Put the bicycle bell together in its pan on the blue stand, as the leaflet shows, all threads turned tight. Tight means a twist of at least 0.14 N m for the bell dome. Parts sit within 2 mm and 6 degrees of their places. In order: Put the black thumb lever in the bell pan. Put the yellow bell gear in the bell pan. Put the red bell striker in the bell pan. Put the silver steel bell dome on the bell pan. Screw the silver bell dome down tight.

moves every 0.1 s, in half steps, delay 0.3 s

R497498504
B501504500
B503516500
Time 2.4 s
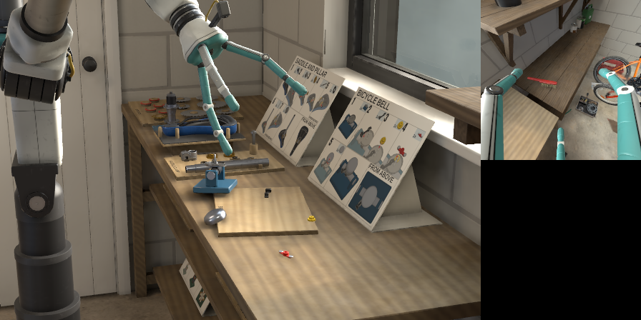C516 R509577582554566448416537459175t500404700i583548700m417548700e445498540

R497496506 B506531500
B509545500
B511554500
B512558501
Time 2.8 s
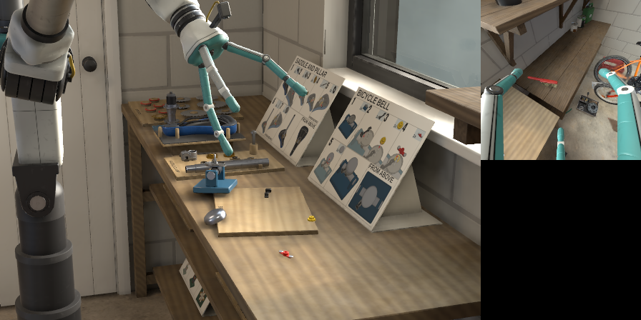C516 R509578586554567449416537459175t500404700i583548700m417548700e445498548

B512556501
B511548500
B508535500
B504520500
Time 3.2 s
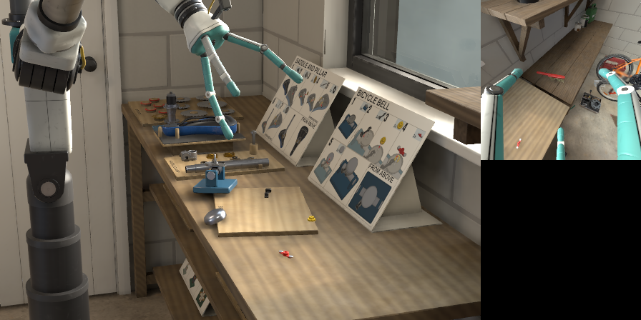C516 R509576615554566448417536458175t500404700i583548700m417548700e446496574

hold
hold
hold
hold
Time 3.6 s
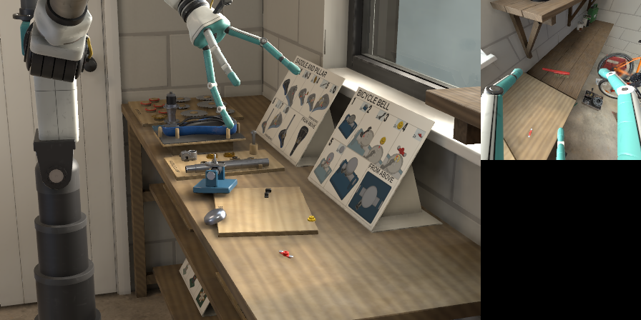C516 R509576626554566448416536459175t500404700i583548700m417548700e445500580

hold
hold
hold
hold
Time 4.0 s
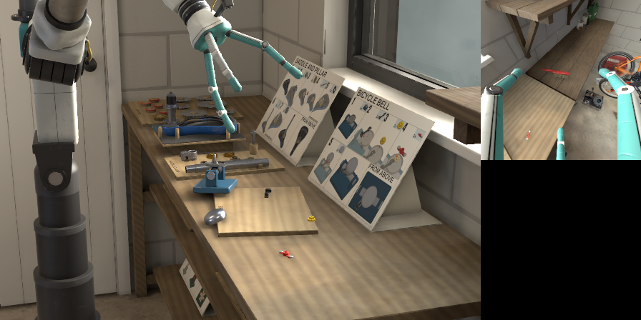C516 R509577621554567449416537459175t500404700i583548700m417548700e445499580

hold
hold
hold
hold
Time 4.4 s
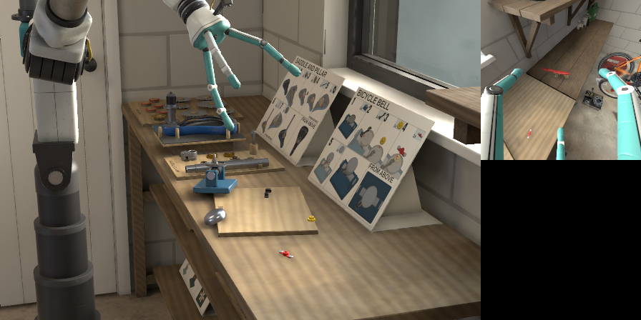C516 R509577624554566448416536459175t500404700i583548700m417548700e445498582

hold
hold
hold
hold
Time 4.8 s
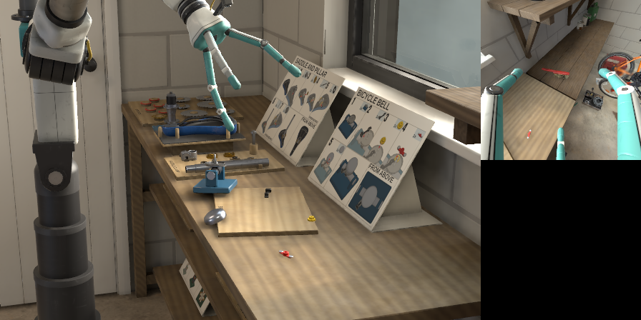C516 R509577623554566448416536459175t500404700i583548700m417548700e445499581

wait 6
R499500506504500501500t500504500i496498500m504498500
R500504510507498503500t500510500i491495500m509495500
R505508517517496505500t500512500i490494500m510494500
R510514524525494509500t500511500i491495500m509495500
R516518536537492511500t500511500i491495500m509495500
R522520547548488513500t500511500i491495500m509495500
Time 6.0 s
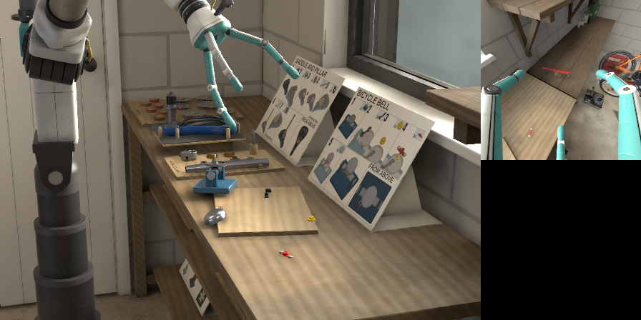C516 R509578624553569451416537460158t500414700i574543700m426543700e445500580

R530522557561486514500t500511500i491495500m509494500
R539522564573484514500t500511500i491494500m509494500
R546526570585482514500t500511500i491494500m510495500
R550534577595482514500t500511500i490494500m510495500
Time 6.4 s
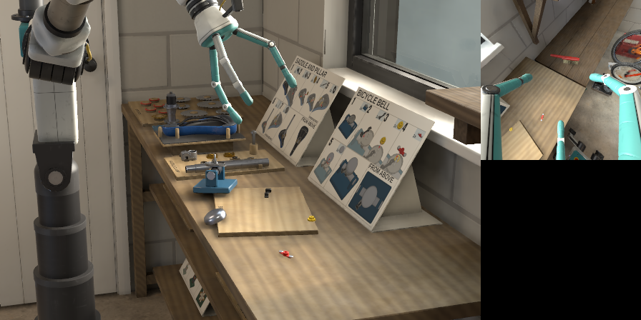C516 R512582631551580469415539464133t500428700i564537700m436537700e444507574

R546548588603480516500t500511500i490495500m510495500
R538562599609480517500t500511500i490495500m510494500
R531570606612482513500t500512500i490494500m510494500
R527572605612490509500t500512492i490494498m510494497
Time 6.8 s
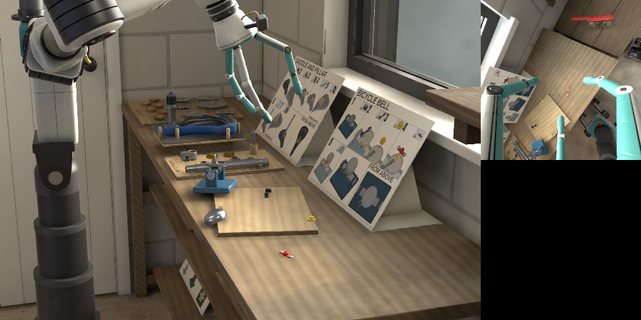C516 R520589648542588522414547478100t500445700i549528700m451529700e442536558

R525570580603504503500t500512481i490494487m510494486
R526568554591516501500t500512470i490494477m510494476
R519558538573522500500t500511478i490494473m510494474e451592491
R509550536555520500500t500511489i491495482m509495483
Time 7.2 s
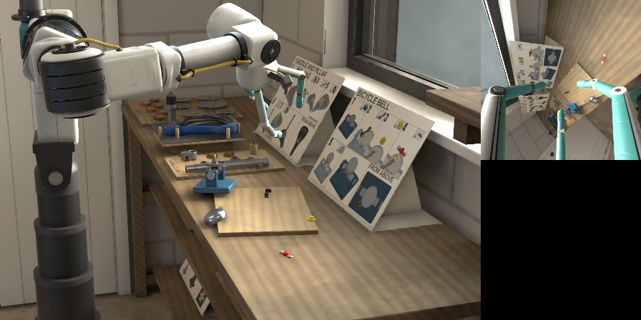C516 R524599668533561572412547500065t500462689i535520695m466520694e438560553

R505542540540518502500t500503498i492496492m508495493
R499540547532514502500t500504500i499499499m502499499
R497536557528512501500t500500501i499500500
R493536566528510503500t500505498i495497497m505497497
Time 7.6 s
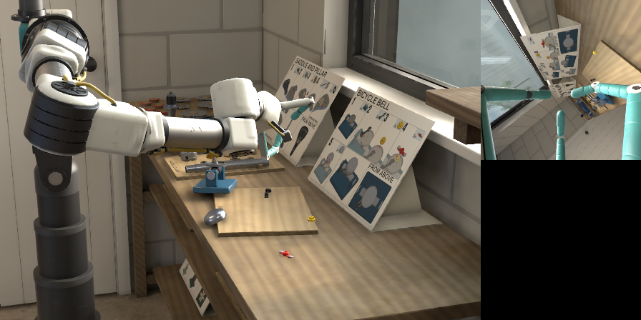C516 R528605675540532586413541526036t500476667i522512668m479512668e433570553

R492534572526510505500t500502500i498499500m502499500
R492544586529518508500t500504498i496498498m504498498
R491556600534530513500t500499501i501500501m499501501
R488556608536536515500t500499501
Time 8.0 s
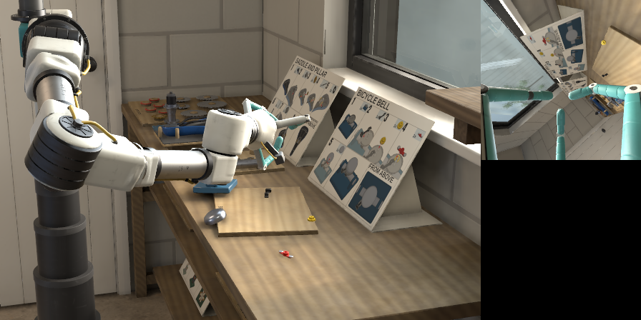C516 R528610684546519587414535538028t500479667i518510666m483510666e433589556

R489542602530532516500e462674611
R489530590521528516500e477626597
R491526580511522516500e495588580
R492532572503520519500e514560564
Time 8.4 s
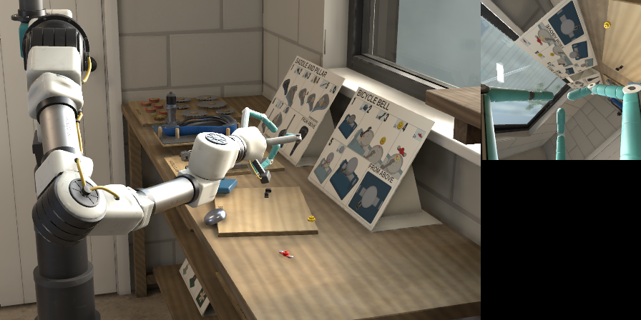C516 R528618699559507580420519557030t500479668i518510667m482511667e429619572

R493540568495518524500e530544557
R496550577488520530500e561534565
R496558595480522539500e589536590
R496562617471520547500e621534625
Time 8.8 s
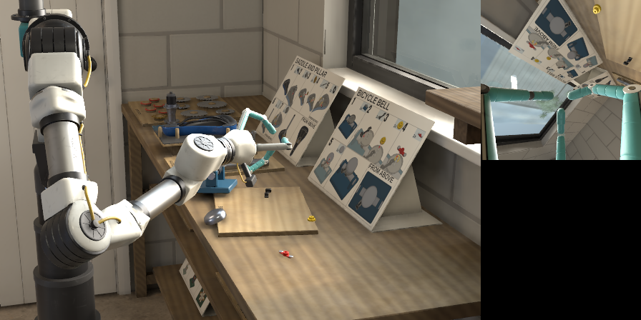C516 R527623710567508574426510566030t500479668i519510667m482511667e429631582

R494564635463514554500e641528659
R492568639452508560500e650508682
R491572633443504564500
R491574622437498565500
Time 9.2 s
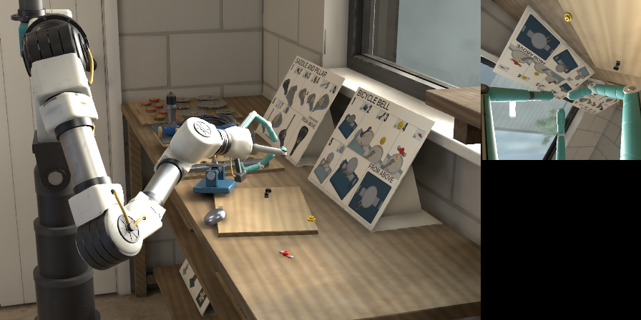C516 R528635727570535562434500575030t500479668i519510667m482511667e447639604

R490574616434496567500
R492570604439492564500
R498562595444492557500
R501556580452492550500
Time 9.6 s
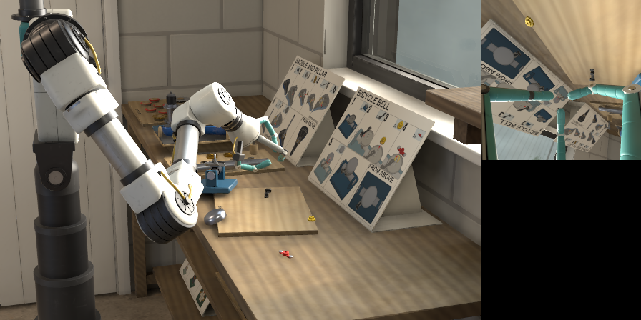C516 R527651747551574544434500576030t500479668i519510667m482511667e470636636

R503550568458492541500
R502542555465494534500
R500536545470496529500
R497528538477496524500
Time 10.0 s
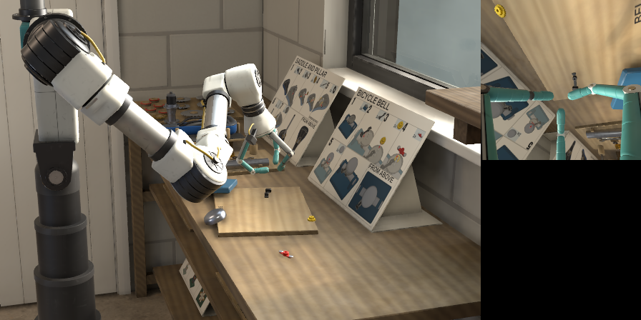C516 R525662759526594523431502573030t500479668i519510667m482511667e479627658

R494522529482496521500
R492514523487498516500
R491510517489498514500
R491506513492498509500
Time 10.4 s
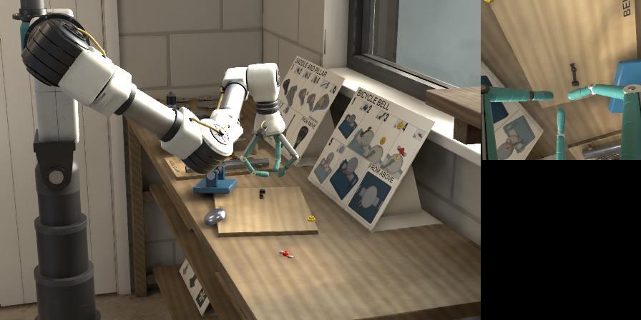C516 R524669766508600506428501570030t500479668i519510667m482511667e482616680

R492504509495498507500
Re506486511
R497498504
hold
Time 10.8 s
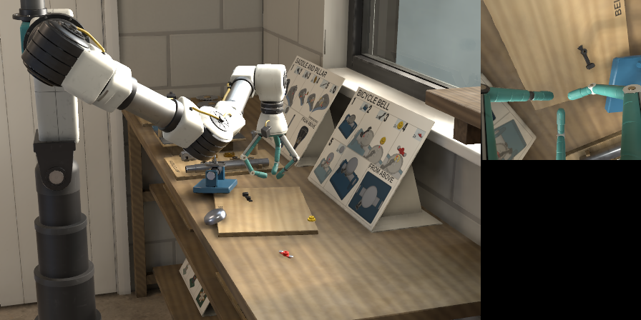C516 R523671768501600501428500569030t500479668i519510667m482511667e481612686

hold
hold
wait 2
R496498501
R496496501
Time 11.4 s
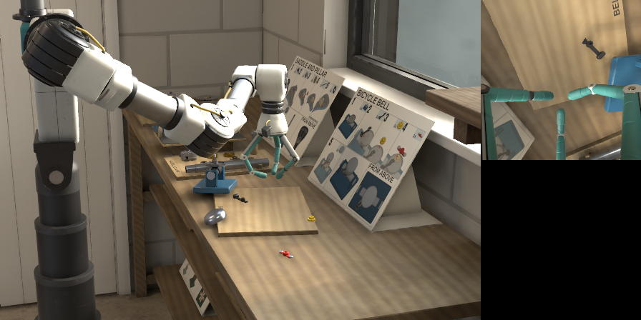C516 R522671768500600500427500569030t500479668i519510667m482511667e482611686

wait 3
R491476496505500495500
R480456490510500490500
R452446473520500481500
R427450454522500480500
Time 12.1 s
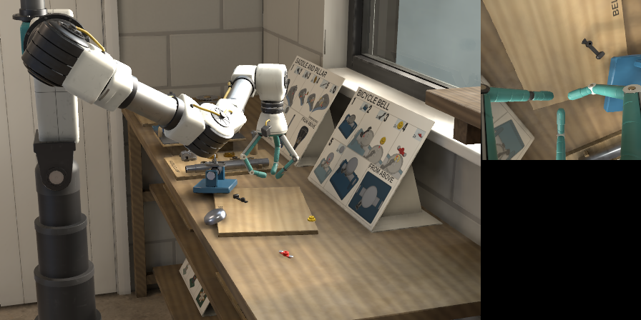C516 R522670768501600501428500569030t500479668i519510667m482511667e482611686

R408468440517500485500e503552389
R402484436507500495500e523514403
R409504442490500510500e539474434
R422520452478500520500e543454467
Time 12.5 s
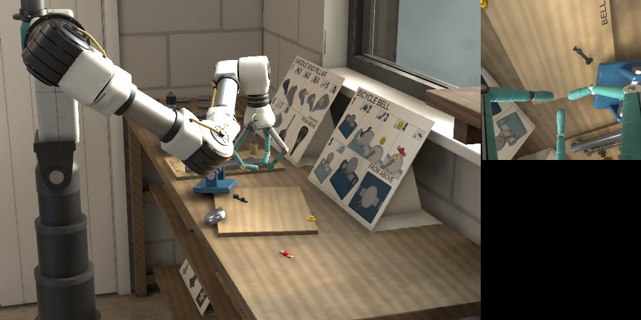C516 R515663764510599511428500569030t500479668i519510667m482511667e482618676

R445532467475500522500e538450491
R465538481481500517500e529458499
R483528491488500512500e518474499
Re510486500
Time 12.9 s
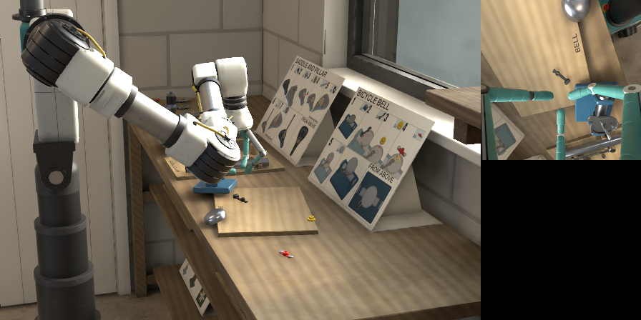C516 R501664755507600507428500569030t500479668i519510667m482511667e486618663

R496504499
hold
hold
hold
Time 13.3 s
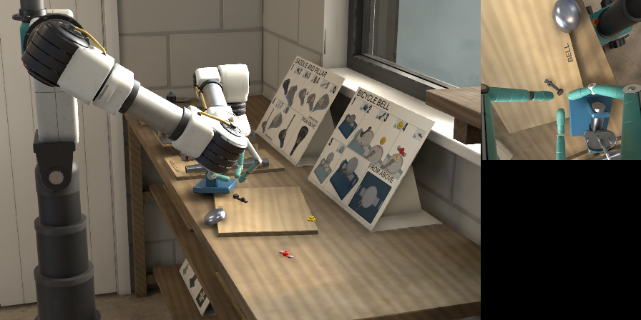C516 R498668753500600500428500569030t500479668i519510667m482511667e490613663

R498500502504500503500
R497502504507500507500e505494483
R495504505512500512500e511490474
R495504507515500515500
R492506509515500515500e506500471
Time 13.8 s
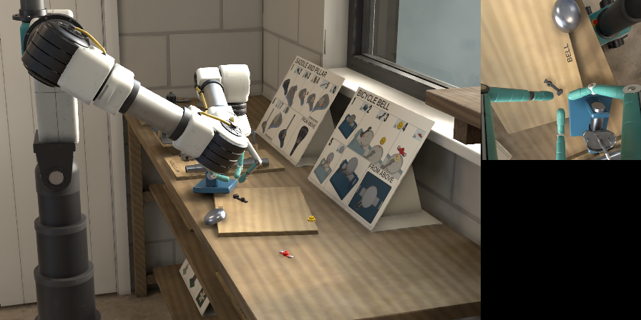C516 R497668753499600501427499569030t500479668i519510667m482511667e490613663

R490506508515500517500e499506473
R490506508515500517500
R490506508517500518500
R493506507517500516500
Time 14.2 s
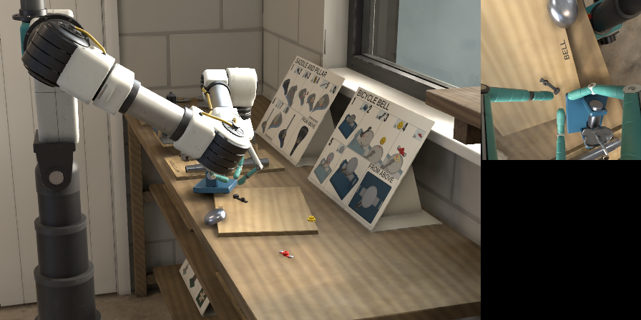C516 R496670754490599509428486568030t500479668i519510667m482511667e491612658

R493506507515502515500
R492506509515500515500
R492506509515500517500
R492506509515500517500
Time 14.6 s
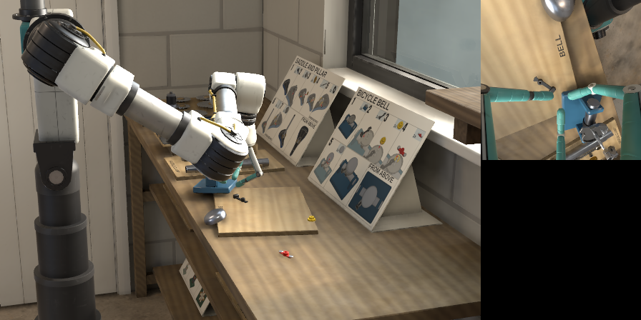C516 R494671756481596519430473566030t500479668i519510667m482511667e490615654

R493508507515500517500
R495506507514500513500
R495508505
R495510503
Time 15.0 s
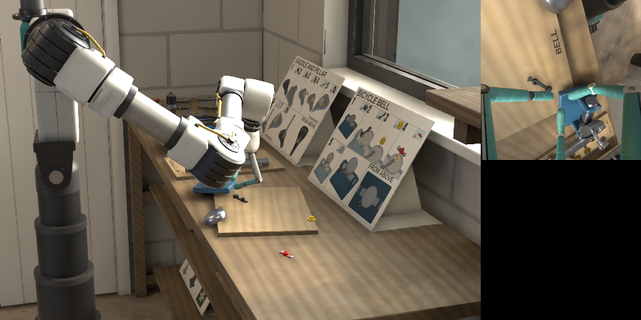C516 R493672758473593526433463564030t500479668i519510667m482511667e488617652

R498510502
R498510502
R498510502
R498510502
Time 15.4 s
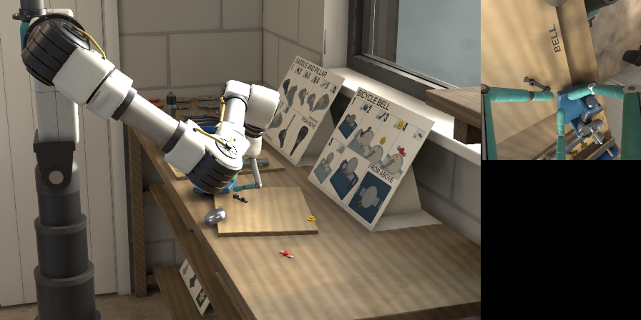C516 R492673758468590530435456562030t500479668i519510667m482511667e487619650

R498510502
R498508502
R498510502
R498510502
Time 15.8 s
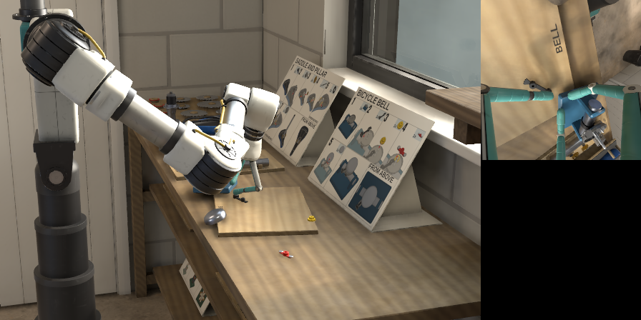C516 R492675758468590530435456562030t500479668i519510667m482511667e486620650

R498512502
R498496502t500497502
R496496501
Rt500496503
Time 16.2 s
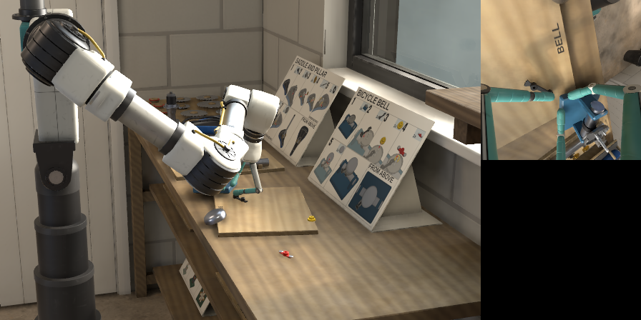C516 R492676758469590530435457562028t500481666i519510667m482511667e486620650

Rt500496502
hold
R498500502
hold
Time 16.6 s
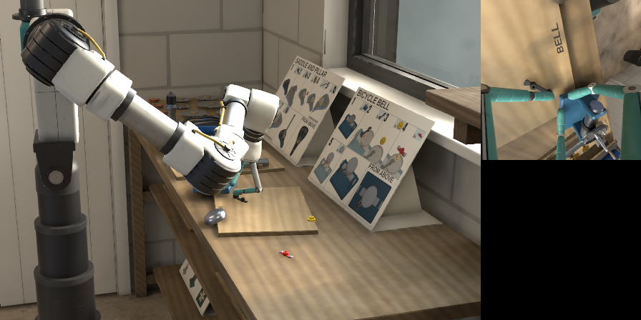C516 R492676758469590530435457562030t500480667i519510667m481511667e486620650

hold
R500502502500500502500
R504502503
R512502502t500497502
R520502504i499501501
R526502503t500496502
R529500506
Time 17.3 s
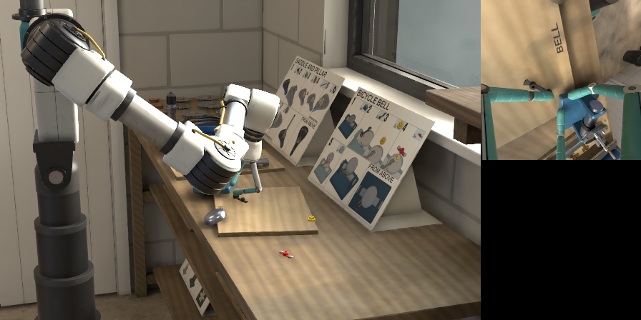C516 R492676759468590530435456562030t500479667i519510667m481511667e486620650

R529500506
R529502506t500495502i496500498
R529498506t500501499
R526498505t500503499
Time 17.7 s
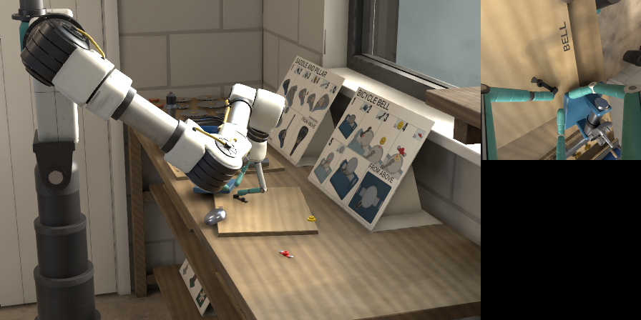C516 R497676759468590530435456562032t500477668i521511669m481511667e487618652

Rt500503499i500500501
hold
Ri501500500
hold
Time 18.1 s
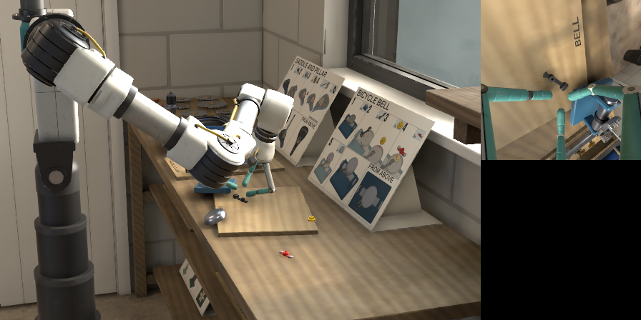C516 R501676759468590530435456562031t500477668i517511667m481511667e488617653

hold
R502488498498492491500
R505478495494480480500
R507466493490458468500
R507462493489440459500
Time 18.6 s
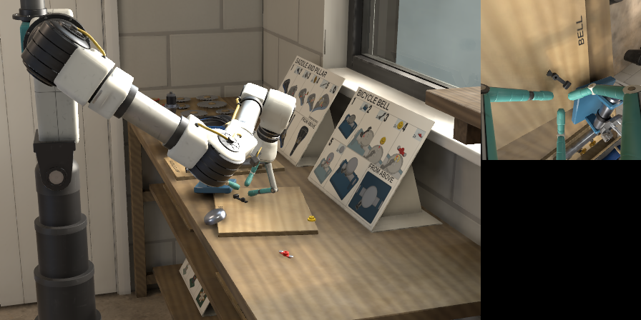C516 R502676759468590530435456562030t500478668i518511667m481511667e489616654

R507458495493426460500
R505462495495420464500
R508474491490418466500
R512492488482422466500
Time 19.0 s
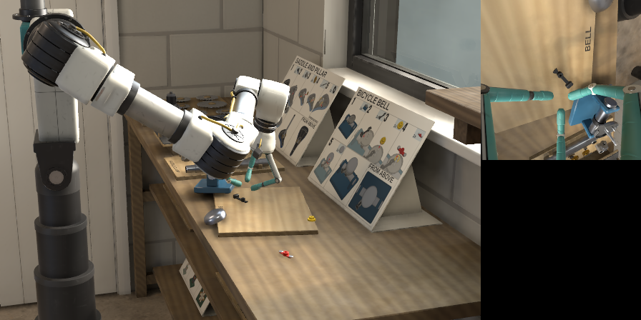C516 R504672757479596519415472545030t500478668i518511667m481511667e493610657

R512508488481438470500
R507516493484458479500
R503514494490478486500
hold
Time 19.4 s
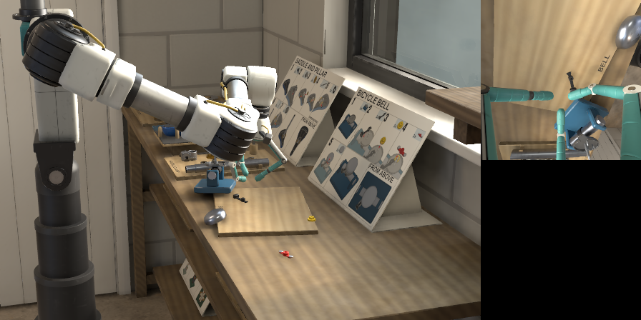C516 R507668755490599508401489509030t500478668i518511667m481511667e495604660

R498502500
hold
hold
R494482501498486500500
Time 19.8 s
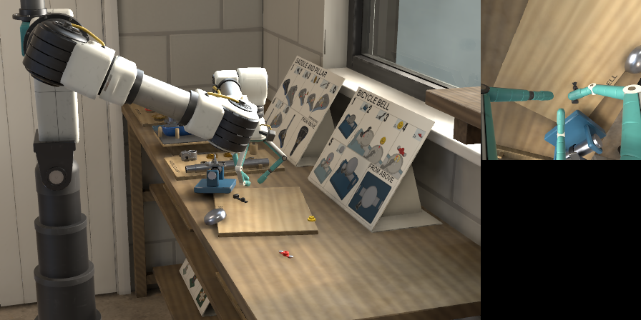C516 R508671754499600500400499490030t500478668i518511667m481511667e496601662

R490466500498468500500
R474458495500442500500
R461464489500422500500
R450482484500408502500
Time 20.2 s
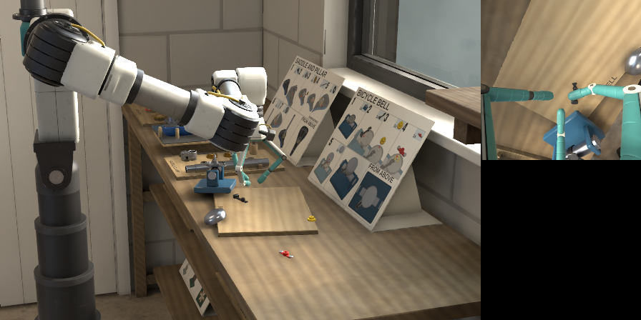C516 R508669753500600500401500484030t500478668i518511667m481511667e497600663

R450498484500408502500
R461516489500424502500
R475526493500446500500
R486522497500470500500
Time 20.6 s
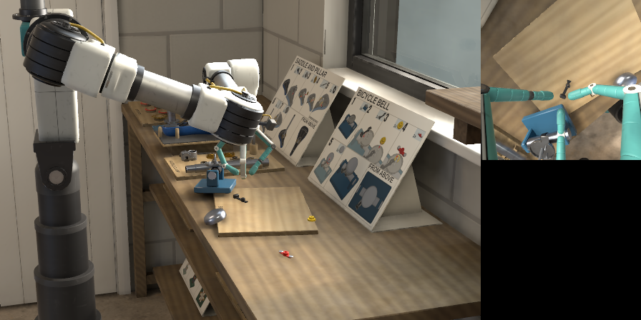C516 R502665752500600500416500446030t500478668i518511667m481511667e498597660

hold
hold
hold
hold
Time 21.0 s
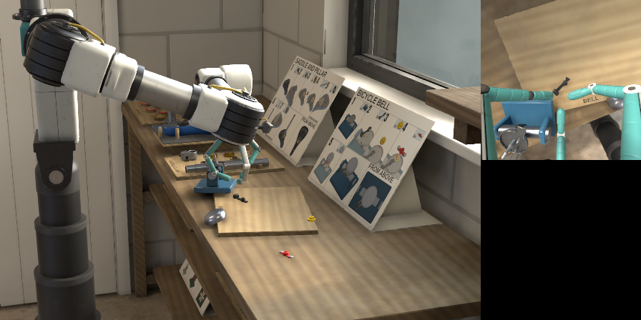C516 R498668750500600500436500423030t500478668i518511667m481511667e499597659

R498500500498500502500
R496502501493500507500
R492506500488500510500
R489506502484500511500
R487508502484500511500
R490508500484500511500
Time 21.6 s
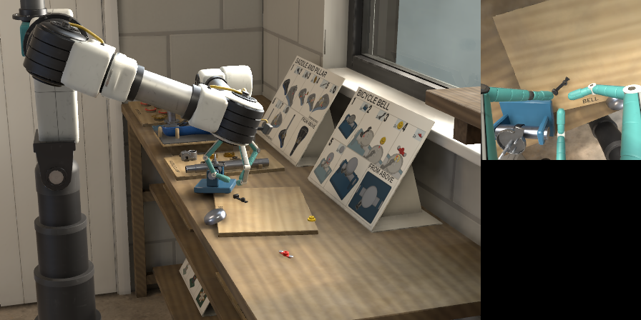C516 R498669750498600498436497423030t500478668i518511667m481511667e499596660

R490508500485500513500
R490508498483500513500
R490508500483500513500
R490508500484500511500
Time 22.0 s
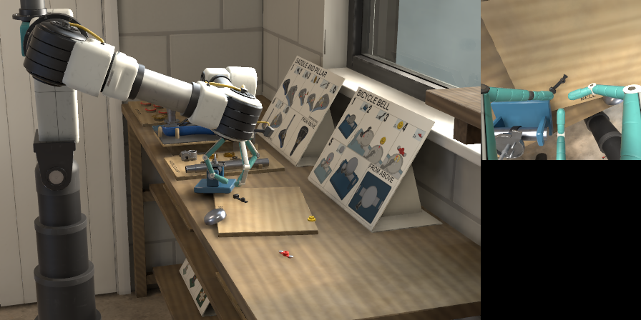C516 R496671749491599489437486424030t500478668i518511667m481511667e498596666

R488508500486500511500
R490508500488500510500
R494508501
R496508501
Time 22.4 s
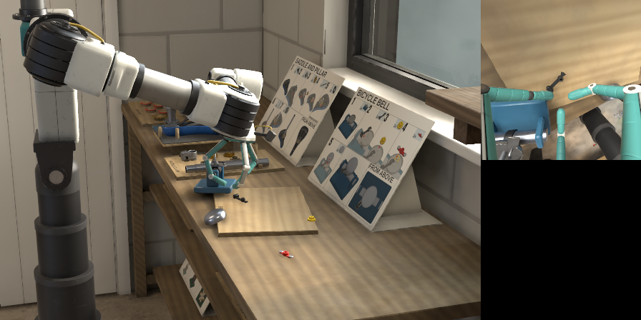C516 R494672748484597480439474425030t500478668i518511667m481511667e496596672

R498510500
R498510500
R498510502
R498508502
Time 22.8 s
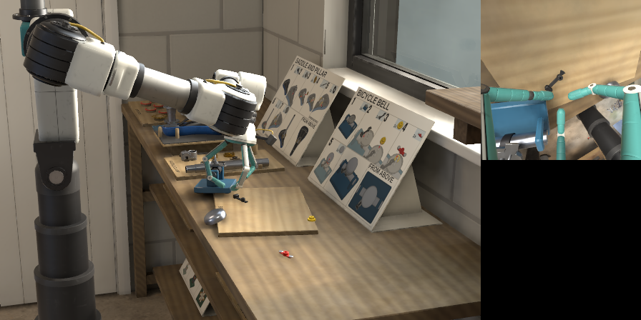C516 R493673748480595476440469427030t500478668i518511667m481511667e495596675

R498508502
R498510502
R498510502
R498510502
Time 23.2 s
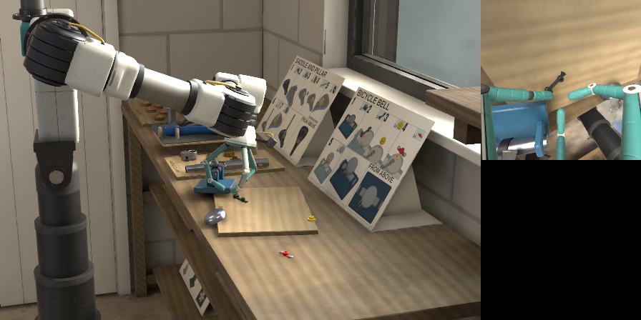C516 R493675748480595476440469427030t500478668i518511667m481511667e495597675

R498510502
R498498502
hold
R496496499t500497502
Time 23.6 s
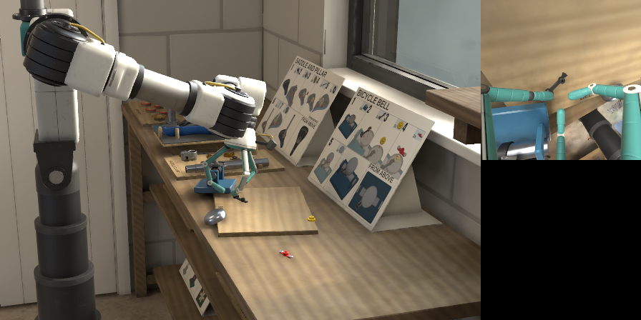C516 R493677748480595476440469427029t500480666i518511667m481511667e494598675

hold
hold
hold
R498500500t500498501
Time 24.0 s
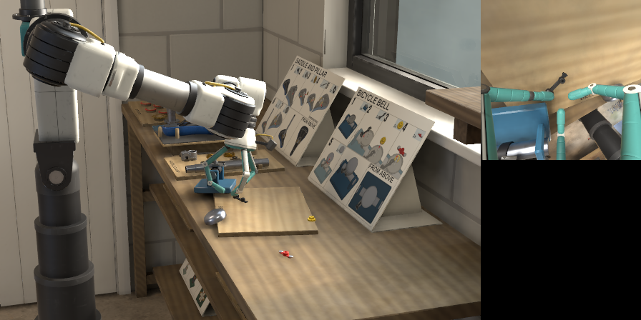C516 R493677748480595476440469427030t500479667i518511667m481511667e494598675

R499500496t500498501
R498500489t500498502
R499500484
R500502478
R501502476
R501502474
R501500476t500499500
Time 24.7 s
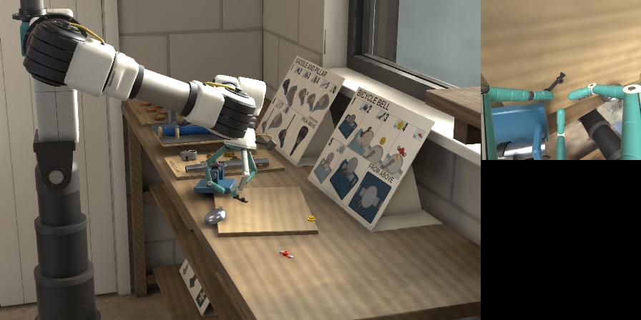C516 R493676746480595476440469426030t500479668i518511667m481511667e495598672

R501498476t500501499
R500498478
R500498478t500501499
R500498478
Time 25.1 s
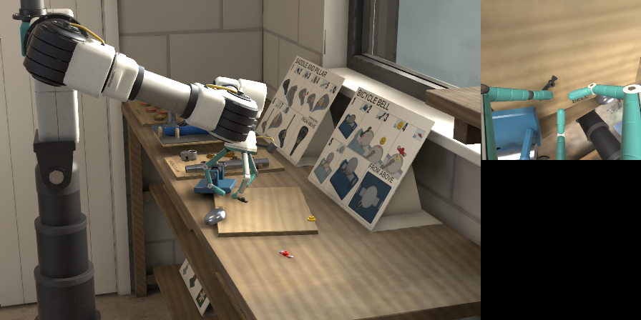C516 R494677742480595476440469426031t500477669i518511667m481511667e496599668

R500498478
R500498480
R499498484
hold
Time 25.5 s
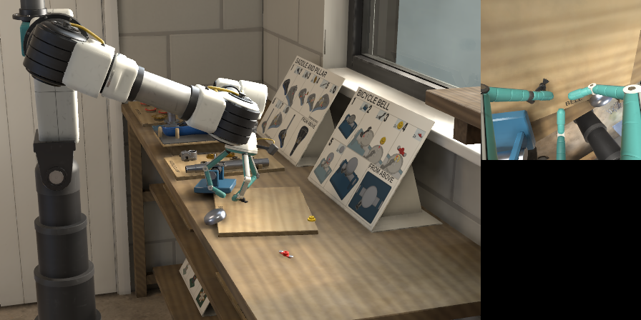C516 R494677738480595476440469427030t500478667i518511667m481511667e497599664

hold
hold
hold
R501486504504514491500
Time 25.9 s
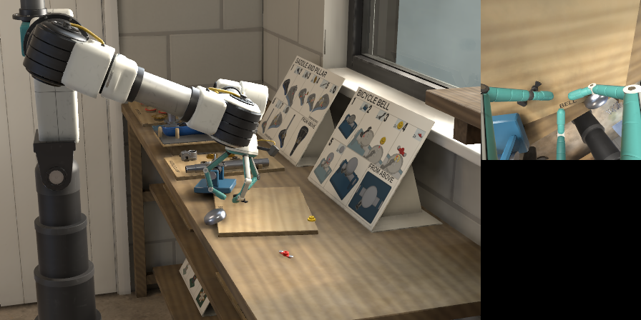C516 R494677735480595476440469427030t500478667i518511667m481511667e497599662

R502472509508530481500
R506458509509556473500
R506452509512574470500
R510458510514586470500
R512470512516588470500
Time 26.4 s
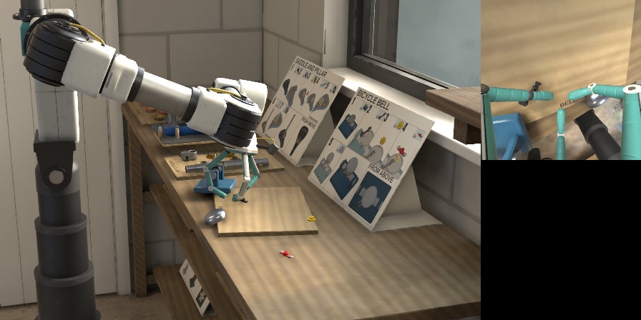C516 R495675736484597480431474432030t500478667i518511667m481511667e498598659

R512492510517574477500
R510508510516554483500
R507512507510530490500
R501508506507514493500
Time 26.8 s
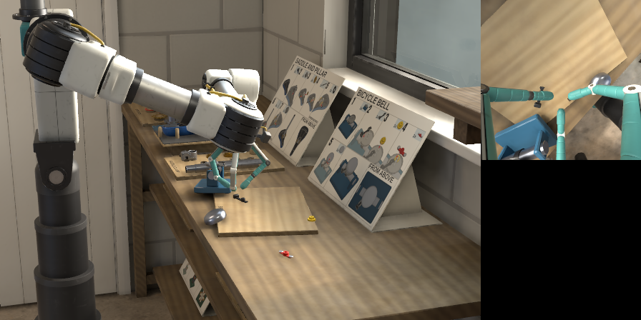C516 R498669739494600493405492470030t500478667i518511667m481511667e498600652

hold
R498500502
R498498500500500500500
hold
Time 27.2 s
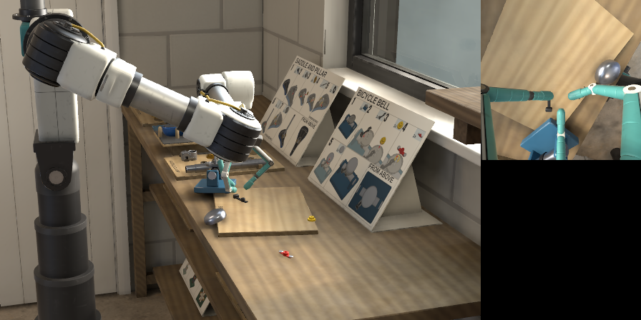C516 R499670740499600500401499487030t500478667i518511667m481511667e497603649

R497490504498492500500
R497474506498478500500
R495464517500456500500
R494460533500432500500
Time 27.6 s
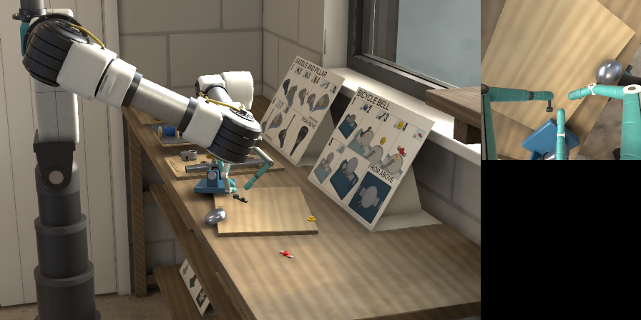C516 R500670740500600500401500488030t500478667i518511667m481511667e497603649

R491474547500414500500
R491490555500404500500
R491508547500414502500
R494522533500434500500
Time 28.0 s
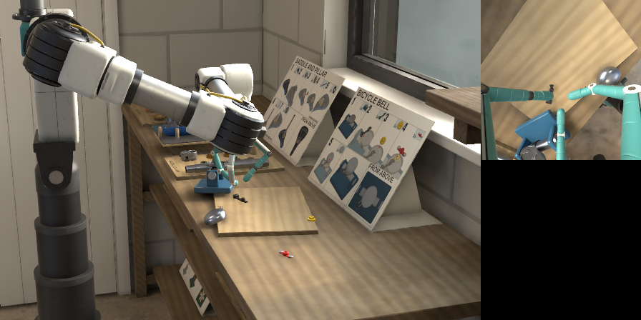C516 R499665743500600500407500462030t500478667i518511667m481511667e498599651

R497524518500458500500
hold
hold
hold
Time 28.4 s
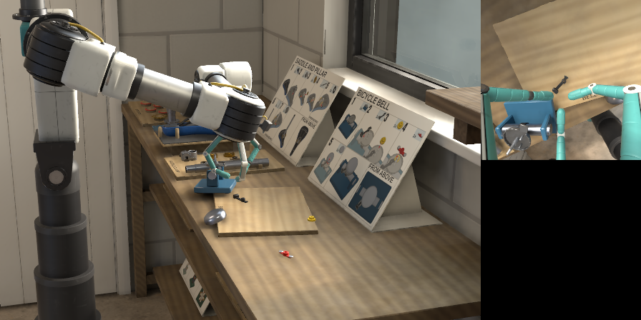C516 R498667750500600500435500424030t500478667i518511667m481511667e499595659

hold
R498508502488496508500
R500518502477490516500
R501524506467486522500
R501526506463486523500
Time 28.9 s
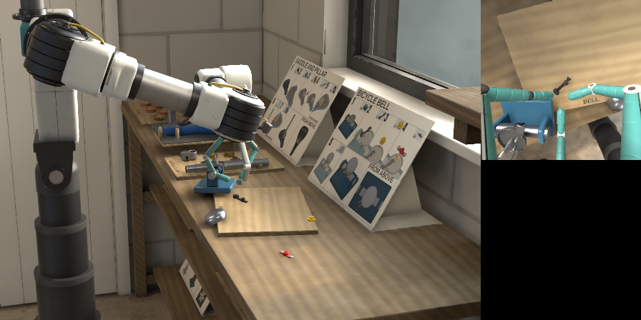C516 R498668751500600500438500421030t500478667i518511667m481511667e499595659

R501524506463486523500
R499524504465486524500
R499524504474490517500
R498524502
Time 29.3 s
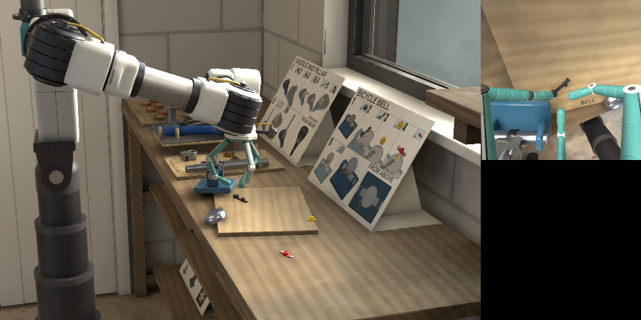C516 R498673750488598482445478419030t500478667i518511667m481511667e496593674

R496520499
R496514499
R496508499
R493502497
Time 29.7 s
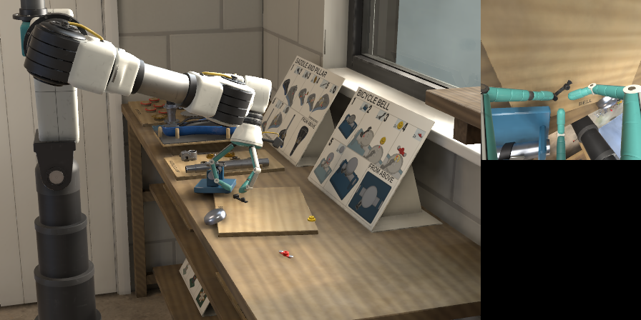C516 R498676750480593468453462420030t500478667i518511667m481511667e493593684

R489500496
R485498493
R481498492
R481498492
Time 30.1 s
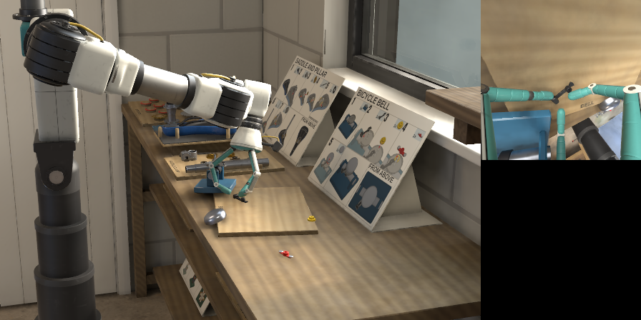C516 R497678749481593467453462420030t500478667i518511667m481511667e492595683

R481498490e508494489
R483498491e510486490
R484498489e512480488
R484498487e510482488
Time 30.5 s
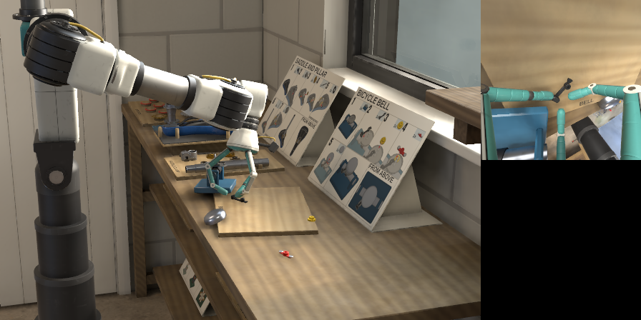C516 R495678748481593468453462420030t500478667i518511667m481511667e493595681

R484498487e509488485
R489498486
R492494490
R494490497502500498500
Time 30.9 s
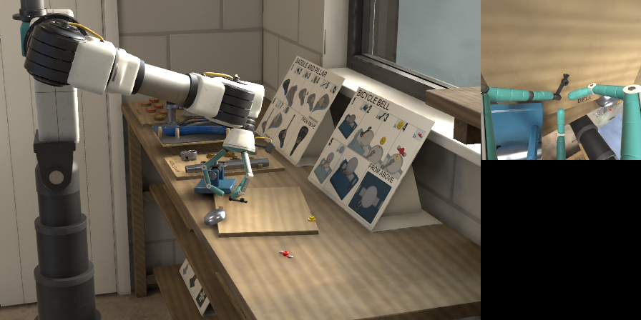C516 R492678746481593468453462420030t500478667i518511667m481511667e495593680

R500484502512504492500
R504480503523508484500
R508478502533512478500
R510480502535512476500
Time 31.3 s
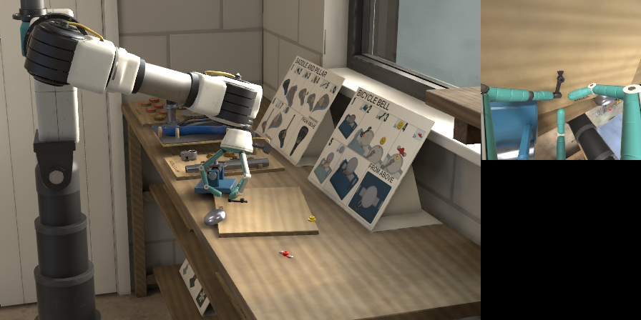C516 R491678744481593468453463420030t500478667i518511667m481511667e496592678

R512486502537512477500
R509492504535512478500
R506496503525508484500
hold
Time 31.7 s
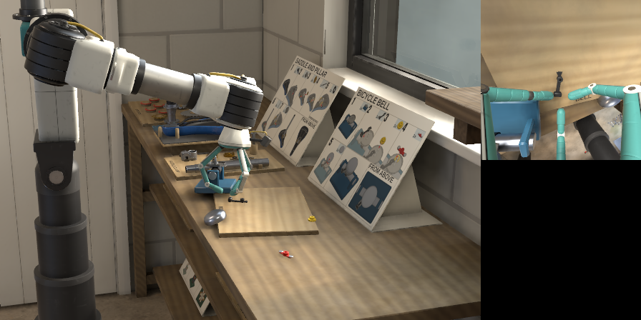C516 R493675745490598483445480419030t500478667i518511667m481511667e499591667

hold
hold
hold
hold
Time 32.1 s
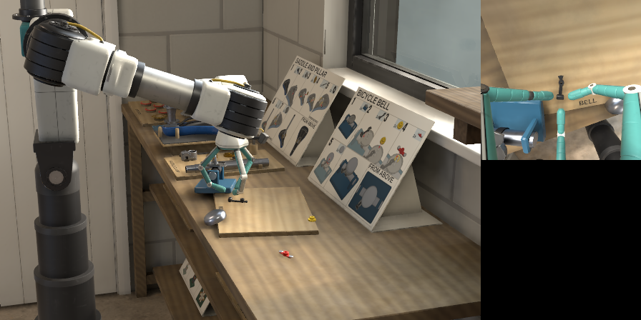C516 R495674747500600499440499420030t500478667i518511667m481511667e501593656

R496510501500506498500
R496522501500512498500
R494530501500512500500
R496528501500510500500
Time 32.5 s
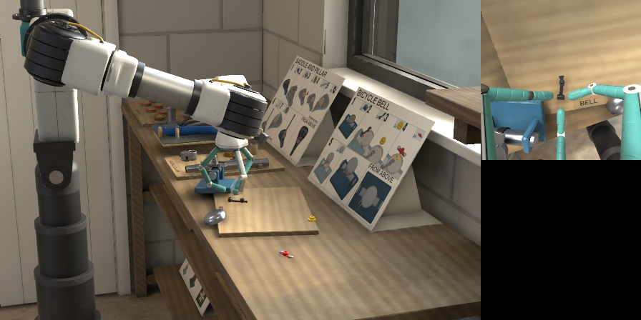C516 R495674747500600500439500420030t500478667i518511667m481511667e500593656

R496524501500506500500
R498520502
R498514502
hold
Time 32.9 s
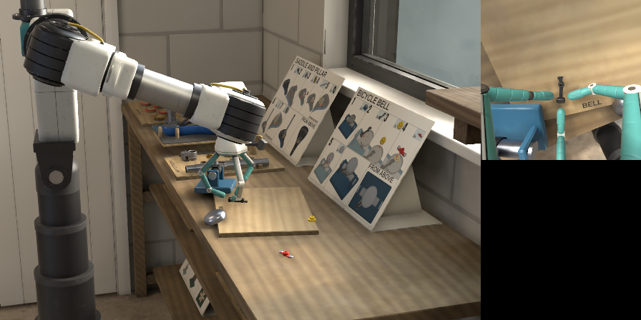C516 R495679747500600500435500424030t500478667i518511667m481511667e499596656

R498502500
hold
hold
Rt500504501i496497500m504497500
hold
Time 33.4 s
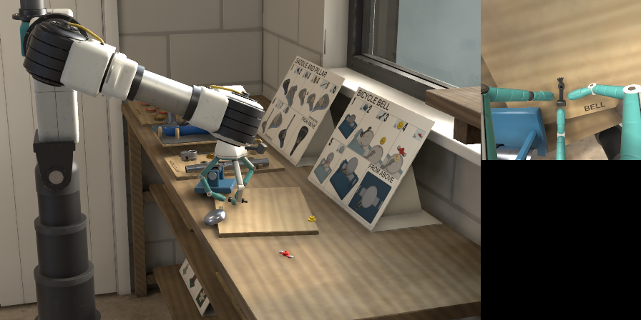C516 R495681747500600500434500425030t500479667i518511667m481511667e499597656

Rt500504500i496498500m504497500
Rt500505500i496498500m504498500
Ri496498500m504498500
Rt500504500i496498500m504498500
Rt500504500i496498500m504498500
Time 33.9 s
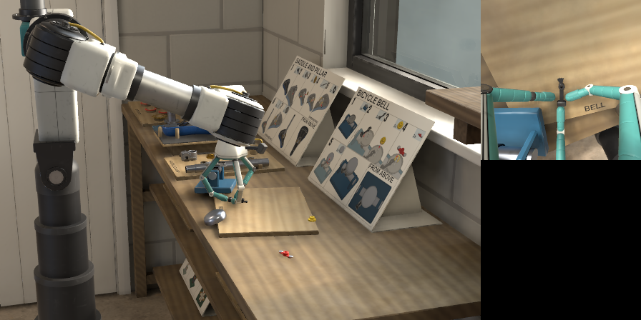C516 R495681747500600500434500425019t500483667i513508667m487507667e499597656

Rt500504500i500500501m500500501
Rt500501500i498499499m502499499
Rt500503498i495497497m505497497
Rt500505496i492495494m509495494
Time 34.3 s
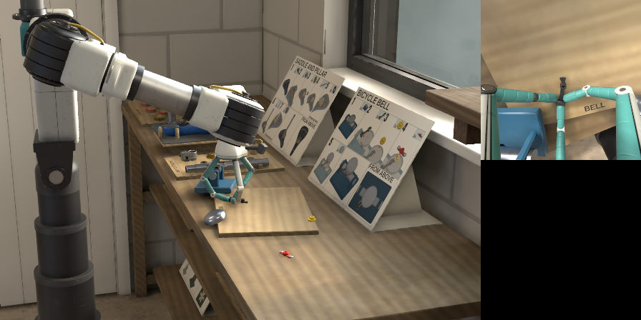C516 R495681747500600500434500425012t500487667i510506668m490506668e499597656

Ri491495495
Ri491496495
hold
Rt500504498
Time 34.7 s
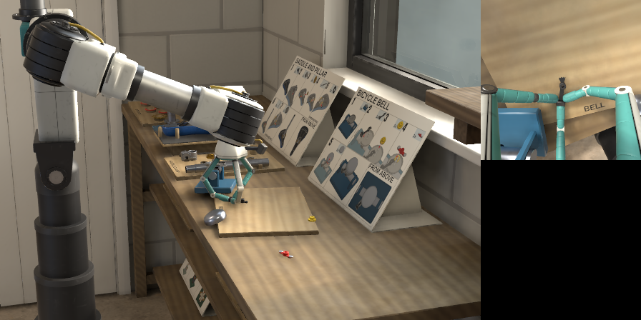C516 R495681747500600500434500425010t500488666i510505667m490506667e499597656

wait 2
R498498502
R498494502
R498488502
R498482502
R498474502t500504499i490498495
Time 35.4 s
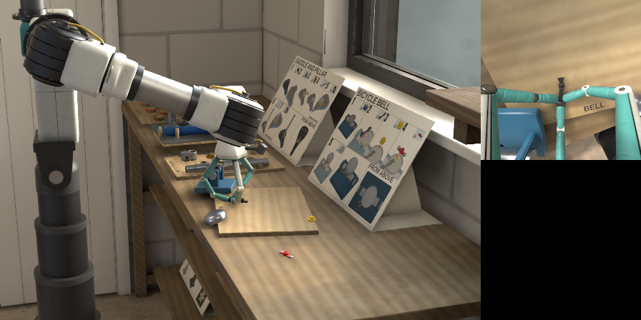C516 R495681747500600500434500425010t500488665i510505667m490505666e499597656

R498468502500502500500
R498460502500510500500
R498454502500522500500
R498448502498544500500
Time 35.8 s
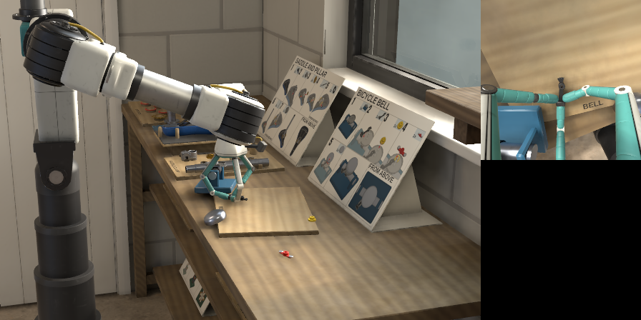C516 R495678747500600500434500425010t500488666i510505667m490506667e500595656

R498444502498564500500
R497440504496586497500
R497440506496604497500
R496440509496616497500
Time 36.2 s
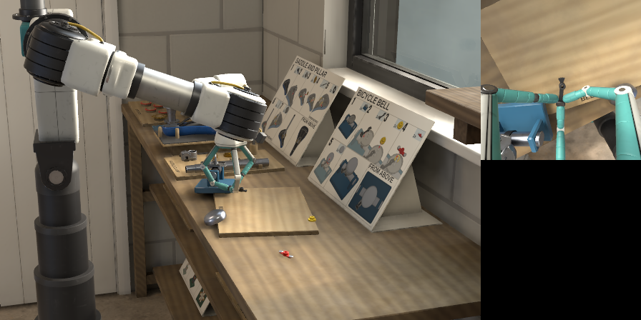C516 R495672747500600500426500432010t500488666i510506667m490506667e500593656

R495442513497622495500
R495444517497624495500e503480525
R494446523497626495500e507464530
R494450529497626493500e509448536
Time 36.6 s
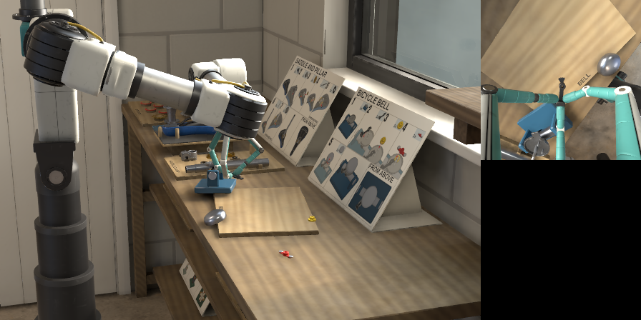C516 R495663747500600498402500480010t500488666i510506667m490506667e500593657

R492456539497626493500m510497495e505450546
R491468547497626493500e498468553
R489478555497628493500e495468558
R489488557500628492500e491474559
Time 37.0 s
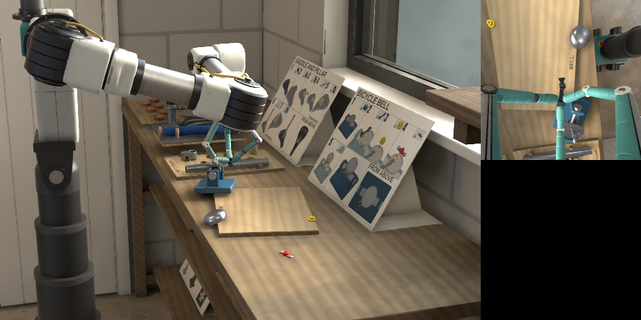C516 R495654750501600496413503548010t500488666i510506667m490506667e501589662

R489494557500626490500e487484559
R488500555500626490500e481502557
R488504551500624490500e477514555
R489508545500620490500e476518548
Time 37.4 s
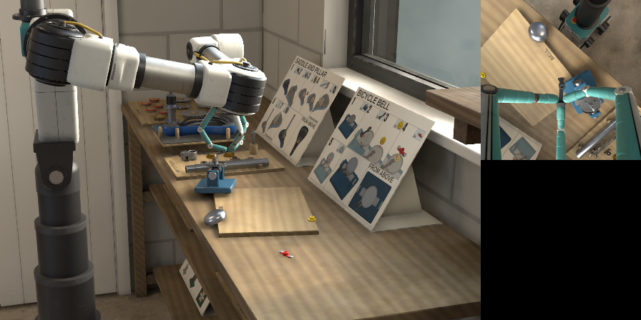C516 R493650759501600494475506597010t500489666i510506667m490506667e500582674

R493510537500612490500e484496540
R495514526500594490500e491490527
R497516516502574492500e495494515
R497514507501550494500t500503499i489498494m509496495e497502507
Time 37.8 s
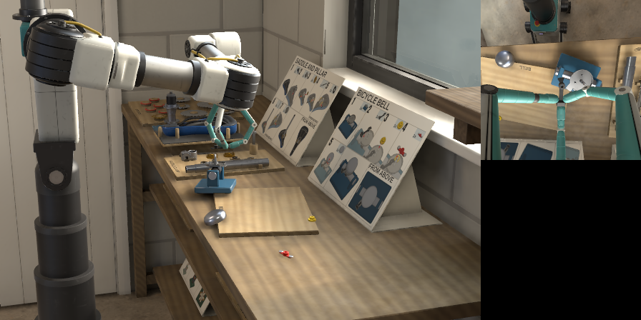C516 R492651767501600492543507590010t500489666i510506667m490506667e496584682

R498510502501530496500
R498504500500516498500
hold
hold
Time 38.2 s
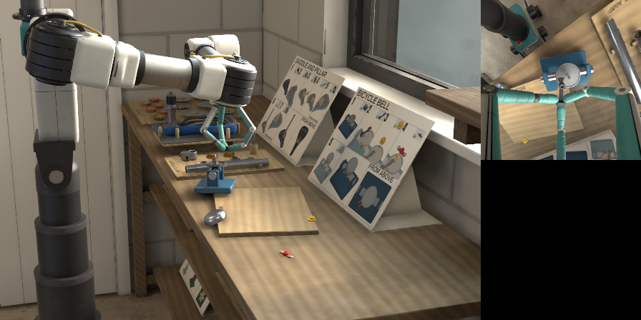C516 R492653770502600491576504565010t500489666i510506667m490506667e496583684

hold
hold
R498510500498498500500
R498520498498496500500
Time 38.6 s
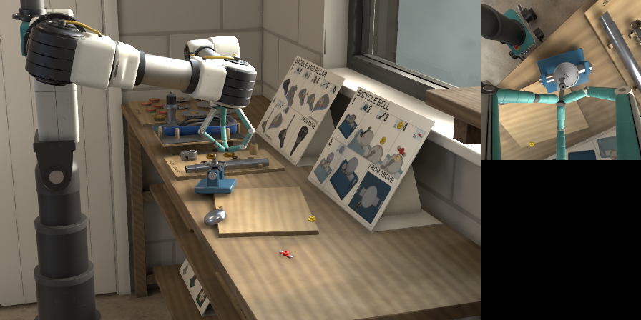C516 R492654770502600491579504562010t500489666i509506667m490506667e496583684

R498526498496496497500
R498526498
R498524498
R498520498
R500512500
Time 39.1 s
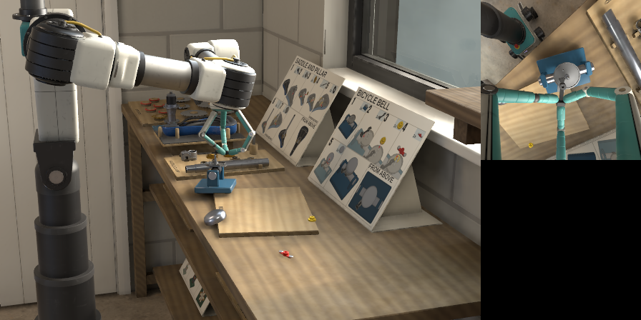C516 R492656769502599490578504563010t500489666i509506667m490506667e495584684

hold
hold
hold
hold
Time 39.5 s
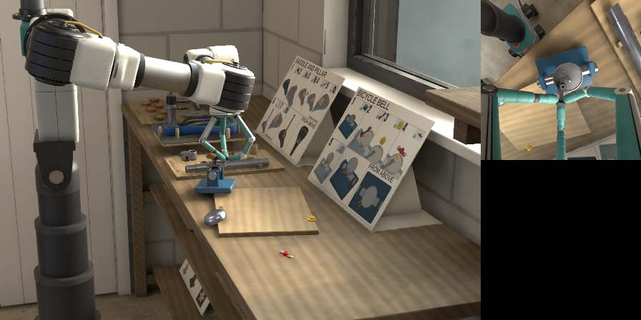C516 R492660769503599490578504563010t500489666i509506667m490506667e495586685

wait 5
R496500499500498500500t500502499m510497495
R496500499500498502500
R496504499
R498506500i489497493
R498508500
R498510500
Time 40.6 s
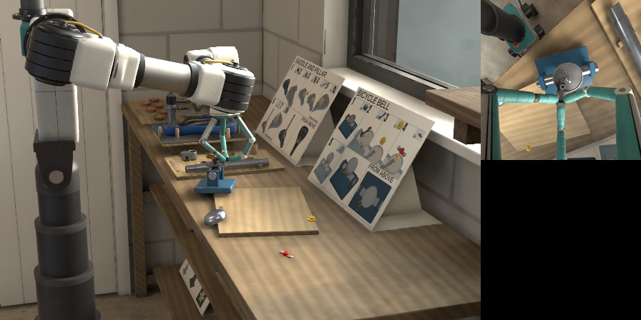C516 R492660769503599490577504564010t500488666i509506667m490506667e495586684

R498510500
R498510500
Rt500502500i490498494
R496504499
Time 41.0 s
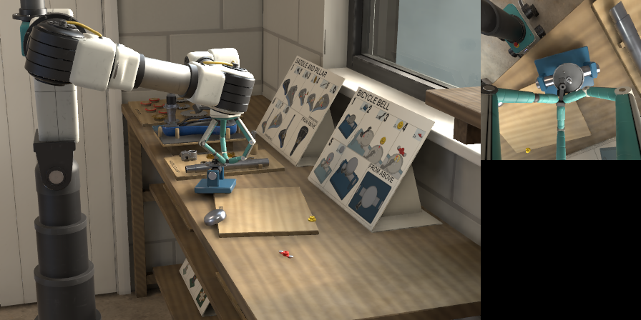C516 R492662769502599490577505564010t500488666i509506667m490506667e495587684

hold
Rt500502499
hold
Ri490497495
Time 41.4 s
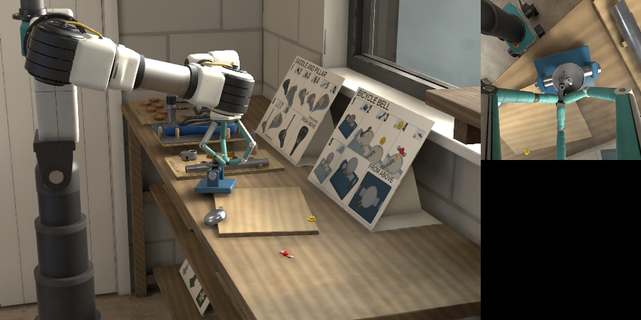C516 R492663769503599490577505564011t500488667i509506666m490506667e494588684

Rt500501499i495499497m506498497
Rt500501500i499500500m501500500
Rt500499500i501500500m499500500
Rt500498500i502501500m499501500
R498500502t500497500m499501500
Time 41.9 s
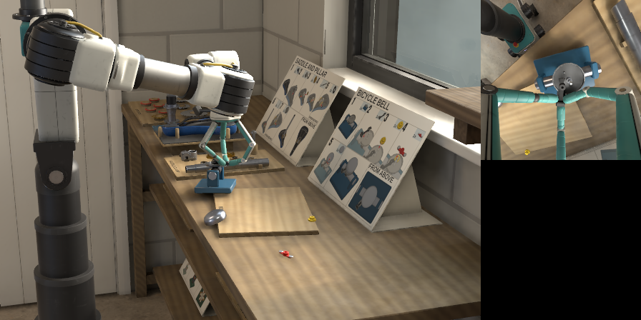C516 R492663769502599490577505564011t500488666i509506666m489506667e495588684

Rt500497500i503502501m498501500
Rt500496501i506503502m496502500
Ri507503503
Ri507503503
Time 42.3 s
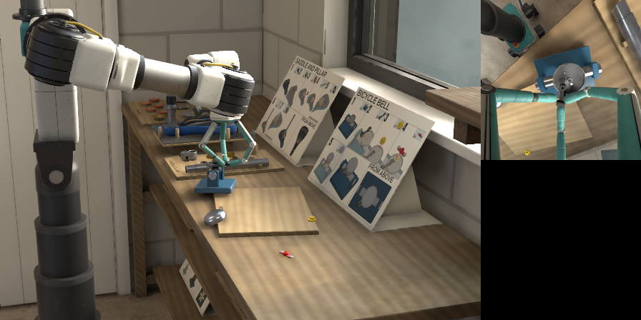C516 R492663768502599490577505564015t500485667i510507665m487507667e495588684

Rt500499500i506503503
Ri506502503
hold
Ri504502503
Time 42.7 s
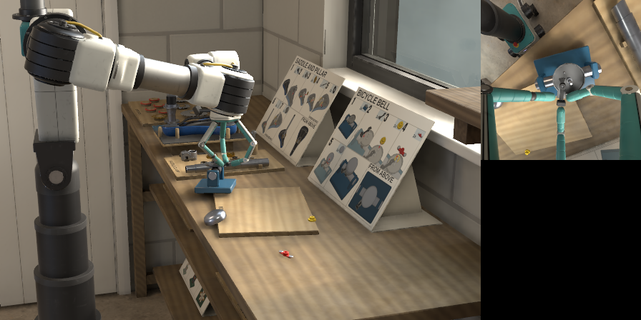C516 R492663769502599490577505564024t500482668i515509666m484509667e494588684

Ri504502504
R496496501i503502504
R497488504
R497476506i503501504
R497462507
R497456506i498499499
R497462506i497499497
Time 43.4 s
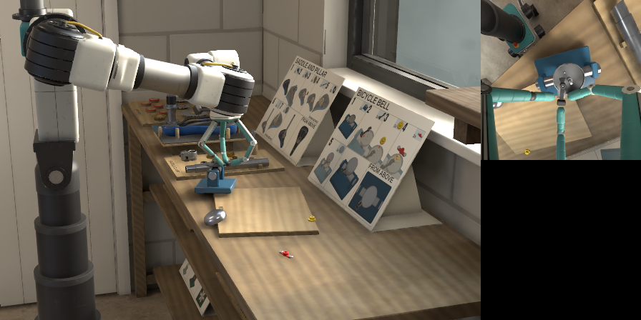C516 R492662769502599490577505564027t500481667i519511669m484509667e495587684

R497476504i497499497
hold
R498494502
hold
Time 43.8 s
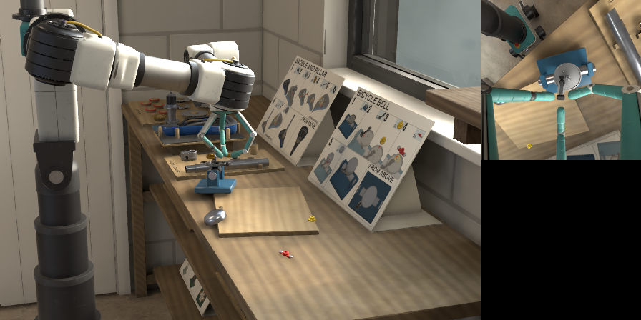C516 R492656769503599490577505564026t500481667i518510668m484509667e495584685

hold
hold
R505480495507498495500t500496500i503501500m497502500
R515464485514498490500
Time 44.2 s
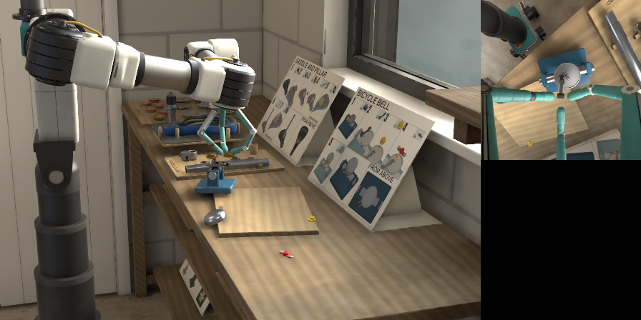C516 R492655770502599490577505564025t500481667i517510667m484509667e495584685

R536456462532498480500i502501500
R552460441547498468500
R571470418559498456500
R579476405565496449500e520536278
R582484400564496441500e497546273
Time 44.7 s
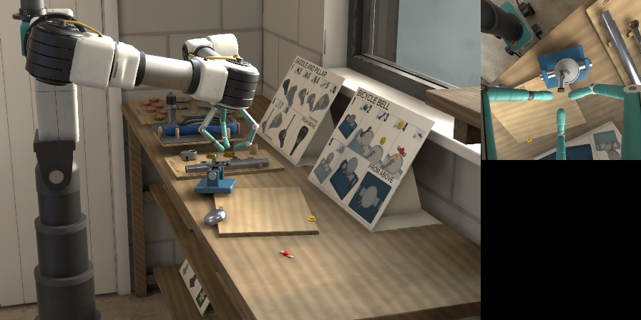C516 R496650767510600500576492564032t500477668i520511667m481511667e500584672

R583488398559498438500e470560285
R580494399548500440500e453558310
R582498404535502446500
R585506406514504460500
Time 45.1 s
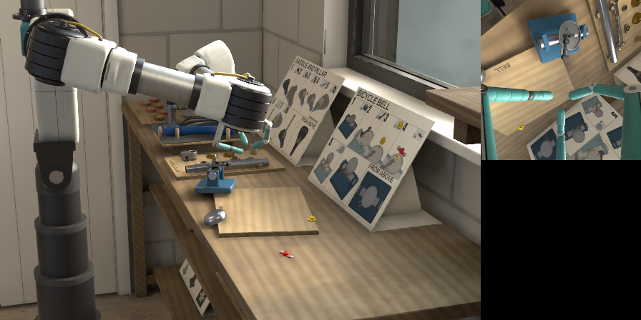C516 R510646756534589530569455557032t500477668i519511667m481511668e503588645

R589514407497506475500
R591524408478508498500e492460437
R590536411466508518500e510434467
R583550420456506538500
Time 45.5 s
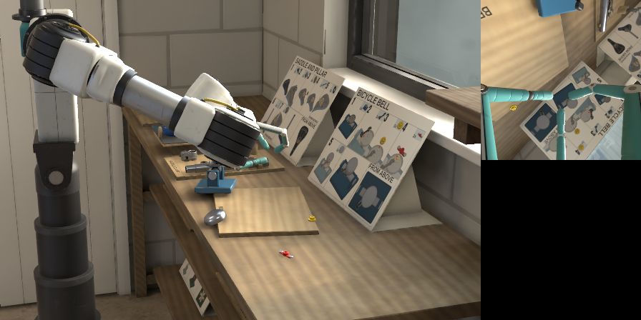C516 R527644738559565547550424543032t500477668i519511667m481511668e494596614

R573564428453506556500
R555572445453504566500
R540574461456502571500
R525572478460500570500
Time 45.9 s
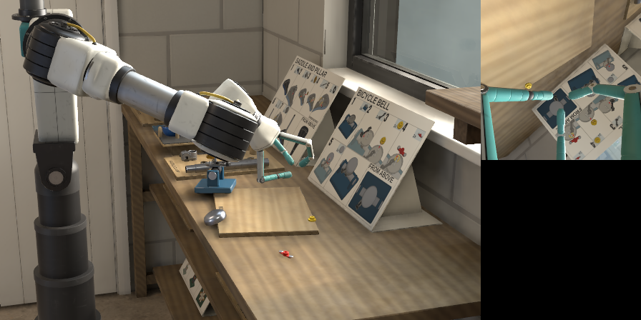C516 R540651724556575534556435552032t500477668i519511667m481511668e495588610

R512568488467500565500
R503558496476500548500
R498548500486500532500
R496532499e503510535
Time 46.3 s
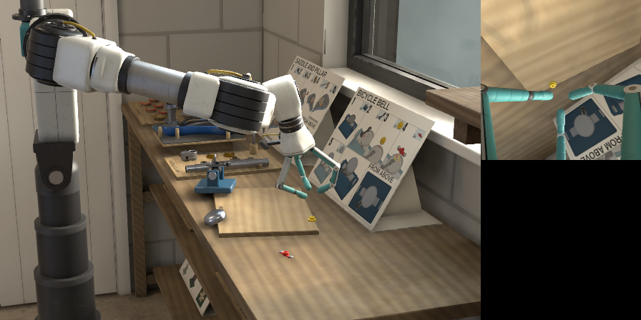C516 R547665715524597511574475563032t500477668i519511667m481511668e501579621

R496516499e504502521
R498504500498502502500e502498511
hold
hold
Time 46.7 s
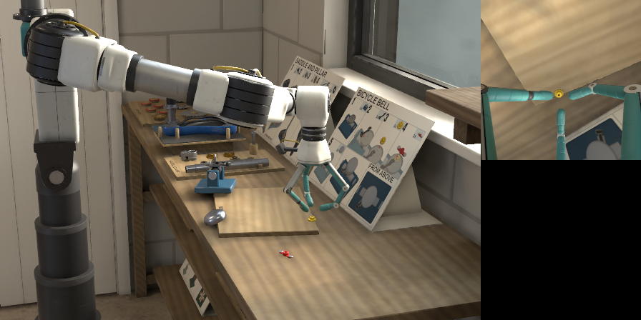C516 R546675713500600501576499564032t500477668i519511667m481511668e504581634

hold
R496508501
R496516499
R494524499
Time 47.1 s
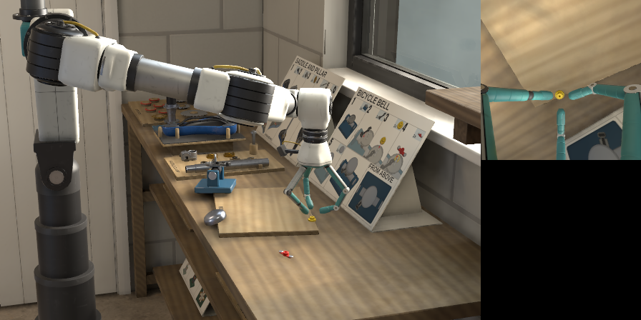C516 R546675713500600500577500564032t500477668i519511667m481511668e504580634

R496522499
R496520499
R498516502
R498510502
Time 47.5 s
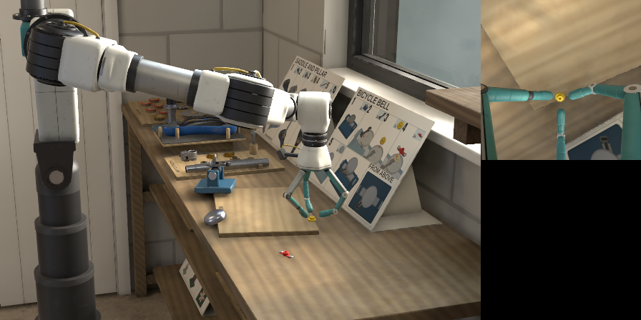C516 R546678713500600500577500564032t500477668i519511667m481511668e504582634

hold
hold
Rt500503500i498499500m502498500
Rt500505500i496498500m504497500
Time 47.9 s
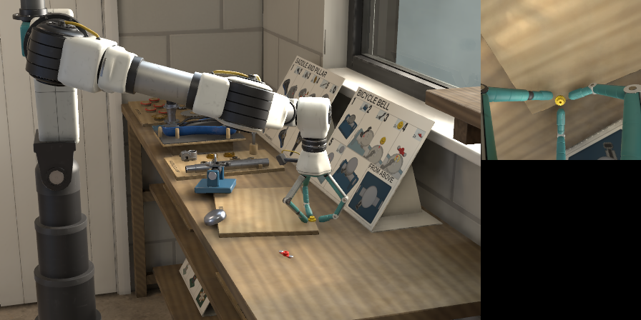C516 R545681713500600500577500564032t500477667i519511667m481511668e503583635

Ri496498500m504498500
Rt500505500i496498500m504498500
Rt500505500i496498500m504498500
Rt500505500i496498500m504498500
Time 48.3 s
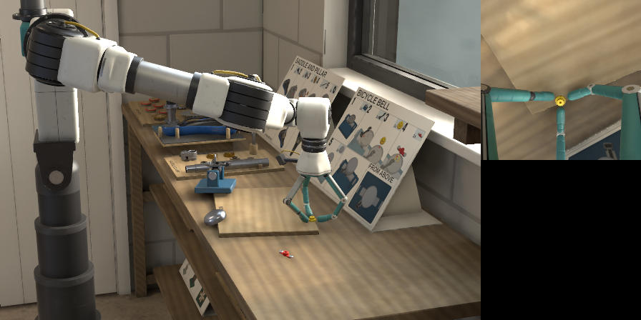C516 R545681713500600500577500564024t500482667i516509667m484509667e503583635

Rt500504500i496497500m504498500
Rt500499500i500499500m501500500
Rt500501499i498498498m503498498
Rt500504498i495498497m505497497
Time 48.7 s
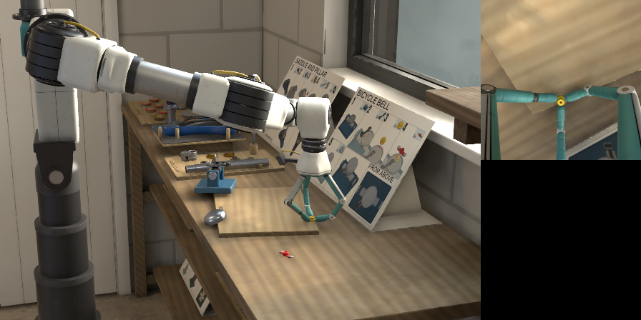C516 R545681713500600500577500564014t500487667i512507668m488507668e503583635

hold
hold
Rt500502499i495497498
Ri495497497m505497497
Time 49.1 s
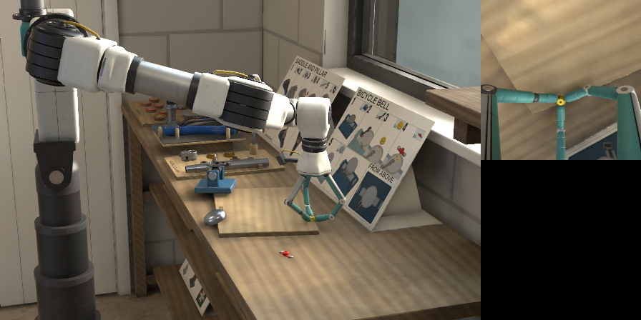C516 R546681713500600500577500564013t500488666i512506667m489506667e503583635

Rt500503498i494496497m506497497
Rt500504498i493496496m507496496
hold
R498490502500498498500
R496474501503498496500
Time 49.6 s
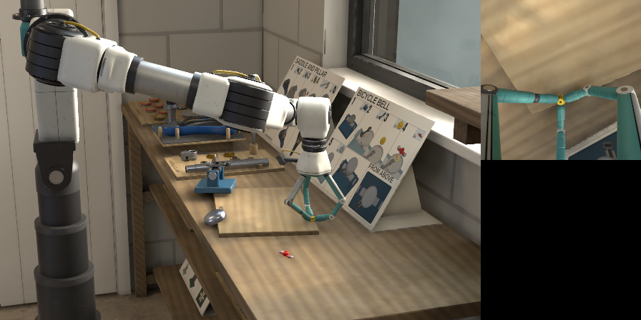C516 R546681713500600500577500564012t500489666i512506667m489506667e503583635

R495450503507492485500
R491426504514488472500
R481410515519478455500
R467398524524470439500e482474403
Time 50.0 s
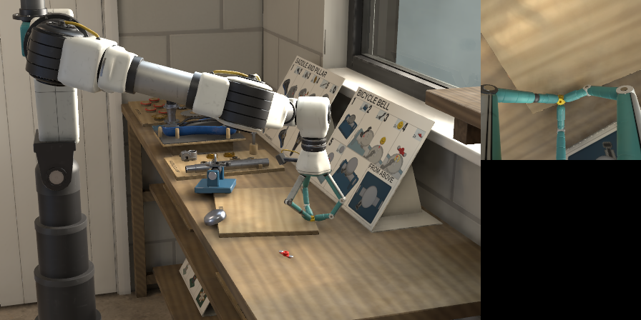C516 R545679713501600501576499565012t500489666i512506667m489506667e503582633

R449396541528460430500
R432402556528454426500
R419416570526450426500
R411432581524450427500
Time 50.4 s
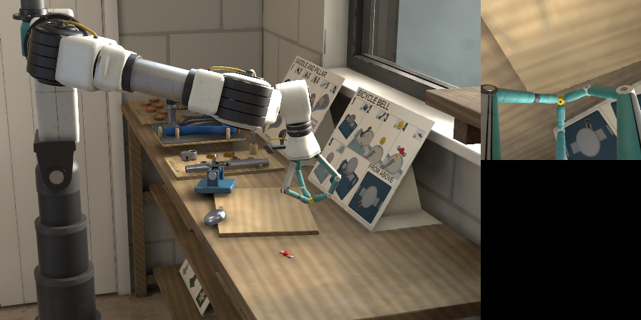C516 R545667715522597510567478571012t500489666i512506667m489506667e502579622

R404448587518450436500e486552497
R399462593509452451500e498540522
R398474597501452465500e510520545
R400484597492452476500e515508558
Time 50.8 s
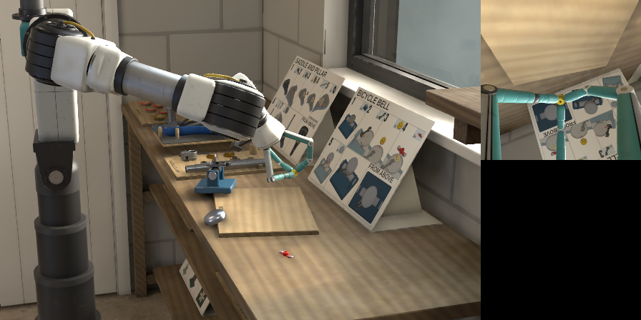C516 R534650728556575536525443579012t500489666i512506667m489506667e497585613

R402492597485452483500e523492572
R402496595480454490500e526476586
R404500596468454498500e532446610
R406502598453454511500e534406639
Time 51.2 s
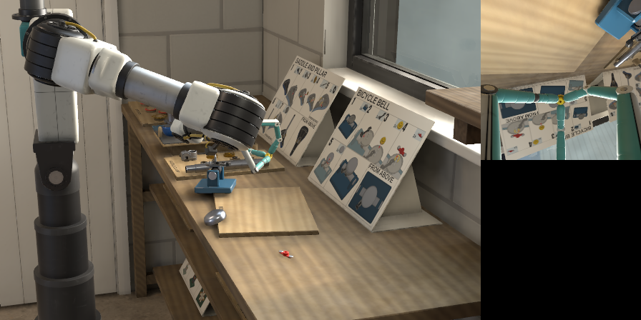C516 R518645745557563552492441581012t500488666i512506667m489506667e500587623

R411504595437454521500
R414506587426454526500
R420508578419454531500i492497497m506495497
R426512569414456534500e463396694
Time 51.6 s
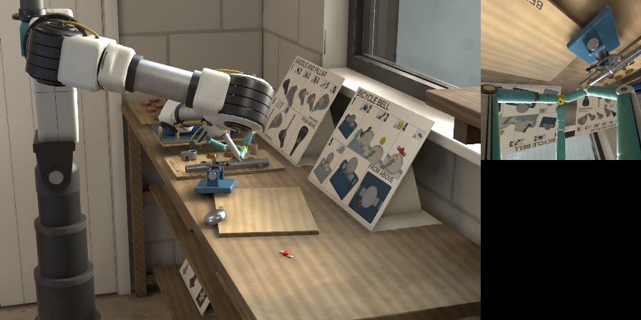C516 R502646761543573552470457585012t500489666i512506667m489506667e506575644

R431516562418462537500e445440691
R439520551424468536500
R448526537439476531500
R463528521459484523500
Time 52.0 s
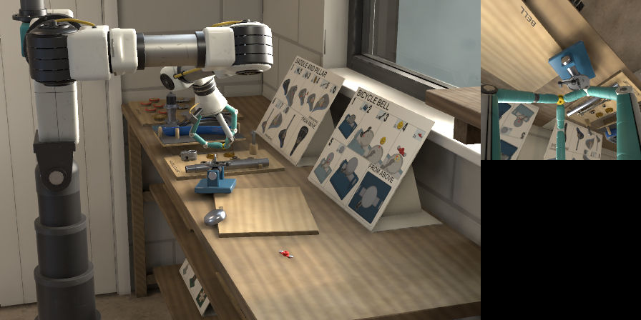C516 R489650772520596521451491587012t500488666i511506667m489506667e502556676

R478526508477490514500
hold
hold
R498500498
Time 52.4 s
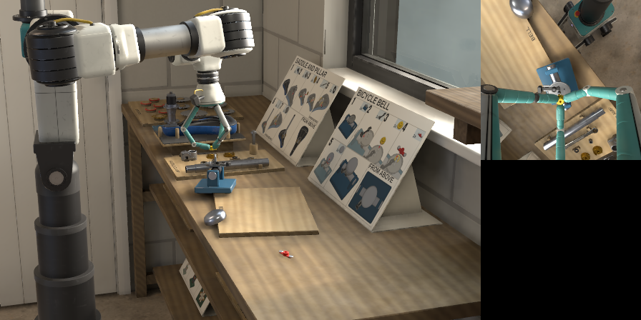C516 R481654776503600490440509580012t500488666i511506667m489506667e493559695

hold
hold
R498500500
hold
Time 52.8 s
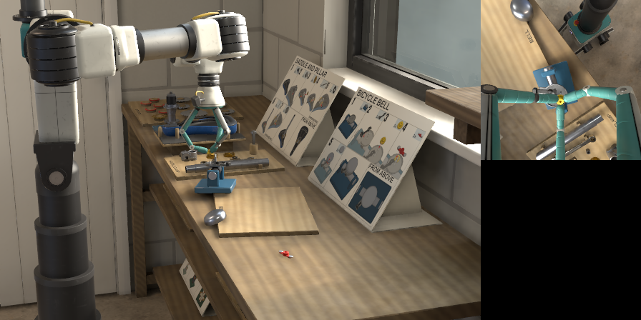C516 R480656776501599488439510578012t500488666i511506667m489506667e492560696

R498500500
R500500500
hold
Ri493496495m507496495
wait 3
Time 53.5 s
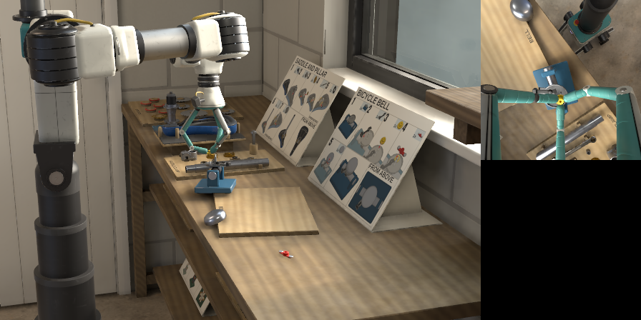C516 R480656776501599488439510578012t500488666i511506667m489506667e492560696

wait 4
R496500499
R496502499498500502500
R494504499497500504500
R496506499
R496510499
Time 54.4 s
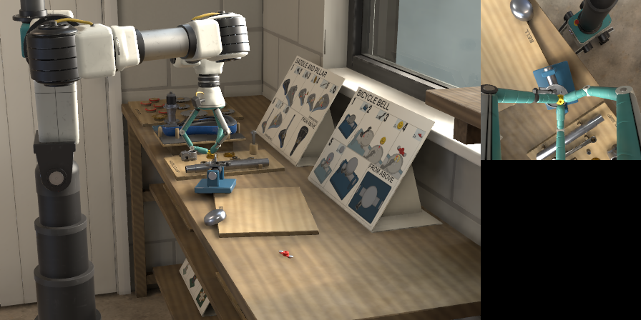C516 R480656776501599488439510578012t500488666i511506667m489506667e492560696

R498512498
R498512498
R498512498
R498512498
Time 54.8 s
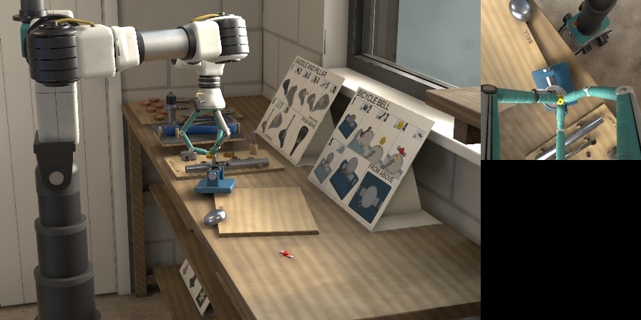C516 R480658775500599487439510578012t500488666i511506667m489506667e492561697

R498512498
R498512500
R498512500
R498512498
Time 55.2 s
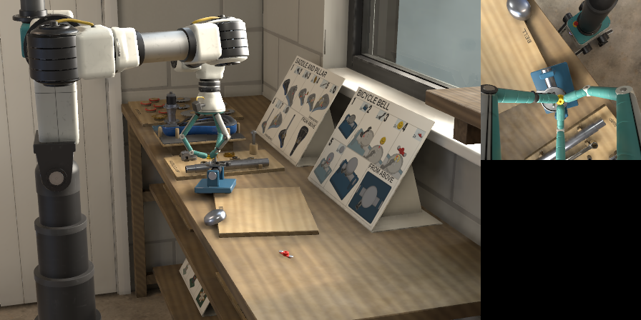C516 R480660775499599487439510578012t500488666i511506667m489506667e492563697

R498512498
R498512498
hold
hold
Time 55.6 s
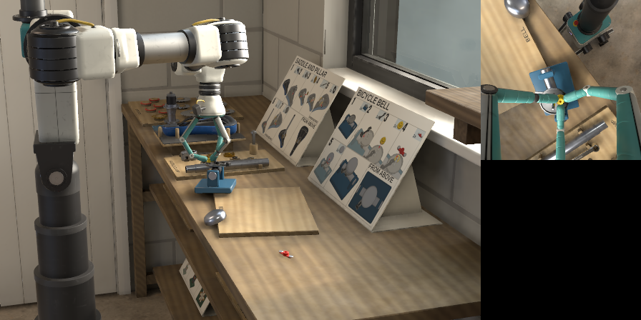C516 R480662775499599487439510578012t500488666i511506667m489506667e492564697

R498498500
hold
hold
hold
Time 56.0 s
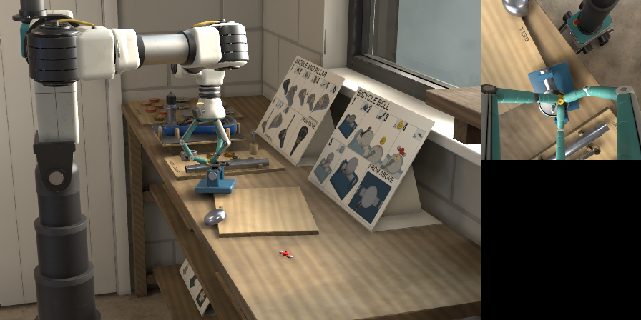C516 R480664775499599487439510578012t500488666i511506667m489506667e492565697

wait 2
Rt500503498i495497497m505497497
Rt500501499i498499499m502499499
Rt500499500i501500500m499500500
Ri501501500m499501500
Rt500498500i502501500m498501500
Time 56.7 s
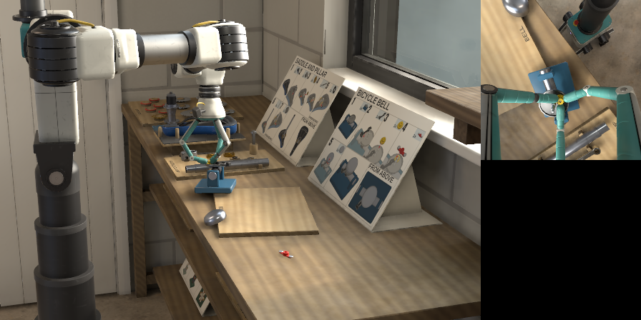C516 R480664774499599487439510578012t500488666i511506667m489506667e492565697

Rt500498500i502502500m498502500
Rt500498500i502501500m498501500
Rt500498501
Rm499501500
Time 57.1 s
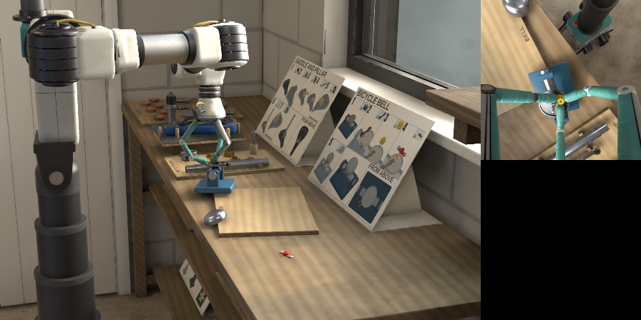C516 R480664774499599487439510578016t500486666i513507667m487507667e492565697

Rt500499501i501501501
Rt500499501
hold
R498496500t500499501
R498490502
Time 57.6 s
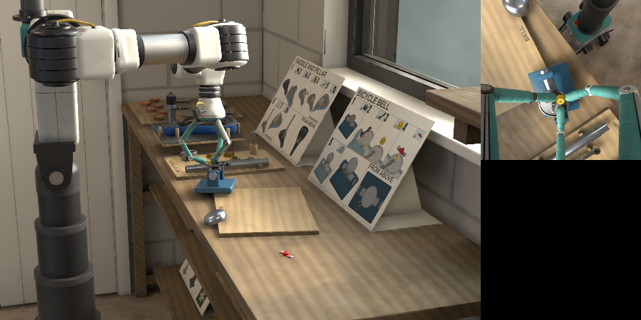C516 R480664775500599487439510578020t500484667i514508667m486508667e492565697

R497480504t500499501
R499466506
R497456506
R497458506
R497470504
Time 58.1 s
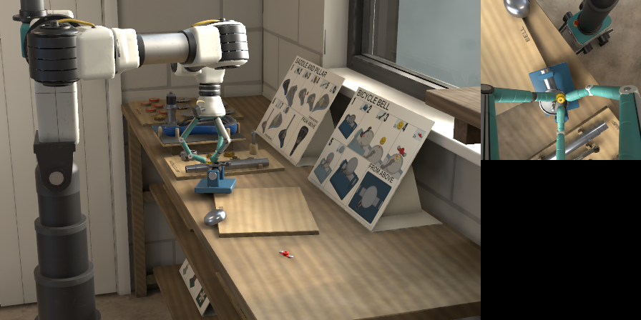C516 R480661775500599487439510578021t500483668i515508667m486508667e492564697

R500482502
hold
hold
hold
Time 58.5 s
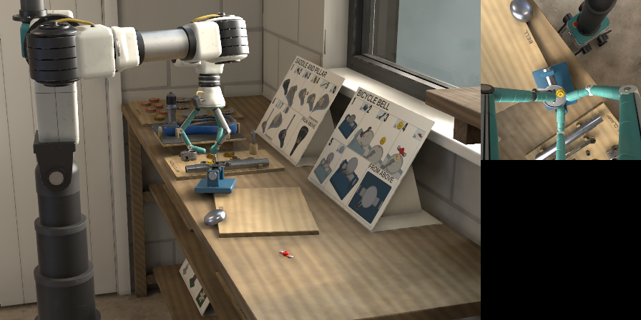C516 R480656776500599487439510578021t500483668i515508667m486508667e492561697

hold
hold
hold
R496498499
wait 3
R507480487504500501500t500497500i502501500m498501501
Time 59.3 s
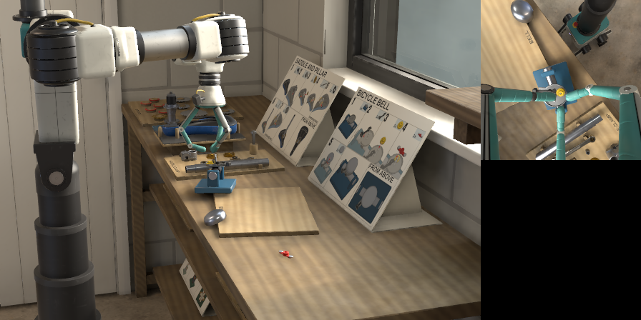C516 R480655776499599487439510578021t500483668i515508667m486508667e492561697

R521462467508498502500t500495500i504503500m496503501
R541454435518496499500i504502500m496502500
R558460401529492495500e569468340
R569468375539490485500e570472292
R572476359545486476500e555480266
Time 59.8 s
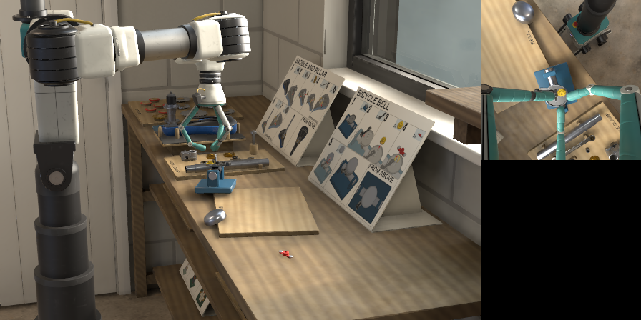C516 R481653774499599488438509578026t500480668i517510668m484510668e494560693

R571484353545484468500
R567490352540484463500
R567492354528484459500
R564494357516484458500
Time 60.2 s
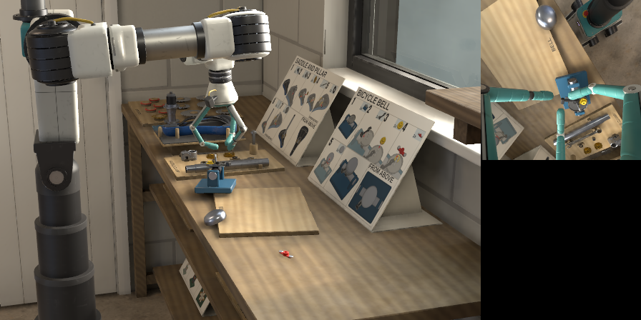C516 R494647755509599511434497575031t500478668i519511668m481511667e506555653

R566498360501484462500e469502341
R566502358486484469500
R566506356472484478500
R563512353464484487500
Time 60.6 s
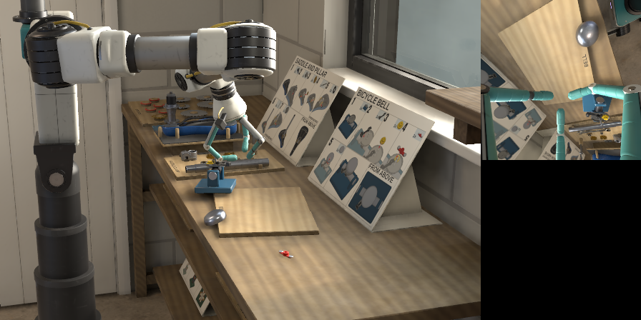C516 R507646731529591529427502568031t500478668i519511668m481511667e503557621

R557520350459486500500
R553530349457486512500e465460438
R551544353461486525500e468466445
R547560362467486534500e473494452
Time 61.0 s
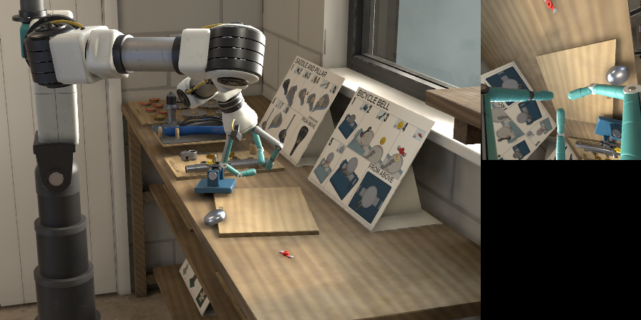C516 R519647707537591519422520559031t500478668i519511668m481511667e497553605

R537576381476486540500e478528455
R525588401484488542500e489544473
R512592427493488535500e495546485
R502588449501490529500e500542492
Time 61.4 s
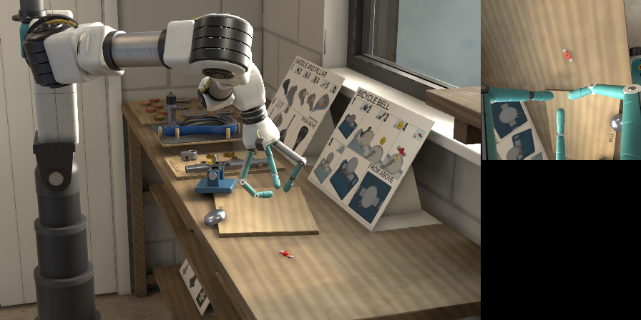C516 R526656681524597502415520548031t500478668i519511668m481511667e492550597

R495576471503492519500e502536498
R495564483502496511500e503530505
R497542495e505522507
R498518500500500502500
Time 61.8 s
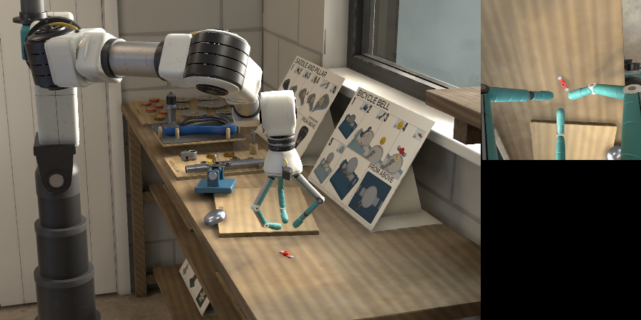C516 R528670670505600499409505542031t500478668i519511668m481511667e492556595

hold
hold
hold
hold
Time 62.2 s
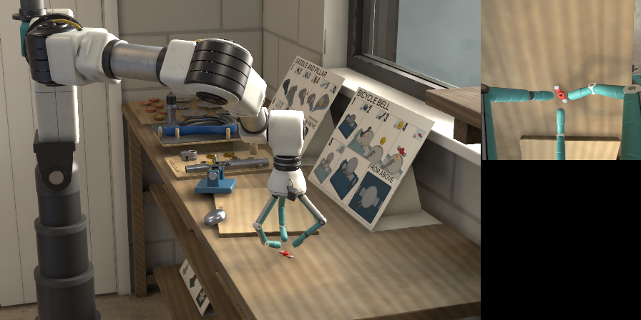C516 R527678667500600500409500540031t500478668i519511668m481511667e493560596

hold
hold
R499496504
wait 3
R500508502
R500518500500498500500
R502524500
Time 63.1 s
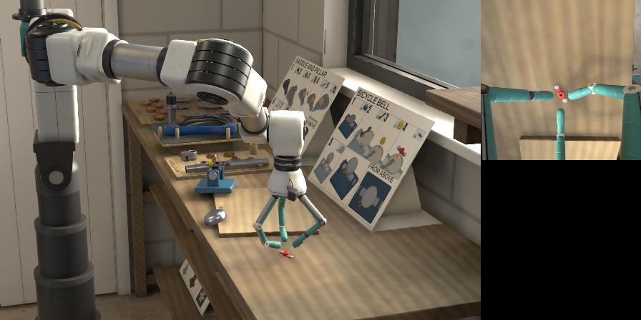C516 R527678668500600500409500540031t500478668i519511668m481511667e493560596

R502524500
R500520500
R498518500
R498510502
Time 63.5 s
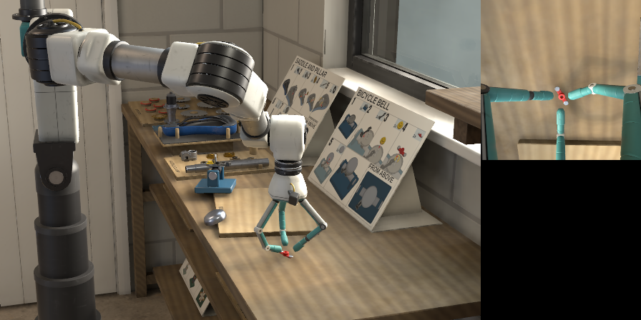C516 R528681668500600500408500540031t500478668i519511668m481511667e493561597

hold
hold
Rt500503500i497499500m502499500
Rt500505500i495498500m504498500
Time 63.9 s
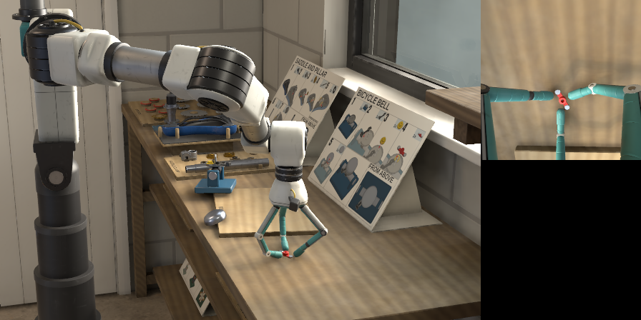C516 R528684667500600500408500540030t500479667i519511668m481511667e493563597

Rt500505500i496498500m504498500
Rt500505500i496497500m504498500
Rt500504500i496497500m504498500
Rt500504500i496497500m504498500
Rt500504501i495498500m504498500
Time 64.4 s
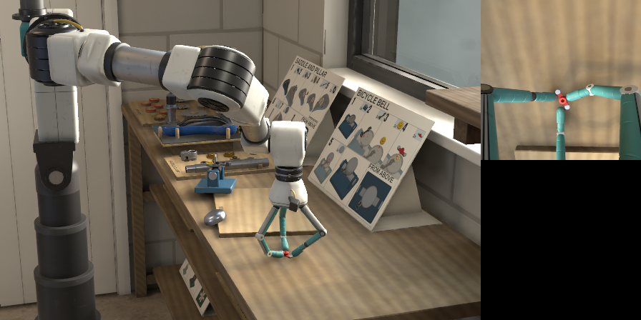C516 R528684668500600500408500540021t500484667i515509668m485509667e493563597

Rt500504501i500500499m501500500
Rt500505500i500500499m500501500
Rt500501499i497498498m503499499
Rt500501498i493496497m506497497
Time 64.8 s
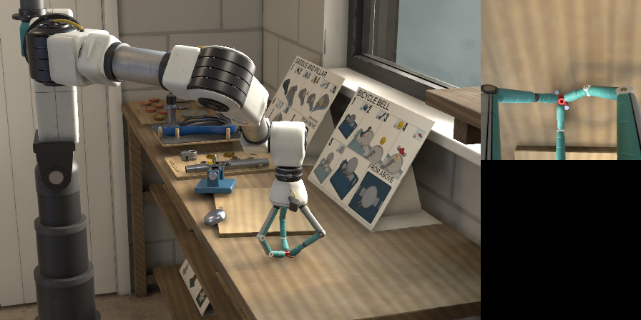C516 R528684668500600500408500540012t500489668i511507668m489506668e493563597

Rt500501498
Rt500503499
hold
Rt500502499
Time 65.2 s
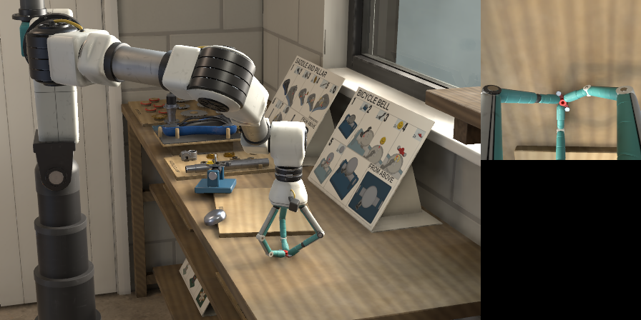C516 R528684668500600500408500540009t500491666i511506667m490505667e494563598

hold
hold
R499476504
R502450509498502500500
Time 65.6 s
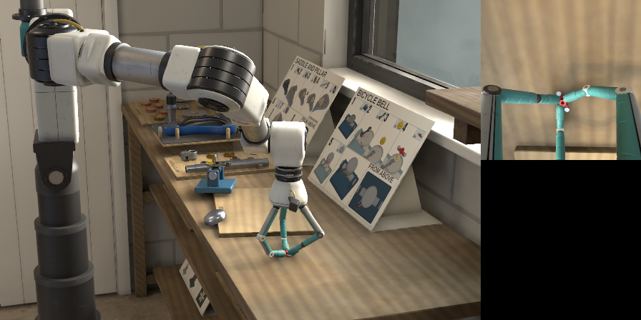C516 R528684668500600500408500540008t500492666i511506667m490505667e493563598

R502412523495504493500
R497386538495508485500e498444502
R487372567499512471500e499442504
R474372595508516461500e501450506
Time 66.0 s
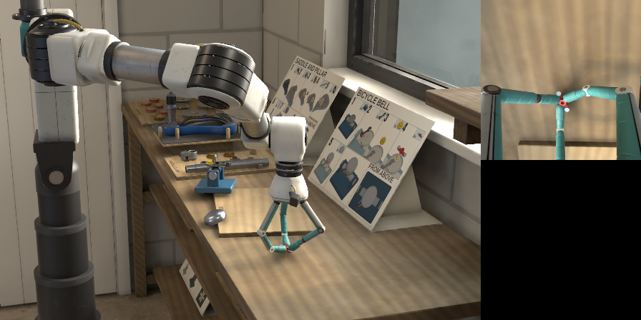C516 R528678669500600499409501540008t500492666i511506667m490505667e493560597

R463388621519518455500
R453408640531520455500
R446434655542520461500
R441452662549522469500
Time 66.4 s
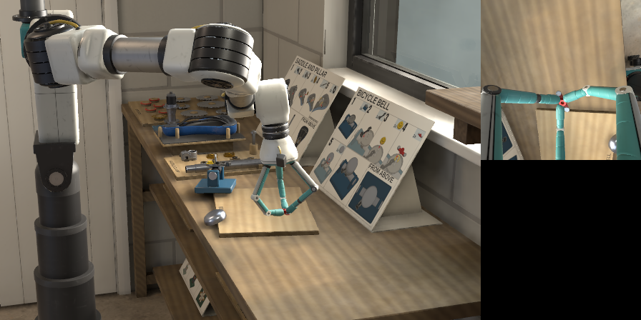C516 R527657682520598501414517548008t500492666i511506667m490505667e494552599

R438466665552522482500e529558559
R434478664552520496500e530560569
R430486662547520509500
R427494659537520517500
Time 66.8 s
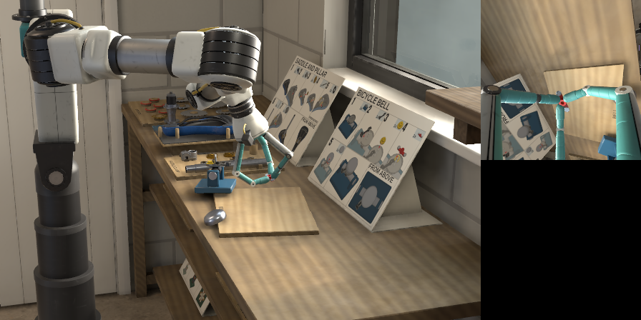C516 R520648709539590520424519562008t500492666i511506667m490505667e498558607

R425498659521520526500
R423502658504520533500
R423504658485520538500e518490693
R422506654470522537500e501476720
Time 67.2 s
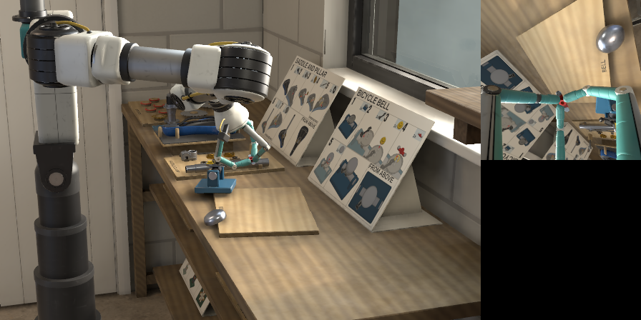C516 R510646733537586534431501572008t500492666i511506667m490505667e503565619

R425508645457524534500i495496498e480470732
R428512629450524529500e456480732
R435516608447522520500e436492716
R443520587451518513500e423500689
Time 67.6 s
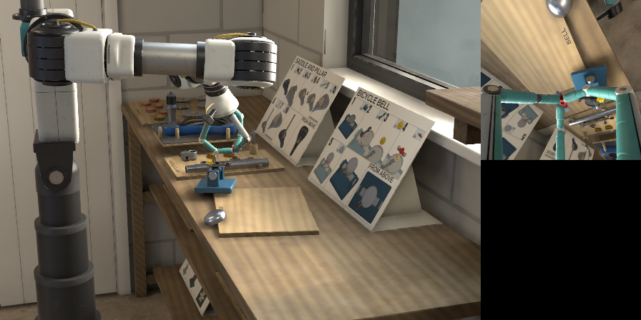C516 R497648757522595523441494581008t500492666i511506667m490505667e506565649

R458530559464514507500
R475532534477508504500
R489526514487504502500
hold
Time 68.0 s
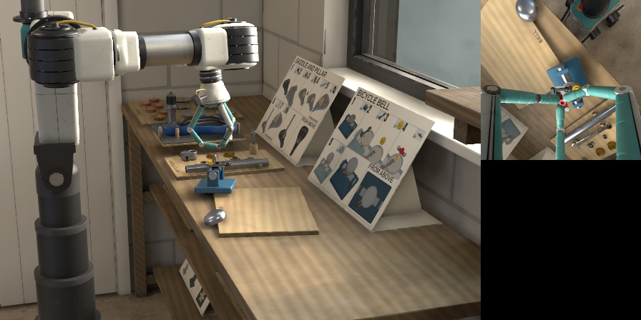C516 R486652774511599490452514586008t500491666i511504667m490505667e495564692

hold
hold
hold
hold
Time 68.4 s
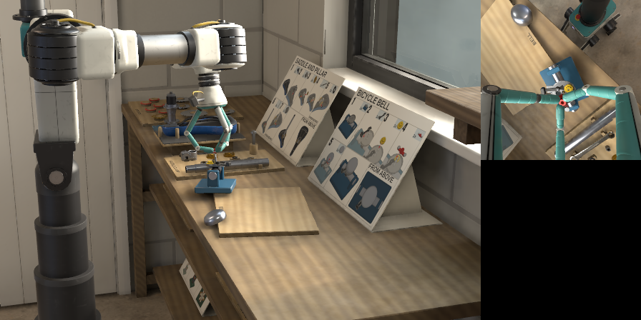C516 R485656776509598484453519586008t500491666i511504667m490505667e491566698

hold
R498500498
hold
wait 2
Rt500501499i494498497
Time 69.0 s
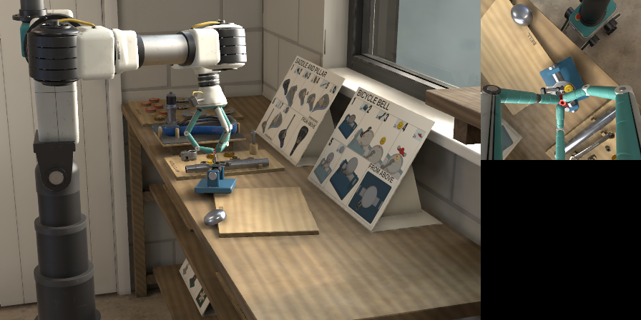C516 R485656775510598484453519586008t500491666i511504667m490505667e491566698

hold
hold
hold
hold
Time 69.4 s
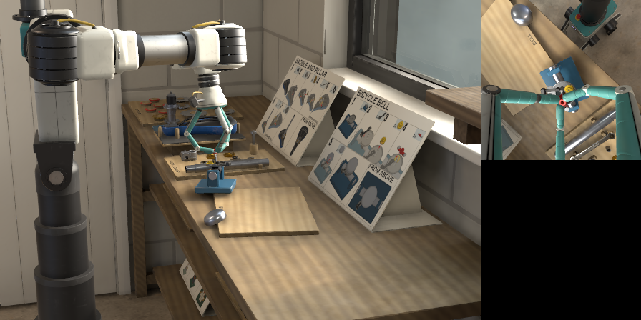C516 R485656775510598484453519586008t500491666i511505667m490504667e492566697

hold
R498500500500502498500
R498500500499506496500
R498504500
R498506500
R498510498
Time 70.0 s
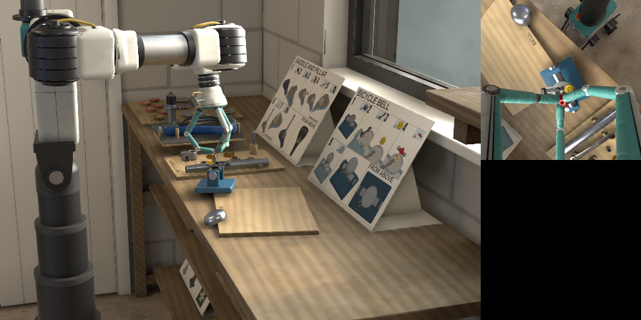C516 R485656775510598484454519587008t500491666i511505667m490504667e491566698

R498510498
R498510498
R498510500
R498510498t500502500m504498497
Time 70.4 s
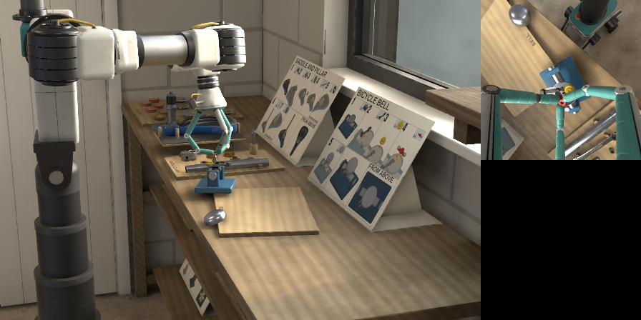C516 R485658775511598483456520587008t500491666i511505667m490504667e491567698

R498510498
R498510498
R498510498
hold
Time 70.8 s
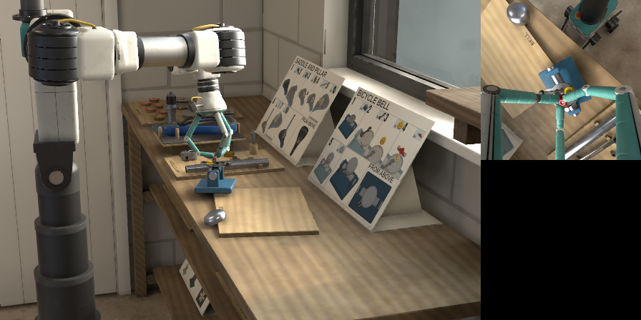C516 R485660775511598483455520587008t500491667i511505667m490504667e491568698

hold
hold
R498500500i496498498m504499498
Rt500501500i498499500m501499500
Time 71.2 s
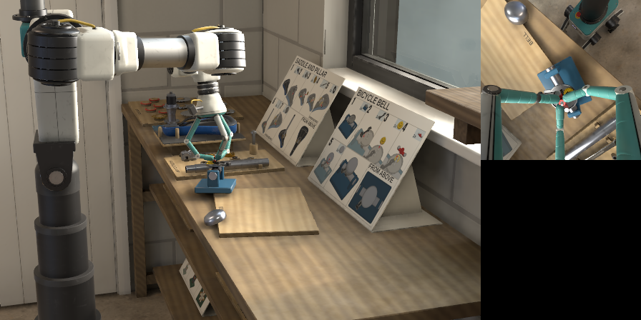C516 R485661775511598483455520587008t500491667i511505667m490504667e491569698

Rt500499500i501500500m499500500
Ri501501500m499501500
Rt500498500i501501500m499501500
Rt500497500i502501500m498501500
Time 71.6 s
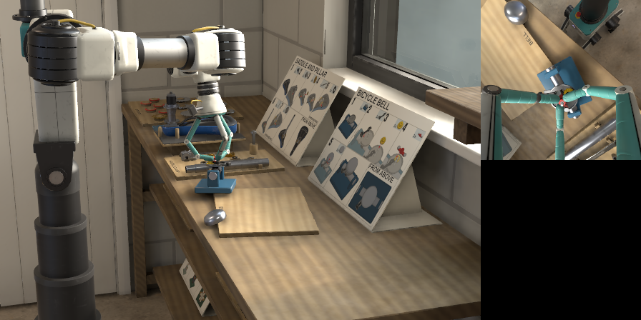C516 R485661775511598483456520587010t500491667i511505667m489504667e491569698

Rt500494500i504502500m496503500
Rt500493500i504503500m496503500
Rm497503500
hold
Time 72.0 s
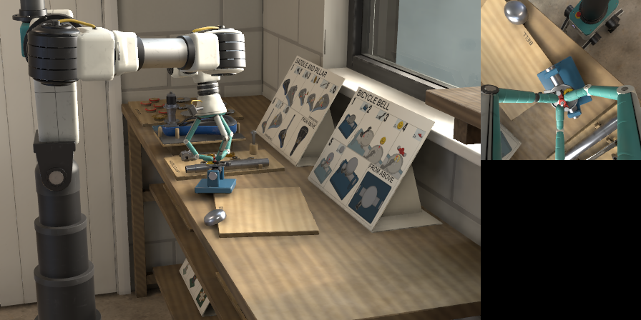C516 R485661775511598483456520587015t500488667i513506667m487505667e491569698

Rt500499500
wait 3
R498496500
R498486502
R497472504
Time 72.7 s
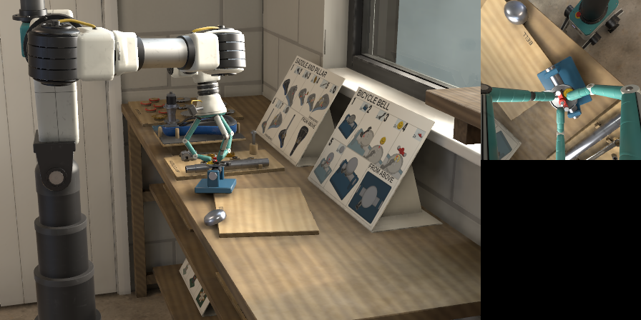C516 R485661775511598483456520587025t500481667i517509667m483509667e491569698

R497454506
R497440507
R497444507
R497458506
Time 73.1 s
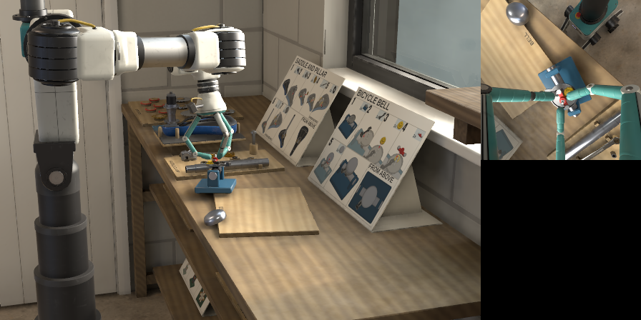C516 R485659775511598483456520587025t500481667i517509667m483509667e491568698

hold
hold
R498496500
hold
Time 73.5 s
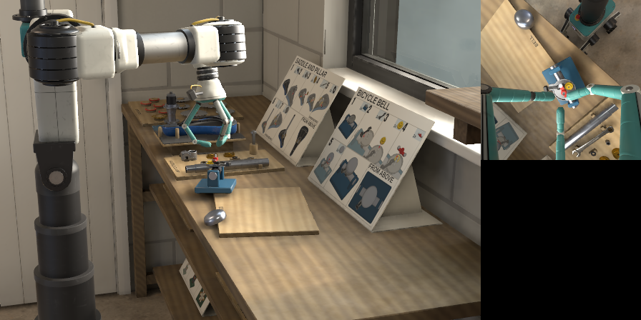C516 R485651776511598484455520587025t500481667i517509667m483509667e491563698

hold
Rt500498503i501502503m499502503
Rt500483517i513508517m487508517
Rt500456530i537522530m463522530
Rt500440526i555531526m445532526
Rt500453511i547527511m453527511
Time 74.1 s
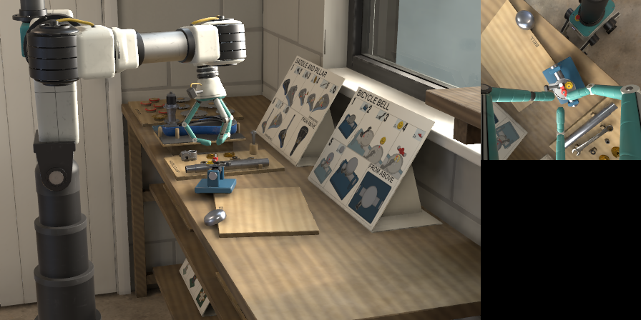C516 R485650776511598483455520587030t500479671i518511670m482511670e491563698

Ri525515500m474515500
Rt500488499i508505499
Rt500493499m498501500
hold
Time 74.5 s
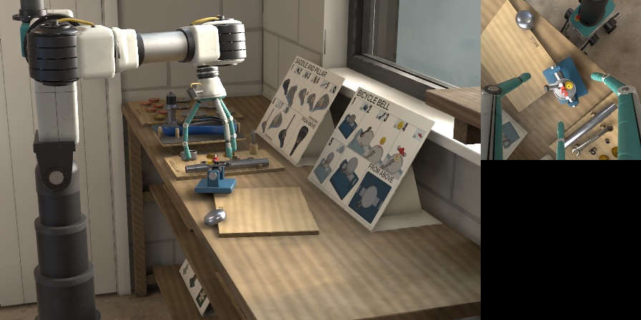C516 R485650776511598483456520587168t500412701i580546700m421546700e491563698

R498490498t500506500i496497500m505497500
R497476493504496501500t500512500i491494500m510494500
R497464483510492500500t500511500i491494500m510494500e524474462
R499460463521484498500t500511500i491495500m510494500
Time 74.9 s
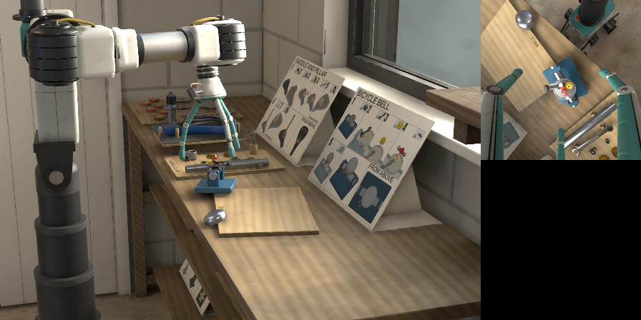C516 R485650776511598483456520587175t500404700i583548700m417548700e491563698

R501464441529476495500t500511500i491495500m510494500
R502470417536468493500t500511500i491495500m510494500
R500478402539462489500t500511500i491495500m510494500
R500486392538458485500t500511500i491495500m510494500
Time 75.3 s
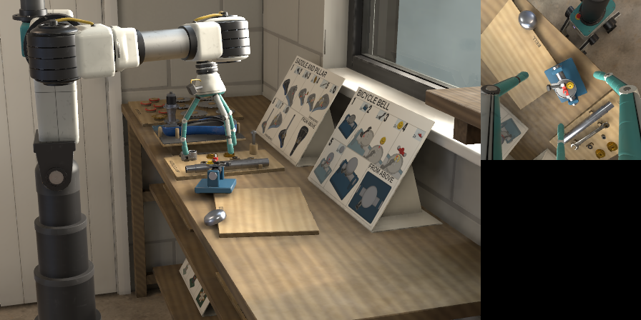C516 R485645773513599491451514586147t500421700i570540700m431540700e497559688

R496492391532456482500t500511500i491495500m510494500
R494496395524456480500t500511500i491495500m510494500
R488500402512458482500t500511500i490495500m510494500
R483502409496458487500t500511500i490495500m510494500
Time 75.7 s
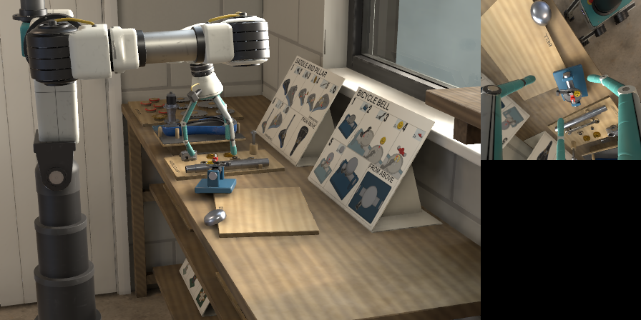C516 R486642759519597516434501575117t500436700i558533700m445532700e506559660

R479506417481458494500t500511500i490494500m510494500
R479512421466458498500t500510500i490494500m504498500e497454473
R480524423456458498500t500505500i491495500m504498500e498450502
R483534428450458496500t500503500i496497500m504498500e496454532
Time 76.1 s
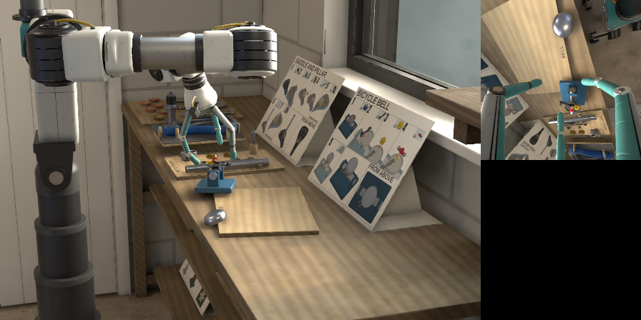C516 R485642745523593527420503559090t500450700i547527700m456525700e507559644

R488546437445458498500t500503499i497498499
R495554450445458498500t500508498i492495498m509495498
R499560461452458497500t500499500i499500500m501500500
R500562467463462493500
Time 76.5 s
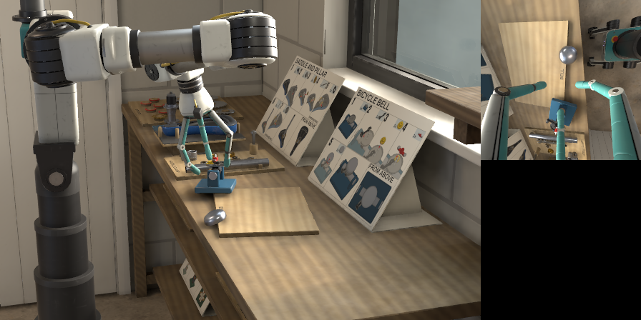C516 R482647729520597510407516533070t500459700i536521700m464521700e506551645

R498560467478466488500t500496501
R495554464496474481500
R492548466510482478500m499500500
R492542468523490476500
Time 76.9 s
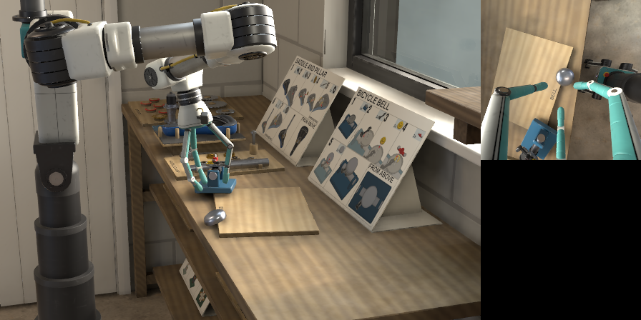C516 R482655722522597491403522508065t500460699i534520699m466520699e506551654

R493534474524494480500
hold
R495508495509498496500
hold
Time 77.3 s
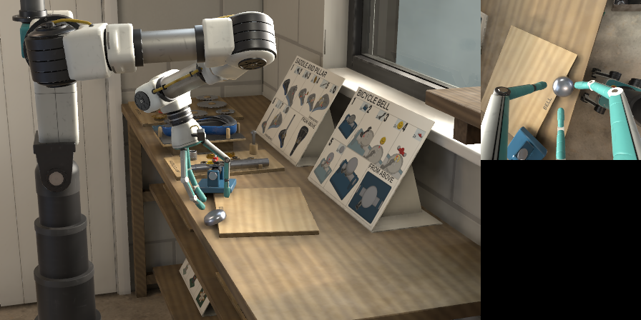C516 R482665716535594497406535497068t500460700i534520700m465520700e506558651

hold
R498498502
hold
hold
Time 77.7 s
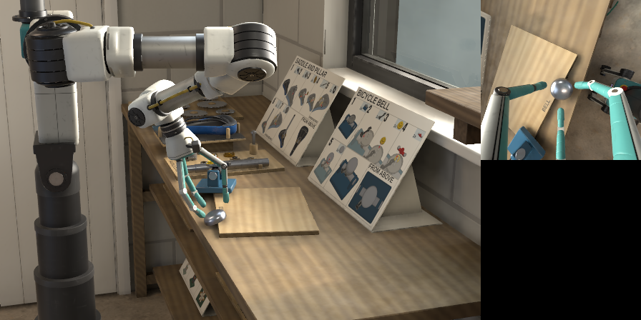C516 R482666715538592503408538498068t500460700i534520700m465520700e507560649

R502506502
R504516501500500502500
R506522501499500504500
R506522501
R506522501499500504500
R506520501
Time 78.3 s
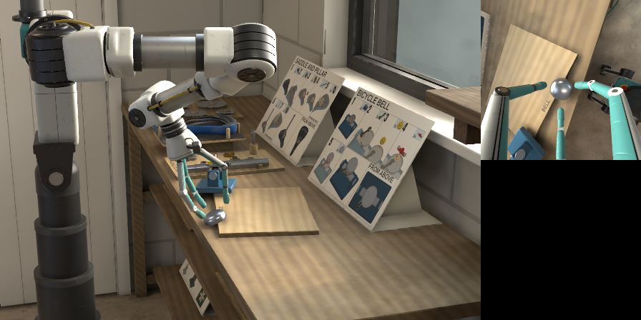C516 R483668715538593503407538498068t500460700i534520700m465520700e507561649

R506516501
R504514503e499526484
Re499524485
hold
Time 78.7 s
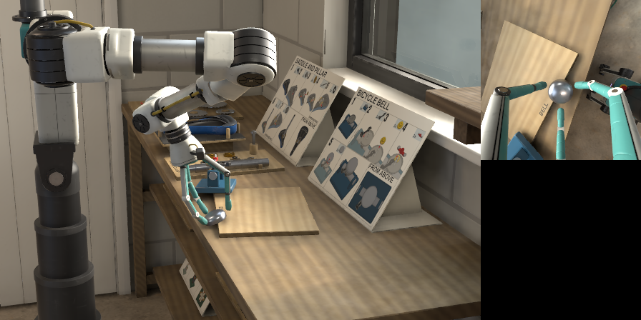C516 R484672715536593502407536498068t500460700i534520700m465520700e507563648

hold
hold
hold
hold
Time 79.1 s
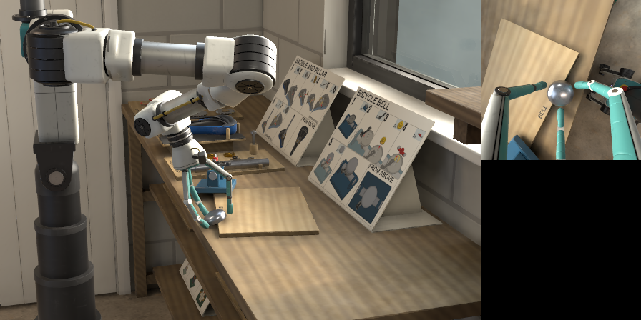C516 R485673715535593502407536498068t500460700i534520700m465520700e506566646

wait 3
Rt500505500i496497500m505497500
hold
Rt500505500i496497500m505497500
Rt500505500i495498500m505497500
Rt500505500i495498500m505497500
Rt500501500i499499500m502499500
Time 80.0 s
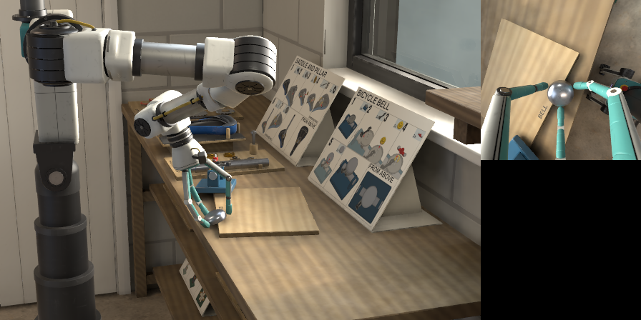C516 R485673715536593502407536498059t500464700i531518700m469518700e506566646

Rt500507498i491494497m509495497
Rt500514496i483489495m517490495
Rt500518495i478487493m522487493
hold
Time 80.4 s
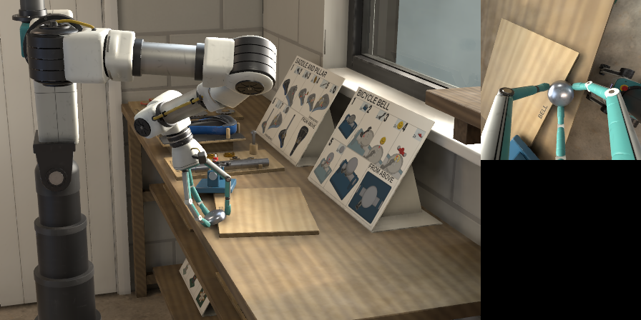C516 R485673715536593502407536498055t500466700i530517700m471517700e506566646

Rt500515497
Ri479486494
hold
hold
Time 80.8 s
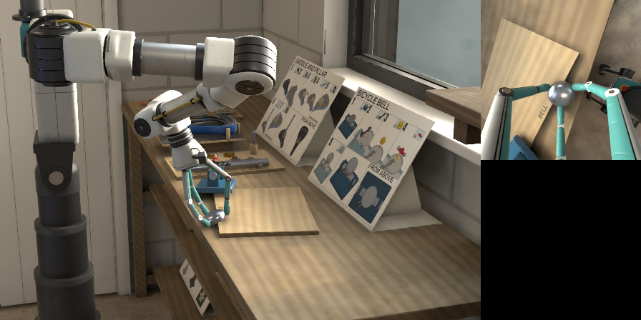C516 R485673715536593502407536498052t500468699i528517699m472516699e506566646

R495484505497500504500
R492470511491496506500
R496454520483490513500
R499444528476482520500
R496432532477472522500
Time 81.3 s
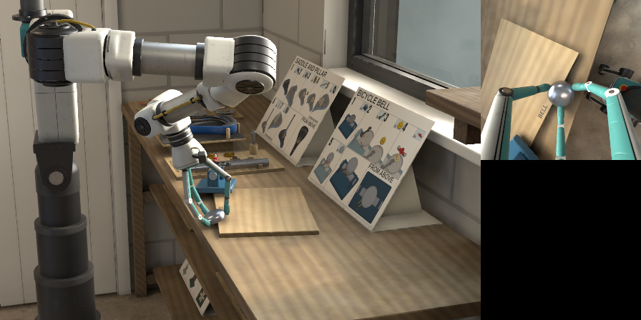C516 R484672716534594501406534497052t500468699i528517699m472516699e507565647

R492422533486464520500
R487412534499456516500
R489408539508450512500
R493412546515446505500
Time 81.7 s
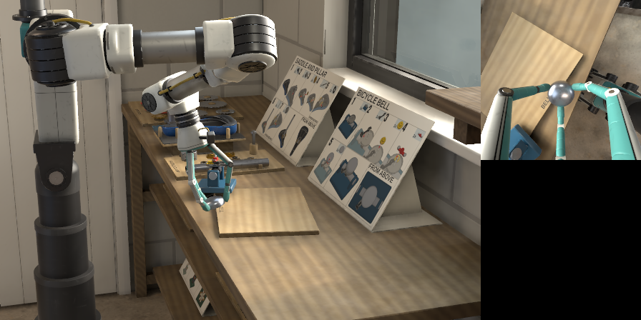C516 R484664719526597494404524484052t500468699i528517699m472516699e506556651

R499420557520446500500m522488494
R504432566523446494500
R508446573524448490500
R512460578523448484500
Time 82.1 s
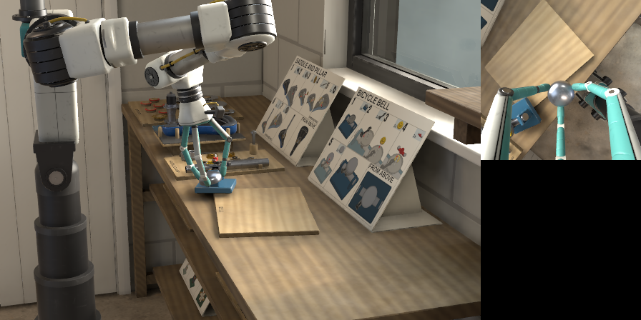C516 R482650726520598505411520458052t500468699i528517699m472516699e505545647

R513474580521448477500
R511486580517448473500
R507494581514448472500
R500496586502448478500
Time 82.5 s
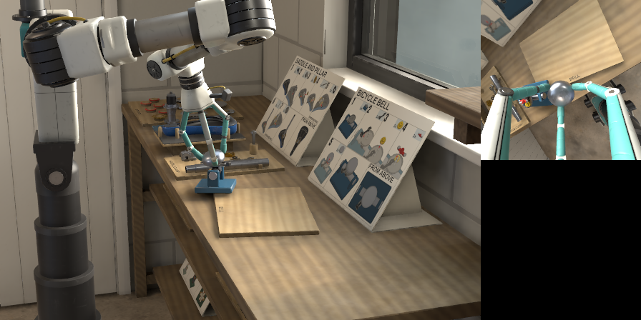C516 R484640741522594526432534435052t500468699i528517699m473516699e505542644

R495498589489448486500
R494500595471448494500
R494500597459448502500
R494502593449450509500
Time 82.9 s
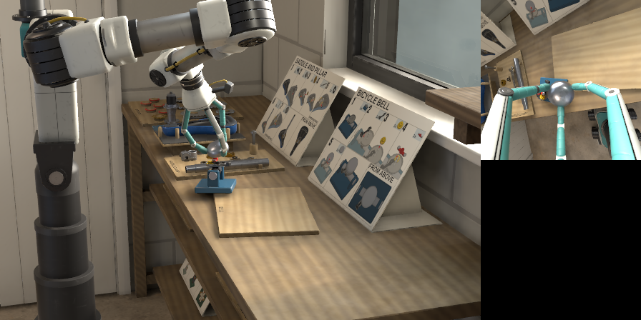C516 R486640755525590536458543420052t500468699i528517699m473516699e504542652

R493506588444452514500
R491512580444456518500
R489518569448462518500
R488526553456470518500e461574611
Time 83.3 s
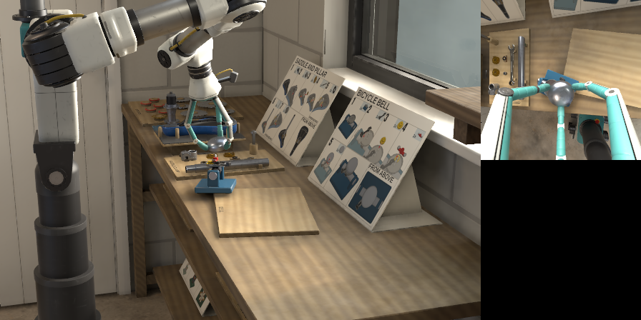C516 R485641767516597520480523405052t500468699i528517699m473516699e500534670

R491532535467480514500e474590581
R494536519480488510500e489588549
R499536506489496506500e500578520
R500526500496498501500e502552509
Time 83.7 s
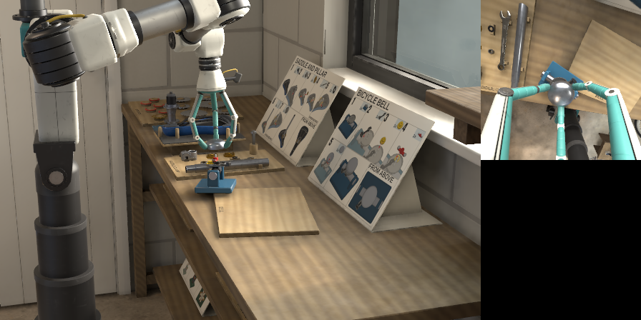C516 R483645776505600494500494400052t500468699i528517699m473516699e491539693

Re504530499
hold
hold
hold
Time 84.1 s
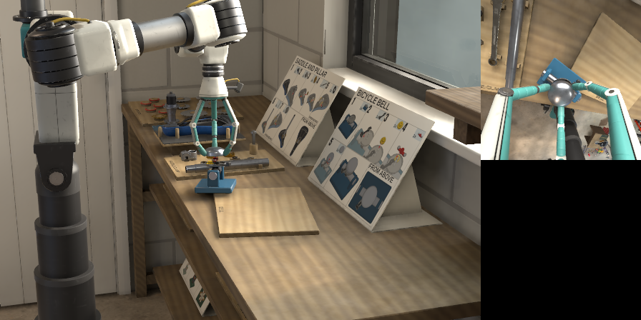C516 R483651777501599487504486401052t500468699i528517699m473516699e490553699

hold
hold
hold
R498498498
hold
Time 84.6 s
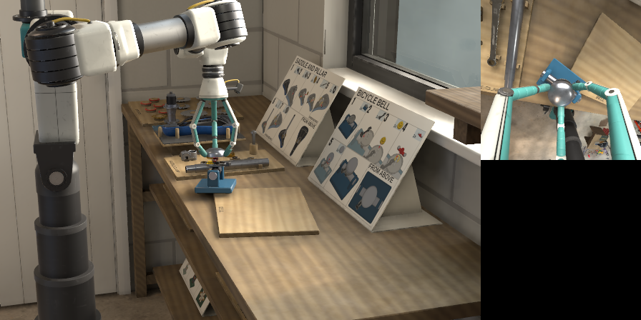C516 R483651777502599487504487401052t500468699i528517699m473516699e491553698

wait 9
R498500500
R498502500
R498506500
R498508498
R496510497
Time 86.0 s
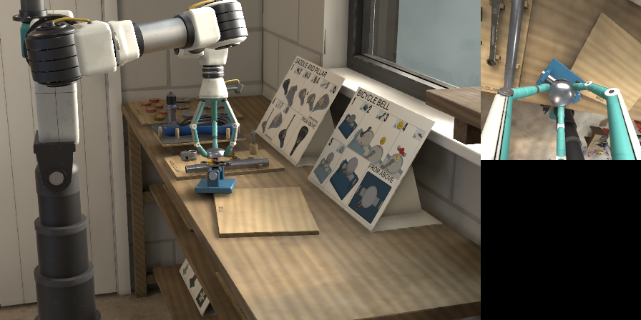C516 R483651777502599487504487401052t500468699i528517699m473516699e491553698

R496508497
hold
hold
hold
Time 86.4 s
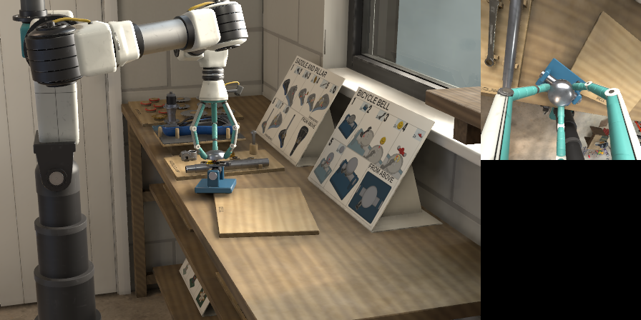C516 R483653777502599487504487401052t500468699i528517699m473516699e491554698

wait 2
R498498502501538496500
R498498502502578490500e497494507
R498498502501614484500i478488494m521487493
R498498500501632482500e492478509
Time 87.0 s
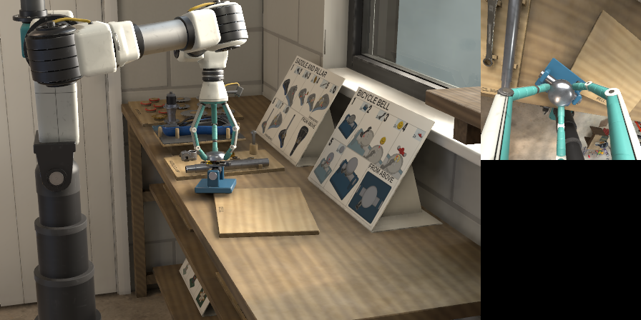C516 R483653777502599487500487401052t500468699i529516699m473517699e491554698

R498498500504640480500
R498498500504644480500
R498498500504644480500e495482507
R498498500502644480500e499504504
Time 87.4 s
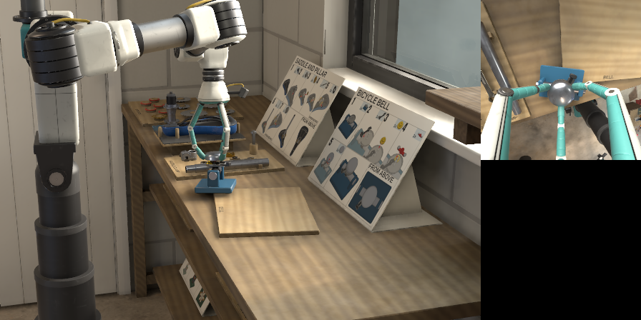C516 R483653777501599486436490424052t500468699i529516699m473516699e490552699

R498498500502644480500
R498498500502644480500
R498498500504646480500
R498498500502646480500e500502498
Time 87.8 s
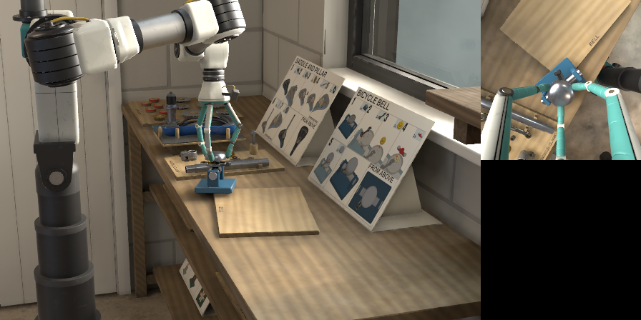C516 R483653777501599486400501495052t500468699i529516699m473516699e490550700

R498498498502646478500
R496498497502644480500
R496498497502644478500
R496498499502644480500e500502500
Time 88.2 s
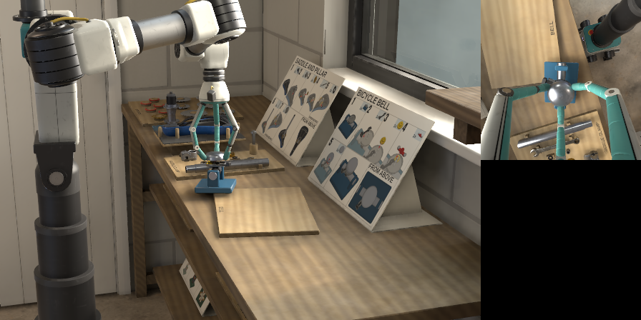C516 R484653777501599487422509562052t500468699i528516699m473516699e490550699

R496498499502644480500e502510500
R496498499504644480500
R496498499502644480500
R496498499502646480500e500502498
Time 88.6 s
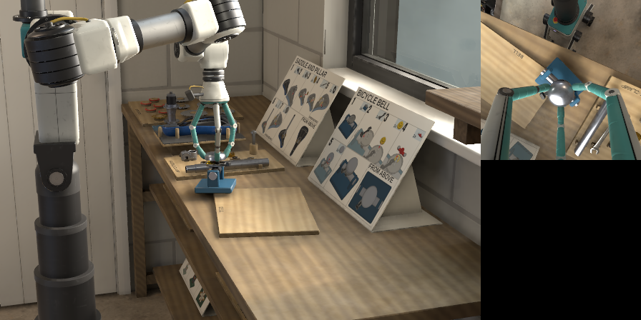C516 R484653776501599486503514599052t500468699i528517699m472516699e489550700

R496498499502646480500e502510500
R496498499502646478500
R496498499502644478500
R496498501502644480500
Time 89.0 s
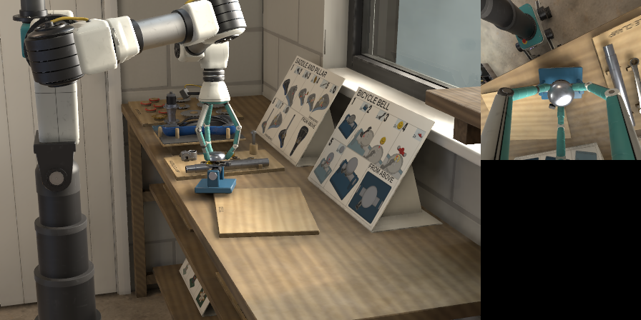C516 R484653776501599486576508565052t500468699i528517699m472516699e490550699

R496498501502644480500e500506502
R496498501504644480500
R496498501504644480500
R498496502504638480500
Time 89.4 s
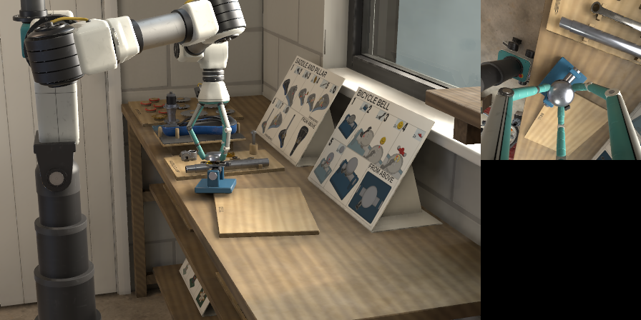C516 R483653776501599486599497489052t500468699i528517699m472516699e489549700

R498496502501600486500
R498498502500556492500
hold
hold
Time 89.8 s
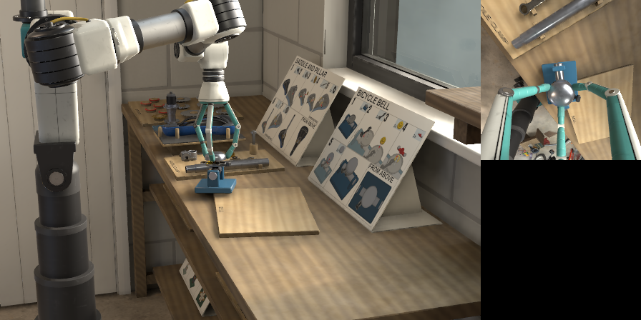C516 R483653776501599487564489424052t500468699i528517699m473516699e489549700

hold
hold
R498498500500488502500t500507498i489493497m511493497e500500500
R498498500499470504500t500501500i500500501m500500501
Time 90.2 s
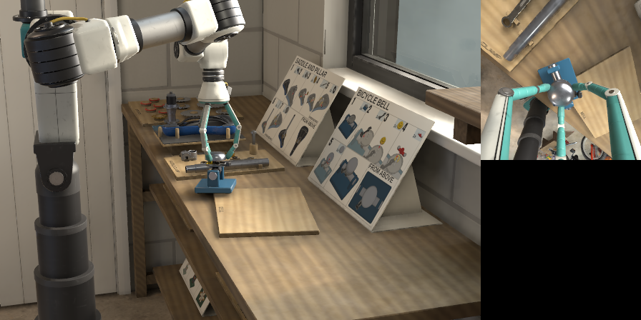C516 R483653776502599486556488418052t500468699i528517699m473516699e489549700

R498498500500438508500t500499500i501500500m499501500
R496498499499408514500t500499500i501500500m499501500e507516495
R498498500499380518500t500498500i502500499m499501499
R498496500496360520500t500497500i502501500m498502500
R498498500496350520500t500495500i504502500m496503500e505520493
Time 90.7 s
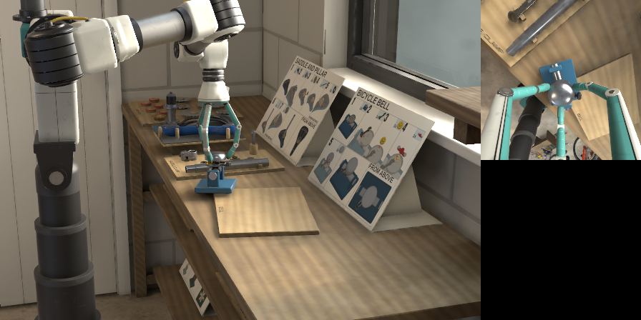C516 R483653777502599486568489427055t500467699i530518700m471517700e489549700

R500498500498346520500
R498498500498346522500t500497500m497501500
R498498500498344522500e505518493
R498498500498344522500
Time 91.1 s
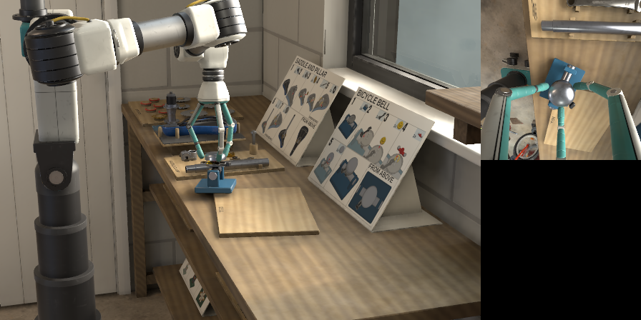C516 R483653776501599486600499502063t500462699i533519699m468519699e491553699

R498498500496344520500
R498498502496344520500e503520496
R498498502496344522500
R498498500496344522500e500512500
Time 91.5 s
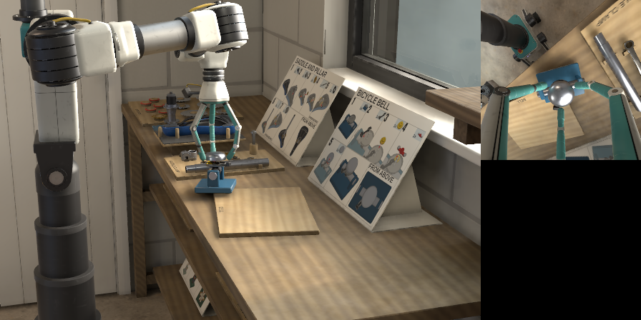C516 R483653776501599487570509571066t500460699i534520699m466520699e491555698

R498498500498346522500
R498498500498346522500
R498500500498346522500e503514496
R498500500498344522500
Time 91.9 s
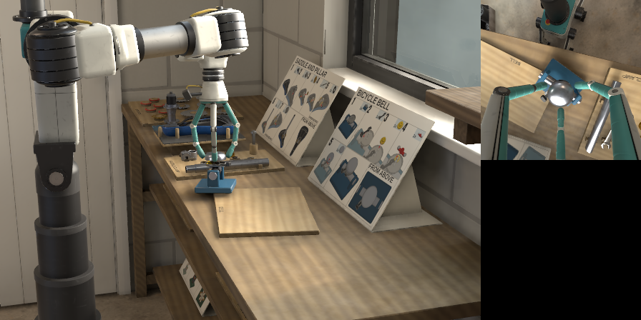C516 R483653777501599486488514598066t500460699i534520699m466520699e492558697

R498498500498344520500e502508498
R498496500498344520500
R498496500498344520500e500504502
R498498500496344522500
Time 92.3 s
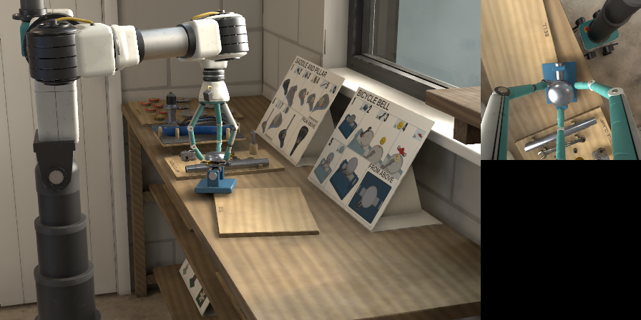C516 R483653777501599487410507544066t500460699i534520699m466520699e492561697

R498498500496344522500
R496500499498344522500e500508502
R498498500498344522500
R498498500498346520500
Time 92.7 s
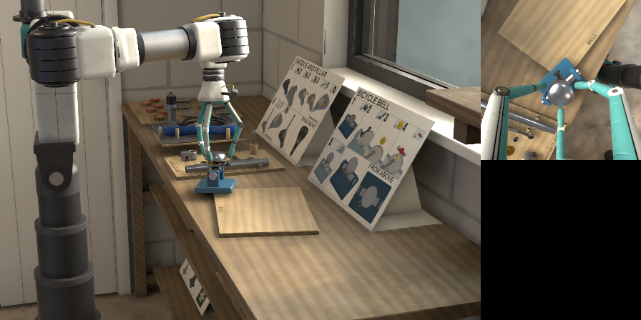C516 R484653777501599486409495458066t500460699i534520699m466520699e492562697

R498500500498354520500
R498500500499394514500
R498498500498440508500
hold
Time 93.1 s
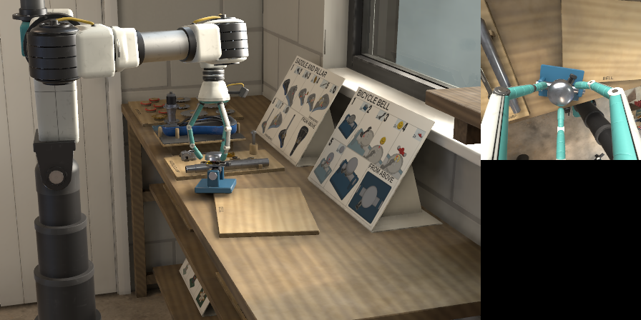C516 R483653776501599486475487404066t500460699i534520699m466520699e492563696

hold
hold
hold
R498498500500514498500t500504500i496497500m504498500e500492502
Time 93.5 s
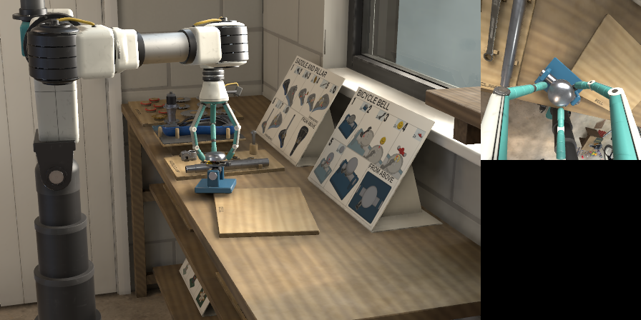C516 R483653776502599486512486402066t500460699i534520699m466520699e492564696

R498498500501532496500
R498500500502562492500t500504500i496497500m504498500
R498500502503592486500t500504500i496498500m504497500
R498500502503620482500t500504500i496498500m504497500e500498500
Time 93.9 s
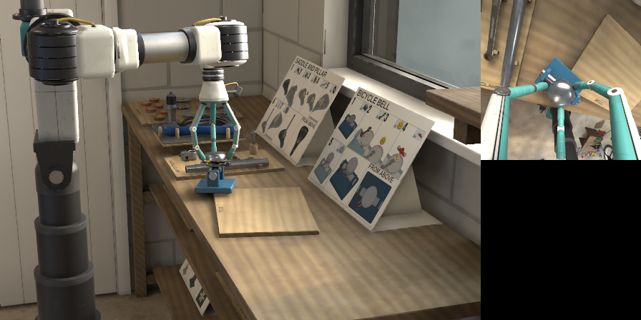C516 R483653776501599486506486401060t500464699i531518699m468518699e492563696

R498498502502638480500t500504500i499500500m504498500
R498498500502650480500t500501500i496498499m503498499e500494500
R498498500502654478500t500505499i490495498m508495498
R498498500502656478500t500510497i484493496m513492496e497490504
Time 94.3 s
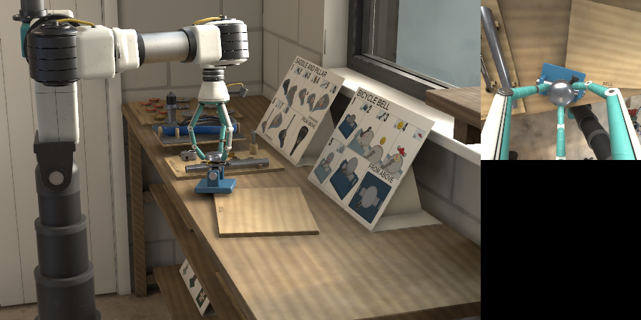C516 R483653777502599487448489415054t500467699i530516700m472517700e492563696

R498498500502656478500t500511497i484493496
R498498500504656478500t500510498m514492497e500488500
R496498499504654478500
R496498499502654478500
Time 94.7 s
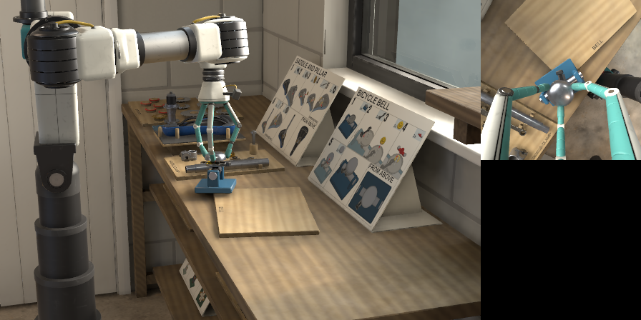C516 R484653777501599486401499486051t500468699i528516699m472516699e492561697

R498498500502656478500e497490504
R498498502502656478500
R496498499502656478500i487492497
R496498499502656478500e498490502
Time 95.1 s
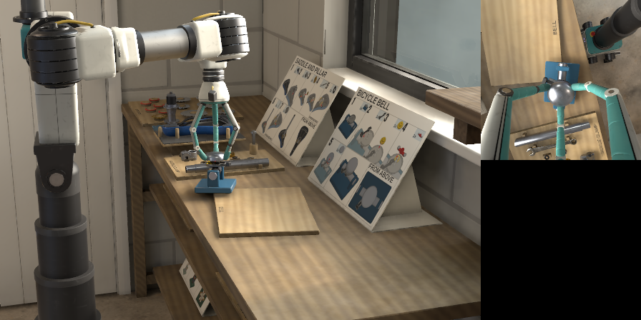C516 R484653777501599487427510567051t500468699i528516699m472516699e492560697

R496498499504656478500
R496498501504656478500e497480504
R496498501504654478500
R498498502502654478500
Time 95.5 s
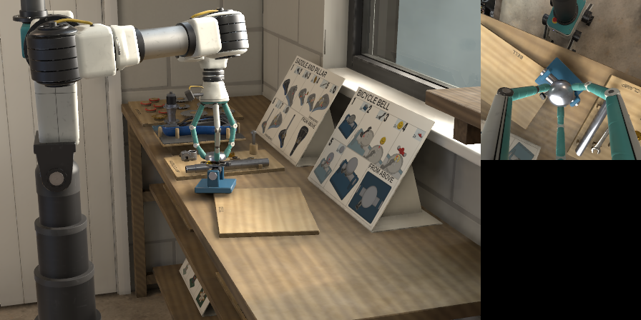C516 R484653776502599486507513599051t500468699i528516699m472516699e492558697

R498498502502656480500
R498498502502656478500e493480505
R498498500504656478500
R496498499504656478500
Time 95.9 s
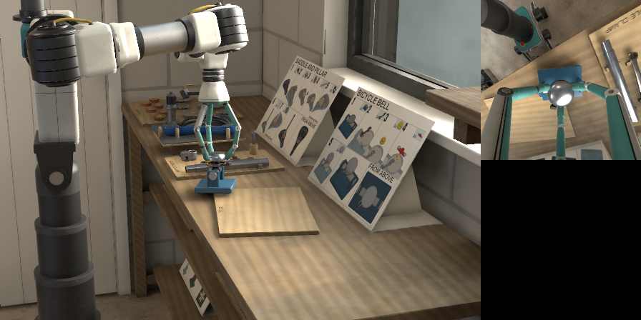C516 R484653777502599486581507558051t500468699i528516699m472516700e491556698

R498498502504656478500e495480505
R498498502502656478500
R498498502502648480500e490476508
R498498502501606484500
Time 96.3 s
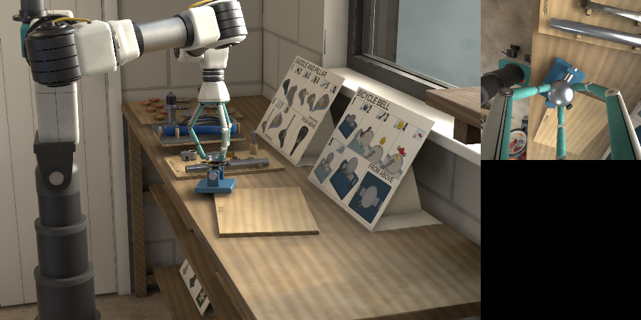C516 R483653776501599487599496484051t500468699i528516699m472516700e491553699

R498498500502558492500
R498498500501522496500
hold
hold
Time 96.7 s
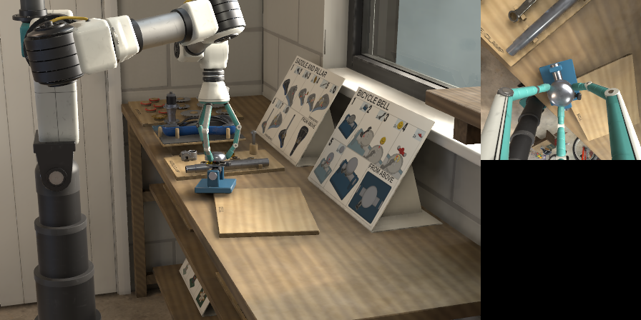C516 R483653777501599486559488420051t500468699i528516699m472516700e489549700

hold
R498498502500486502500t500505499i493496498m507496498
R498498502499470504500t500499500i500500501m500500501
R498498502498438508500i501500500m499501500
R498498500498408512500t500498500i501500500m499501500e505516497
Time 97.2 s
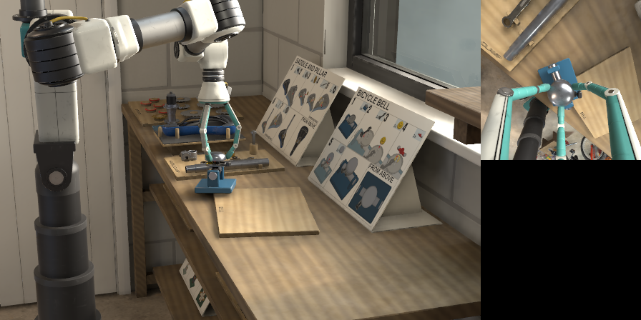C516 R483653776502599487557488419051t500468699i528516699m473516699e489549700

R498498500499380518500t500498500i502500499m499501499
R498498500498360520500t500497500i503501500m499501500e507520495
R498498500498350522500t500495501i505503500m495503500
R498498500498346520500i503503500m496502500
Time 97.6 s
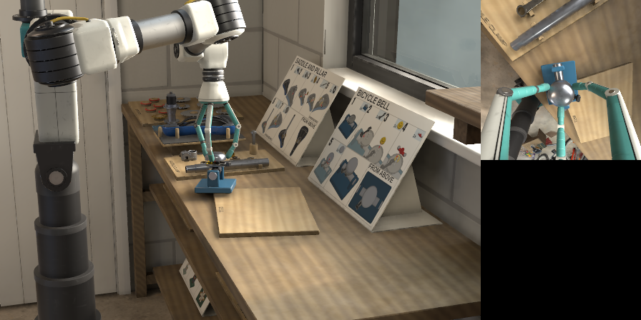C516 R483653777502599486583491444056t500466699i530517700m470517700e490551699

R496498499496346522500e503518494
R498498500496346520500
R498498500496344522500
R498500500498344522500e505518495
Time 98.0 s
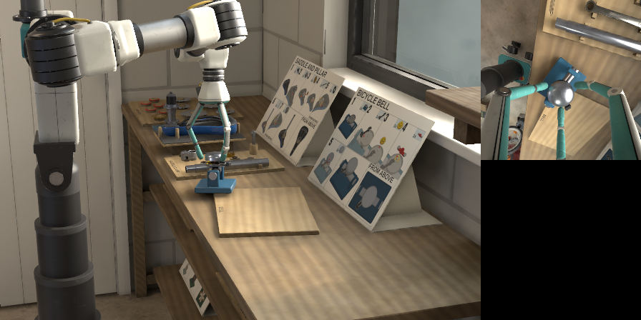C516 R483653777501599487597502525066t500461700i534520699m466520700e491555698

R498500500498344522500
R498498500498344522500e503514496
R498496500496344520500
R498498502496346520500e500512498
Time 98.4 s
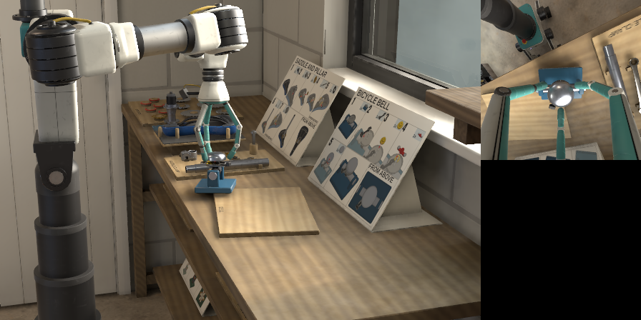C516 R483653777501599487542512590066t500461700i534520699m466520700e492557697

R498500502498346522500
R498500500498346522500e503510496
R498498500496344522500
R498498500496344520500
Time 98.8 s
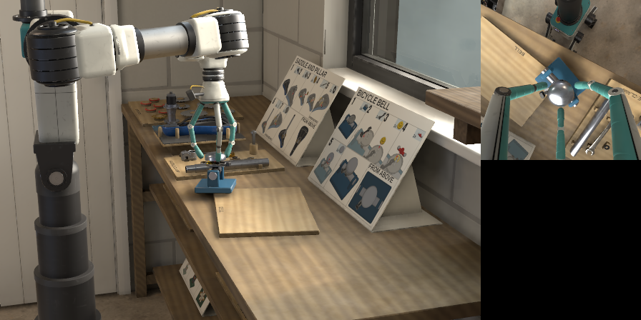C516 R483653777502599487466513593066t500461700i534520699m466520700e492559697

R498496500498344520500e500506502
R498498500498344522500
R498498500498344522500
R496502499498344522500
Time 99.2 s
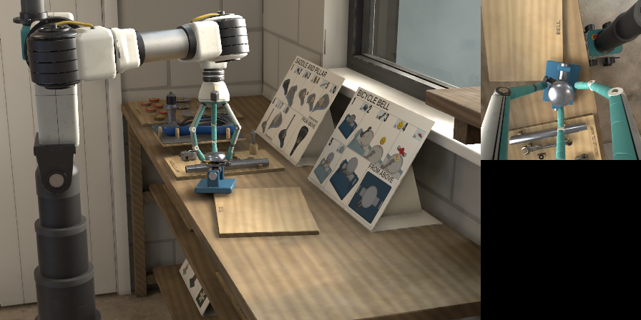C516 R483653777501599486406506533066t500461700i534520699m466520700e492561697

R498498500498346520500e502508498
R498498500498346520500
R498498500498346520500e500500502
R498498500496352520500
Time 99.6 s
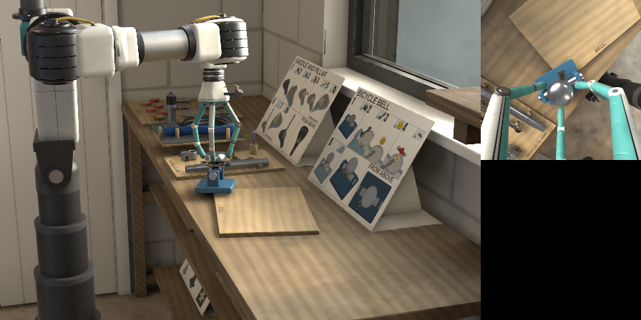C516 R483653777501599487421492439066t500461700i534520699m466520700e492563696

R498498500497392514500
R498500500498440508500
R498498500
hold
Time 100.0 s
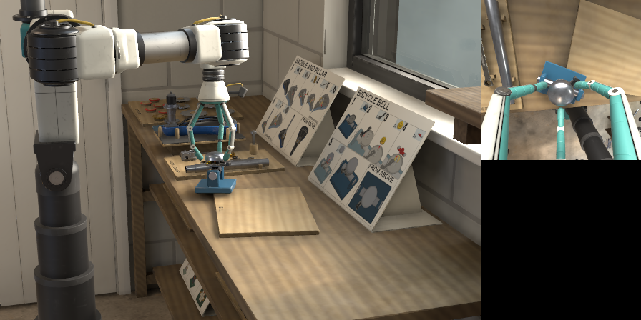C516 R484653777502599486495487401066t500461700i534520699m466520700e492563696

hold
hold
R498498502500514498500t500505500i496497500m505497500
R498498500501532496500
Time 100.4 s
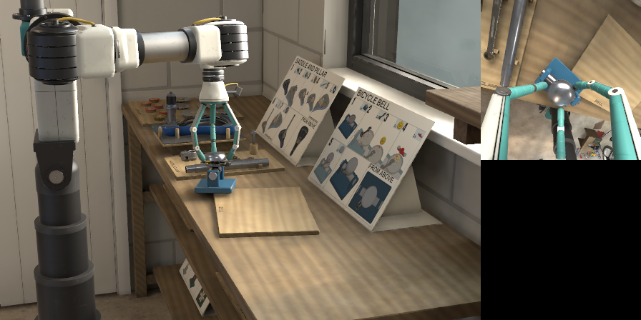C516 R483653777502599486512486402066t500461700i534520699m466520700e492563696

R498498500502562492500t500505500i496497500m505497500
R498498500502592488500t500505500i496498500m505497500e500494502
R498498500501620482500t500501500i500501500m505497500
R498498500502638480500t500501500i499500500m501500500
R498500500502650478500t500506499i494497499m505496499e500496502
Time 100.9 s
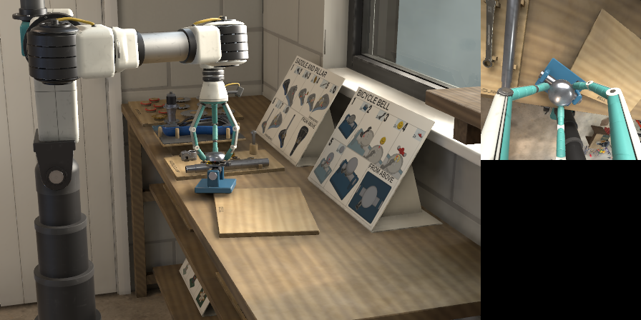C516 R483653777501599487491487401056t500466700i531517699m471517700e492564696

R498500500502654478500t500511498i488493498m510493497
R498498500502656478500t500513497i485492497m514490496e500494500
R498498500502656478500
R496498499502656478500i487492497e497488504
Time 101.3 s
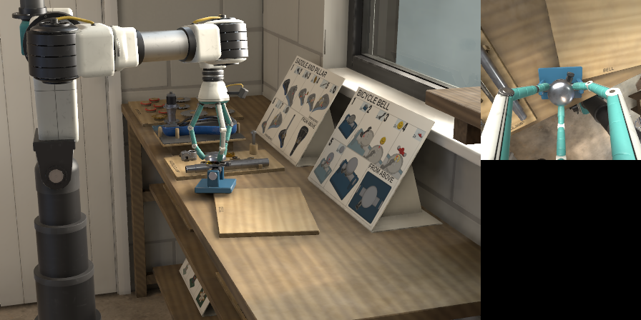C516 R483653777501599487423493436053t500467700i529517699m473516700e492562696

R496498499504654478500
R496498499504654478500m514491496
R496498499504654478500e500492500
R496498499502656478500
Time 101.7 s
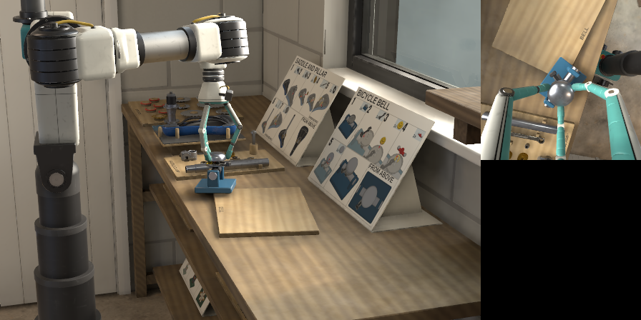C516 R484653777501599486402504519051t500468700i528517699m473516700e492561697

R498498500502656478500e497490504
R496498501502656478500e495488507
R496498499504656478500
R496498501504656478500e497484504
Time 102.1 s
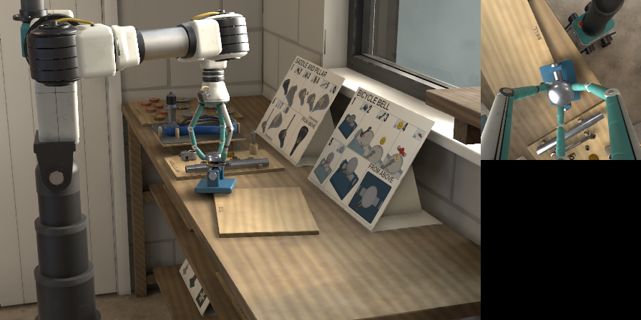C516 R484653777502599487453513587051t500468699i528517699m473516700e492559697

R496498501504656478500i488491497
R496498501502656478500
R496498501502656478500
R496498501502656478500
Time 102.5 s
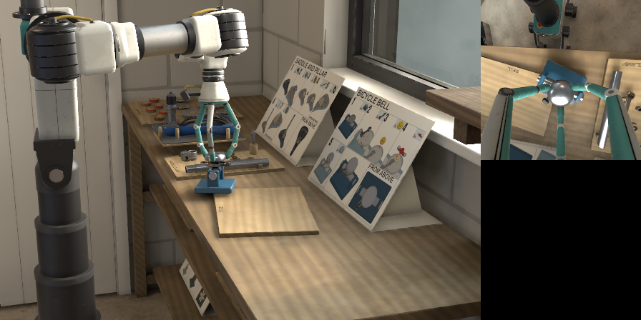C516 R484653776502599487528512595051t500468699i528517699m472516700e492558697

R496498501504654478500e495478507
R498498502504654478500
R498498502504654478500e492472511
R498498502502656478500
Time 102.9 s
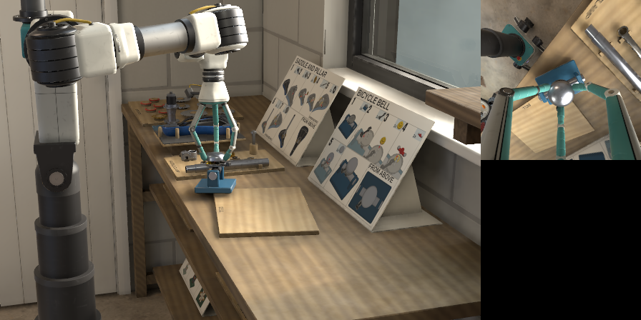C516 R483653776502599486596502528051t500468699i528517699m472516700e491555698

R498498502502648480500
R498498502503608484500e492480509
hold
R498498502501524496500i488490497m514489496
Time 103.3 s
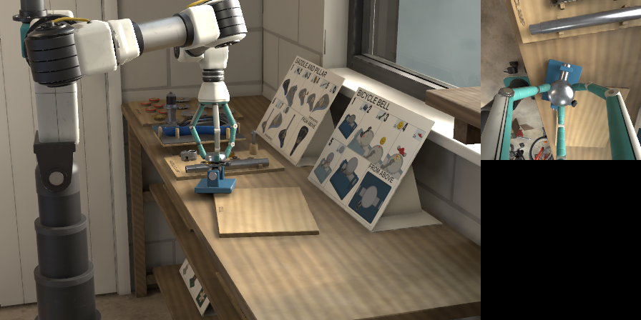C516 R483653776501599486583491444051t500468699i528517699m473516700e490551699

hold
hold
hold
R498498502500486502500t500505499i494495498m507495498
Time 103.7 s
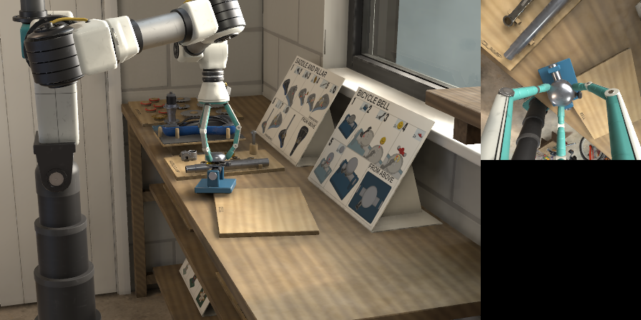C516 R483653776502599487557488418051t500468699i528517700m473516700e489549700

R498498502499468504500t500501500i500500501m501500500
R498498502498436508500t500499500i501500500m499501500
R498498500498408512500t500498500i502500500m499501500
R498498500497380518500t500497500m499501500e505518493
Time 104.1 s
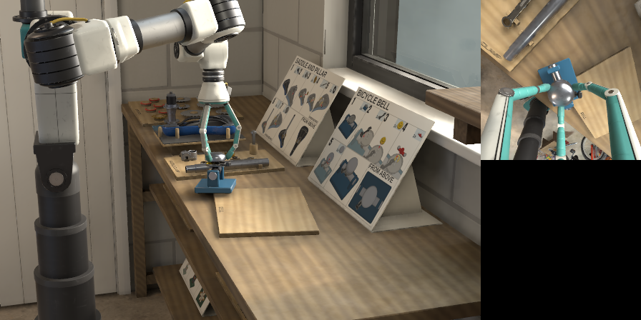C516 R483653776501599487557488419052t500468699i528517700m472516700e489549700

R498498500498362520500t500497500i502501500m499501500
R498498500498350522500t500495500i505502500m495503500
R498498500498346522500i504502500e508524491
R498498500496344522500t500497500
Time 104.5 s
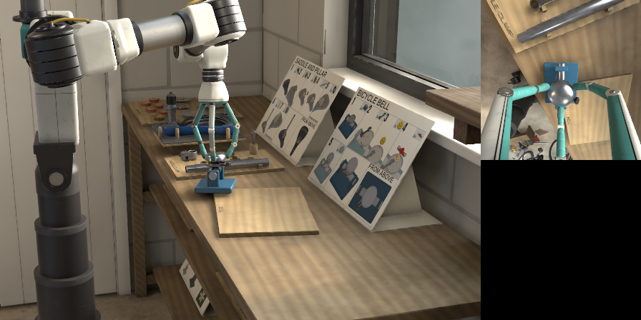C516 R483653777501599486592493461058t500465699i531518700m470518700e490552699

R498500500496344520500m499500500e502516498
R498500500498344520500
R498498500498344522500
R498498500498346522500e502512498
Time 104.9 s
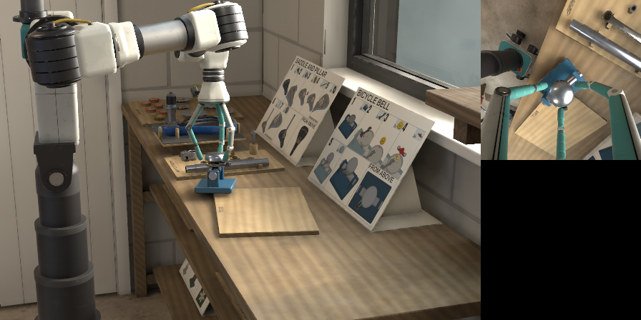C516 R483653777501599487594504535067t500461699i534520700m465520700e491555698

R498498500496346522500
R498498502496344520500
R496498501496344522500e500516498
R498498500498344522500
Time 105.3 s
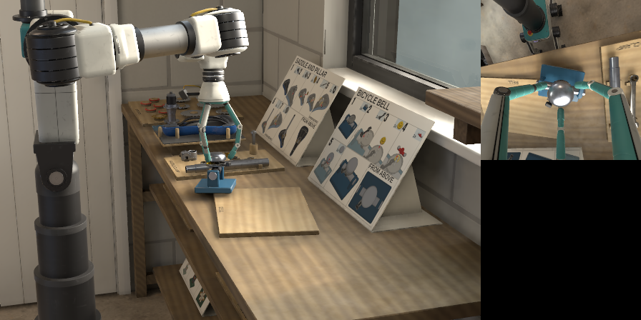C516 R483653776501599487521513597067t500460699i535520700m465520700e492558697

R498498500498344522500e503512496
R498500500498344522500
R498500500498344520500e500504502
R498498500498346520500
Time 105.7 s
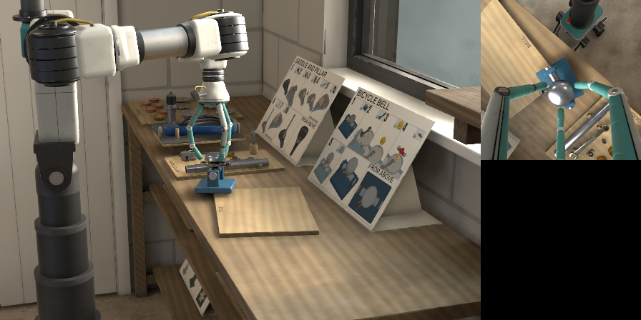C516 R483653777501599486446512583067t500460699i535520700m465520700e492560697

R498498500498346520500
R496498499496344522500
R498498500496344522500e500510498
R498498500498344522500
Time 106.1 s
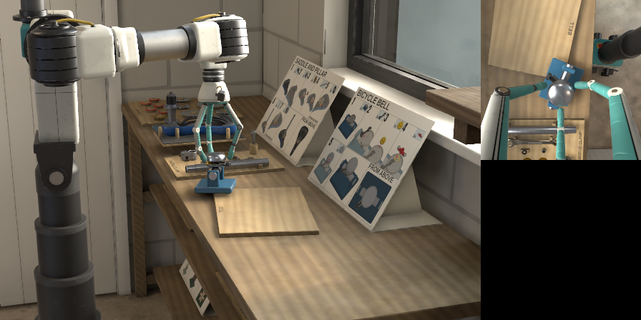C516 R483653777501599487400501500067t500460699i535520700m465520700e492562696

R498498500498344520500e502504498
R498498500498344520500
R498498500498352520500e500504500
R498498502497394514500
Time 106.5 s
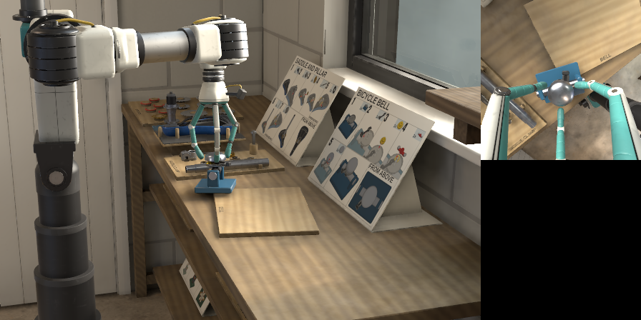C516 R483653777501599486429491431067t500460699i535520700m465520700e492563696

R498498502498442508500
hold
hold
hold
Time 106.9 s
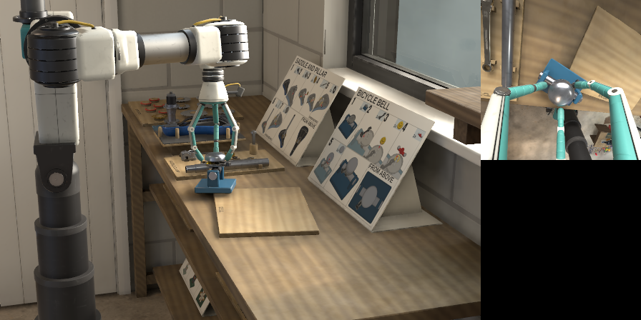C516 R483653777501599487503487401067t500460699i535520700m465520700e492564696

hold
R498498500500514498500t500505500i495497500m505498500
R498498500501530496500
R498498500502562492500t500505500i495497500m505497500
R498498500502592488500t500505500i499500500m505497500e500492502
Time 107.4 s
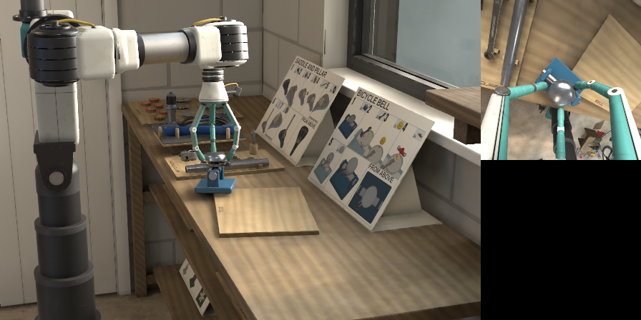C516 R483653777502599486512486402067t500461699i534520700m465520700e492564696

R498498500501620482500t500505500m505497499
R498498500502638480500t500499500m505497500
R498498498502650478500t500503499i495497499m504497499
R500498498502654478500t500508498i489494497m508494497e500496498
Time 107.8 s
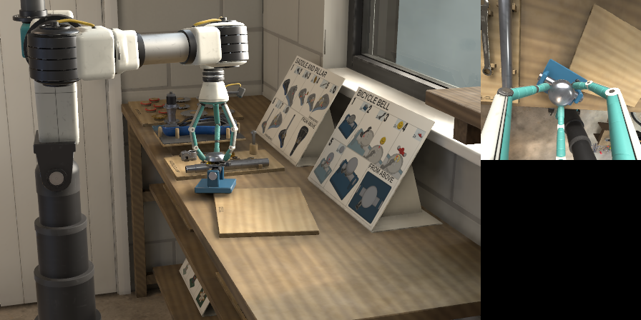C516 R483653777501599487475487404054t500467700i531517700m472517700e492563696

R500498498502656478500t500513497i485491496m513492496
R498498500502656478500m514492496e497490504
R498498500502656478500
R496498499502654478500e497488504
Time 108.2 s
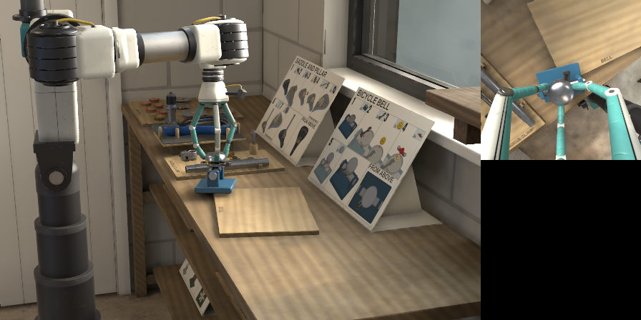C516 R483653777501599487411495454052t500467699i529517699m473515699e492562696

R496498499504654478500m514491496
R496498497504656478500
R496498499504656478500e500492500
R496498499502656478500
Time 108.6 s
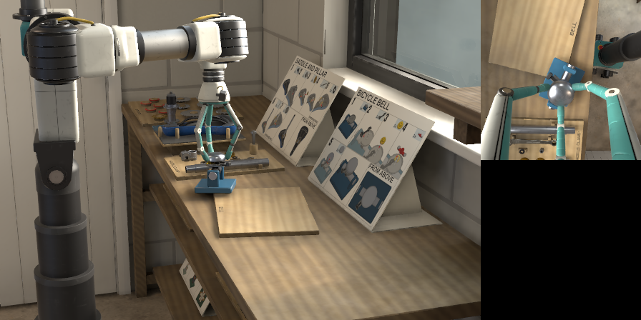C516 R484653777501599486404505529051t500468699i528516699m473516699e492561697

R496498499502656478500e497488504
R496498499502656480500i488491497
R496498499504656478500e497484504
R496496501504656478500
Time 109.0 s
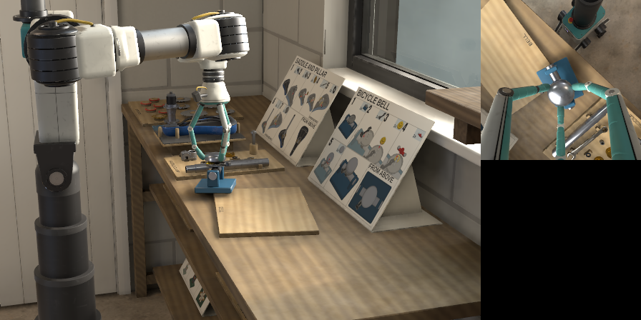C516 R484653777502599487473513595051t500468699i528516699m473515699e492559697

R496498501504654478500
R496498501502654478500
R496498501502656478500e493484505
R496498501502656478500
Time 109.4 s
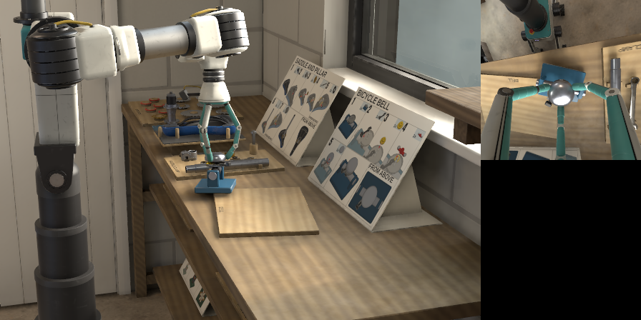C516 R484653776502599487558510581051t500468699i528516699m473515699e492557697

R496496501504656478500e494476509
R498498502504656478500
R498498502504656478500e492474509
R497496504504648478500
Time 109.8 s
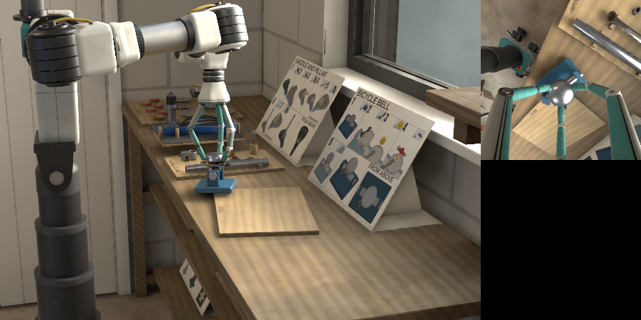C516 R483653776502599486600499507051t500468699i529517699m473516699e491554698

R498496502501606484500i488490497m513490496
R500498502502560492500
R500498502
hold
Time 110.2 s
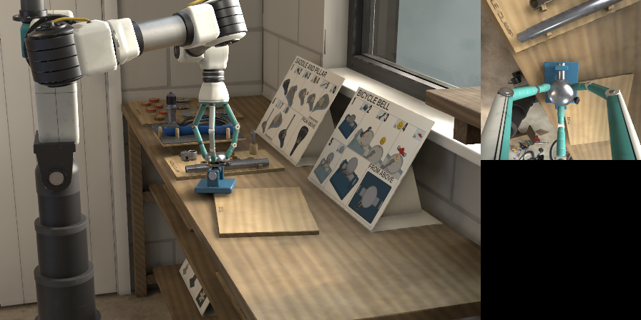C516 R483653776501599487570489429051t500468699i529516699m473516699e490550699

hold
hold
R498496502500486502500t500506499i494495499m507495499
R498496502499468504500t500499500i500500501m501500500
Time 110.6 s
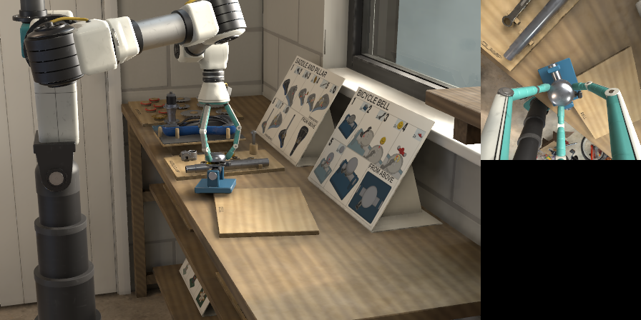C516 R483653776501599487556489418051t500468699i529516699m473516699e490550699

R498498502498436508500i501500500m499501500
R498498502498408512500t500498500i502500500
R498498500497380516500t500498500m499501499e504520499
R500498500497362518500t500497500i502501500m499501500
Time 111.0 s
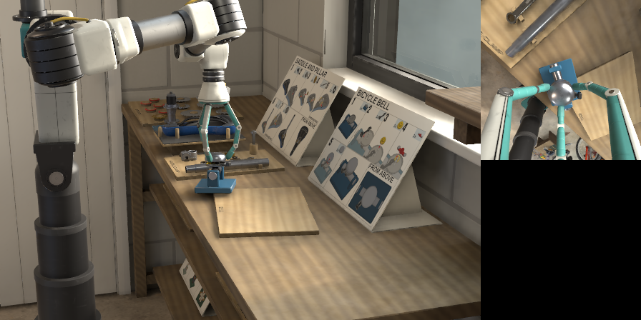C516 R483653776501599487568490428054t500467699i530517700m471516700e490551699

R498498500498352520500t500495501i504502500m495503500e505514497
R498500500498348522500t500496500m495503500
R498500500498348522500i502501500m497502500
R498498500496348522500t500499500e502518498
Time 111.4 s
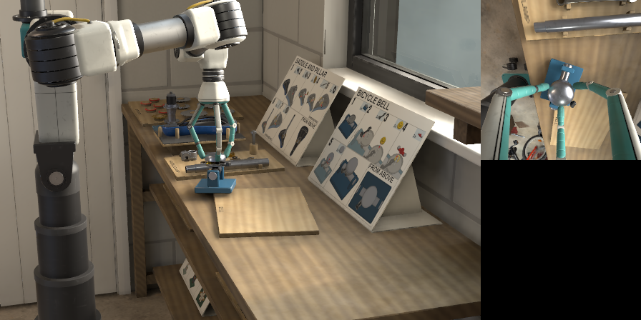C516 R483653776502599486598496481059t500464699i532518700m470518699e490553699

R498498500496348520500
R498498502498346520500
R498500502498346520500e502516498
R498498500498346522500
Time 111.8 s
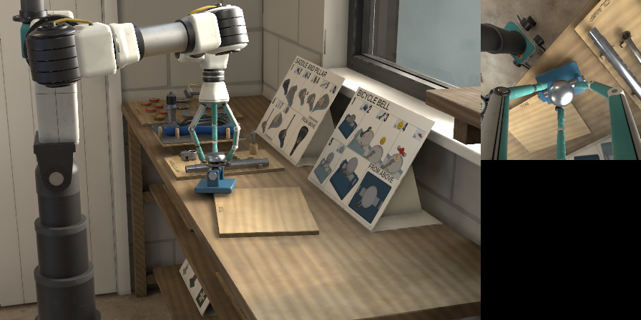C516 R483653776501599486571509570067t500460699i535519700m466520699e491557698

R498498500496348522500
R496498499496348522500e500510500
R498498500496348520500
R498498500498346520500
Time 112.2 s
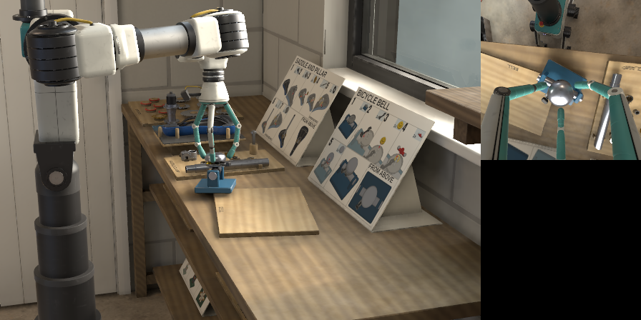C516 R483653777501599487491513599067t500460699i535519700m466520699e492559697

R498498500498346520500e503510496
R498500500498346522500
R498498500496348522500e500508498
R498498502496348520500
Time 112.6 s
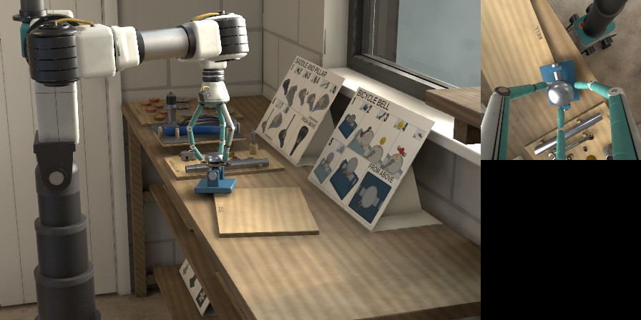C516 R483653777501599487418509556067t500460699i535519700m466520699e492561697

R498498500498348520500e500502502
R498498500498346520500
R498498500498346522500
R496500499498346522500
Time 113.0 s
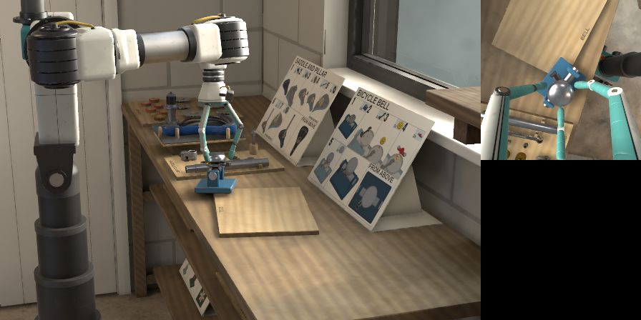C516 R483653777501599486404498474067t500460699i535519700m466520699e492562697

R498498500498348522500e500504502
R498498500498356520500
R498498500497396514500
R498500500499442506500
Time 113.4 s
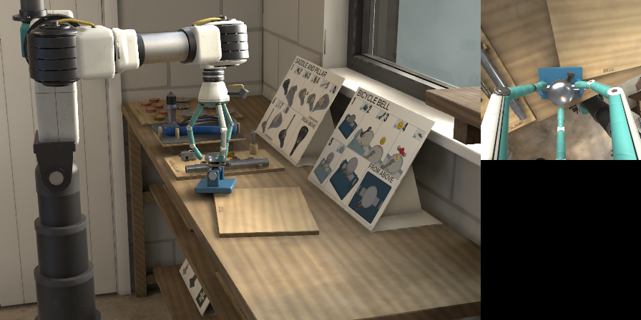C516 R483653776501599487459488410067t500460699i535519700m466520699e493564696

hold
R498498500
R498498500500498500500
hold
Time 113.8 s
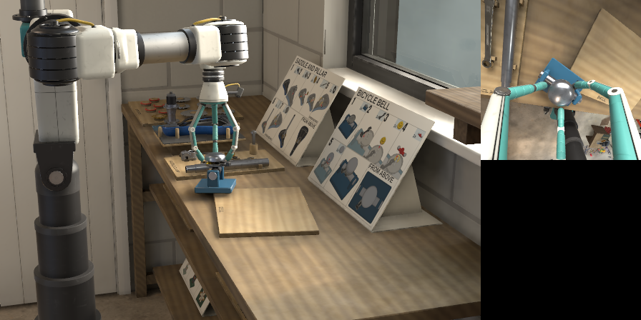C516 R483653776502599486504486401067t500460699i535519700m466520699e492564696

hold
hold
R498498502500514498500t500505500i495498500m504497500
R498498502501532496500
R498498500502562492500t500505500i495498500m504497500
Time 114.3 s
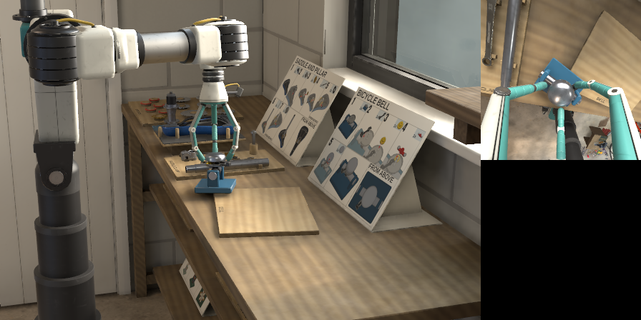C516 R483653776502599486505486401067t500460699i535519700m466520699e492564696

R498498500502592488500t500505500i495497500m504498500e500494502
R498498500503616484500t500505500i499500500m504498500
R496498499502630480500t500499500m504498500
R496498499502636480500t500502499i495498498m503498499
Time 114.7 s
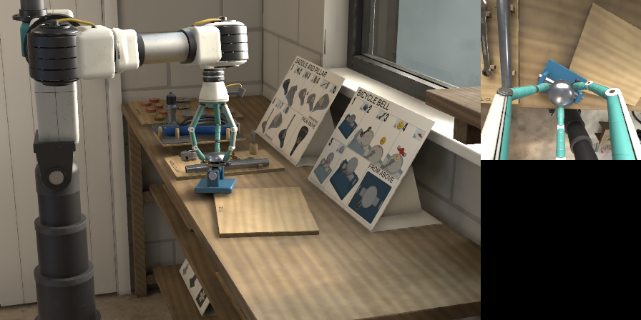C516 R483653777501599487476487404055t500467699i530517700m471517699e492564696

R498498500502640480500t500507498i489493497m507495498e500498500
R498498500502642480500t500513497i485491496m511492497
R498498500502642480500i485491497m512492497e497490506
R498496500502642480500t500512498
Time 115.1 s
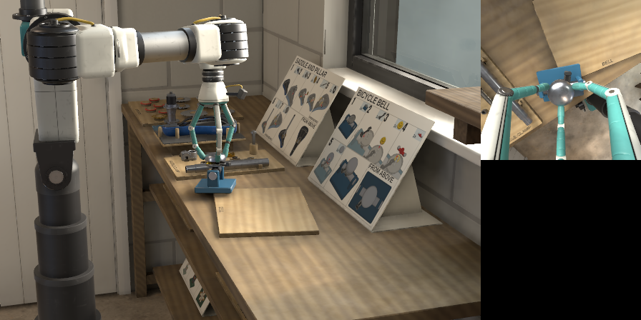C516 R483653777501599487416494446052t500467699i529516699m473516699e492563696

R498496500504642480500m513492497
R498498500504642480500e499490504
R498498500504636480500
R498496500501616484500i487490497
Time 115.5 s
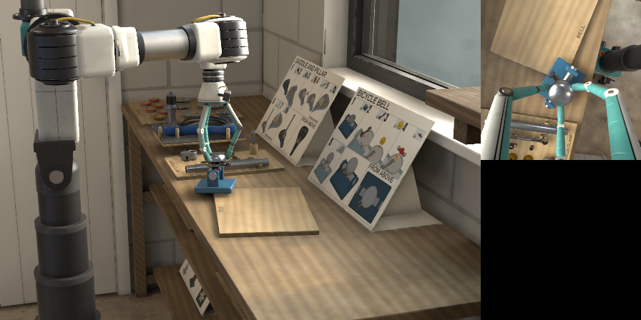C516 R483653777501599486403505524051t500468699i528516699m473516699e492562697

R496496499500590488500
R496498499502572490500
R496498499502562492500
R496498499502560492500
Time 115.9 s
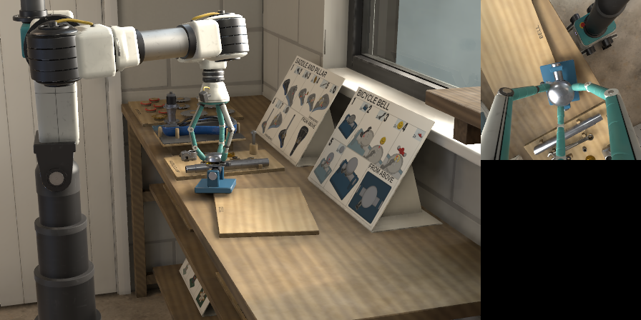C516 R484653777502599487436511576051t500468699i528516699m473516699e492560697

R496498499502560492500e497494504
R498498500500560492500
R496496501500558492500i488489496
R496498501502558492500
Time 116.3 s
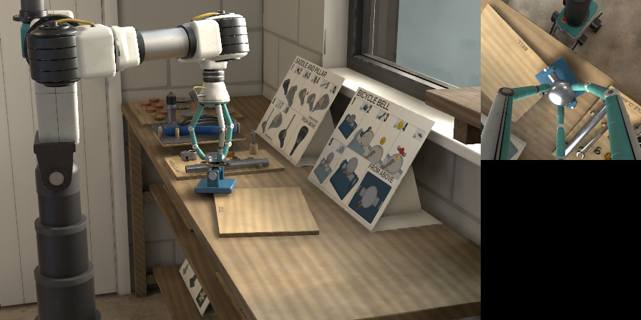C516 R483653777501599487469513594051t500468699i527516700m472516699e492560697

R496496499502558490500
R496496499502558490500e499492504
R496496499502558492500
R496498501502560492500
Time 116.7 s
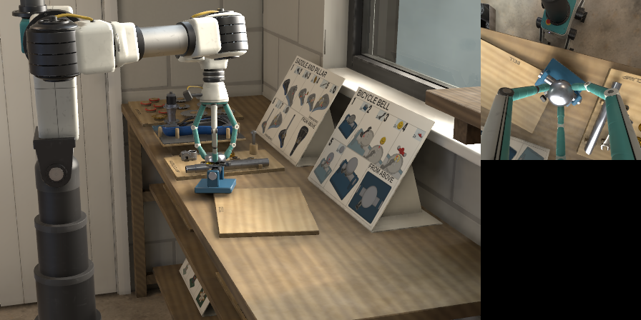C516 R484653777501599487506513599051t500468699i528516699m473516699e492559697

R496496501502560492500
R498498502502560492500
R496496501500558492500m513491496
R496498501502558492500
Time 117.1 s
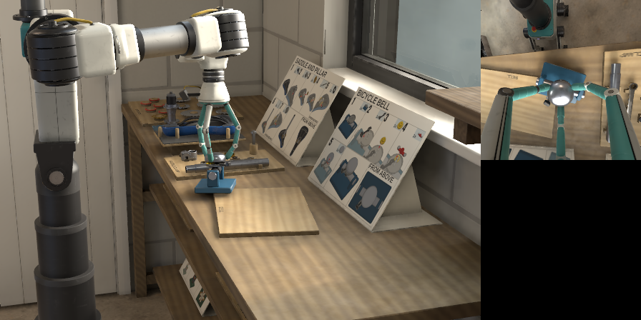C516 R484653777501599487535512593051t500468699i528516699m473516699e492558697

R496498501502556492500m512490496e497490506
R496498501502548492500
R496496501501536494500i486492497m510489497
R498498502500492502500
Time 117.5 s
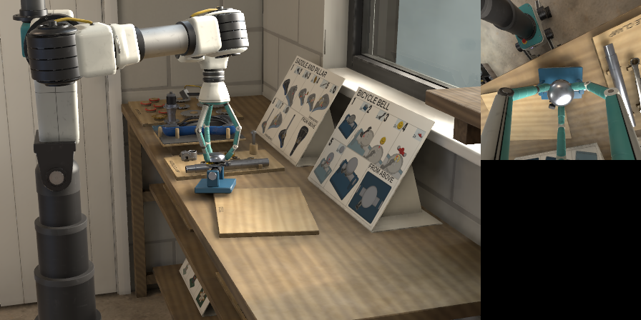C516 R484653776501599487567509574051t500467699i529514699m474517699e492558697

R498498502i484493497m509487497
hold
Ri487491496m511489496
hold
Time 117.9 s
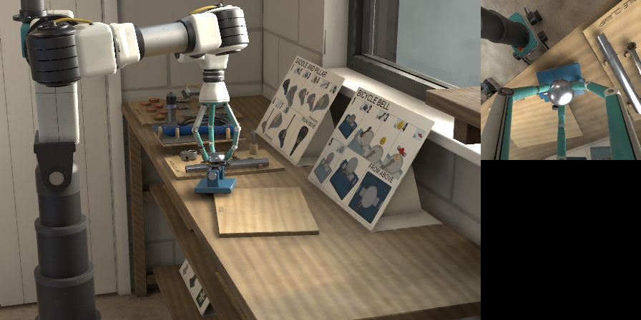C516 R484653776501599487572508569051t500468699i528516700m473515699e492557697

R498498500500502498500
R498498500501510496500i489489497m513491497
R496498499499520494500
R496498499499526494500
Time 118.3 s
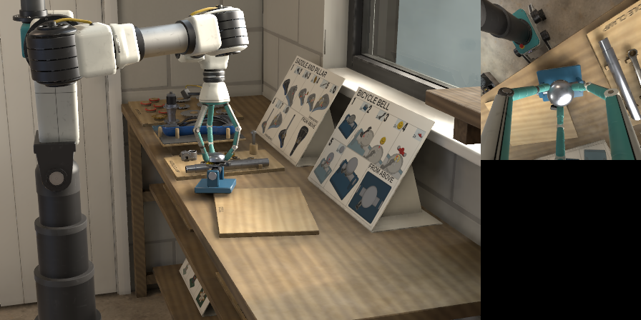C516 R484653777501599487570509571051t500468699i527516699m472515699e492557697

R496498501501526496500
R496498501500520498500i485492496m510488496
Ri484494496m508487496
R496498501
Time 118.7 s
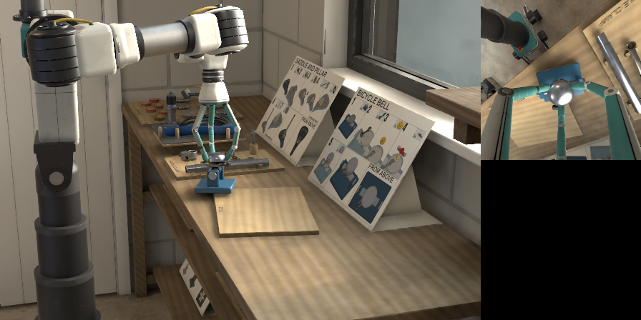C516 R484653776502599486578507563051t500468699i530514700m474517699e491557698

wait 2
Rt500508498i490495498m506491498
Rt500502500i498499500m501498500
Rt500499500i501500500m499500500
Rt500499500i501501500m499500500
Rt500498500i502501500m499500500
Rt500497500i502501500m498501500
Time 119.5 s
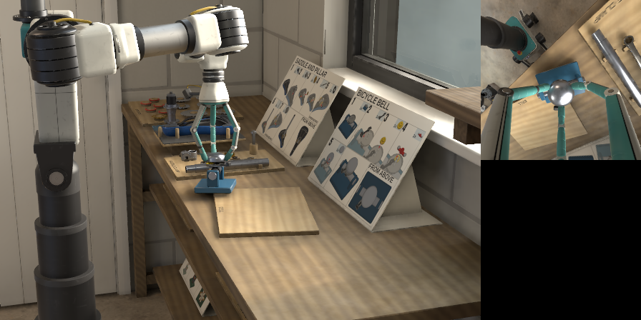C516 R483653776502599487581507559055t500466699i530515700m472518699e491557698

Rt500493500i505504500m493503500
Rt500489500i509507500m489505500
Rt500485500i512509500m486507500
Rt500486500i513508500m487507500
hold
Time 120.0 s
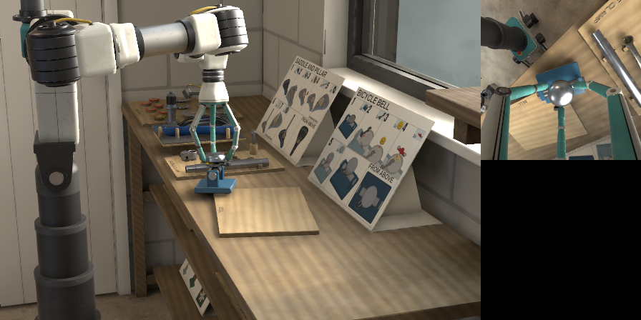C516 R483653776502599486581507558070t500458699i536520700m465521700e491557698

Rm496502500
hold
hold
hold
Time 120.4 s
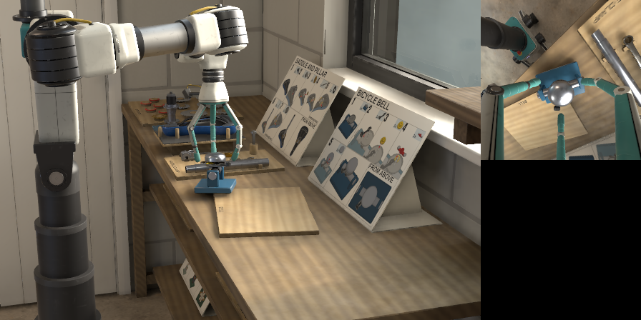C516 R483653776502599486581507558099t500444699i549528700m452528700e491557698

hold
R498494500
R498484502
R498468502506500499500
R497440493527500497500
R497418485546498493500
R494404477556498484500
R489404473557498476500
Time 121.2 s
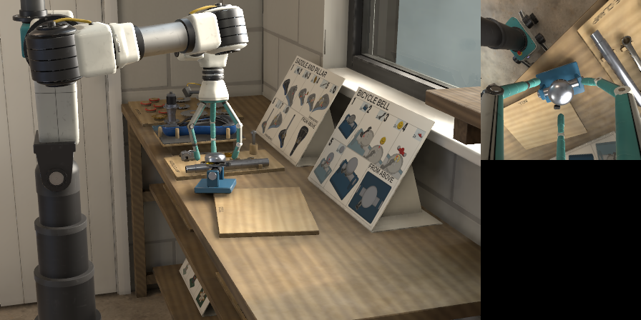C516 R483651777502599487581506558099t500444699i549528700m452528700e492556697

R483412472561498471500
R479424472561498469500
R477438469559498471500
R475450469554498474500
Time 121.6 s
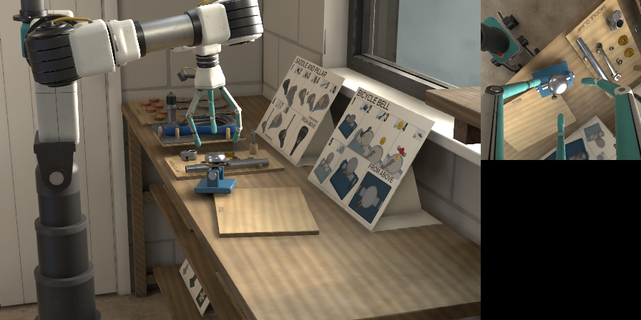C516 R484638776510598514580483558099t500444699i549528700m452528700e500547678

R473464468543498478500e519538420
R477476471532500484500e511534445
R483486482518500489500
R491494492509500496500
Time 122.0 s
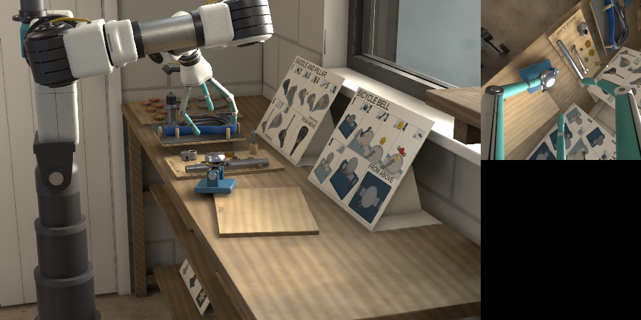C516 R482625772528583548573449546099t500444699i549528700m452528700e505549657

hold
hold
hold
hold
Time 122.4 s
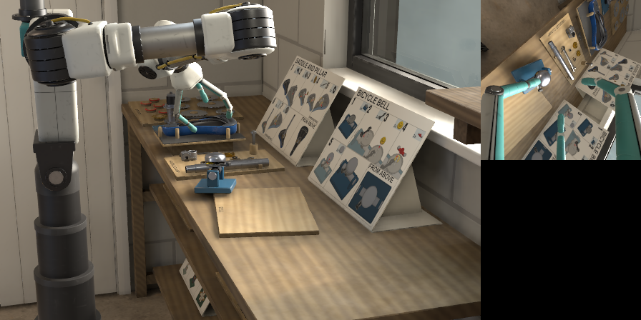C516 R480622769532576557570440540099t500444699i549528700m452528700e506551653

hold
R498500502
R497500504
hold
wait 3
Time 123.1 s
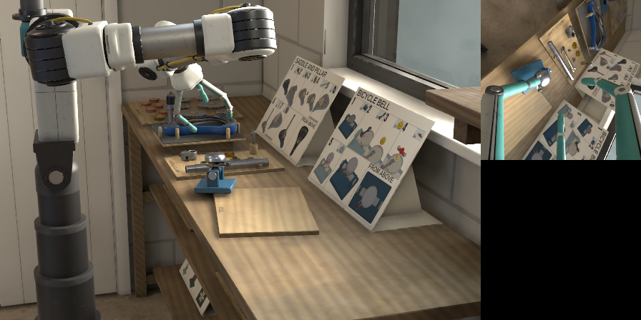C516 R480622770532576557570440540099t500444699i549528700m452528700e506552653

hold
hold
hold
hold
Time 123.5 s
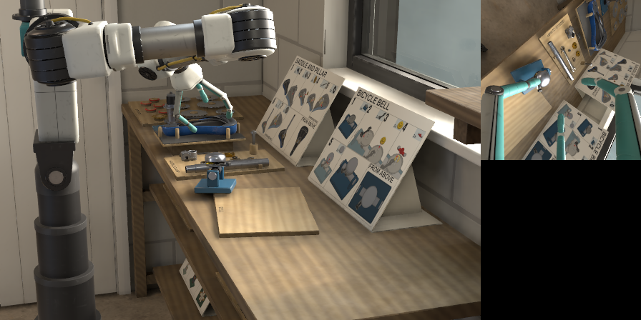C516 R480622770532576557570440540099t500444699i549528700m452528700e506552653

hold
hold
hold
hold
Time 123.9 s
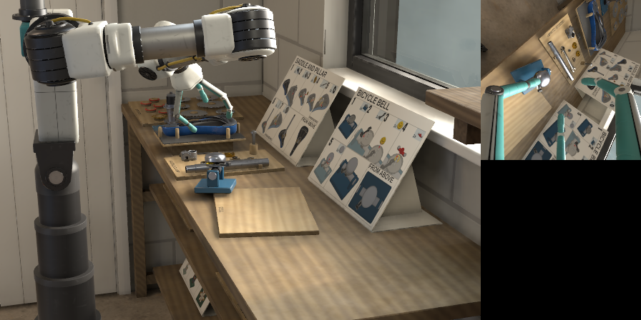C516 R480622770532576557570441540099t500444699i549528700m452528700e506552653

done
